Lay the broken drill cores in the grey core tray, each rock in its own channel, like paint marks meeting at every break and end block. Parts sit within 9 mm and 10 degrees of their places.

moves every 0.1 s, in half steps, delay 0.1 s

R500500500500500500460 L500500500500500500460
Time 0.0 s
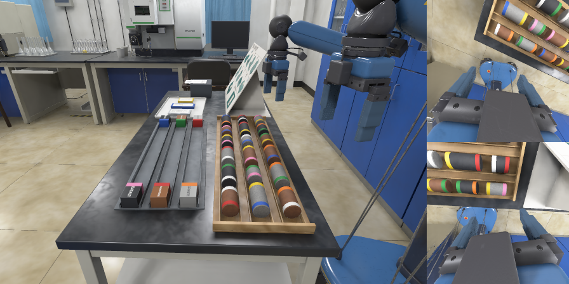C527 R553562473500600500479500598094e631516459 L559545358500600500479500598094e635510352

R506492493500506500460 L505496502499506503460
R513480484499516503460 L511488506499516509460
R525468466499534507460 L526484511499534513500
R540458446498552510472 L541480520495554515461
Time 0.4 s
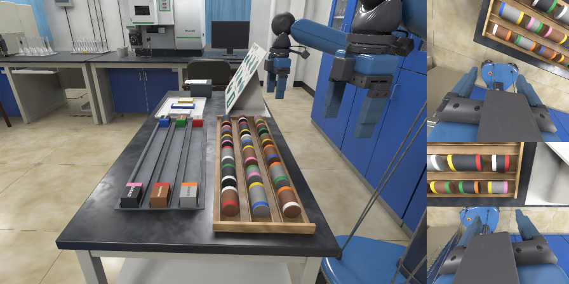C527 R555559469498600500493500600061e634517457 L561543359494600500493500600073e640512353

R553452430496566510500 L556478526492566516500
R558450422494574511500 L568478532489572515500
R559452419491576510500 L574480536486574514500
R559454417488576512500 L574482538484574513500
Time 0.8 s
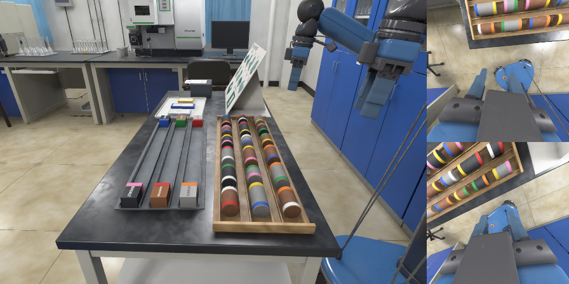C527 R568548452489599499544506589048e649519455 L575538366481598498544510589049e656517353

R557456418485576511500 L574484536480572510500
R557456418482576510500 L574484536477572507500
R556456422480572510500 L566484533476570506500
R552460428480568508500 L555486529476566506500
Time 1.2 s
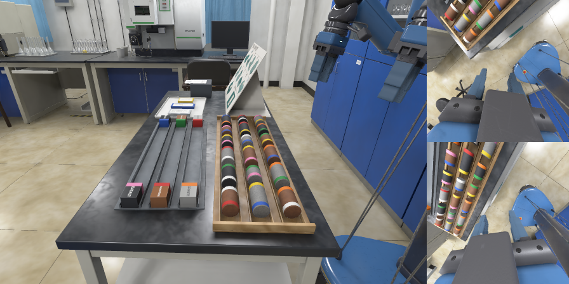C527 R580538435479598497584520550048e660518457 L591534374473596494582526550049e670519351

R541470442483556505500 L541490520480554504500
R527480461488536503500 L527494513487536501500
R512490478492518501500 L512498508494518500500
R502496490496508500500
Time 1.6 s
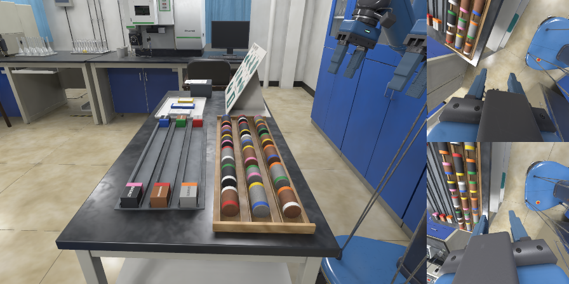C527 R587533426474597495594526521048e663518460 L598533378468595493592532521049e676519349

hold
hold
L502500499500500500500
R500500500 B503501498
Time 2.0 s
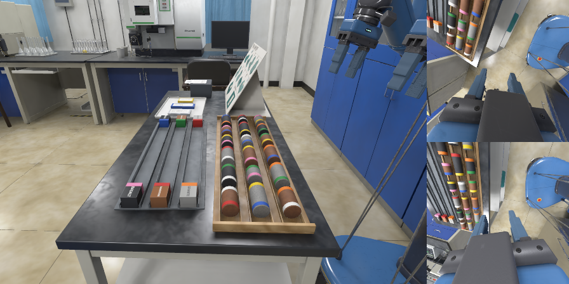C527 R587533426475597494595526520048e662518460 L597533378469595493592532521049e676519349

B510503494
B519505488
B526506484
B532507481
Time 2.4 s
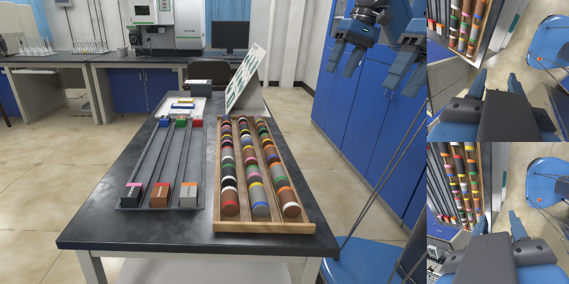C527 R582533426474596495595526517048e658518458 L591533377468594493593533518049e667519346

B534508479
B532508480
B526507483
B519505488
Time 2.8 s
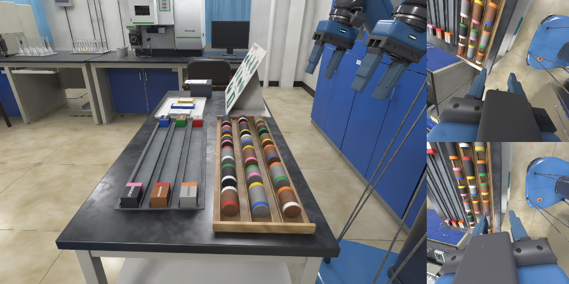C527 R568534425475597497596525511048e647518453 L574533376468595496594532512049e651519340

B510502493
hold
hold
B500500499
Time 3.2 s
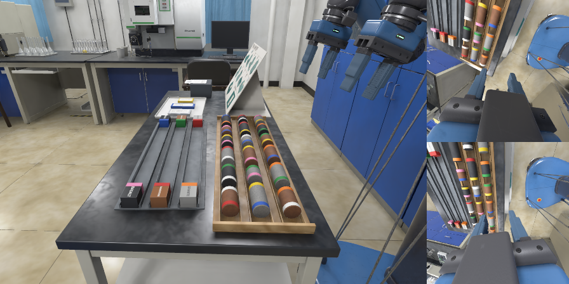C527 R567533426474597497596526510048e646518452 L573533377468595496594532511049e647519340

B503501498
B505502498
B506502497
B506501497
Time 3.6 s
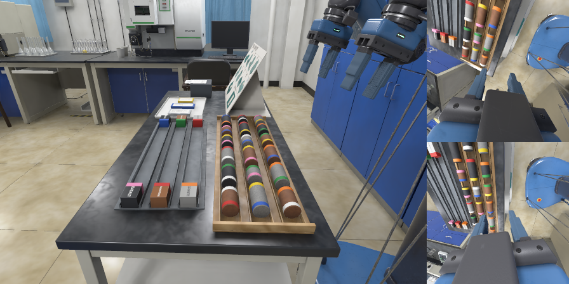C527 R566533426474597497596526510048e645518452 L571533377468595496594532511049e646519339

B506501496
B506502496
B507502495
B508502495
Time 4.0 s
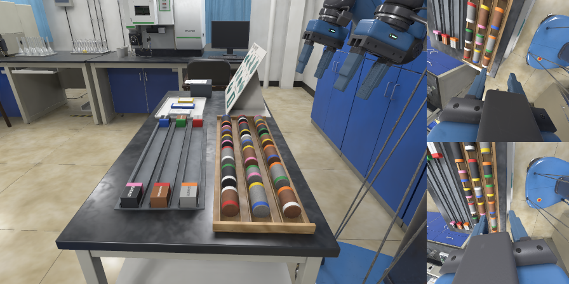C527 R564533426474597497596526508048e643518451 L568533377468595496594532509049e642519338

B509502495
B509503495
B509503494
B510502493
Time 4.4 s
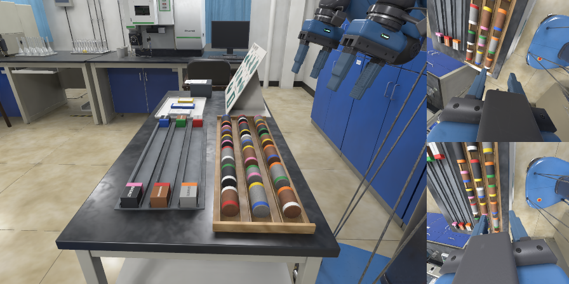C527 R560533426474597498596526507048e640518450 L564533377468595497594532508049e637519337

B510502493
B510502494
B510503494
B510503494
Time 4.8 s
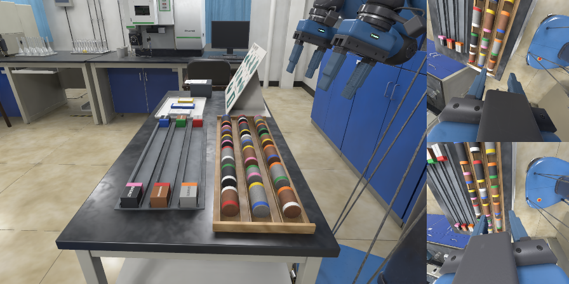C527 R557533427474597498596526505048e636518449 L559533378468595498594532506049e632519336

B510503493
B510502493
B510502494
B510503494
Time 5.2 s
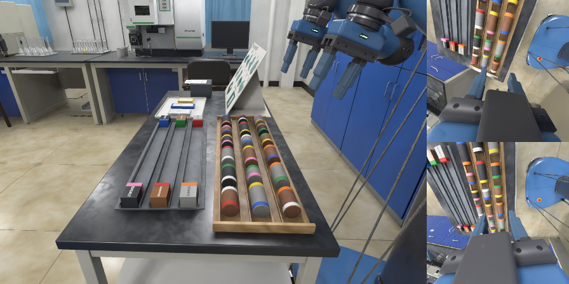C527 R553533427474597499597526503048e633518448 L555533378468595498595532504049e626519335

B510503494
B509502494
B508502495
B508502495
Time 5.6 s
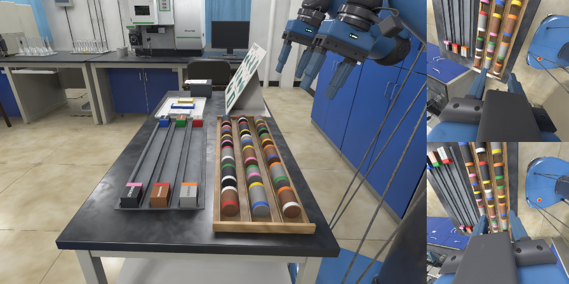C527 R549533427474597499597526501048e630518447 L550533378468595499595532502049e621519334

B507502496
B506501496
B506501496
B505501497
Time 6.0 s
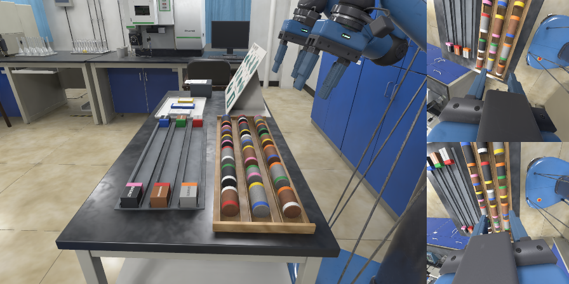C527 R547533428474597500597526500048e628518446 L547533379468595499595532501049e618519334

B504502498
B503501498
B503501498
hold
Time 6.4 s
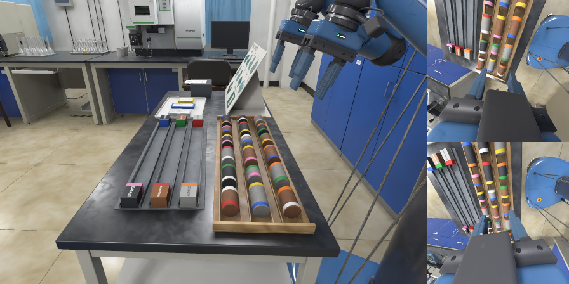C527 R546533428474597500597526499048e627518446 L546533379468595500595532501049e616519334

hold
hold
hold
hold
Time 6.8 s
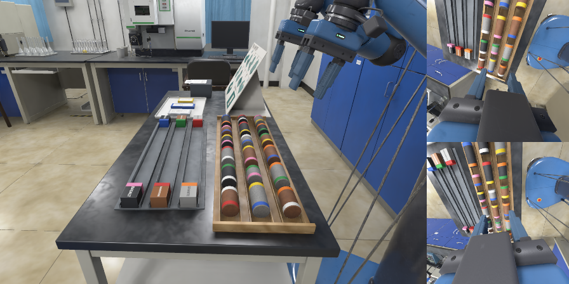C527 R546533428474597500597526499048e627518446 L546533379468595500595532500049e616519334

hold
hold
hold
hold
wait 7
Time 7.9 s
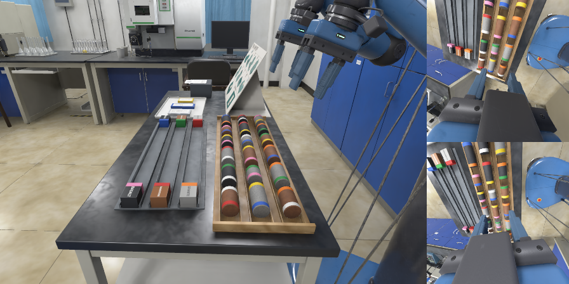C527 R546533428474597500597526499048e627518446 L546533379468595500595532501049e616519334

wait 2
R496494502501500502500 L494492500503502501500
R490486502500502504500 L486486504503504501500
R480476504499504509500 L476478506505506502500
R474472504500504511500 L468472507508506503500
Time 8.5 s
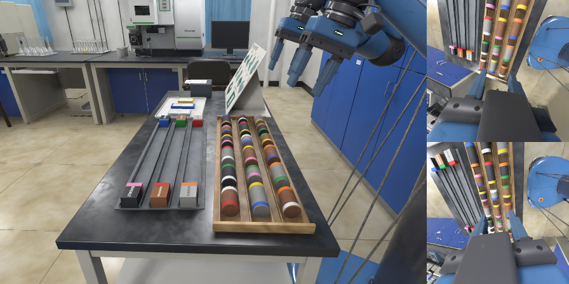C527 R543530428471596500596529498048e625518445 L543530379467594503594533499049e614519335

R478476505501504508500 L472476505508506503500
R486484504500502506500 L480484504505504502500
R494492500
L500496500500502500500
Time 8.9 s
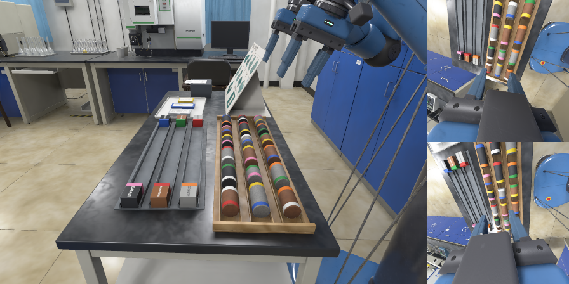C527 R540527429466594501594534496048e622518444 L538527380466594508594535497049e611519338

hold
hold
L500502500
R500506500 L498506501
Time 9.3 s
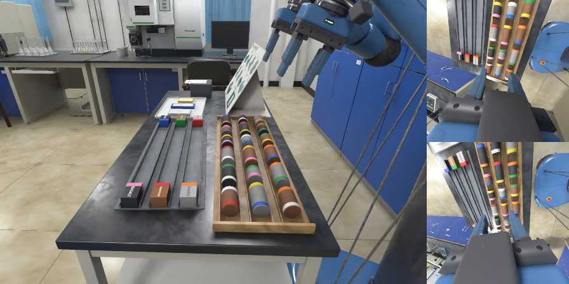C527 R540527429466594501594534496048e622518444 L539526380466594508594535496049e611519338

R500516500e503516501 L500516500e498516501
R500526500e498530501 L500526500e498530501
R500534500e498538501 L502534499e498538501
R500542500e504538500 L500542500e502540499
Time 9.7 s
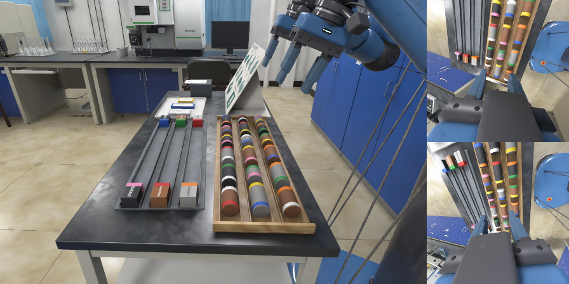C527 R540532429466594501594534496048e623524444 L538532380466594508594535496049e611524337

R500550500e510540502 L500550500e505542496
R500548500e507540501 L500548500e503540497
R502542499e503540501 L500542500e502540499
R502536499e500540500 L500536500e498540501
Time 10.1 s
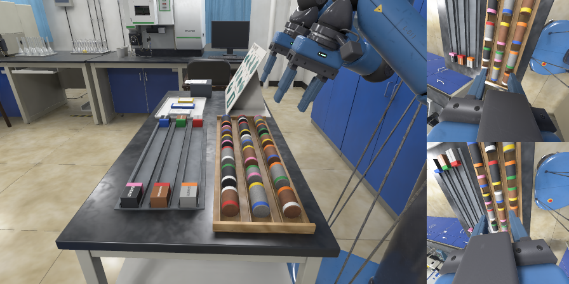C527 R540543429466594501594534496048e624532445 L538543380466594508594535496049e612533337

R500536500e500540500 L500538500e498540501
R498540501e500540500 L500542500e500540500
R500540500e500540500 L502540499e500540500
R500540500e500540500 L502538499e500540500
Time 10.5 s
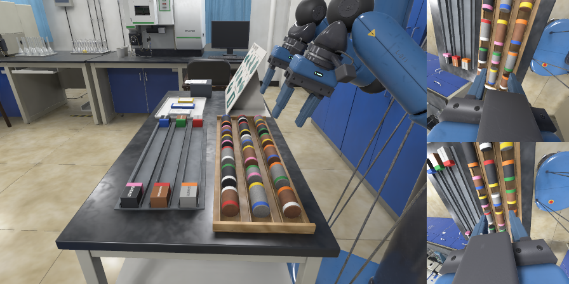C527 R540552429466594501594534496048e624541445 L538551380466594508594535497049e612542337

R500536500e500540500 L500536500e498540501
R500538500e500540500 L500538500e498540501
R500540500e500540500 L500540500e500540500
R500540500e500540500 L500542500e500540500
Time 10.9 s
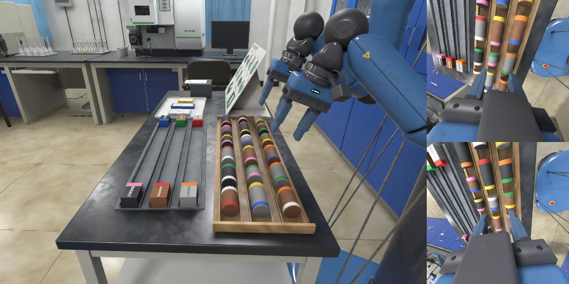C527 R540560429466594501594534496048e624550445 L538560380466594508594535496049e612550337

R500538500e500540500 L500540500e500540500
R500536500e500540500 L500536500e498540501
R500536500e500540500 L501536502e498540501
R500538500e500540500 L501538502e498540501
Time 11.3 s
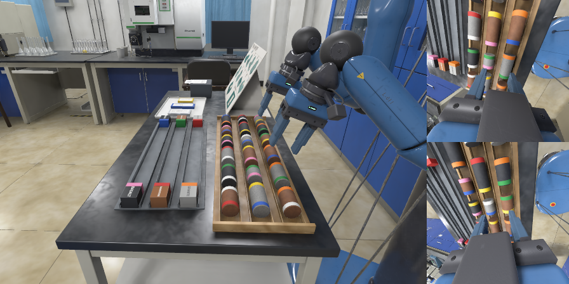C527 R540569429466594501594534496048e624559445 L538569380466594508594535497049e611559337

R500540500e500540500 L500540500e500540500
R500536500e498540501 L500536500e498540501
R500528500e493540499 L502528499e493540505
R500516500e493530499 L500516500e493528505
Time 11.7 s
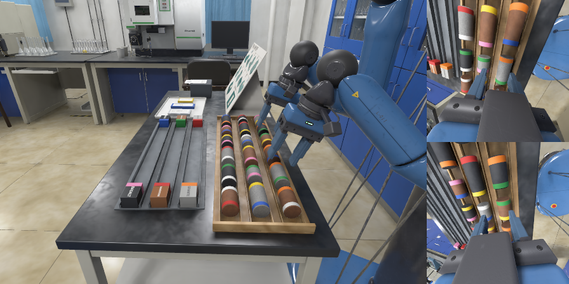C527 R540577429466594501594534496048e623568444 L539577380466594508594535496049e611568337

hold
L500500500
hold
R502502499
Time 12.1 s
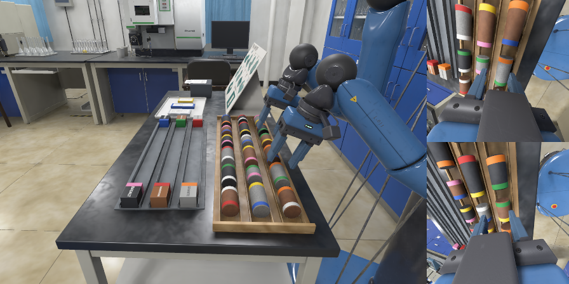C527 R540577429466594501594534496048e622569444 L538577380466594508594535496049e611569338

hold
R500506500 L500506500499500498500
R500524500500502494500 L500522500501500491500
R502540499500502485500 L500538500500498485500
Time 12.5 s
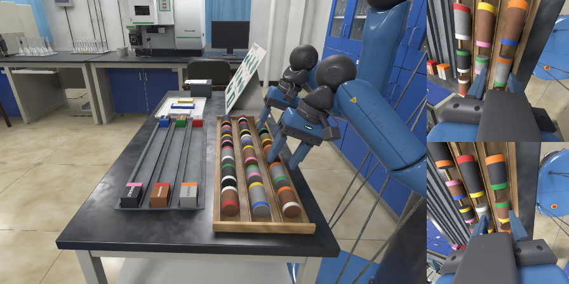C527 R540580429468595501595532496048e623569444 L539579380468595508595532496049e610569338

R502542499500500485500 L499542498499498483500
R500538500499500487500 L499538498500500485500
R500526500499500492500 L500526500501500491500
R502512499500500496460 L500512500501500497460
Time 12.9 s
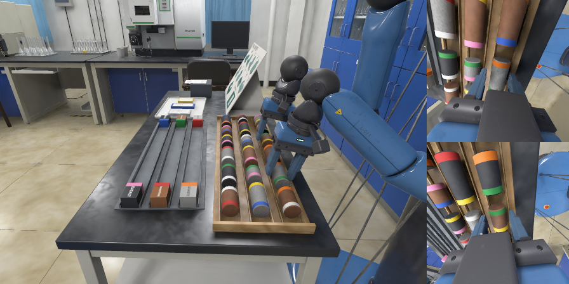C527 R540588429477597501597523496048e622569444 L538587380478597507598522497049e609569338

R502504499500500500460 L503504501500500500460
R500500500500500500460 L502502499500500500460
R498500501501500502460 L500500500500500500460
R498500501500500500490 L500500500500500500464
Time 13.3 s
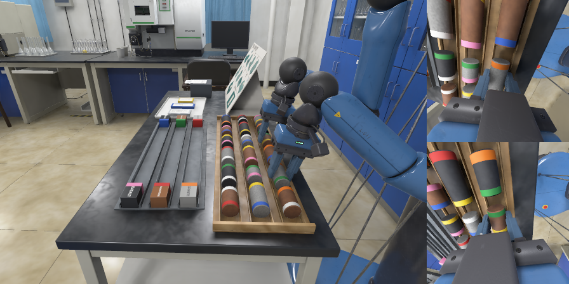C527 R540588429477597501597523496035e622569444 L539588380479597508598522497036e610569338

R500500500500500500490
R500496500501500502490 L500496500
R500482500500500506500 L498482501500500506500
R498464501500500511500 L498464501499500513500
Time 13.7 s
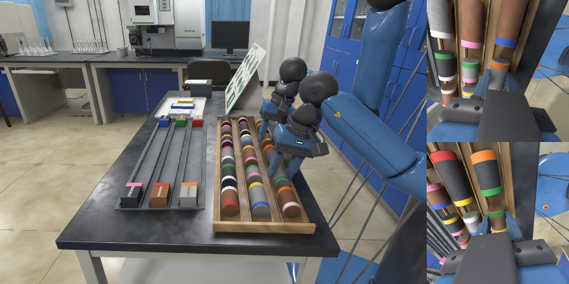C527 R540586429476597501597524496035e622569444 L538586380477597508597523497035e610569338

R498452501500500515500 L500450500499500518500
R496448502501500517500 L497446499501496519500
R483460507499500513500 L489460500507480512500
R467476514499500509500 L478478500515460505500
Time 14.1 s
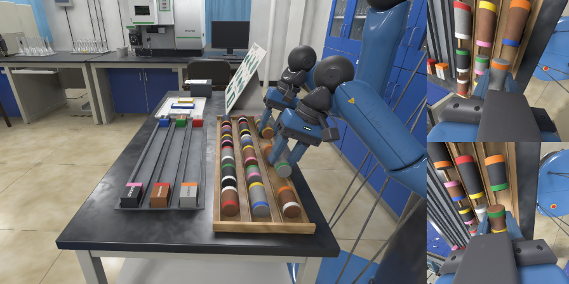C527 R539577430465594501594535496035e621569444 L537576380465593507594535504035e610569338

R448488522 L465488499523438499500
R434494530 L454494500528422495500
R425498533 L445496499530412494500
R421498535501498497500 L439496499530410494500
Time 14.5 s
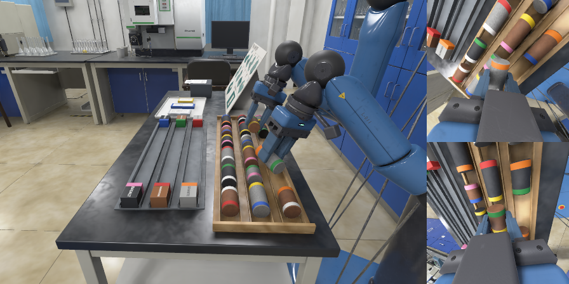C527 R525575435464593501593536496035e609569442 L528575380464593506576526559035e603568342

R420498536 L435494499530408494500
R420498536500498496500 L432494498528408495500
R421500535501498493500 L434496497527408493500
R421500535501498491500 L434498497526408494500
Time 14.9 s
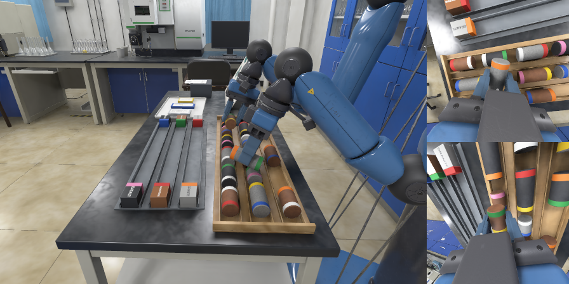C527 R507575443468595501595532498035e591566443 L513574380466594501520506598035e590565348

R421502535500498489500 L435500499526408494500
R421502535499498487500 L436502498523406493500
R420500536501498487500 L436504498522406491500
R420500536501500487500 L436504498520406490500
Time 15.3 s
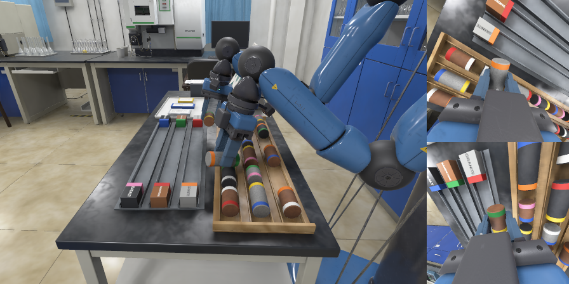C527 R489576451478598500598522499035e572558446 L498575379474596496451490586035e576559352

R421502535500500485500 L439504499518406490500
R425502533500498485500 L445504499515406489500
R434500530501498487500 L456502499514408492500
R447498524501500487500 L467498499512416493500
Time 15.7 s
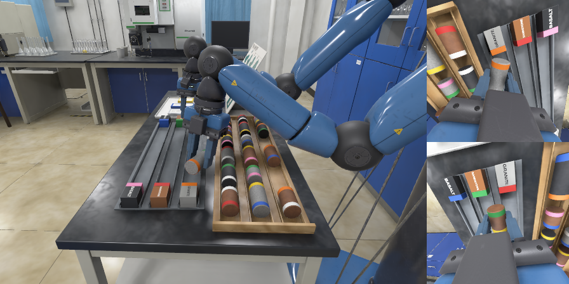C527 R472577458490599500599510500035e554545450 L486577379486599493406489532035e563550356

R465498515500500485500 L480498500508440494500
R480498508500500485500 L489498500503464497500
L497498499502482499500
hold
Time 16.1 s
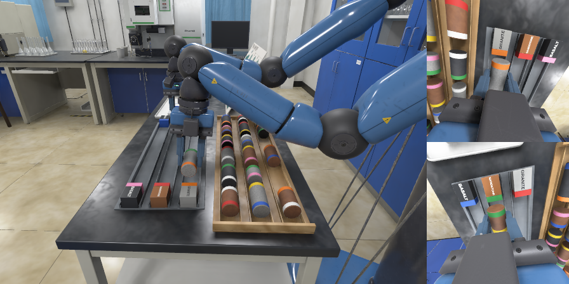C527 R467577461500600500600500500035e545535451 L483577379492599493400492500035e558546356

R502498499500500500500
R502496499 L502496499
hold
R500502500 L500502500
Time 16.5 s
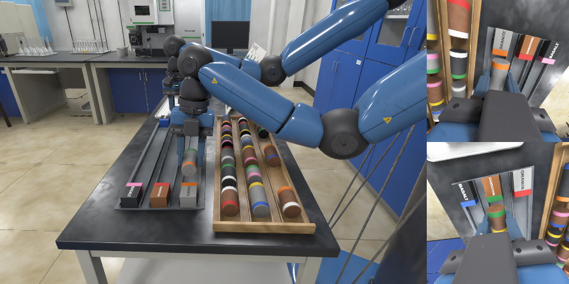C527 R467577461500600500600500500035e545535451 L483577379491599493400491499035e558546356

R501518497 L500516500498500496500
R501532497 L503532501499500492500
R502538499 L503536501500500489500
R501534502 L502534499501500491500
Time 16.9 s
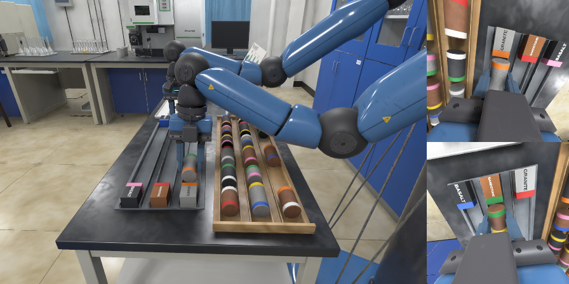C527 R467583460500600500600500500035e546536451 L483583379497600492400497499035e557546356

R501524502 L501524497500500494500
R502516504 L502516495
R503508503 L502506495
R503504501500498500513 L501504497500500500513
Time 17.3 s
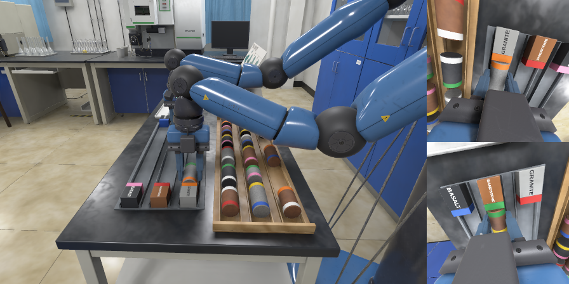C527 R467588461500600500600500500035e546537451 L483588378500600492400500499035e557546356

hold
hold
hold
hold
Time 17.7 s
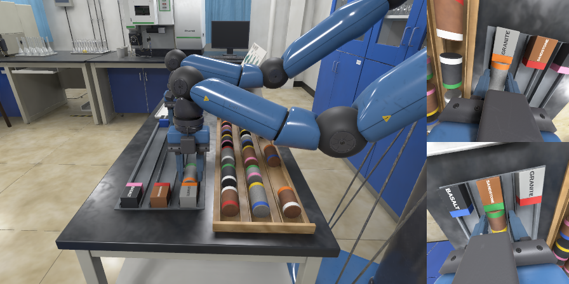C527 R467588461500600500600500501048e546537451 L483588378500600492400500499048e557545356

R500498500
R500494500 L503496501
R500486500 L501486502
R503474501 L503474501501500502500
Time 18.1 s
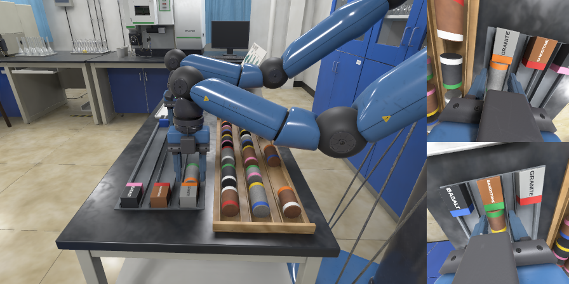C527 R467587461500600500600500501048e546537451 L483587378500600492400500499048e556545356

R514460503502502504500 L513460501501500513500
R533456506500502506500 L529456501500500522500
R561466511500502511500 L555468501503502527500
R585480517501502517500 L575480503505502528500
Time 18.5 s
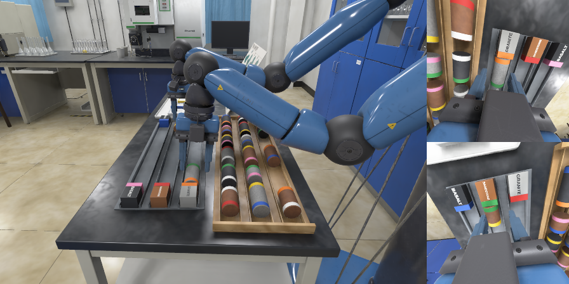C527 R474579463495600500600505499048e553544452 L489579378486599494401486500048e566553355

R599492519500502522500 L593490505506504524500
R606498521500502526500 L599496504504504520500
R608502520499504524500 L599500504505504517500
R606502521499504518500 L597500503504504516500
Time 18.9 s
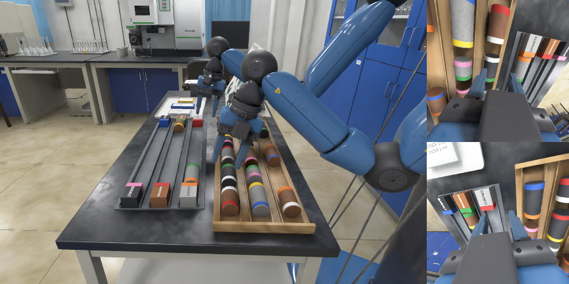C527 R496577467477597500597523497048e577561451 L510577380469595498405469502048e587564349

R583502517501502513500 L579500502504504509500
R555502512500502506500 L551502503503502501500
R528504506 L525504503
R508504503500500500500
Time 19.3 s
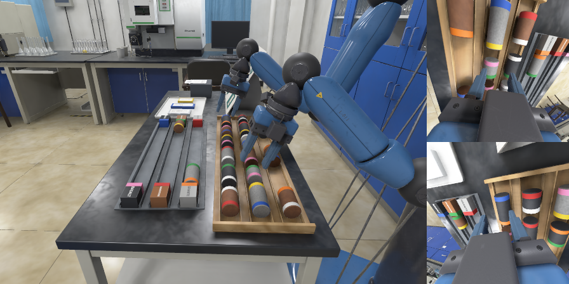C527 R510578470470595501595530496048e591566450 L522577380465594501406465503048e598567345

hold
R500500500
hold
hold
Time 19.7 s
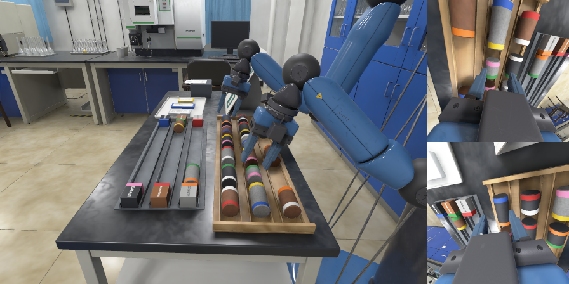C527 R510578470470595501595530496048e591566450 L522578380466594500406466503048e598567345

R500520500499500492500 L502520499501500491500
R500538500500500485500 L500540500499500483500
R500542500500500485500 L500544500499500483500
R500536500499500487500 L500536500500502485500
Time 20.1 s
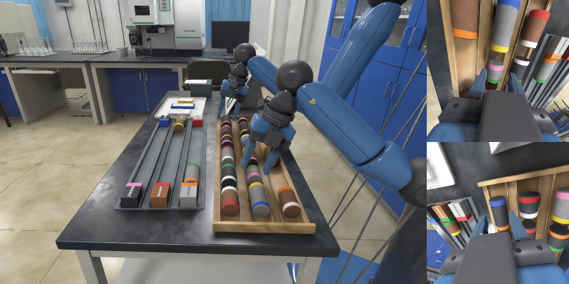C527 R510584470478598501598522496048e590565450 L522584380475597500403475503048e597567345

R502524499499500492500 L502524499
R502512499501500497460 L502512499501500497460
R502504499500500500460 L502506499500500500460
R502500499500500500460 L502502499500500500460
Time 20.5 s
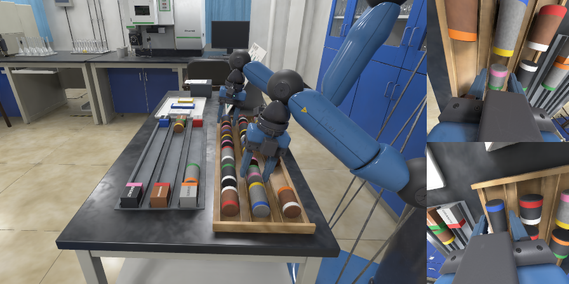C527 R510588470482598500598518496048e590565450 L522588380478598501402478503048e597567345

L500500500
R500500500500500500464 L500498500500500500464
hold
R500496500 L500496500
R500482500500500504500 L500482500500500504500
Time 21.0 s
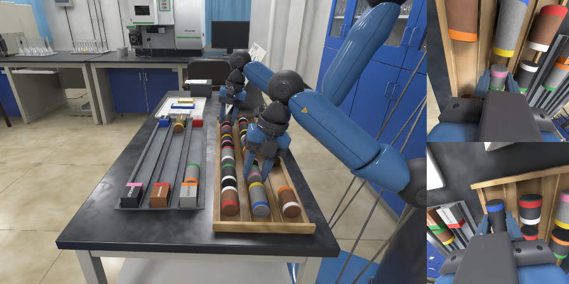C527 R510588470482598500598518496035e590565450 L523588380479598501402479504035e597567345

R498464501500500511500 L500464500500500511500
R500452500501500517500 L500452500501500517500
R497446499501500519500 L498448501500502520500
R490458498501500513500 L494460502494518516500
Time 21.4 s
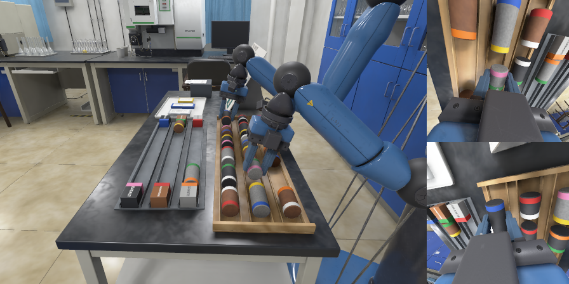C527 R510580470473596501596527496035e591566450 L522580380470595501405470504035e598567345

R479474496500500506500 L487476505486536508500
R465486493498500501500 L478488509479558502500
R453492491498500496500 L472494510471574499500
R443496489500498494500 L466496512469584498500
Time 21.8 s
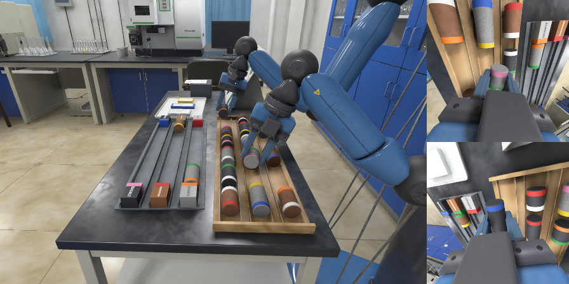C527 R504575469470595500595530496035e584563451 L519575382465594501414467539035e594566347

R436496486501498491500 L460498514468588496500
R433496485502498488500 L455498517468588496500
R431498485501498487500 L452498520469590493500
R431500485499498487500 L450500521472590490500
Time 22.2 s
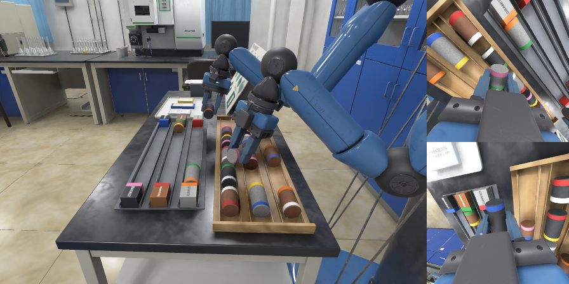C527 R490575466478597501597522497035e569556452 L509575385468595500457486589035e584563352

R431500485500498489500 L448500520474590489500
R433500485500498489500 L449500519476592488500
R433500485500498489500 L452500520478594488500
R434500486501498491500 L452502520480594484500
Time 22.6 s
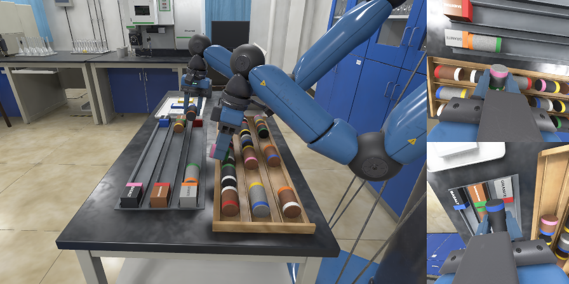C527 R474576462487599500599513499035e554545451 L498576389478597500525506597035e572556357

R434500486500498494500 L453502517484592483500
R434500486500500496500 L457500516488592486500
R436500488500500496500 L462500514490594487500
R448498489 L472500512493590488500
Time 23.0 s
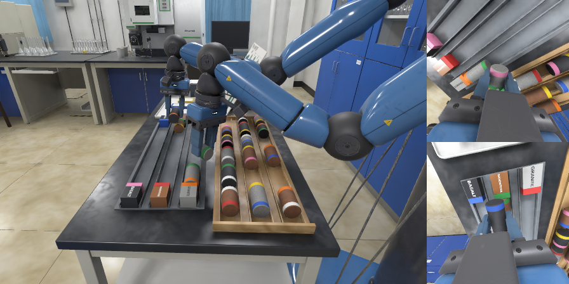C527 R459577459493600500600507499035e540529451 L488577393490600500582508557035e559546361

R461498490 L480498508495582489500
R475498493500498500500 L487498505498562490500
R486496497 L493498503499540492500
R493496499 L496498502498520496500
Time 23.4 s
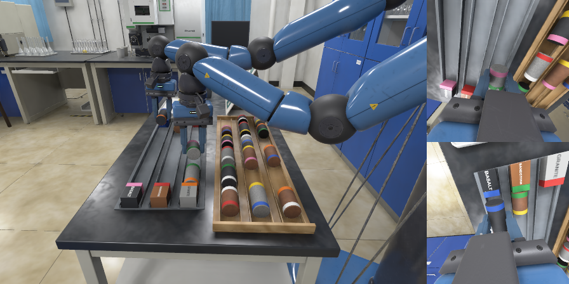C527 R452577457495600500600505501035e534519450 L483577395499600500600501506035e553540363

L501498502500506500500
hold
hold
hold
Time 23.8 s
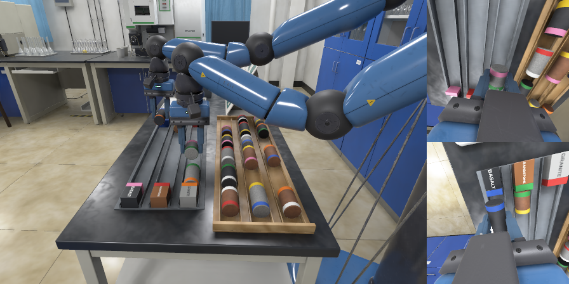C527 R451577457495600500600505501035e534518450 L483577395500600500600500500035e553540363

hold
R500516500 L502516499
R500534500 L501532497
R502538499 L501538497
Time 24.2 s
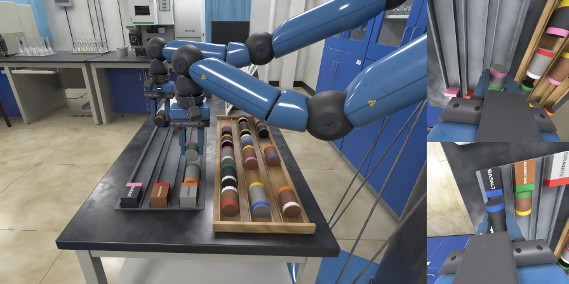C527 R451581457495600500600505500035e534518450 L483581395500600500600500500035e554540363

R500532500 L499534498
R501524502 L501526497
R502514504 L501516497
R502508504 L501508497
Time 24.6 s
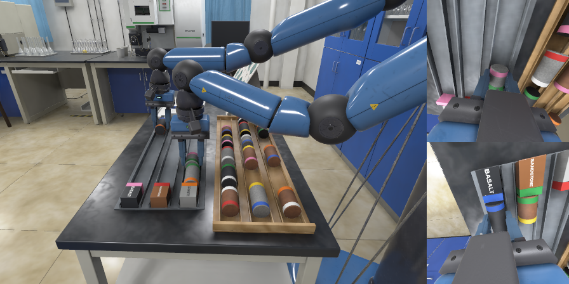C527 R451587458495600500600505501035e533516450 L483587395500600500600500500035e555542362

R501504502500502500513 L501504497500500500513
L502502499
hold
R501500502
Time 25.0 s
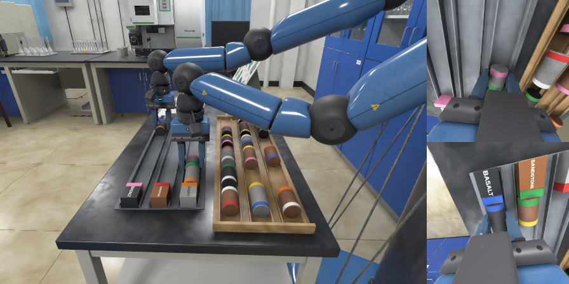C527 R451588458495600500600505500046e532515451 L483588395500600500600500500048e555542362

hold
hold
R502496499 L500496500
R501486497 L500486500
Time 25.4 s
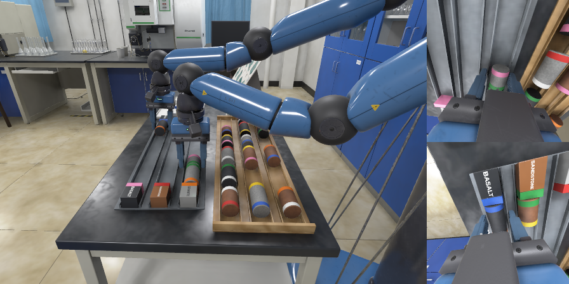C527 R451588458495600500600505500048e533515451 L483588394500600500600500500048e555542362

R502476499 L502474499
R512464502 L503464503
R526460504501500502500 L505460507
R544468506500500504500 L509472511
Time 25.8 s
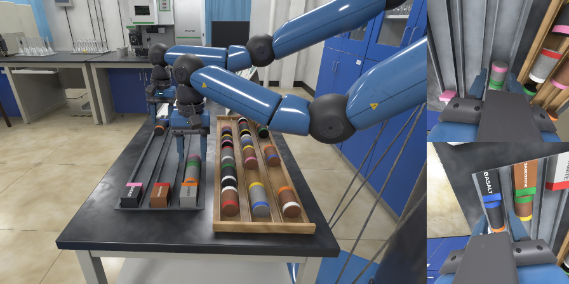C527 R453581458494600500600506500048e537523450 L484581395500600500600500500048e554541363

R560482508500500506500 L512484514
R571490509500500506500 L516492517
R583492511499500507500 L521494524500502500500
R597496514499502509500 L526496530
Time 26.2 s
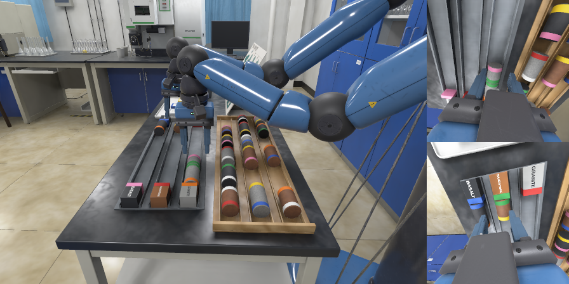C527 R468577461488599500599512500048e551542451 L487579399500600500600500500048e556541364

R606498516500502511500 L531498539
R613498516500502511500 L536500546500502500500
R617500516500502515500 L540502548
R617502516501502517500 L542502550500502500500
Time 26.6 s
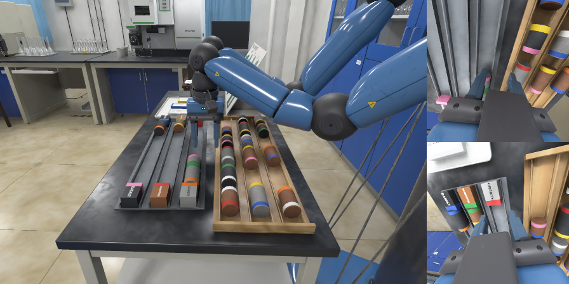C527 R492577464478597500597522498048e573559451 L494579409500600500600500499048e560543369

R617502516500502515500 L542502550
R617500516499502513500 L540502548
R617500516500502511500 L536504546500502500500
R615500515501502508500 L533504543
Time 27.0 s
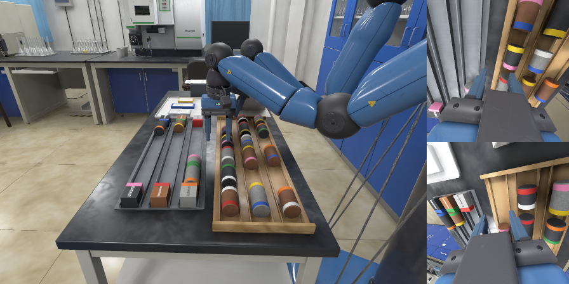C527 R518577468467594501594533497048e599568448 L503579419500600500600500498048e564544373

R610502515500502504500 L528504536
R601502514499500503500 L522502528
R576502512 L514500518
R551502507 L509500511
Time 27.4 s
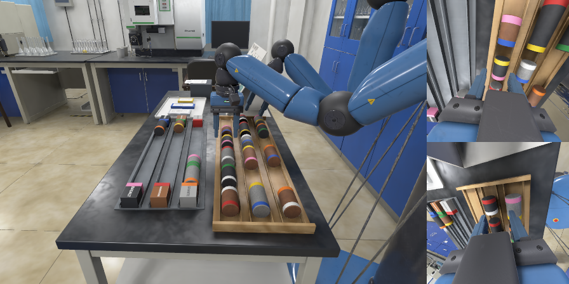C527 R539577471464593500593536496048e617569442 L508580426500600500600500497048e566544376

R525502503 L504500505
R507502501
hold
R500500500500502500500
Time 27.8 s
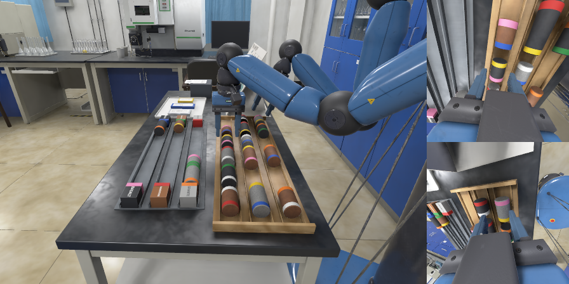C527 R542577471464593500593536496048e620569440 L508580426500600500600500497048e567544376

L500500500500502500500
hold
hold
R500520500501500491500 L500514500
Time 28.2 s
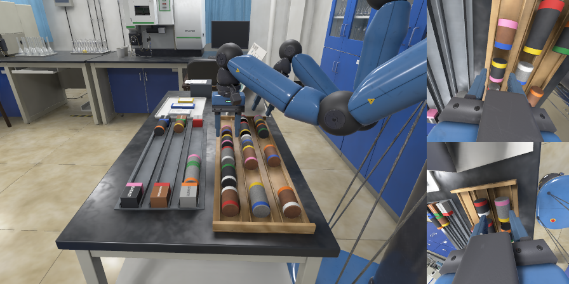C527 R542577471464593501593536496048e620569440 L508580426500600500600500496048e566544376

R500540500500500485500 L500528500
R500544500500500485500 L500532500
R501536502501500487500 L500528500
R500524500 L502518499
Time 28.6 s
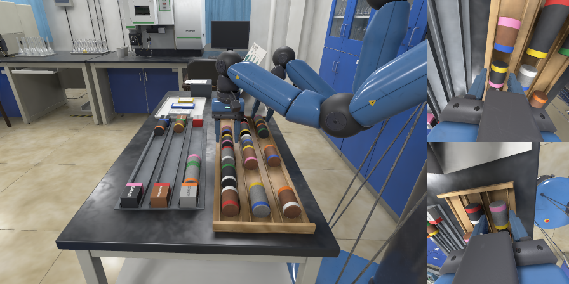C527 R542586471475597501597525496048e619569441 L508586427500600500600500496048e567545376

R500512500499500498460 L502508499502500499460
R502504499499500498460 L500502500500500500460
R500502500500500500460 L500500500500500500460
R500500500500500500500
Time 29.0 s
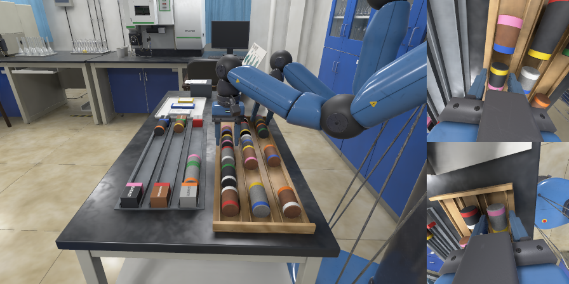C527 R542588471476597501597524496046e619569441 L509588427500600500600500496040e568545375

R500500500500500500460 L500500500500500500460
R500500500500500500464
R500496500 L500498500
R500482500500500504500 L500482500
R500464500500500511500 L500464500
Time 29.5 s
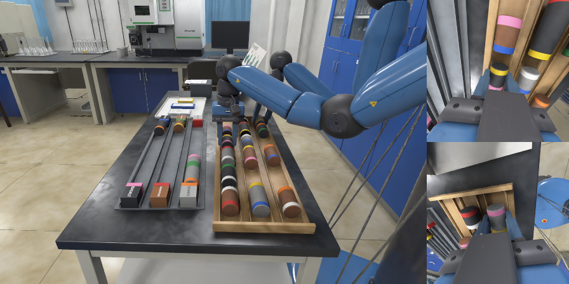C527 R542587471476597501597524496035e619569441 L509587426500600500600500496035e567545375

R499450498500500515500 L499450498500498504500
R498446494501496519500 L498446496500498511500
R488458486508482514500 L489460489500500511500
R476476473514464507500 L478476479500500506500
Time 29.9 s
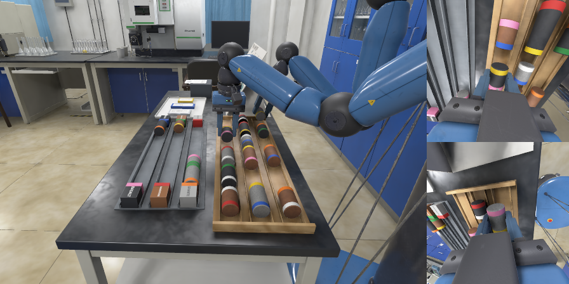C527 R541577471464593501593536499035e619569441 L508577426495600500600505497035e567545376

R458488457522440502500 L460486467
R445492445530422500500 L449494456499500498500
R439496437534414499500 L442498450500500494500
R437496433533412497500 L438496446
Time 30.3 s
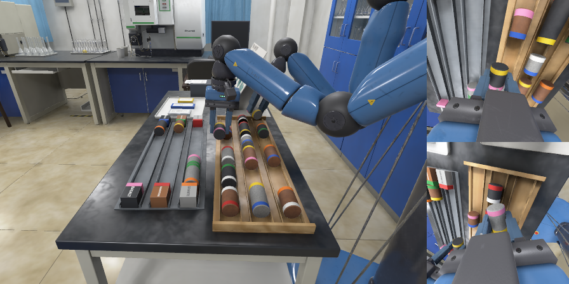C527 R531575461463593501581532549035e613569443 L499575418495600500600505497035e561542373

R437496431533410497500 L436496444
R437496431532408500500 L436498444499498503500
R437496431532410498500 L438500444500498504500
R435496432533410495500 L438500444500498506500
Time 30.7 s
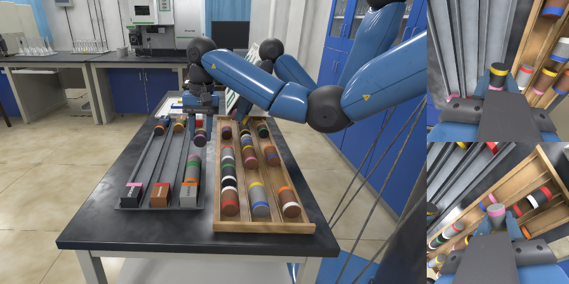C527 R517575445464593500529511595035e599568443 L485575406496600500600504498035e554538368

R436498434533408495500 L436502444
R437500433530408494500 L436502444500498504500
R437502431528408490500 L438502444500498504500
R437504431528408488500 L438502444500498506500
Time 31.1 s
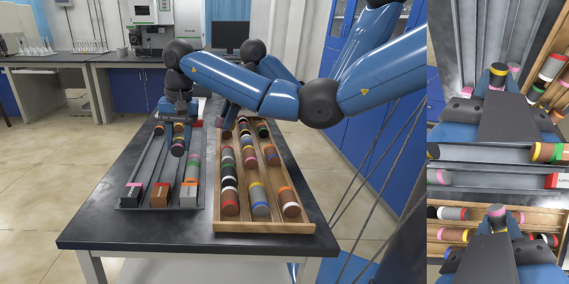C527 R503575430470595500462488592035e584564438 L471576393493600500600507500035e546532362

R437504433525408487500 L436500444
R440504434523408488500 L439500447500500504500
R445502441519410488500 L448500452500500504500
R454502452514416488500 L458500461
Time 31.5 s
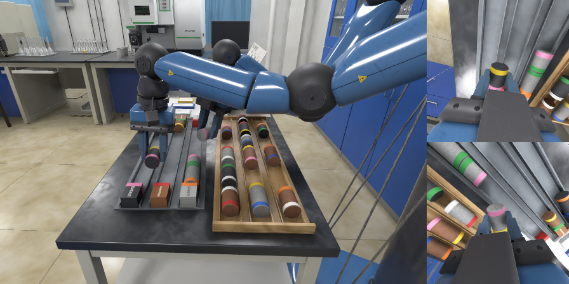C527 R489576415480598500411481542035e568555431 L457577381490599500599510500035e539523357

R469500467510436487500 L472498475
R483498481505460487500 L484498487499500503500
R494498492501482493500 L493498494
L499496498501500502500
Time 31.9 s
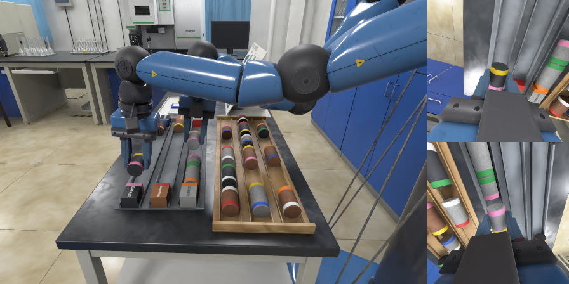C527 R483577409490599500401490501035e560549428 L451577376488599500599512500035e535518356

R501498502500500500500
R501496502
R500500500 L503502501
R502516499500500496500 L503518501
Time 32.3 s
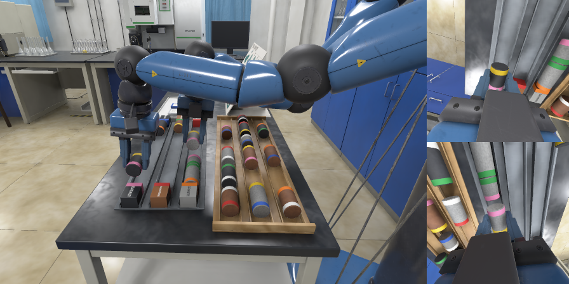C527 R483577409490599500401490500035e560549428 L451577376488599500599512500035e536519356

R503532501500500489500 L501532502
R501536502499500487500 L500536500501500497500
R500534500498500490500 L500532500
R501526497500500494500 L501524497
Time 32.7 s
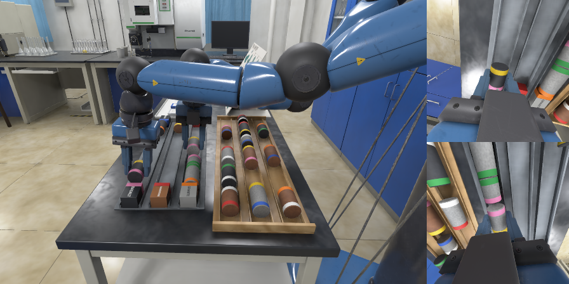C527 R483584409497600500400497500035e559548428 L451584376489599500599511500035e534516356

R503516497500500496500 L503518497
R503508497 L502508495
R503504497500500500513 L501504497500500500513
hold
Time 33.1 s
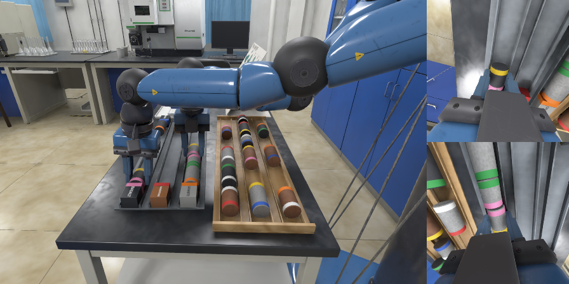C527 R483588408500600499400500500035e558548428 L451588376489599501599511500035e534515356

R500500500
hold
R500498500 L500498500
R500486500 L500486500
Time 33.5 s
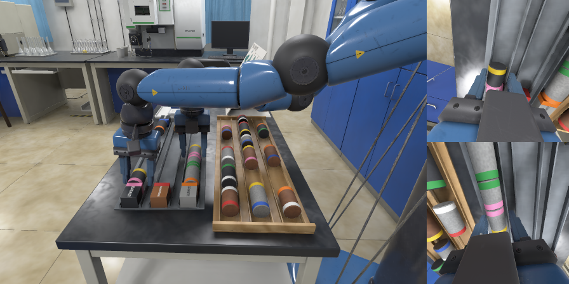C527 R483588408500600499400500500048e558548428 L451588376489599500599511500048e534515356

R503474501501500502500 L502474499
R508464499499500509500 L514464496499500503500
R516460498501500517500 L527458491
R529468497501500519500 L543466484500500504500
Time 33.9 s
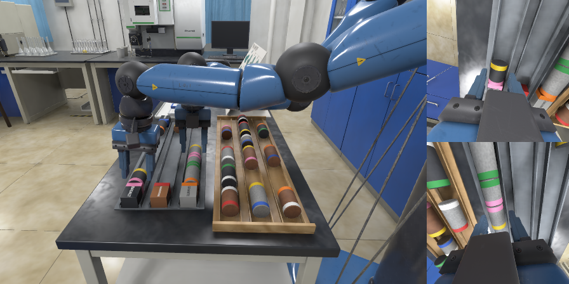C527 R484582408495600499400495500048e561550428 L453582375488599500599512500048e538524355

R537480495501502517500 L556480479500500506500
R543488495501502517500 L566492477500500504500
R556492494501502517500 L577494472500502504500
R572496490501502517500 L592498466499502507500
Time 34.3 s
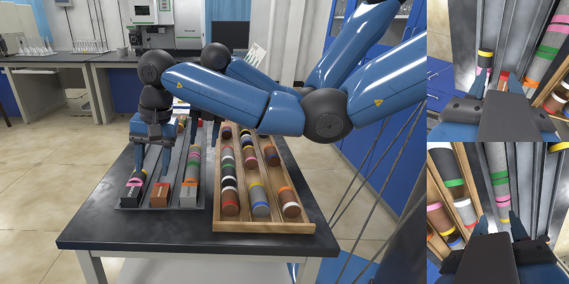C527 R493577407481598500402481501048e573558429 L465577371484599500599516500048e552542351

R584498489501502517500 L606500462499502509500
R590500488500502515500 L613502459500502511500
R589500489499502513500 L612502458499502509500
R579498491500502511500 L609502459499502509500
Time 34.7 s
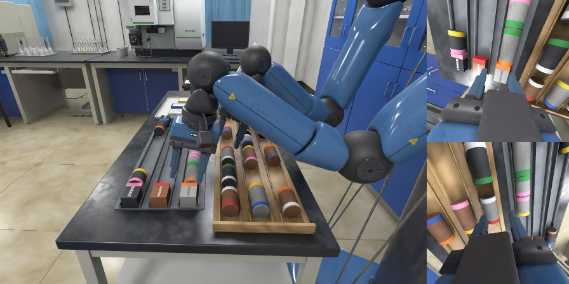C527 R511577405469595500405469502048e593566432 L488577362476597501597524498048e573559345

R560500492 L588504468499502507500
R539502495 L560504477500500504500
R521502498500500500500 L531502487
L511502495
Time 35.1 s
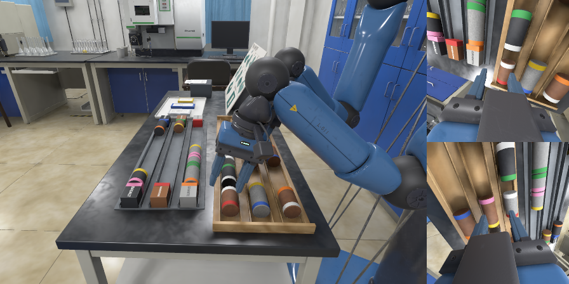C527 R523577403465594501406465503048e601568435 L505577356471596501596529497048e588565341

hold
hold
hold
R499520498499500492500 L502520499500500494500
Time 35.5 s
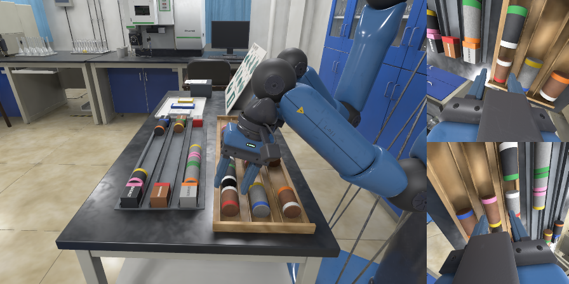C527 R523577404465594501406465503048e601568435 L506578356471596501596529497048e588565341

R501540497499500483500 L502540499498500486500
R500544500501500482500 L500542500499500483500
R500538500500500485500 L498536501501500487500
R500526500 L500526500501500491500
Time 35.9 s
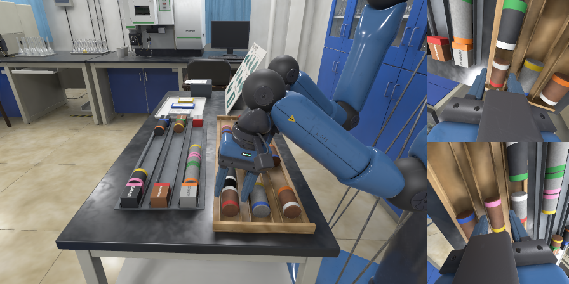C527 R523585403475597501403475503048e599568434 L506585356481598500598519497048e586565341

R502514499500500496460 L502512499500500496460
R503504501499500498460 L502502499500500500460
R500500500500500500460 L502500499500500500460
R500500500500500500460
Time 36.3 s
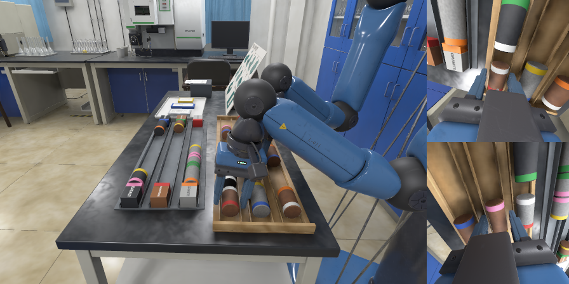C527 R523588403479598500402479503039e599568434 L506588356484599500599516497040e586565341

R500500500500500500464 L500500500500500500464
hold
R500496500 L500498500
R500482500500500506500 L500484500500500506500
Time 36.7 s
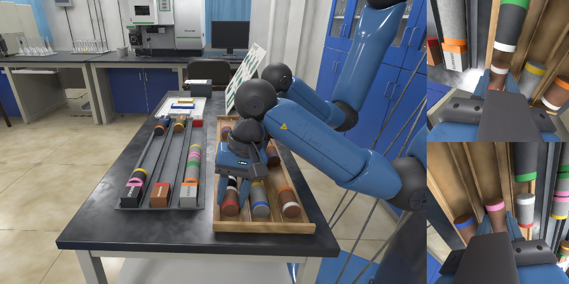C527 R523588403479598501402479503035e599568434 L506588356484599500599516497035e586565341

R500464500499500513500 L500464500499500513500
R498450501499500518500 L498450501499500518500
R492444506501500519500 L497444503499500518500
R472456520501500513500 L485456511501500513500
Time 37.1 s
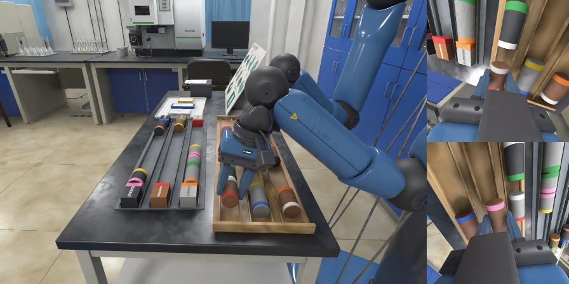C527 R522578404467594501406467503035e600568434 L505578356472596500596528497035e587565341

R447474539 L466476518
R418488558500500496500 L447490529500500496500
R401496569501498491500 L431496537500498489500
R394500574500498489500 L423500543500498485500
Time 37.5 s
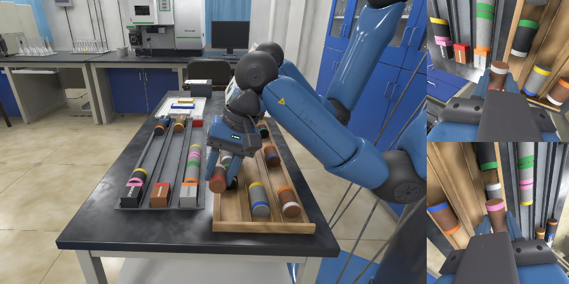C527 R506575415469595500405469503035e587565434 L495575362474597500597526498035e576560345

R395502576500498485500 L422502546501498482500
R397502575501498482500 L423502545501498482500
R399502575501498482500 L425502544499498483500
R402502571500498480500 L430502540499498483500
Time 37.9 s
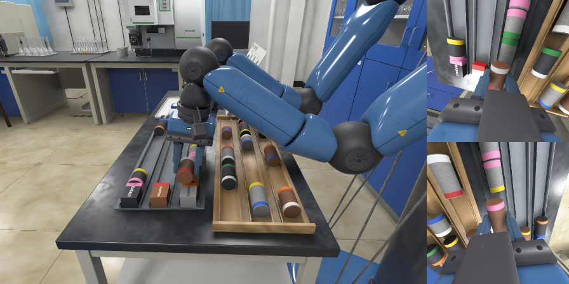C527 R483576432482598500402482501035e565554438 L477577372488599500599512499035e556546351

R408502566500498480500 L440502534500498485500
R432502550500498480500 L458500524501498487500
R458500530500500478500 L478498514502500488500
R483496511501500487500 L493496505
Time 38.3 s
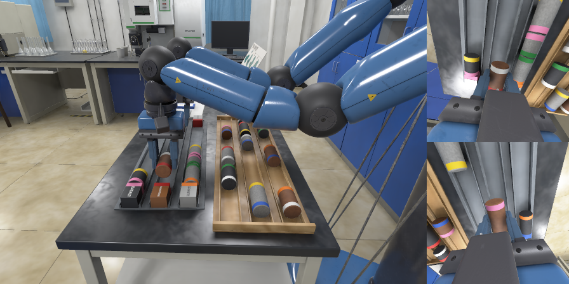C527 R467578443499600500400499500035e546538443 L467577377500600500600500500035e543532355

hold
hold
L503498501
R500498500
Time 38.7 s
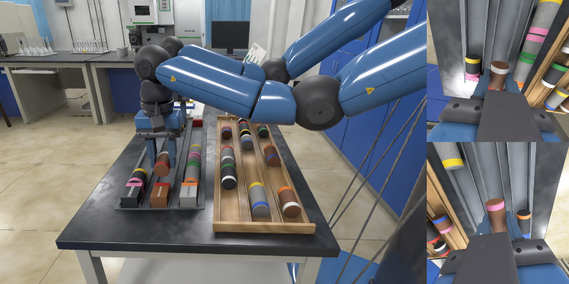C527 R467577443500600500400500500035e545536443 L467577377500600500600500500035e543531355

hold
R500508500 L500508500
R502524499498500501500 L502524499
R504534500 L502536499
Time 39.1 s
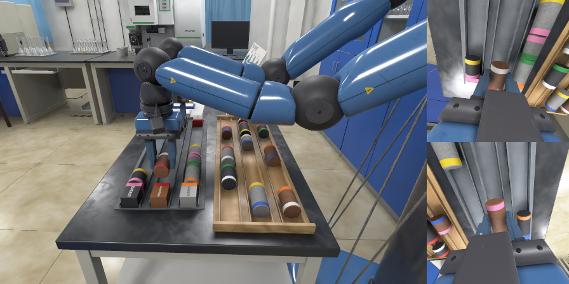C527 R467580443500600500400500500035e545537443 L467580378500600500600500500035e543531355

R503536501 L502536499
R501530502 L502530499
R501520502 L501522497
R501512502 L500512496
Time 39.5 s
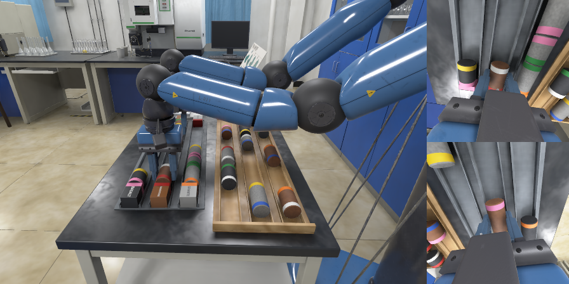C527 R467587444500600499400500500035e546538443 L467587377500600500600500500035e544532355

R501506502 L500504496
R501502502500500500513 L501502497500500500513
hold
hold
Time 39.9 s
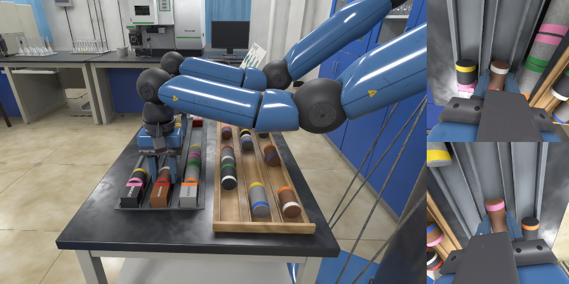C527 R467588444500600499400500500035e546538443 L467588377500600500600500500035e544532355

hold
hold
hold
R502492499 L501492502
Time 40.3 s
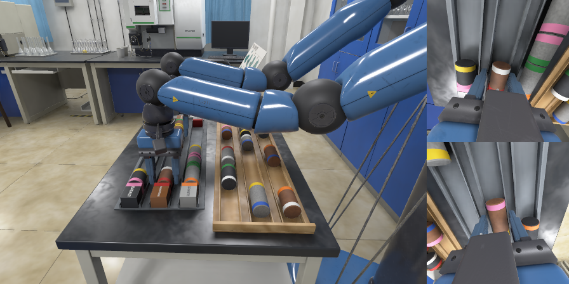C527 R467588444500600499400500500048e546538443 L467588377500600500600500500048e544533355

R502480499 L500480500
R505468496 L507466497501500502500
R511458489 L521456493500500506500
R521460478500500504500 L540462488500500511500
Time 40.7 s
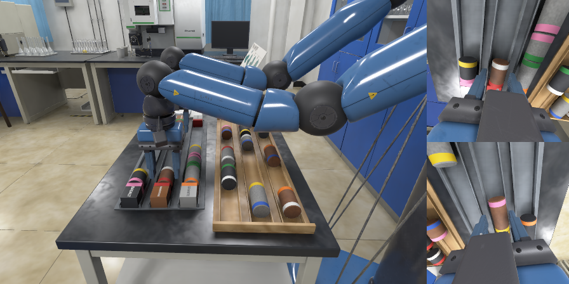C527 R468582443500600499400500500048e547538443 L469582376498600500600502500048e546536354

R534472466500500506500 L563474480500500515500
R543484458501500508500 L579484476501500517500
R552490448501502513500 L594492472500502520500
R562496440500502515500 L605496467498502522500
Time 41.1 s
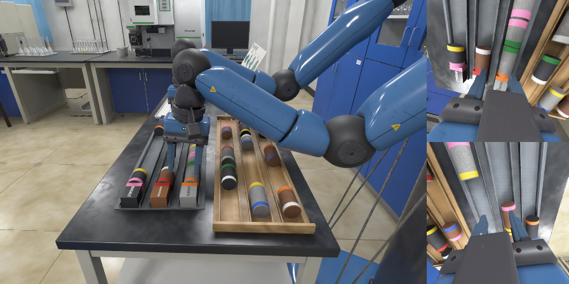C527 R477577434492600500400492501048e556547439 L485577371484599501599516500048e564553350

R567498433499502518500 L613498464500502520500
R570500430499502518500 L619500463499502518500
R571500427500502515500 L621500463498502516500
R571502427501502513500 L621500463499504513500
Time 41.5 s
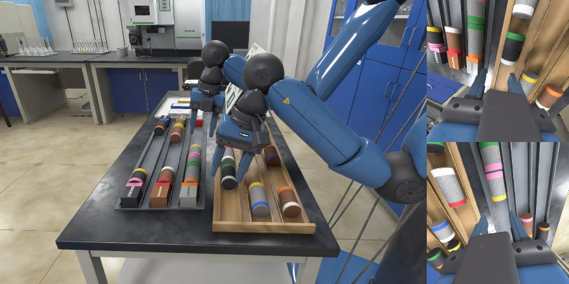C527 R492577419479598500402479502048e573558433 L510577364470595500595530498048e591566343

R567502433500504511500 L619502463499504509500
R561500438499502509500 L613502464498502505500
R545500453 L588500472
R529502471 L558502482499500498500
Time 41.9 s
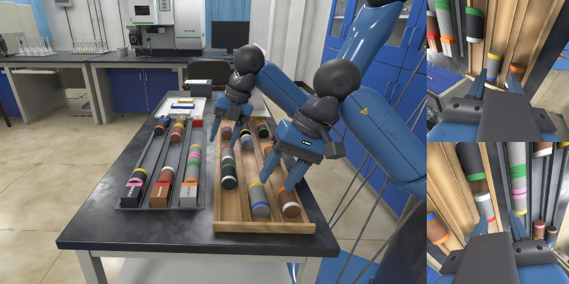C527 R505577406472596501404472503048e585563430 L534577356464593501593536496048e615569335

R514502486500500500500 L528504490
R503502497 L509504496
hold
hold
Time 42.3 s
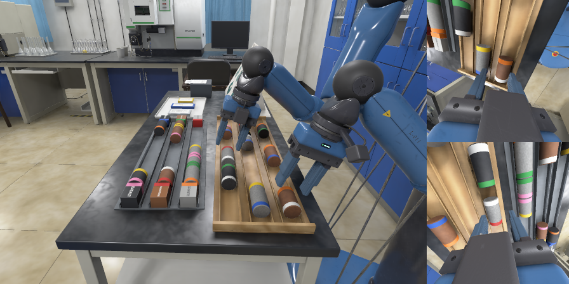C527 R507578404472596501404472504048e586564430 L537577355465594500594535496048e619569333

R502518499499500492500 L501520502501500491500
R502538499498502486500 L502540499500500485500
R500542500500502485500 L499544498500500485500
R499536498500500485500 L500538500501500487500
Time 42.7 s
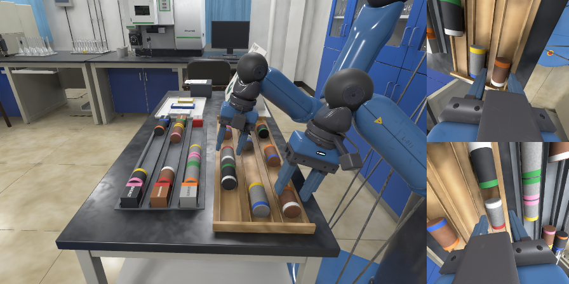C527 R507584404480598500402480504048e585563430 L538584355474596501596526496048e618569334

R500524500500500489500 L501524502501500491500
R501512502500500496460 L500512500500500496460
R502504499499500498460 L502504499499500498460
R502502499500500500460 L502500499500500500460
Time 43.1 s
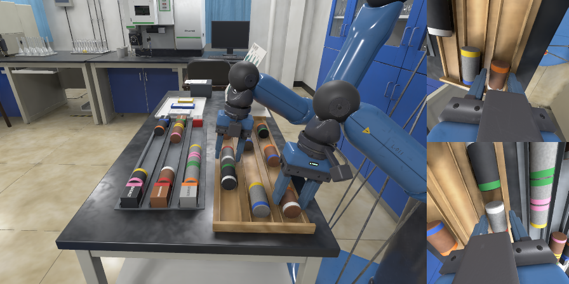C527 R507588404486599500401486504048e584563430 L538588355478598501598522496048e617569334

L500500500
R500500500500500500464 L500500500500500500460
L500500500500500500490
R500496500 L500498500499500503490
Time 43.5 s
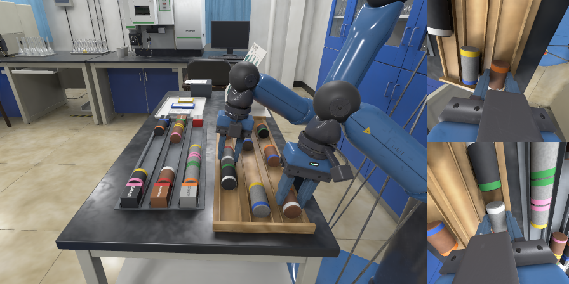C527 R507588404486599500401486504035e584563430 L538588355478598501597522496035e617569334

R500482500499500507500 L500482500499500507490
R498464501500500515500 L498464501500500511500
R499450503501500519500 L499450503501500517500
R499444507500500520500 L492444506500500522500
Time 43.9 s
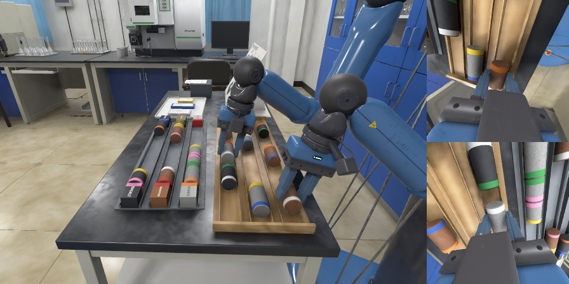C527 R507581404477597500403477505035e585563430 L537581355470595501595530496035e618569333

R493456520500498515500 L470458517500500515500
R483474537501498508500 L443474530
R471488560 L415488546
R463496578499500498500 L398496556501498497500
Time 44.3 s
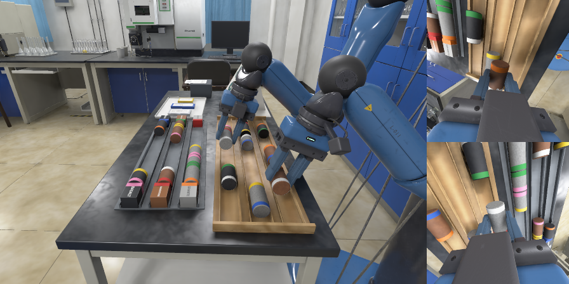C527 R504575412470595500405470503035e585563432 L526575361464593501593536496035e606569338

R461500588500500496500 L393498560500498494500
R460500590502498495500 L392500562500498489500
R462502590501498493500 L394500562501498487500
R462502590501498493500 L393502560502498484500
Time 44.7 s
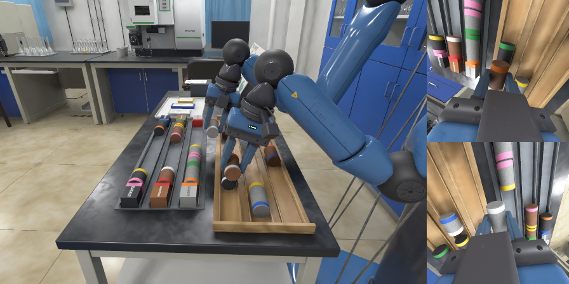C527 R495576431474597500403474502035e577561439 L502575375472596500596528498035e581562349

R463502589501498493500 L395504559501498482500
R464502586501498491500 L396504556501498482500
R468502574499498492500 L407502552500498485500
R473502561500498494500 L419500545501498487500
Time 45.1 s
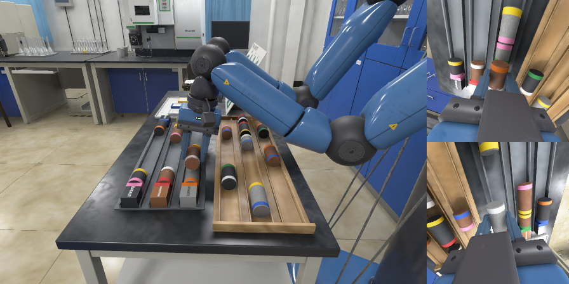C527 R486577450481598499402481501035e568556446 L479577387485599499599515500035e558546358

R481500549502500495500 L431500537500498485500
R488498533501500493500 L451500527500500480500
R493498520 L470500517501500482500
R498496510501500497500 L485498506502500488500
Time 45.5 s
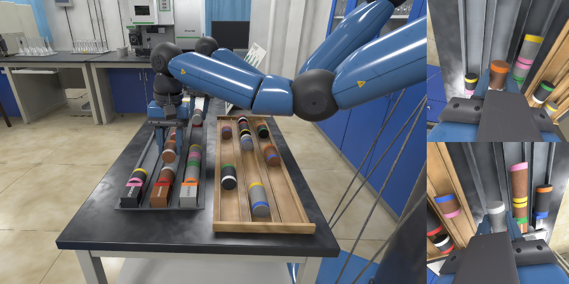C527 R483577458485599500401485500035e563553449 L468577394499600500600501500035e542526364

hold
R502496499500500500500
hold
L503498501
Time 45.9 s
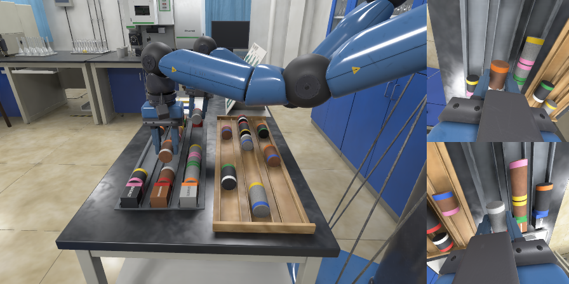C527 R483577458486599500401486500035e563553449 L467577393500600500600500500035e541523364

hold
L503500501
L503498501
hold
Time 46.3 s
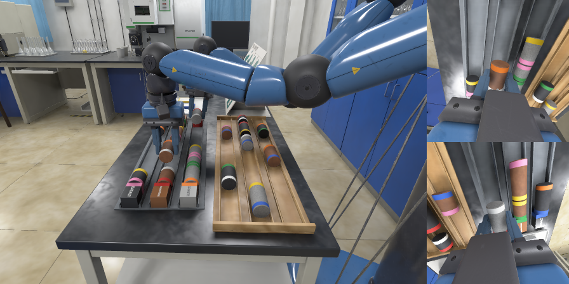C527 R483577458486599500401486500035e563553449 L467577394501600500600499500035e541524364

hold
hold
R501514502501500493500 L502516499
R501530502503500486500 L502534499
R503534501502500484500 L502538499
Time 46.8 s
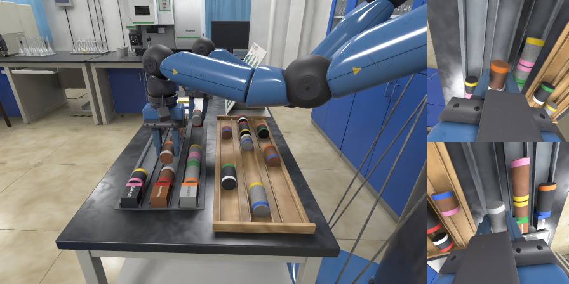C527 R483581459491600501400491500035e562552449 L467581394501600500600499500035e541524364

R503532501500500485500 L499534498501498502500
R501526502500500489500 L501526497
R502516504500500494500 L502516495
R503508503 L501506497
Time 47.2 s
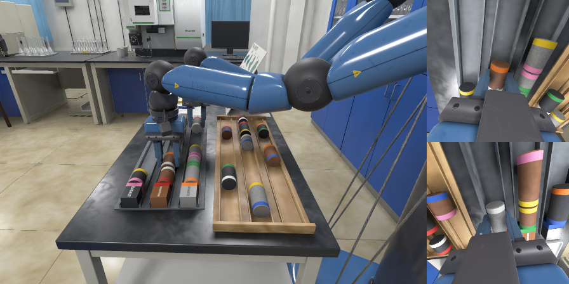C527 R483587459500600501400500500035e559550449 L467587393500600500600500501035e542525364

R503504503500500500513 L501504497500500500513
hold
hold
R499500503
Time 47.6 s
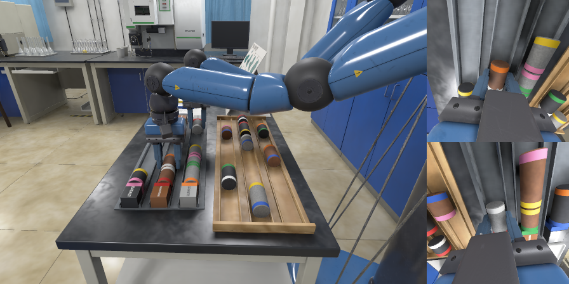C527 R483587459500600500400500500035e560550449 L467588393500600500600500501048e542525363

hold
hold
R502496499
R502486499 L500488500
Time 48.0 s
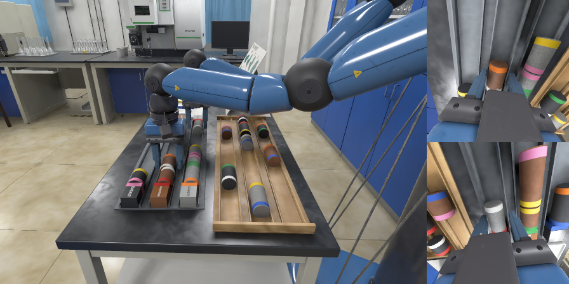C527 R483587460500600501400500500048e559550450 L467588393500600500600500501048e542525363

R502476499502500504500 L503474501
R510464498501500517500 L514460503501502502500
R522456495501500528500 L531456507502502504500
R541464494501500528500 L557466511501500508500
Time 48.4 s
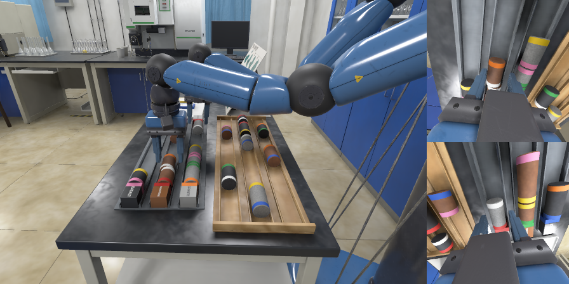C527 R485580459488599501401488500048e565554449 L470581394498600501600502500048e545530363

R557478491498500522500 L577478513502500510500
R573490487499502518500 L595490515503500512500
R586494484500502515500 L607494518502502514500
R597498483499502513500 L619498520502502516500
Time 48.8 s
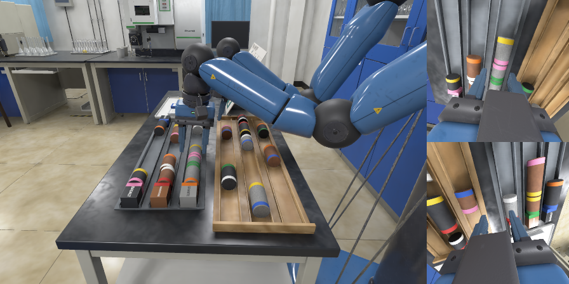C527 R500577457473596501404473501048e583563447 L490577397488599503599512500048e563548362

R603500483498502512500 L624500522502502521500
R605500482499502509500 L626502521502504521500
R604500480499502507500 L626500521503504518500
R601500482499502507500 L621500521502502516500
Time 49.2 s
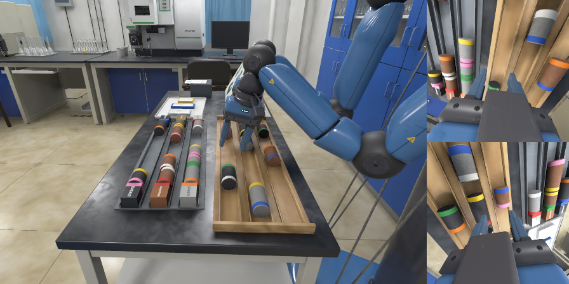C527 R523577453465594501406465503048e607569444 L517577402473596505596527498048e586562357

R593502483500500504500 L617502521502502514500
R574502486 L599502519502502510500
R549504493500500494500 L568502513502502506500
R526504496499502492500 L538502508
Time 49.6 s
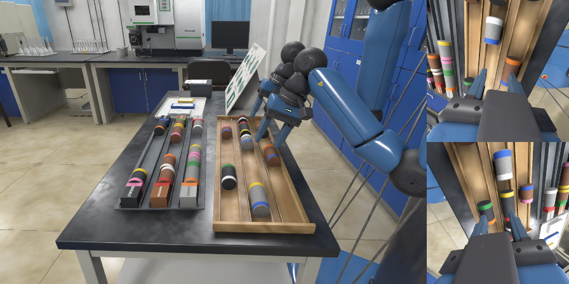C527 R540577450465593501407465503048e624569441 L538577406465593507593535497048e601567351

R508504499 L514502503
L503502501
R500500500
hold
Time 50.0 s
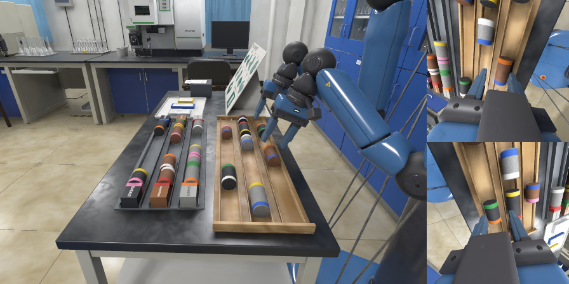C527 R541577450466594500406466504048e625569441 L539577406465593507594535497048e602567351

hold
hold
hold
hold
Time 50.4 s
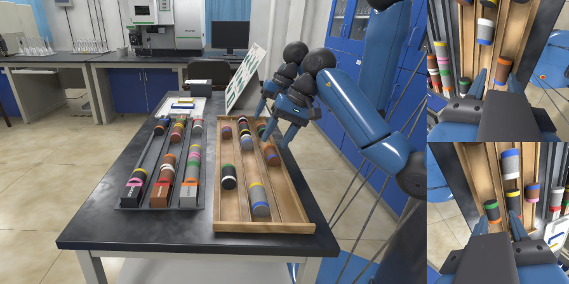C527 R541577450466594500406466504048e625569441 L540577406465593507594535497048e602567351

R500520500501500491500 L499520498501500491500
R502540499500500485500 L499540498500500480500
R500544500500500485500 L499544498500500478500
R500538500499500487500 L500538500499500483500
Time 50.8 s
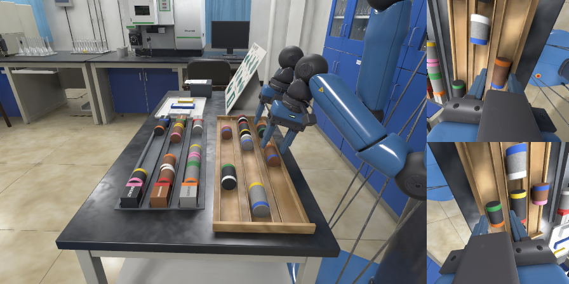C527 R541584450475597501403475504048e624569442 L539584406476597508597524497048e600567351

R500524500499498492500 L500526500500500489500
R500512500500500496460 L502512499500500494460
R502504499502500499460 L502504499501500497460
R502502499500500500460 L501500502500500500460
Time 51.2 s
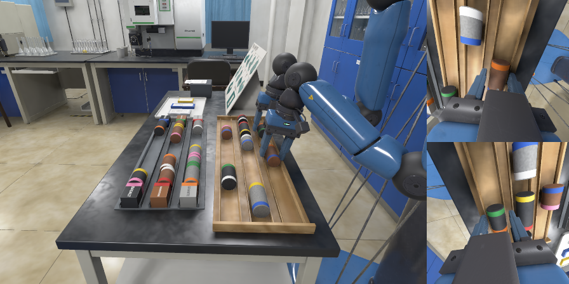C527 R541588450479598501402479503045e623569442 L540588406482598508598519497048e599567350

R500500500500500500460
R500500500500500500490 L500500500
R500500500500500500490 L500500500500500500463
R500496500500500500490 L500498500501500502500
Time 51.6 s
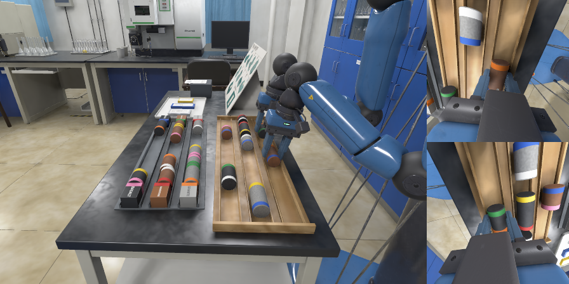C527 R541588450479598501402479503035e623569442 L540588406481598507598519497035e599567351

R500482500500500504500 L500482500501500508500
R500464500500500511500 L500464500500500515500
R498452501501500517500 L499452498500500522500
R491446499500500520500 L497446493501500523500
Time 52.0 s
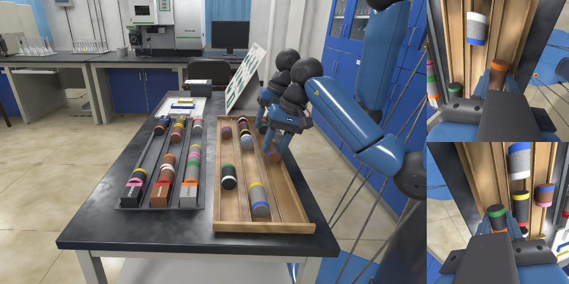C527 R541581450472596501404472503035e624569442 L539581406471596508596529497035e601567350

R468456496500500515500 L491456478501500517500
R440474492499500509500 L482474458499500509500
R409488490 L468488433500498504500
R387494489500498500500 L461494417
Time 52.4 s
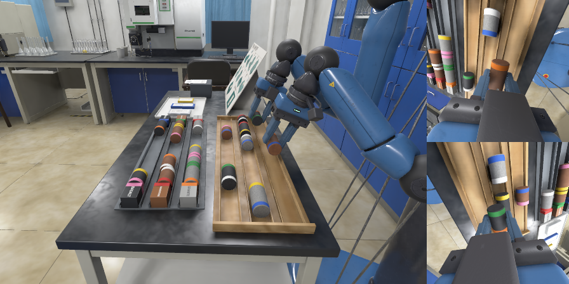C527 R529575449464593500407464503035e612569443 L536575397463593508593537497035e602568347

R380496487500498496500 L459498407499498498500
R380498487501498493500 L460500404
R380500487500498489500 L459500402501498497500
R382502486501498487500 L458500405500498496500
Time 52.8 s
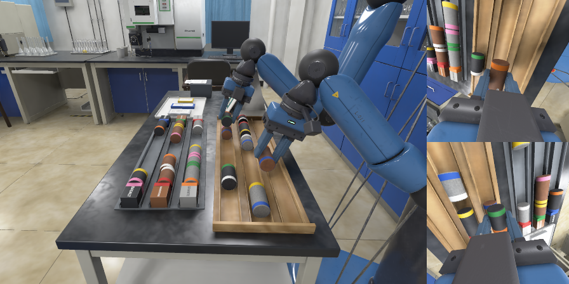C527 R502575446470596500405470502035e585564444 L526575376465593508593536498035e603568341

R380502487501498487500 L458502405498498496500
R381502489500498485500 L458504405499498498500
R384502488500500485500 L459502407499498498500
R391500487499500487500 L463502411499498498500
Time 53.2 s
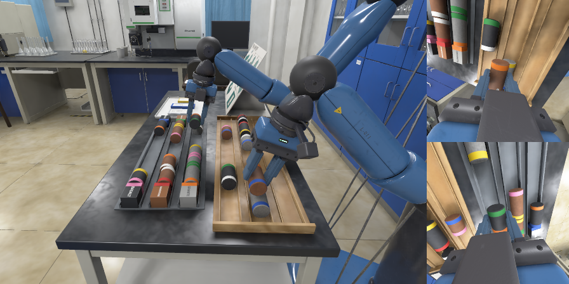C527 R476576443482598500402482501035e560550443 L517576355467594508594533499035e599568338

R405500490500498489500 L468502424499498498500
R419500493501498491500 L475500439499498498500
R428502493501500491500 L478498448
R441500494500500489500 L483500459499500498500
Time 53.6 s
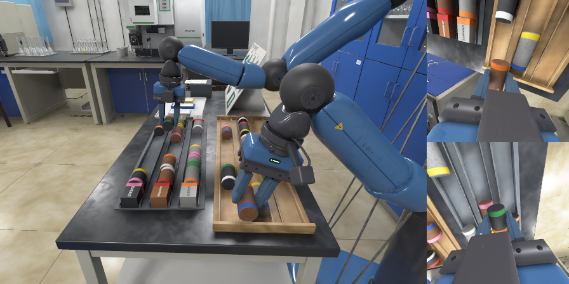C527 R457577441491600500400491500035e541531442 L511576341469595507595531500035e595567335

R457498496498500490500 L487500469
R478498498500500494500 L495498483
hold
hold
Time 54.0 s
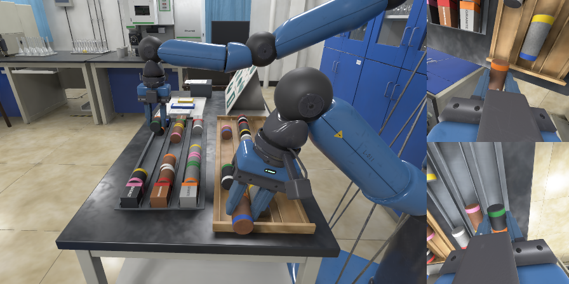C527 R451577440496600500400496500035e533517441 L509577336469595507595531500035e593567334

hold
hold
hold
R502516499
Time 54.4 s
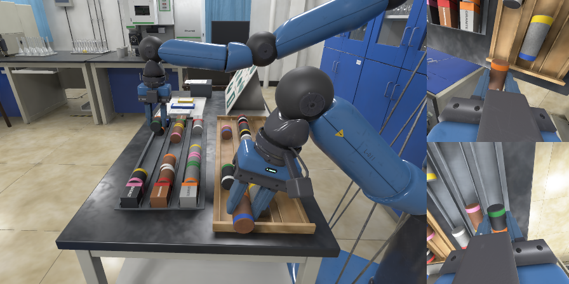C527 R451577440496600500400496500035e533517441 L509577336469595507595531500035e593567334

R502534499
R502540499 L500498500
R500532500
R501526502
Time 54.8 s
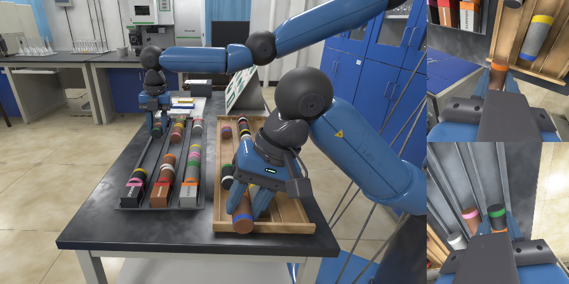C527 R451585440496600500400496500035e533516441 L509577336469595507595531500035e593567334

R502518504
R499508503
R499502503498500501513
R501502502
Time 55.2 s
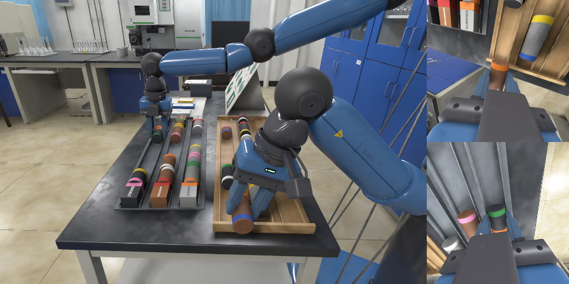C527 R451588440496600499400496500035e532514442 L509577336469595507595531500035e593567334

hold
hold
hold
hold
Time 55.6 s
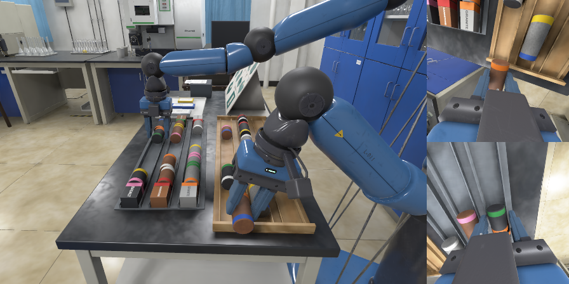C527 R451588441496600499400496500048e532515442 L509577336469595507595531500035e593567334

R502496499 L501498502503498501500
R502486499 L497494508504486500500
R502474499 L489490520508472499500
R504462500501500502500 L478488540516448498500
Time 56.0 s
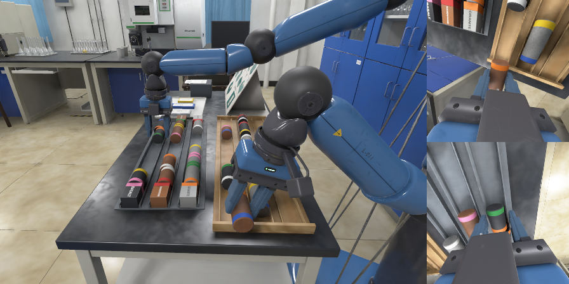C527 R451585440496600499400496500048e533517442 L508576338469595507595530511035e591566335

R514460503 L467490557524426496500
R528468504500500504500 L459494573526414496500
R544480506500500506500 L454496582526408494500
R561490507500500506500 L453496585526406494500
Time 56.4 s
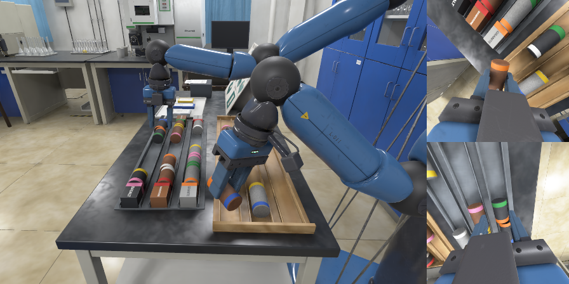C527 R457578441492600500400492500048e540530442 L499575353469595505569520569035e583564340

R573494509499500509500 L453496585526406496500
R581496507499502509500 L453496585526406496500
R583498507499502509500 L455496584524406494500
R584500508499502509500 L454498582522404495500
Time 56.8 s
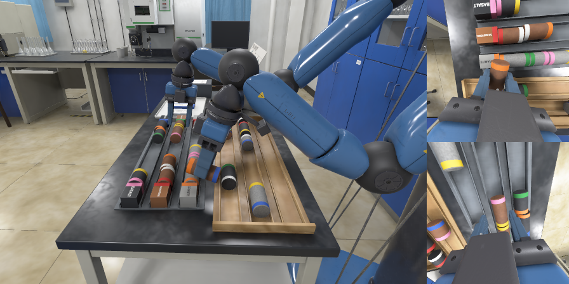C527 R473577443485599500401485501048e557548443 L488575372471596500507502600035e571557349

R582502509501502508500 L452500583522404495500
R581502507501502508500 L453502585521404493500
R581502507500502511500 L455502584519404494500
R581502507500502511500 L455502584517404495500
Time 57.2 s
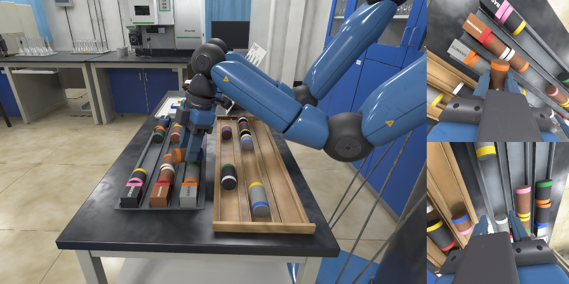C527 R491577445477597500403477502048e574560443 L478576390478597495438490578035e559546361

R579502508499500509500 L454500582517404495500
R568502506499500509500 L459500573516406496500
R554500506500500506500 L466502564514414496500
R536500504 L477500544510436498500
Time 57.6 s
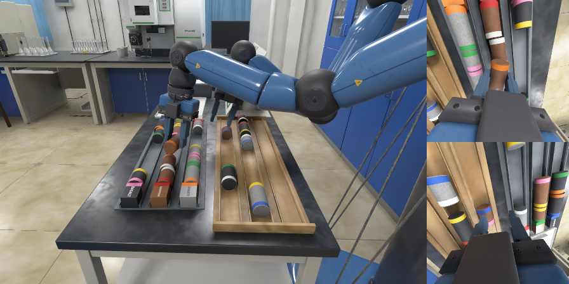C527 R506577446470595500405470503048e590566444 L469577407486599492403488519035e547526373

R520502502500502500500 L485498526506458500500
R508502499 L493498509504480500500
R504500498500500500500
hold
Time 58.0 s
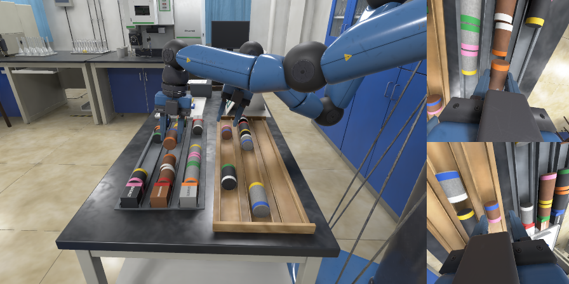C527 R509578447470595500405470503048e592566444 L467577410488599493401488500035e544519375

L499498498500500500500
hold
hold
R500516500500500494500 L500516500
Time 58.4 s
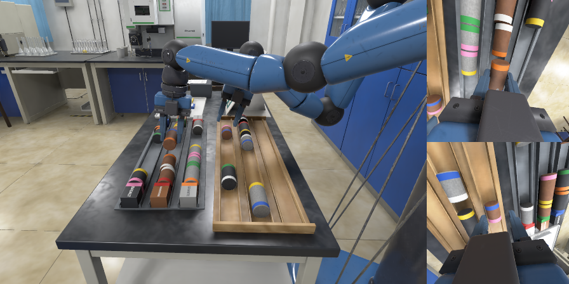C527 R509578447470595500405470503048e592566444 L467577410488599493401488500035e544519375

R502532499500500489500 L500532500499500498500
R502538499501500487500 L502538499
R502534499501500487500 L500532500
R502524499500500489500 L501524497
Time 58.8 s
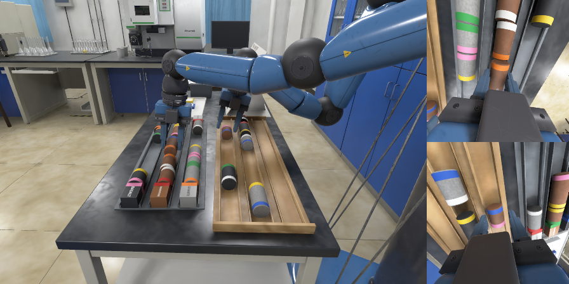C527 R509585447479598501402479503048e591566443 L467585410489599493401489500035e543517375

R502516499500500494500 L501514497
R500510500 L501510497
R500504500499500498460 L499504498500500500513
R502500499500500500460
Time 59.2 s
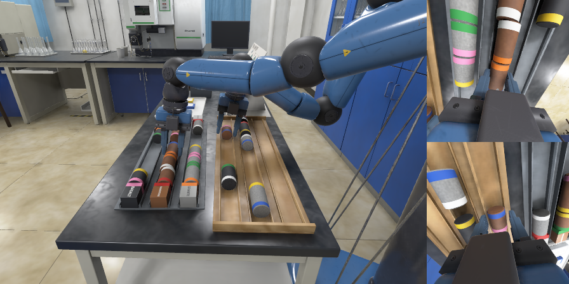C527 R509588447483599500402483503048e590566444 L467587410489599493401488500035e542516375

R500500500500500500460
R500500500500500500460
R500498500500500500490
R500498500500500500490
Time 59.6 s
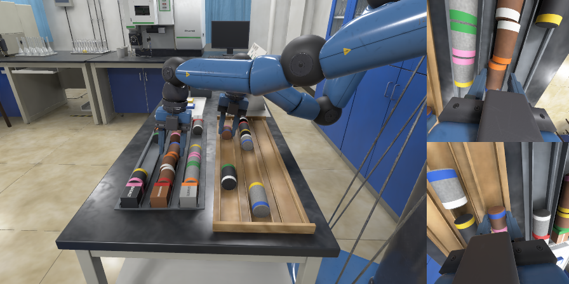C527 R509588447483599500402483503035e590566444 L467587410489599493401489500048e542516375

R500496500501500502490 L502498499
R500482500500500506500 L502488499
R500464500499500513500 L502476499
R500452500499500518500 L510464492
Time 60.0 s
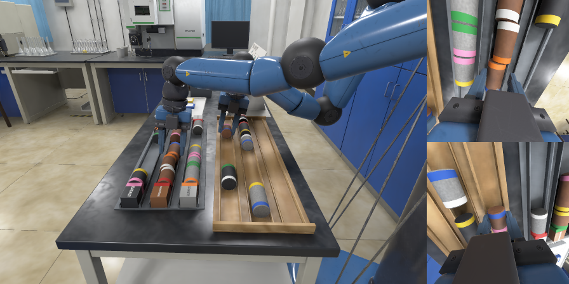C527 R509584447478598500403478503035e591566444 L467585410489599493401489500048e543518375

R497448499501500517500 L520458481501500502500
R489460494501500513500 L536468466502500504500
R480476489 L546482455502500506500
R475486487 L551492451502500506500
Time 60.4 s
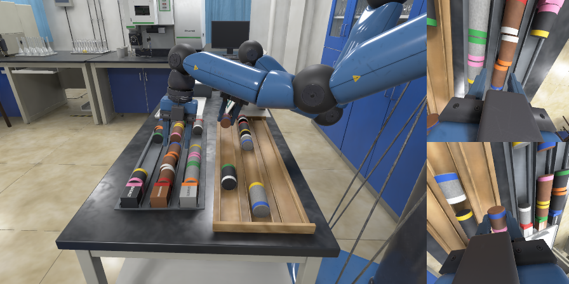C527 R506576445469595500405469503035e590566443 L474578403486599494401486500048e551534369

R462492481499500498500 L560494442500502506500
R444496474500498496500 L572496429501502508500
R430498466501498491500 L582500420502502510500
R424500462500498485500 L589502413502502510500
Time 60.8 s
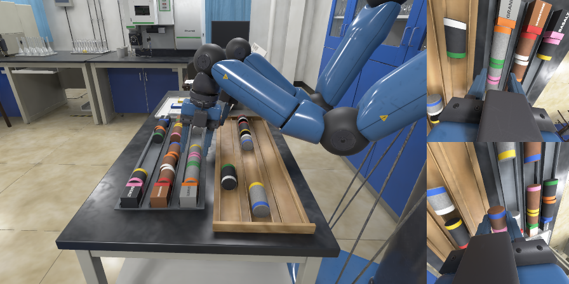C527 R495575440473596500404473502035e578561442 L489577389479598496402479501048e567552358

R418500458501498482500 L592502410502502510500
R413502458501498482500 L592502408503504512500
R418504460499498483500 L592502410503504512500
R427502465498498484500 L590500415502502510500
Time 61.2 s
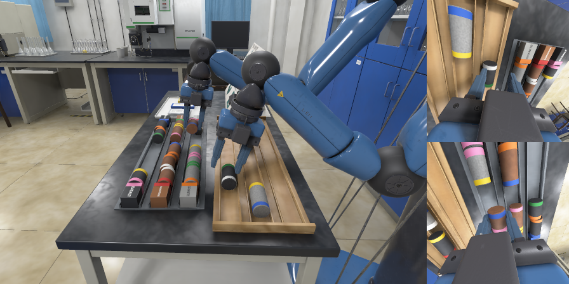C527 R476577431487599500401487501035e558549437 L509577369470595500405470503048e589565345

R441502473499498483500 L576500427500500506500
R463500483499498483500 L553502450500500504500
R481500491499500487500 L531502470500500500500
L512502488
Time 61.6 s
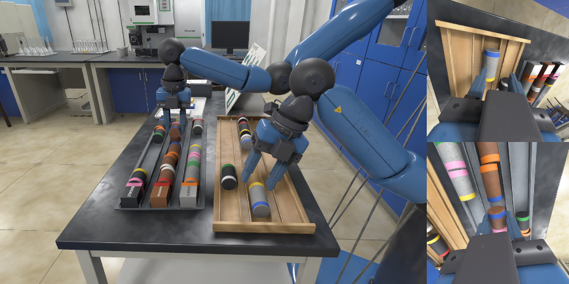C527 R467577426500600500400500500035e545536435 L521577358466594501406466503048e603569338

R498498501
hold
hold
hold
R502516499 L502516499500500496500
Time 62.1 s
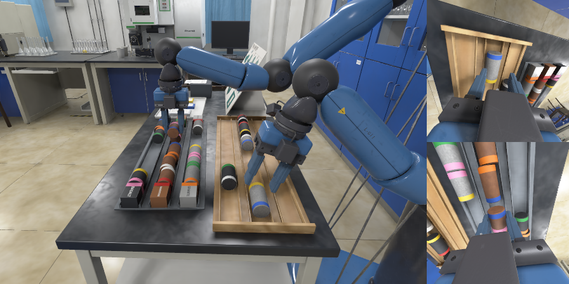C527 R467577427500600500400500500035e545535435 L522577358467594500406467503048e603569338

R502534499 L502534499500502489500
R500540500 L500538500499502487500
R500536500 L500534500499500487500
R500528500 L502526499501500491500
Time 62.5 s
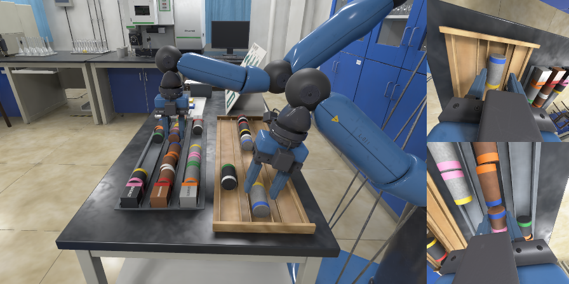C527 R467584426500600500400500500035e546537435 L522584358474597500403474504048e602569338

R500518500 L502518499501500493500
R502508499 L502510499
R502504499500498500513 L500504500500500500460
L500500500500500500460
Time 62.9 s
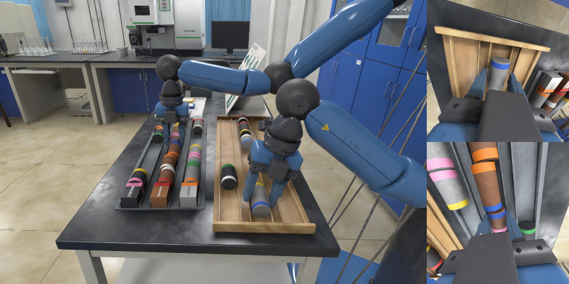C527 R467588426500600500400500500035e546537435 L522588357479598501402479503048e602569338

R500500500500500500500 L500500500500500500460
L500500500
L502500499500500500461
hold
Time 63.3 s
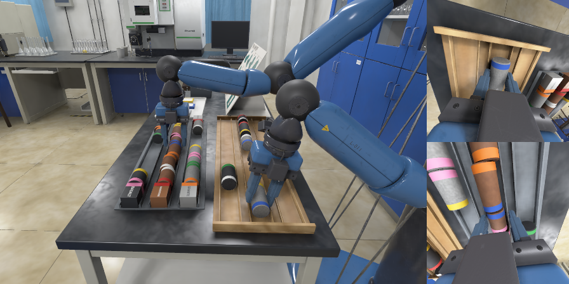C527 R467588426500600500400500499048e546537435 L522588357478598501402478503035e602569338

R500496500 L502496499
R500486500 L500482500500500504500
R503474501 L498464501500500511500
R505464502 L499450503501500517500
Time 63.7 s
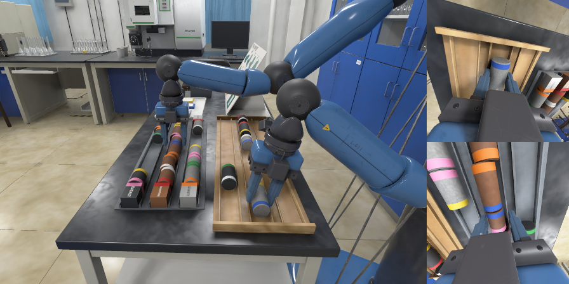C527 R467586426500600500400500499048e546537435 L522586357476597501403476503035e602569338

R510458504501500502500 L500444504500504520500
R521466509500500504500 L494458516493518514500
R531480513500500504500 L484476528486534508500
R543492519499502509500 L474486546477556503500
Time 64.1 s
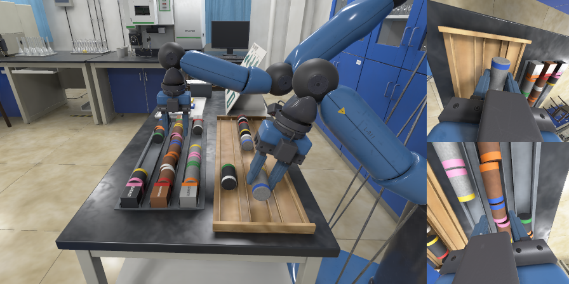C527 R470579428498600500400498499048e550541436 L520576360465594500407466514035e601568339

R550494522499502513500 L466490560472576501500
R560496525501500517500 L462492570470586500500
R565496527501500519500 L460492575469588498500
R567498526501502517500 L459492578468588496500
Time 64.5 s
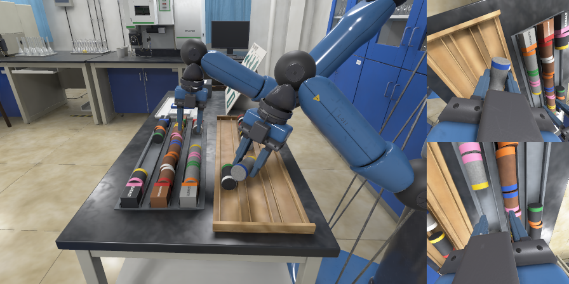C527 R482577433486599500401486500048e565554439 L512575373466594500431475568035e590565347

R565498527500502515500 L459494578469588493500
R564500528501502513500 L458498576472590490500
R564502528500502511500 L458502576473592487500
R565502525499502509500 L460504575477592486500
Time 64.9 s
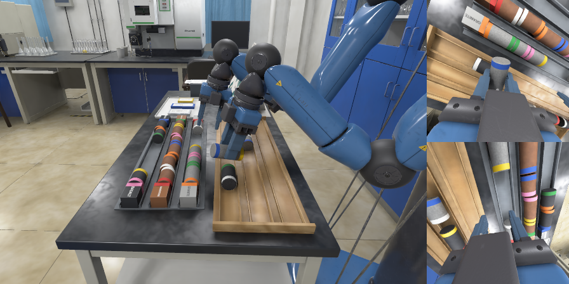C527 R496577439475597500403475501048e581563442 L503574390472596500490497599035e577558357

R565500527500502506500 L461504577480592482500
R565500527500502504500 L458504576482592484500
R565500525500502504500 L458504576485592485500
R562500524500500504500 L461504577488594486500
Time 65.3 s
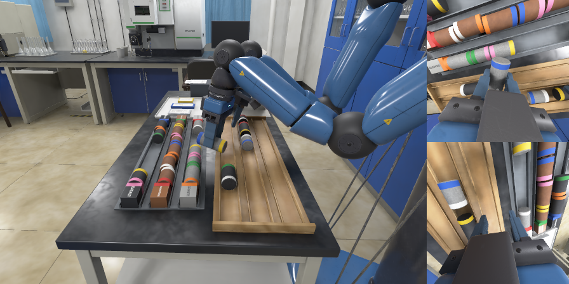C527 R510577445469595500405470503048e596567443 L494576407485599500557509582035e563546368

R558500524502500504500 L462502574492594486500
R550500520501502502500 L464500565495590487500
R539500516 L470498554497582488500
R525500509 L480498536499562492500
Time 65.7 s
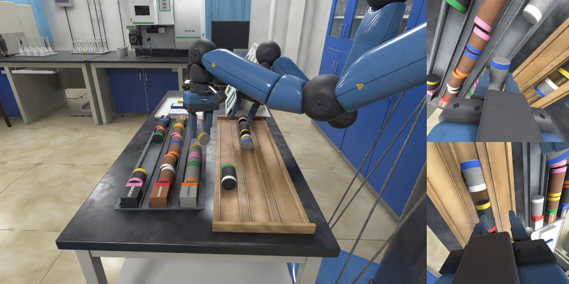C527 R522577450467594501406467504048e607569443 L485577422496600500597504526035e552528378

R515500505 L487498521500538496500
R507500501 L492498508501518497500
L498498501
hold
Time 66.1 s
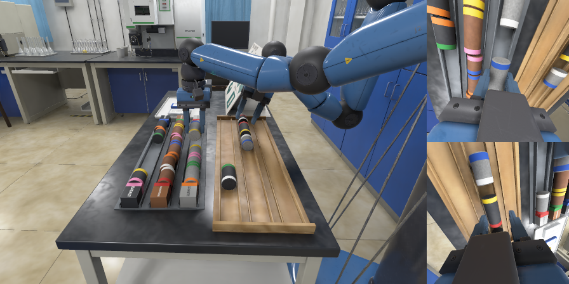C527 R525577451467594501406467504048e608569443 L483577426500600500600500500035e549521381

hold
R500516500500500496500 L500516500
R500532500500500489500 L500532500
R502536499501500487500 L501538497
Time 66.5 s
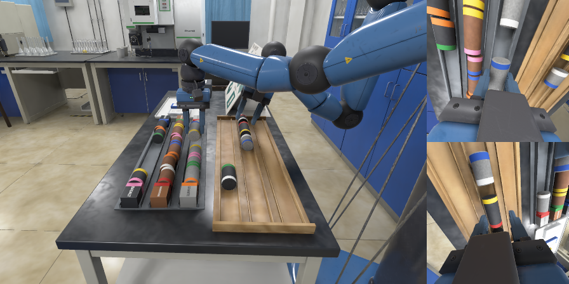C527 R525580451470595501405470504048e608569443 L483580426500600500600500501035e549521381

R502532499499500487500 L499534498
R502524499501500491500 L501526497
R500516500500500496500 L501516497
R500510500499500498500 L501508497
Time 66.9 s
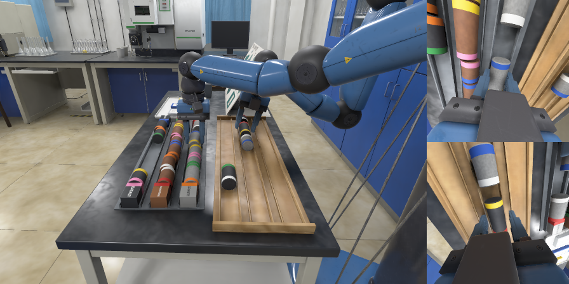C527 R525586451478597501403478504048e607569443 L483587426500600500600500501035e549522380

R501506502499500498460 L501504497500502500513
R502502499500500500460
R502498499500500500460 L500500500500500500500
R500498500500500500460
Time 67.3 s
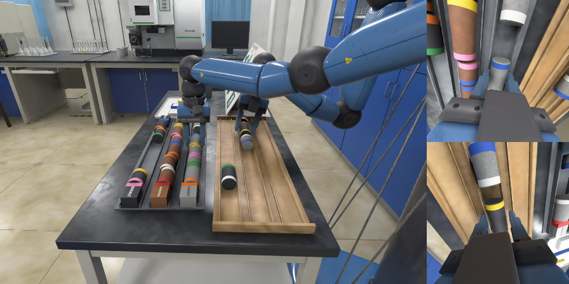C527 R525588451478598500402478504036e607569443 L483588426500600500600500500048e548522380

R500498500500500500490
R500498500500500500490
R500494500501500502490 L502498499
R500480500500500506500 L502488499
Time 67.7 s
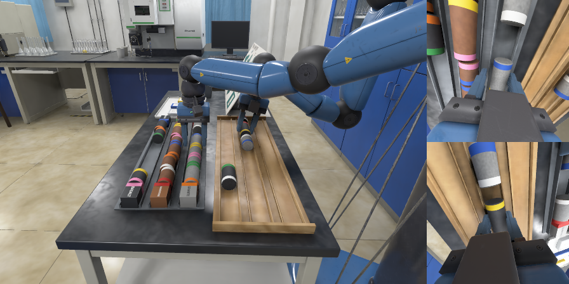C527 R525588451479598500402479504035e607569443 L483588426500600500600500500048e548522380

R500464500500500511500 L501474497
R499452498500500515500 L504462488501500502500
R493444494501500517500 L508458473
R476456480501500513500 L515468448500500504500
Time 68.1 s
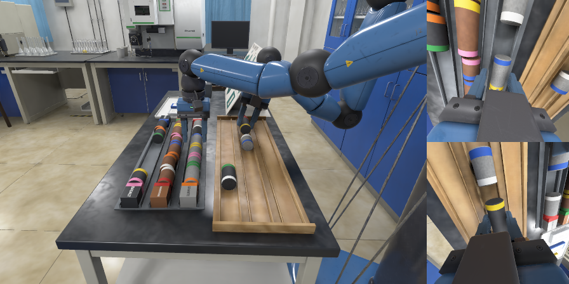C527 R525580451470595501405470504035e608569443 L483582424499600500600501500048e550527378

R457474464500500506500 L521480426499500509500
R433488448 L527490404499500509500
R411492433499498498500 L530494390500500511500
R404496425500498494500 L532498385500500515500
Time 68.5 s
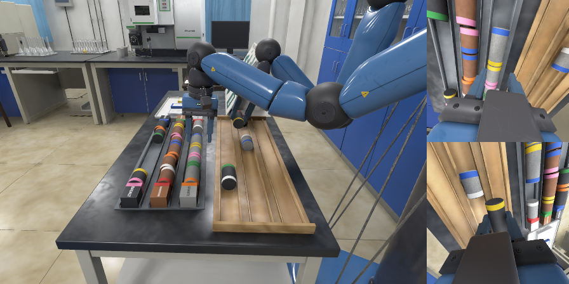C527 R513575442466594501406466504035e594567442 L489577407493600501600507500048e560545366

R401498424500498489500 L532500385499500518500
R401498424500498489500 L532500385499500518500
R403498423501498491500 L532500385498500516500
R403500423499498492500 L532502385497498514500
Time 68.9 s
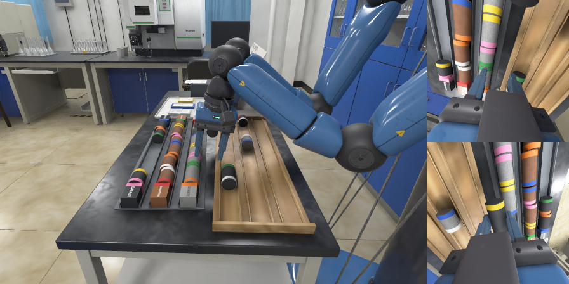C527 R491575425474596501404474502035e572558435 L496577382480598501598520500048e574558351

R402502426498498490500 L532502385498500512500
R403502428499498492500 L533502387499500509500
R405500427500498494500 L532502389
R413500432500498496500 L528500400500500504500
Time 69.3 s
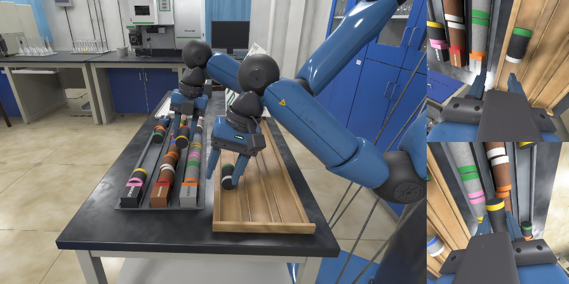C527 R470576408481598500402481501035e552542426 L503577357472596501596528500048e586565340

R422500442 L524500412500500504500
R434500450 L521500426
R450498464498500501500 L516500446
R467498479 L511500465498500501500
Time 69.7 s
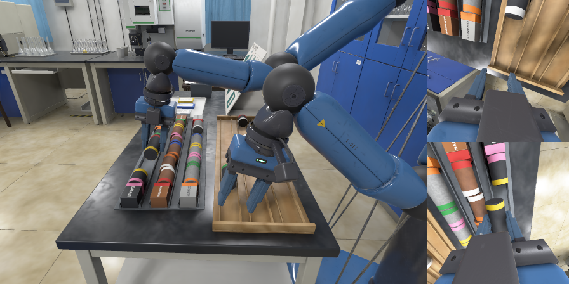C527 R454576396483599500401483500035e539522419 L508577339470595501595530500048e592567335

R485498491 L506500484
hold
hold
hold
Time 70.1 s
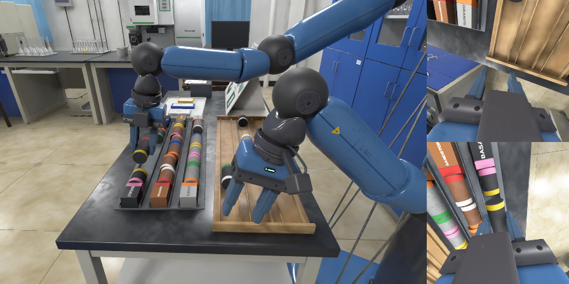C527 R451576393483598500402483500035e538519418 L509578336469595500595531500048e593567335

hold
R500516500
R501534502
R500538500501500502500
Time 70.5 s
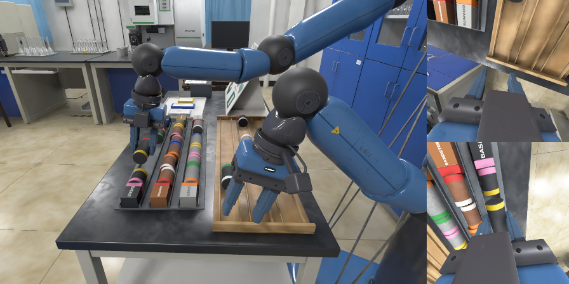C527 R451579394483599500401483500035e537518418 L509578336469595500595531500048e593567335

R500532500
R501522497
R500514496
R500508496
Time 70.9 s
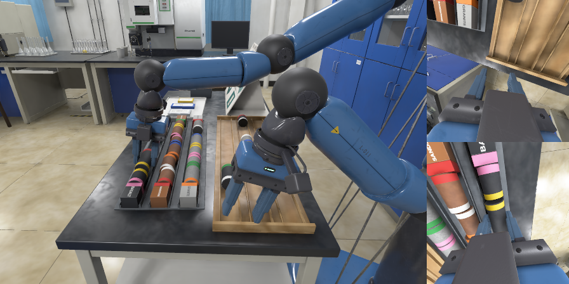C527 R451586393482598500402482500035e537517417 L509578336469595500595531500048e593567335

R499504498500500500513
hold
hold
hold
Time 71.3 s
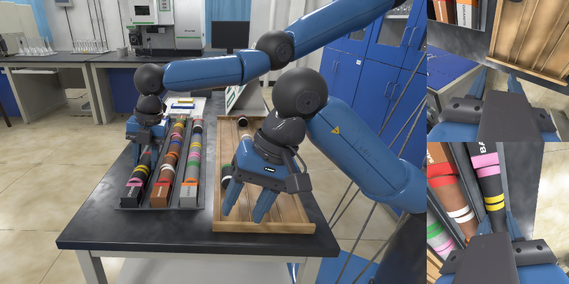C527 R451587393482598500402482500035e536516417 L509578336469595500595531500048e593567335

hold
hold
hold
R500490500
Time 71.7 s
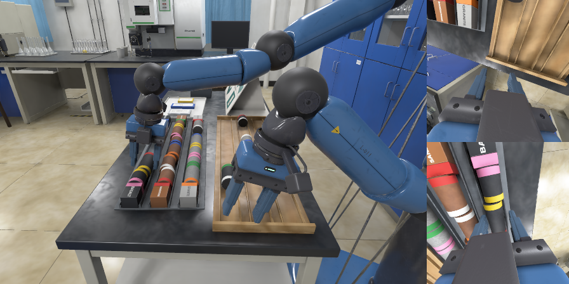C527 R451587393482598500402482500048e536516417 L509578336469595500595531500048e593567335

R502476499
R514464496
R530458494
R556466488499500503500
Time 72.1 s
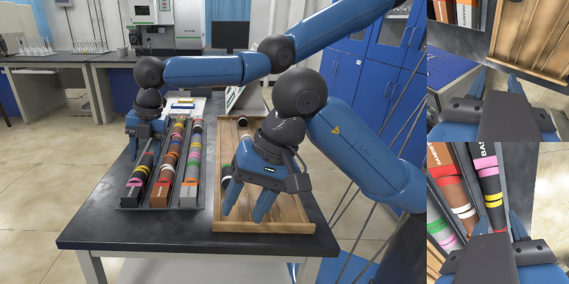C527 R453581392482598500402482500048e540523418 L509578336469595500595531500048e593567335

R577482481
R598494474501502502500
R611498471
R620502470500504500500
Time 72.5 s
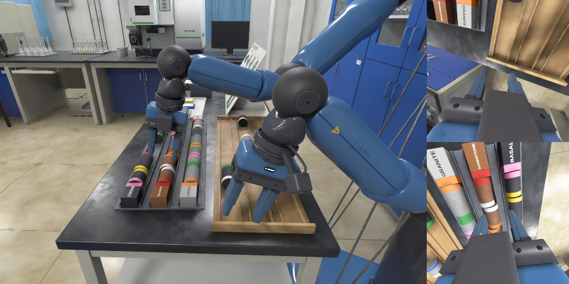C527 R470577388480598500402480501048e556543417 L509578336469595500595531500048e593567335

R620504472500504500500
R616504471500502500500
R608504472500502500500
R584504478500502500500
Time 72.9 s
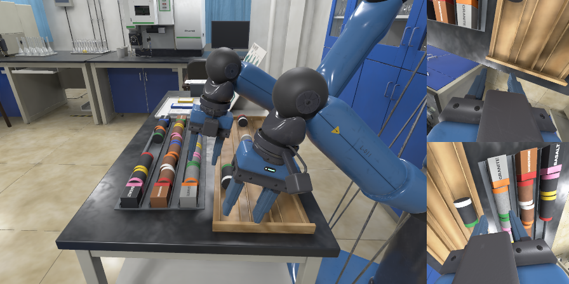C527 R496577382479598500402479503048e573555418 L509578336469595500595531500048e593567335

R557504485500502500500
R529504492
R510502498
hold
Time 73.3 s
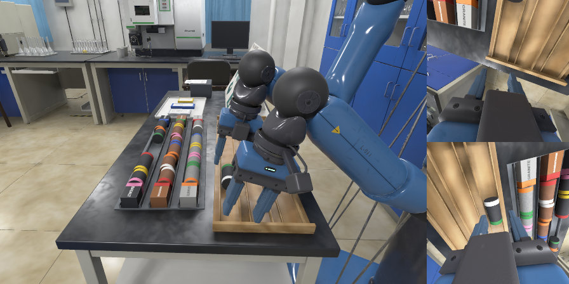C527 R506578380478598500403478504048e578558418 L509577336469595500595531500048e593567335

hold
R502518499501500491500
R502536499499500483500
R501542497499500481500
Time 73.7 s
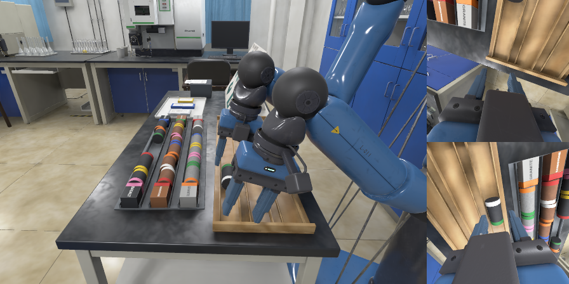C527 R507581379483599500402483504048e577557418 L509577336469595500595531500048e593567335

R499536498499500483500
R500522500500500489500
R500512500500500494460 L500500500500498500500
R500504500501500497460
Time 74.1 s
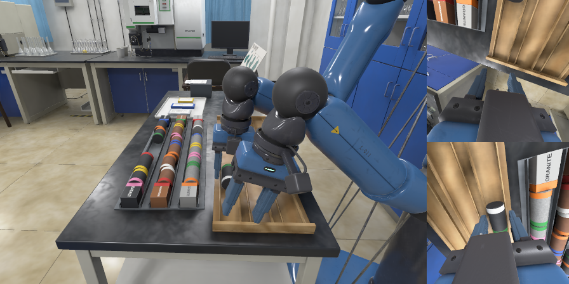C527 R507588379493600500400493504048e575556418 L509578336469595500595531500048e593567335

R503500501500500500460 L500498500500500500500
R502498499500500500461
R500500500500500500500
L502500499
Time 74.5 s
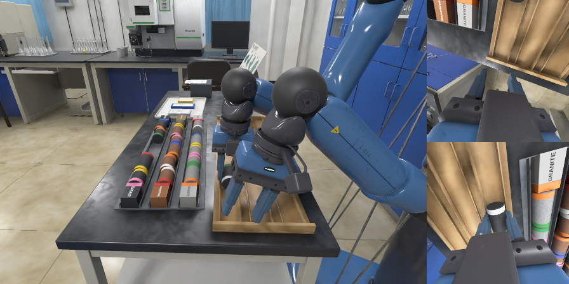C527 R507588379494600500400494504035e575556418 L509578336469595500595531500048e593567335

R500496500499500503500
R500482500499500509500 L500500500
R498464501500500515500
R499450503500500522500
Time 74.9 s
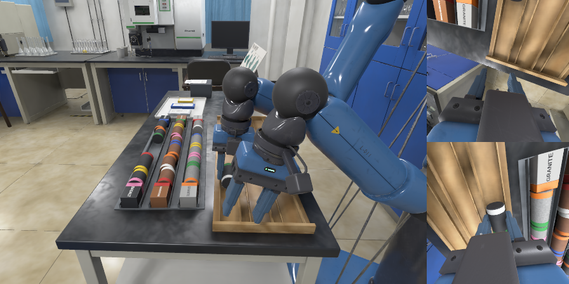C527 R507586379490599500401490504035e576557418 L509578336470595500595530501048e593567335

R493444505501500523500
R477456518500500515500
R460474534
R437488552501498497500
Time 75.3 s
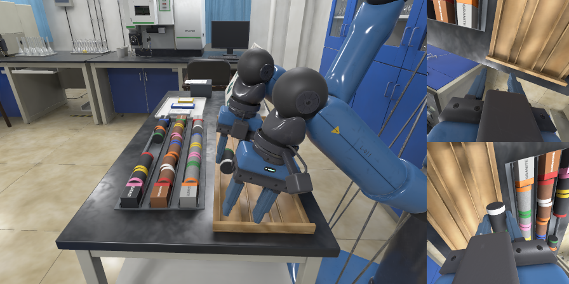C527 R503576382477597500403477504035e576557419 L509578336469595500595531500048e593567335

R418494564501498493500
R412498569501498491500
R413500571499498492500
R413500573500498494500
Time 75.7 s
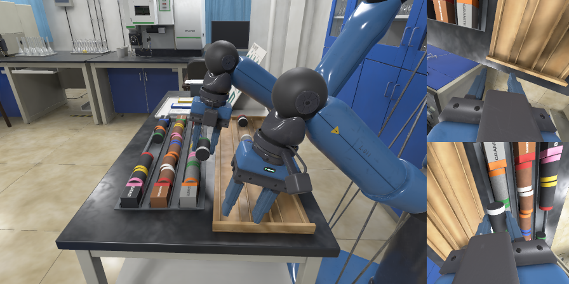C527 R485575396483598500402483502035e562549423 L509578336469595500595531500048e593567335

R413500573501498493500
R413502571501498493500
R414504568501498491500
R420502564501498491500
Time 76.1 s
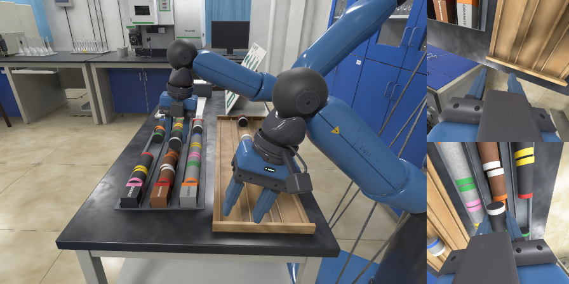C527 R466576412489599500401489501035e546536429 L509578336469595500595531500048e593567335

R429500558500498494500
R447500544
R467498529500500500500
R486498512
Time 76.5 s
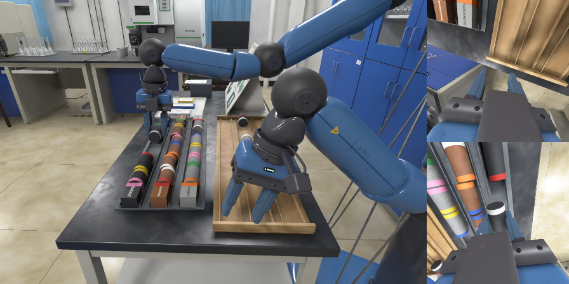C527 R452577423494600500400494500035e535520433 L509578336469595500595531500048e593567335

hold
hold
hold
R500498500
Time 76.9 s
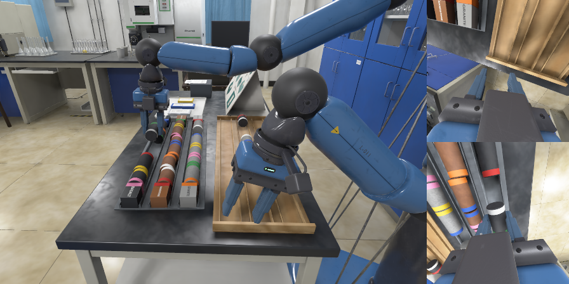C527 R451577424493600500400493500035e534519433 L509578336469595500595531500048e593567335

R500506500
R500522500
R500534500
R500534500
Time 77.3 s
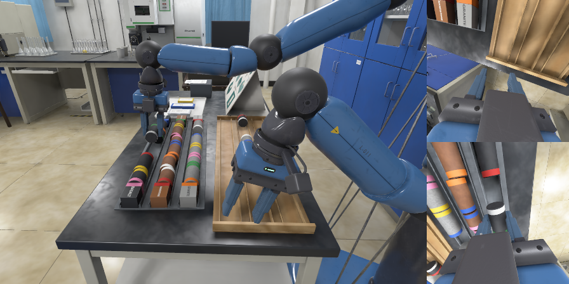C527 R451581424494600500400494500035e534518433 L509578336469595500595531500048e593567335

R500530500500500500500
R499522503
R500514504
R502508504
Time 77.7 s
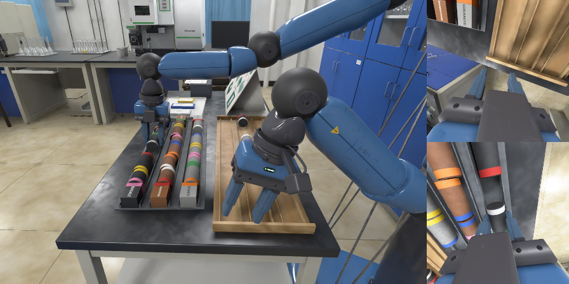C527 R451587424494600500400494500035e533516433 L509578336469595500595531500048e593567335

R501504502500500500513
hold
hold
hold
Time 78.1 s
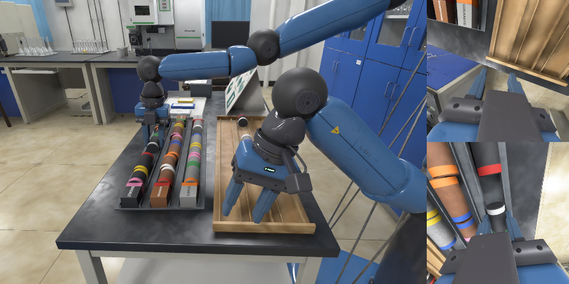C527 R451588425494600500400494500035e533516433 L509578336469595500595531500048e593567335

hold
hold
R502494499 L502498504
R502484499 L503494512501500502500
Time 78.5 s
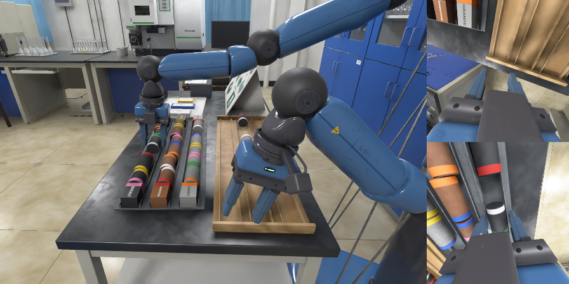C527 R451588425494600500400494500048e533516434 L509578336469595500595531500048e593567335

R503474503500502500500 L504492526
R509462507500508500500 L509492548501502502500
R521460515498522501500 L512494564503502503500
R539472525497546503500 L514496574
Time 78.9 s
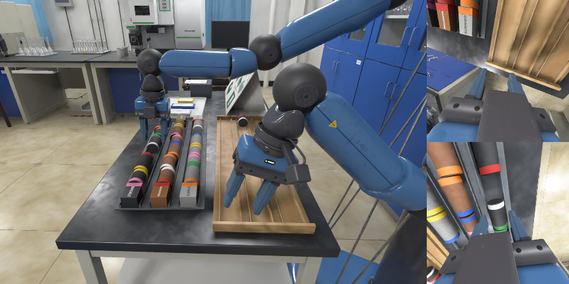C527 R452581426493600500400493505048e536523434 L510576344468595501595532500048e594567337

R552486532495564504500 L513498579503502501500
R565492542492578506500 L515500583504502498500
R575494551490590508500 L514500585504502498500
R583498554489598509500 L516502591504504498500
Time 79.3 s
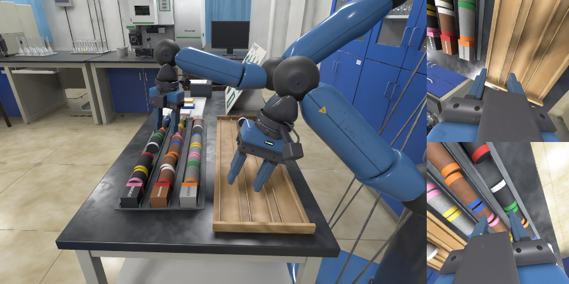C527 R464577434489599500416491553048e550542439 L513576361468595503595532500048e594567341

R586498555486600508500 L517502593504504498500
R587500557482600508500 L517502593505502496500
R588500556482602508500 L515502593505502496500
R588502556480602508500 L515504593504504494500
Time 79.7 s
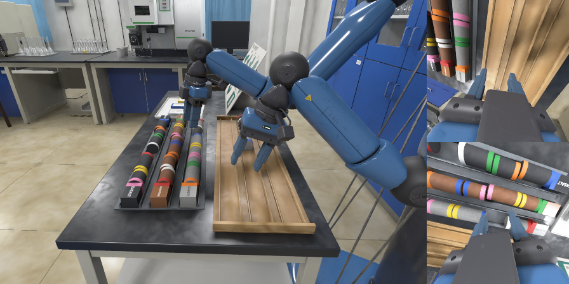C527 R483577446481598499475496597048e568556445 L517577382470595506595530499048e592566348

R587502557479600511500 L517502593504504494500
R585502558477600512500 L517502593505502491500
R587500557474600511500 L518502594504502490500
R586500555472598510500 L517502593504502490500
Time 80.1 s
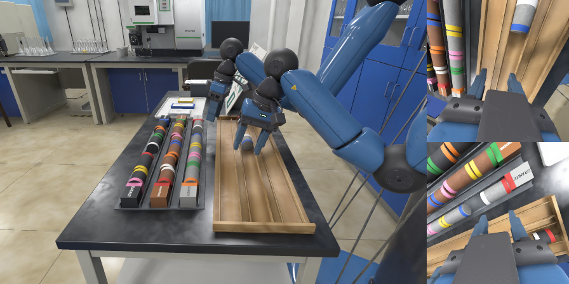C527 R502577458472596500548514586048e586565448 L520578402475596509597525498048e587562357

R584500556469596509500 L516502591505502487500
R578500552470594506500 L515504583505502485500
R570500544471588503500 L513504573504502483500
R552500532476570504500 L509504553505500485500
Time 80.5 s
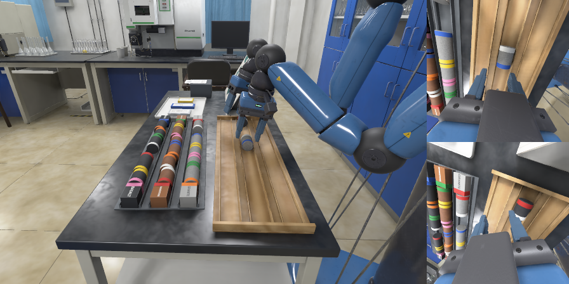C527 R519577470467594500590532528048e602568448 L523579422486598512599515497048e582557366

R532502519484546502500 L504502531502500490500
R515502509493524499500 L504502514501500493500
hold
hold
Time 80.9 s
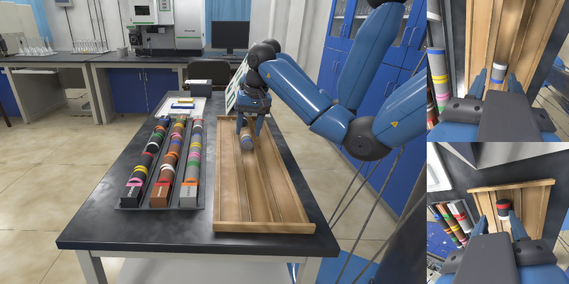C527 R526577474466594501594534496048e605569447 L525579428493599513600507497048e580555369

R500500500500500500500
L500500500
R500516500500500494500 L500512500501500497500
R502536499499500487500 L500528500500500494500
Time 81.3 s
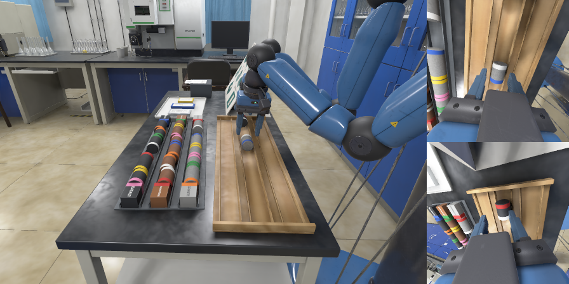C527 R526579474468595501595532496048e605569447 L525580428494599514600507497048e580555369

R502542499500500485500 L500536500500500489500
R500540500500500485500 L500532500500500489500
R500528500500500489500 L499522498
R502514499 L500512500
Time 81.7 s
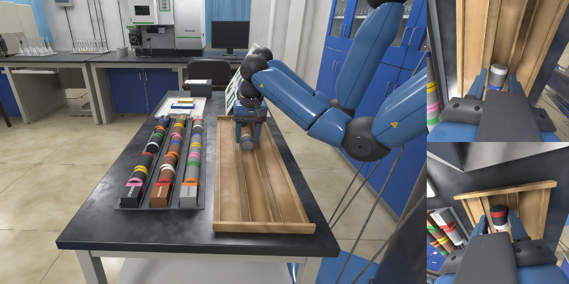C527 R526587474478598500597522496048e604569447 L524587428500599514600500497048e579555368

R502504499
hold
R500500500
R500500500502500499460 L500500500500500500460
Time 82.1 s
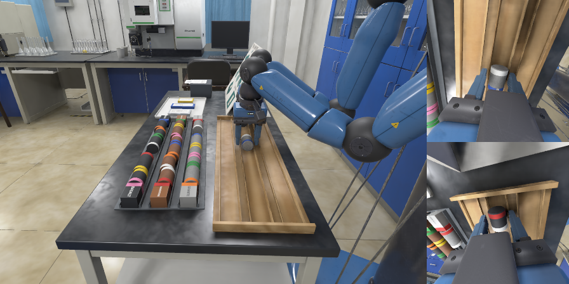C527 R526588474478598501597522496048e604569447 L524588428500599514600500497048e579555368

R500500500501500497460 L500500500500500500460
R500500500500500500460 L500500500500500500460
hold
R500498500500500500461 L502498499500500500464
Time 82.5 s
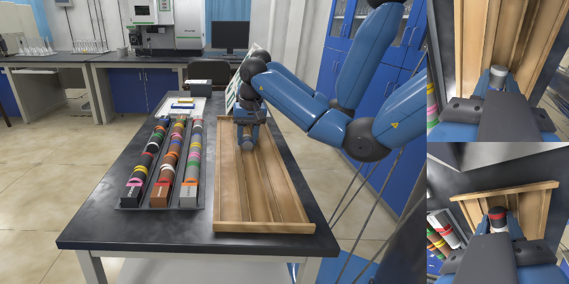C527 R526588474478598501598522496035e604569447 L524588428500599514600500497035e579556368

R500498500
R500492500499500503500 L500492500
R500476500499500509500 L500476500
R500460500502500514500 L500460500500500504500
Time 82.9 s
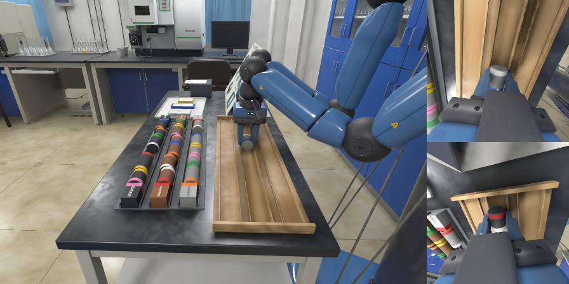C527 R526586474476597501597524496035e604569447 L524586428500599513600500497035e579555368

R502452499501500517500 L498448501501500517500
R502454499500500515500 L489448505500500522500
R500470500500500511500 L470462510
R498486501 L444478521500500500500
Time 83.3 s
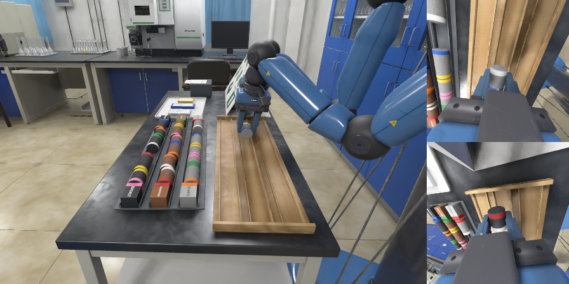C527 R526577474465594501594535496035e605569447 L521576429489598514599511497035e578554371

L418492532500498496500
L403500538500498496500
R500500500499500503500 L400504540500498496500
L402502536501496497500
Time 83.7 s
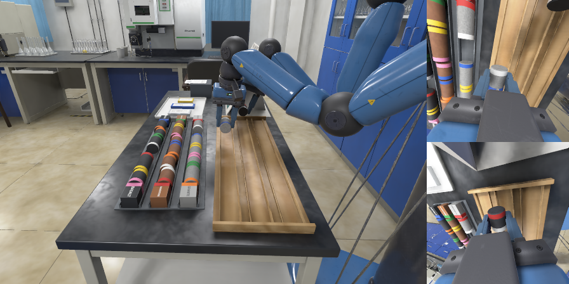C527 R525577474465594501593535496035e605569447 L501576437493599513600507498035e564540379

L416502533
L427502528
L444502521
R500498500501500497500 L462500514502498504500
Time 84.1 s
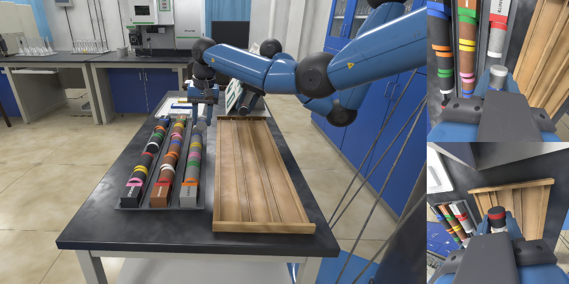C527 R526577474464593501593536496035e606569447 L485577443494599513600506500035e551521385

L482500508
R502498499 L494498502
hold
hold
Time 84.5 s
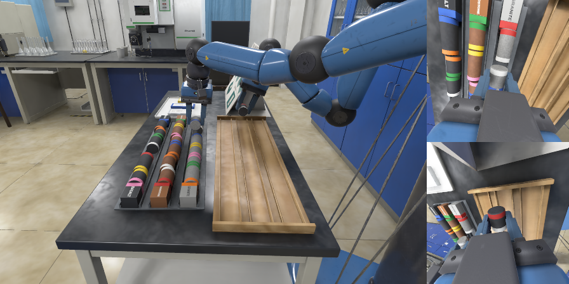C527 R526577474465594501594535496035e605569447 L483577444492599514600508501035e550517386

L502516499
L502532499501500497500
L501538502
L500532500
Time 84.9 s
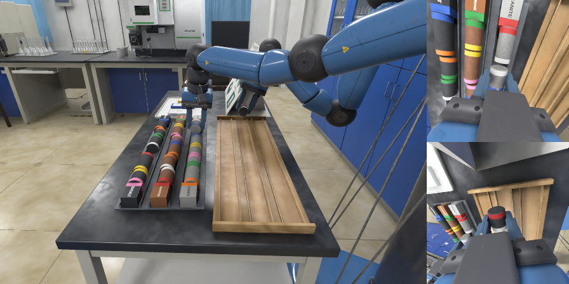C527 R526577474465594501594535496035e605569447 L483583444493599514600507501035e549515386

L502526499
L502516499
L500508500
L500504500500500500513
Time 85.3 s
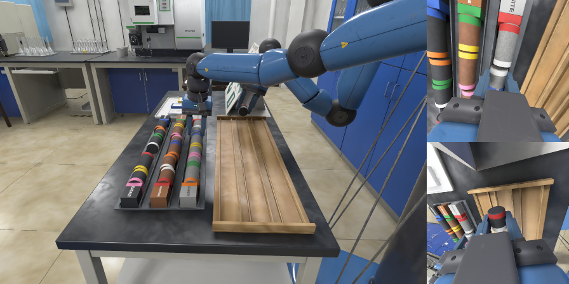C527 R526577474465594501594535496035e605569447 L483587444493599514600507501035e549514387

hold
hold
hold
L502500499
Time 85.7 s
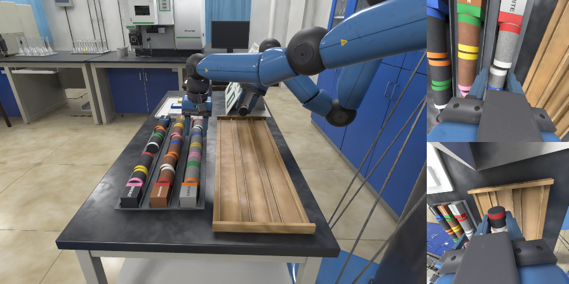C527 R526577474465594501594535496035e605569447 L483587444493599514600507501048e548513387

hold
R499498498500498500500 L500498500
R493496494503490501500 L500488500
R486492486507480501500 L501476497
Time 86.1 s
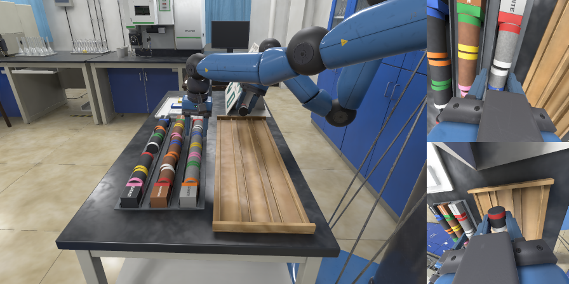C527 R525576473465594501594535500035e605569447 L483586444493599514600507501048e549514387

R471490473513462501500 L504464488499500503500
R459492463520446500500 L509458475499500503540
R452494457522442500500 L516466454500500504540
R449496456521442498500 L521474437499500507540
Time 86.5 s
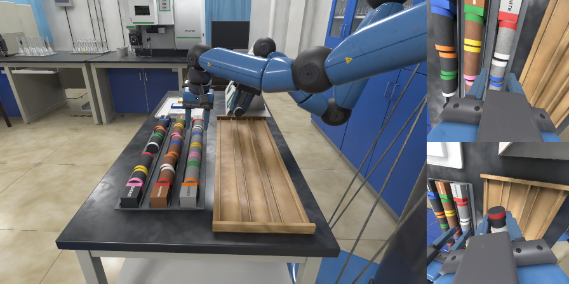C527 R517575466465594500587533537035e599568447 L485578439491599514600509501048e553527382

R447496455522440495500 L526480422497500508540
R442496448524434494500 L531482407495500509540
R436498444523428493500 L535484397496500510537
R433498443523424493500 L536486390496500510500
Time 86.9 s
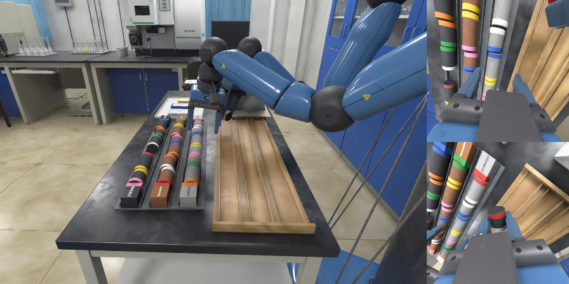C527 R504575455469595500558519579035e587565446 L491574419483598512599517500086e563544370

R432498442523422493500 L537486385494500511500
R434500441522422491500 L537486385495498513500
R432500442520422490500 L538486384495498515500
R432500442518420490500 L538486384494498518500
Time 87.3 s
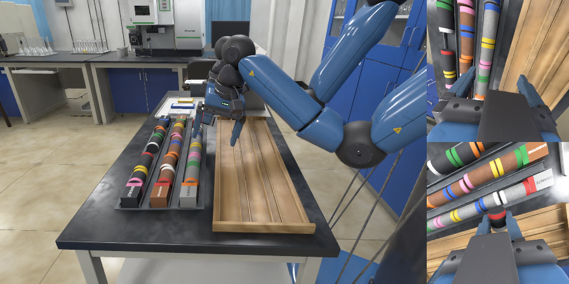C527 R489575442477597500504501600035e572558442 L499571395473596509596527501094e574557357

R432500442517420493500 L537486385495498519500
R432500442517420495500 L537486385494498518500
R432500442516420496500 L537488387495500515500
R430500442513420495500 L537488387494500511500
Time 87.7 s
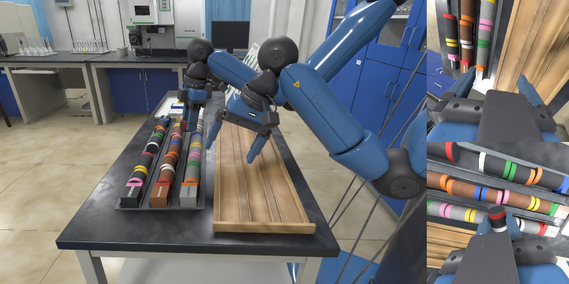C527 R474576429482598500446490583035e558549437 L508568370461592506592539500094e588565345

R430500442513420495500 L537488385495498509500
R430500442513418495500 L537488385495498509500
R434500445511420495500 L536488388495498509500
R443500452509426496500 L533488393496498506500
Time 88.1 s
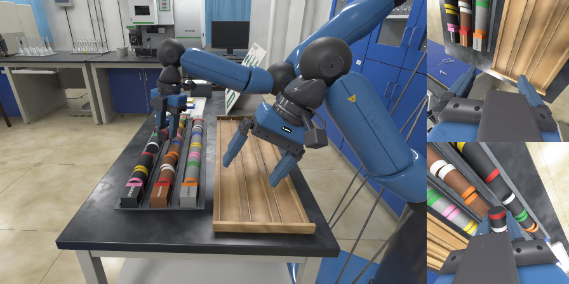C527 R459577416488599500407489536035e543533430 L516565345454589503589546500094e600568337

R454500463507438497500 L531488407495496504500
R468498476504456498500 L522492432495498504500
R482498488502474499500 L514496460
R492498497 L506498482
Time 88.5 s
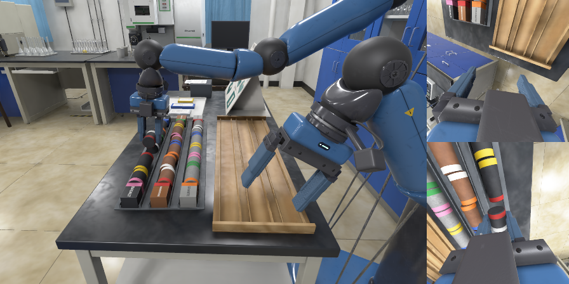C527 R451577410490600500400490500035e536519426 L521563330452588500588548500094e605569334

R497498499500498500500
hold
hold
R501516502
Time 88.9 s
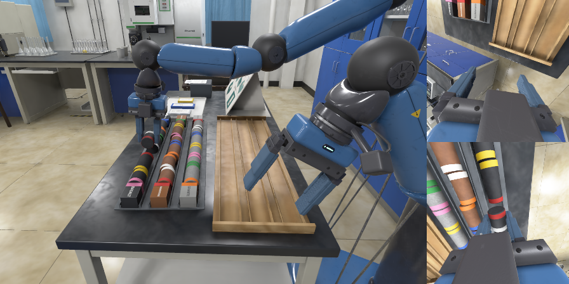C527 R451577410490600500400490499035e535518426 L521563330452588500588548500094e605569334

R501534502 L502498499501498502500
R500538500
R498532501
R500526500
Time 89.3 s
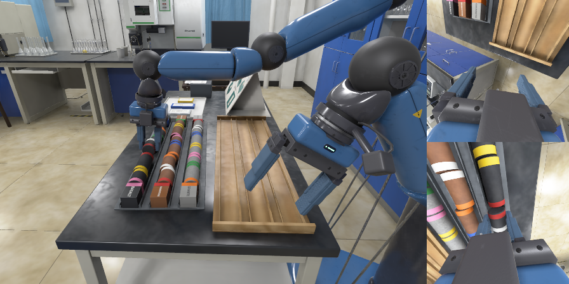C527 R451585410490600500400490500035e534517426 L521563330451587500587549501094e605569334

R500518500
R500510500
R500504500500500500513
hold
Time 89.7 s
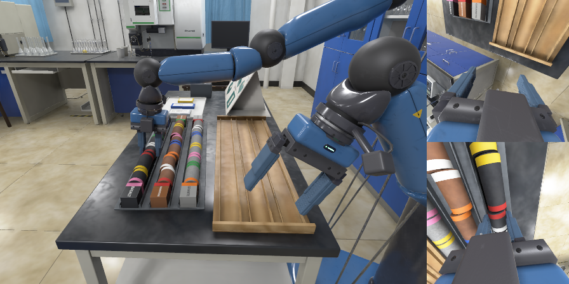C527 R451588410490600500400490500035e534515426 L521563330451587500587549501094e605569334

hold
hold
R502498499 L500500500
R502488499
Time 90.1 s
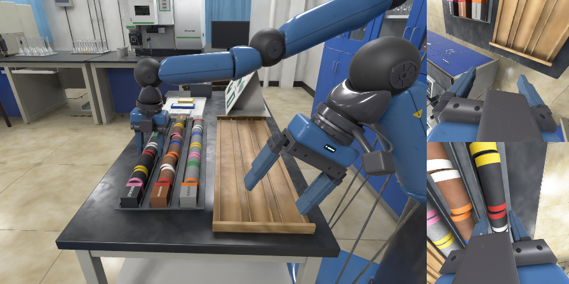C527 R451587410490600500400490500048e534515426 L521563330451587500587549501094e605569334

R503474501
R509462507501500502500
R522456512500500504540
R539462521500500506540
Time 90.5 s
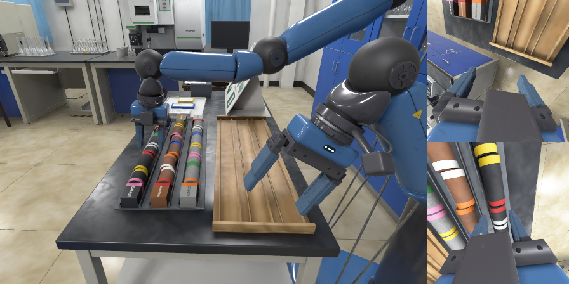C527 R453580411488599500401488500048e538524427 L521563330451587500587549501094e605569334

R551472529500500506540
R557478533499500509540
R568480539500500511531
R581482544500500511500
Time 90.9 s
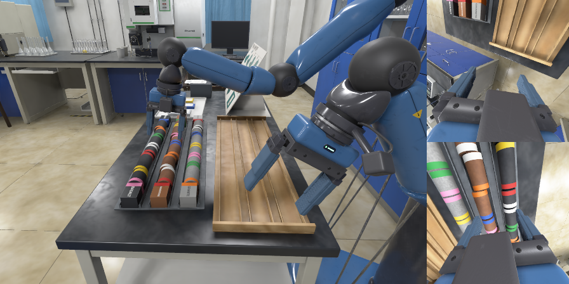C527 R465574418481598500402481499092e551542431 L521563330451587500587549501094e605569334

R592480548501500513500
R598480554500500515500
R604480556500500515500
R606480558501500517500
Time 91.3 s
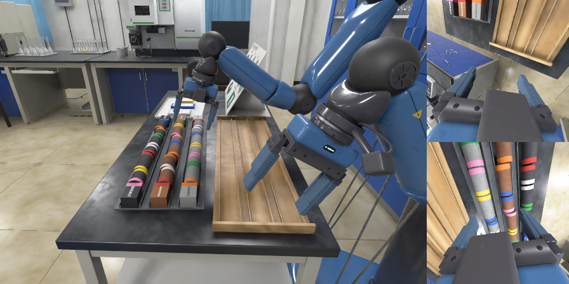C527 R486570430470595499405470500094e570557437 L521563330451587500587549501094e605569334

R606480558501500519500
R604482558501500517500
R602482557500500515500
R598484554499500513500
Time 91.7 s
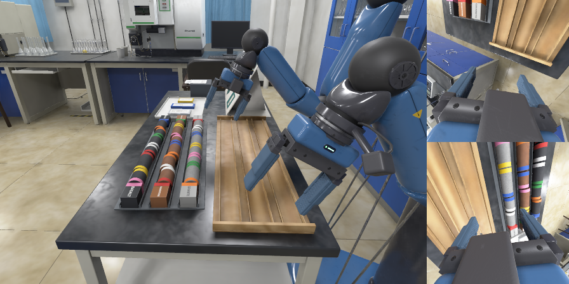C527 R509565442457590500410457499094e593567443 L521563330451587500587549501094e605569334

R584486545500500511500
R556490531500502506500
R531494517
R512498508500500500500
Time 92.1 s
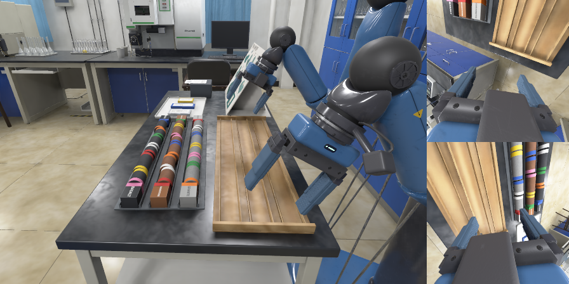C527 R522563449452587500413452500094e606569444 L522563330451587500587549501094e605569334

hold
hold
hold
hold
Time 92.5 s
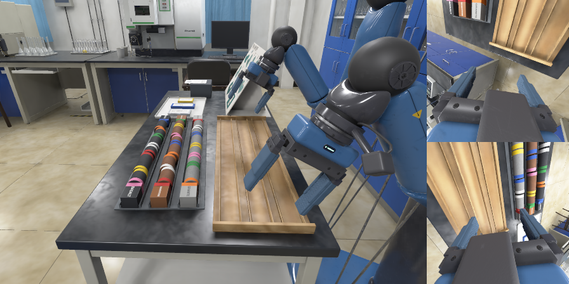C527 R522563450452588499412452500094e606569444 L521563330451587500587549501094e605569334

hold
hold
hold
hold
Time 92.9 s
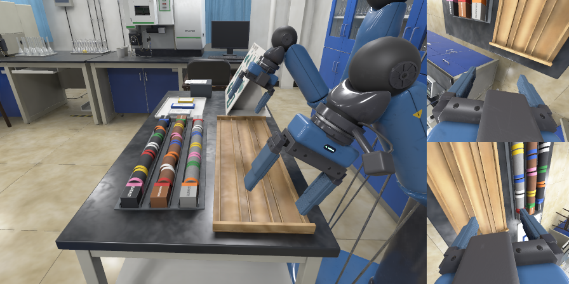C527 R522563450452588499412452500094e606569444 L521563330451587500587549501094e605569334

hold
hold
hold
hold
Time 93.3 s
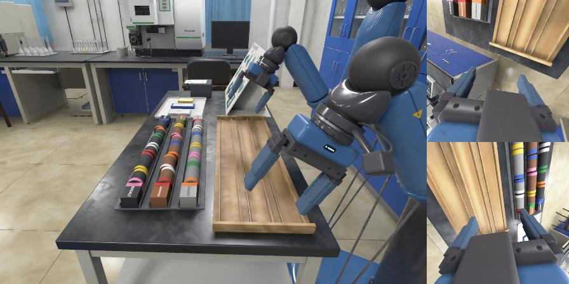C527 R522563450452588499412452500094e606569444 L521563330451587500587549501094e605569334

done
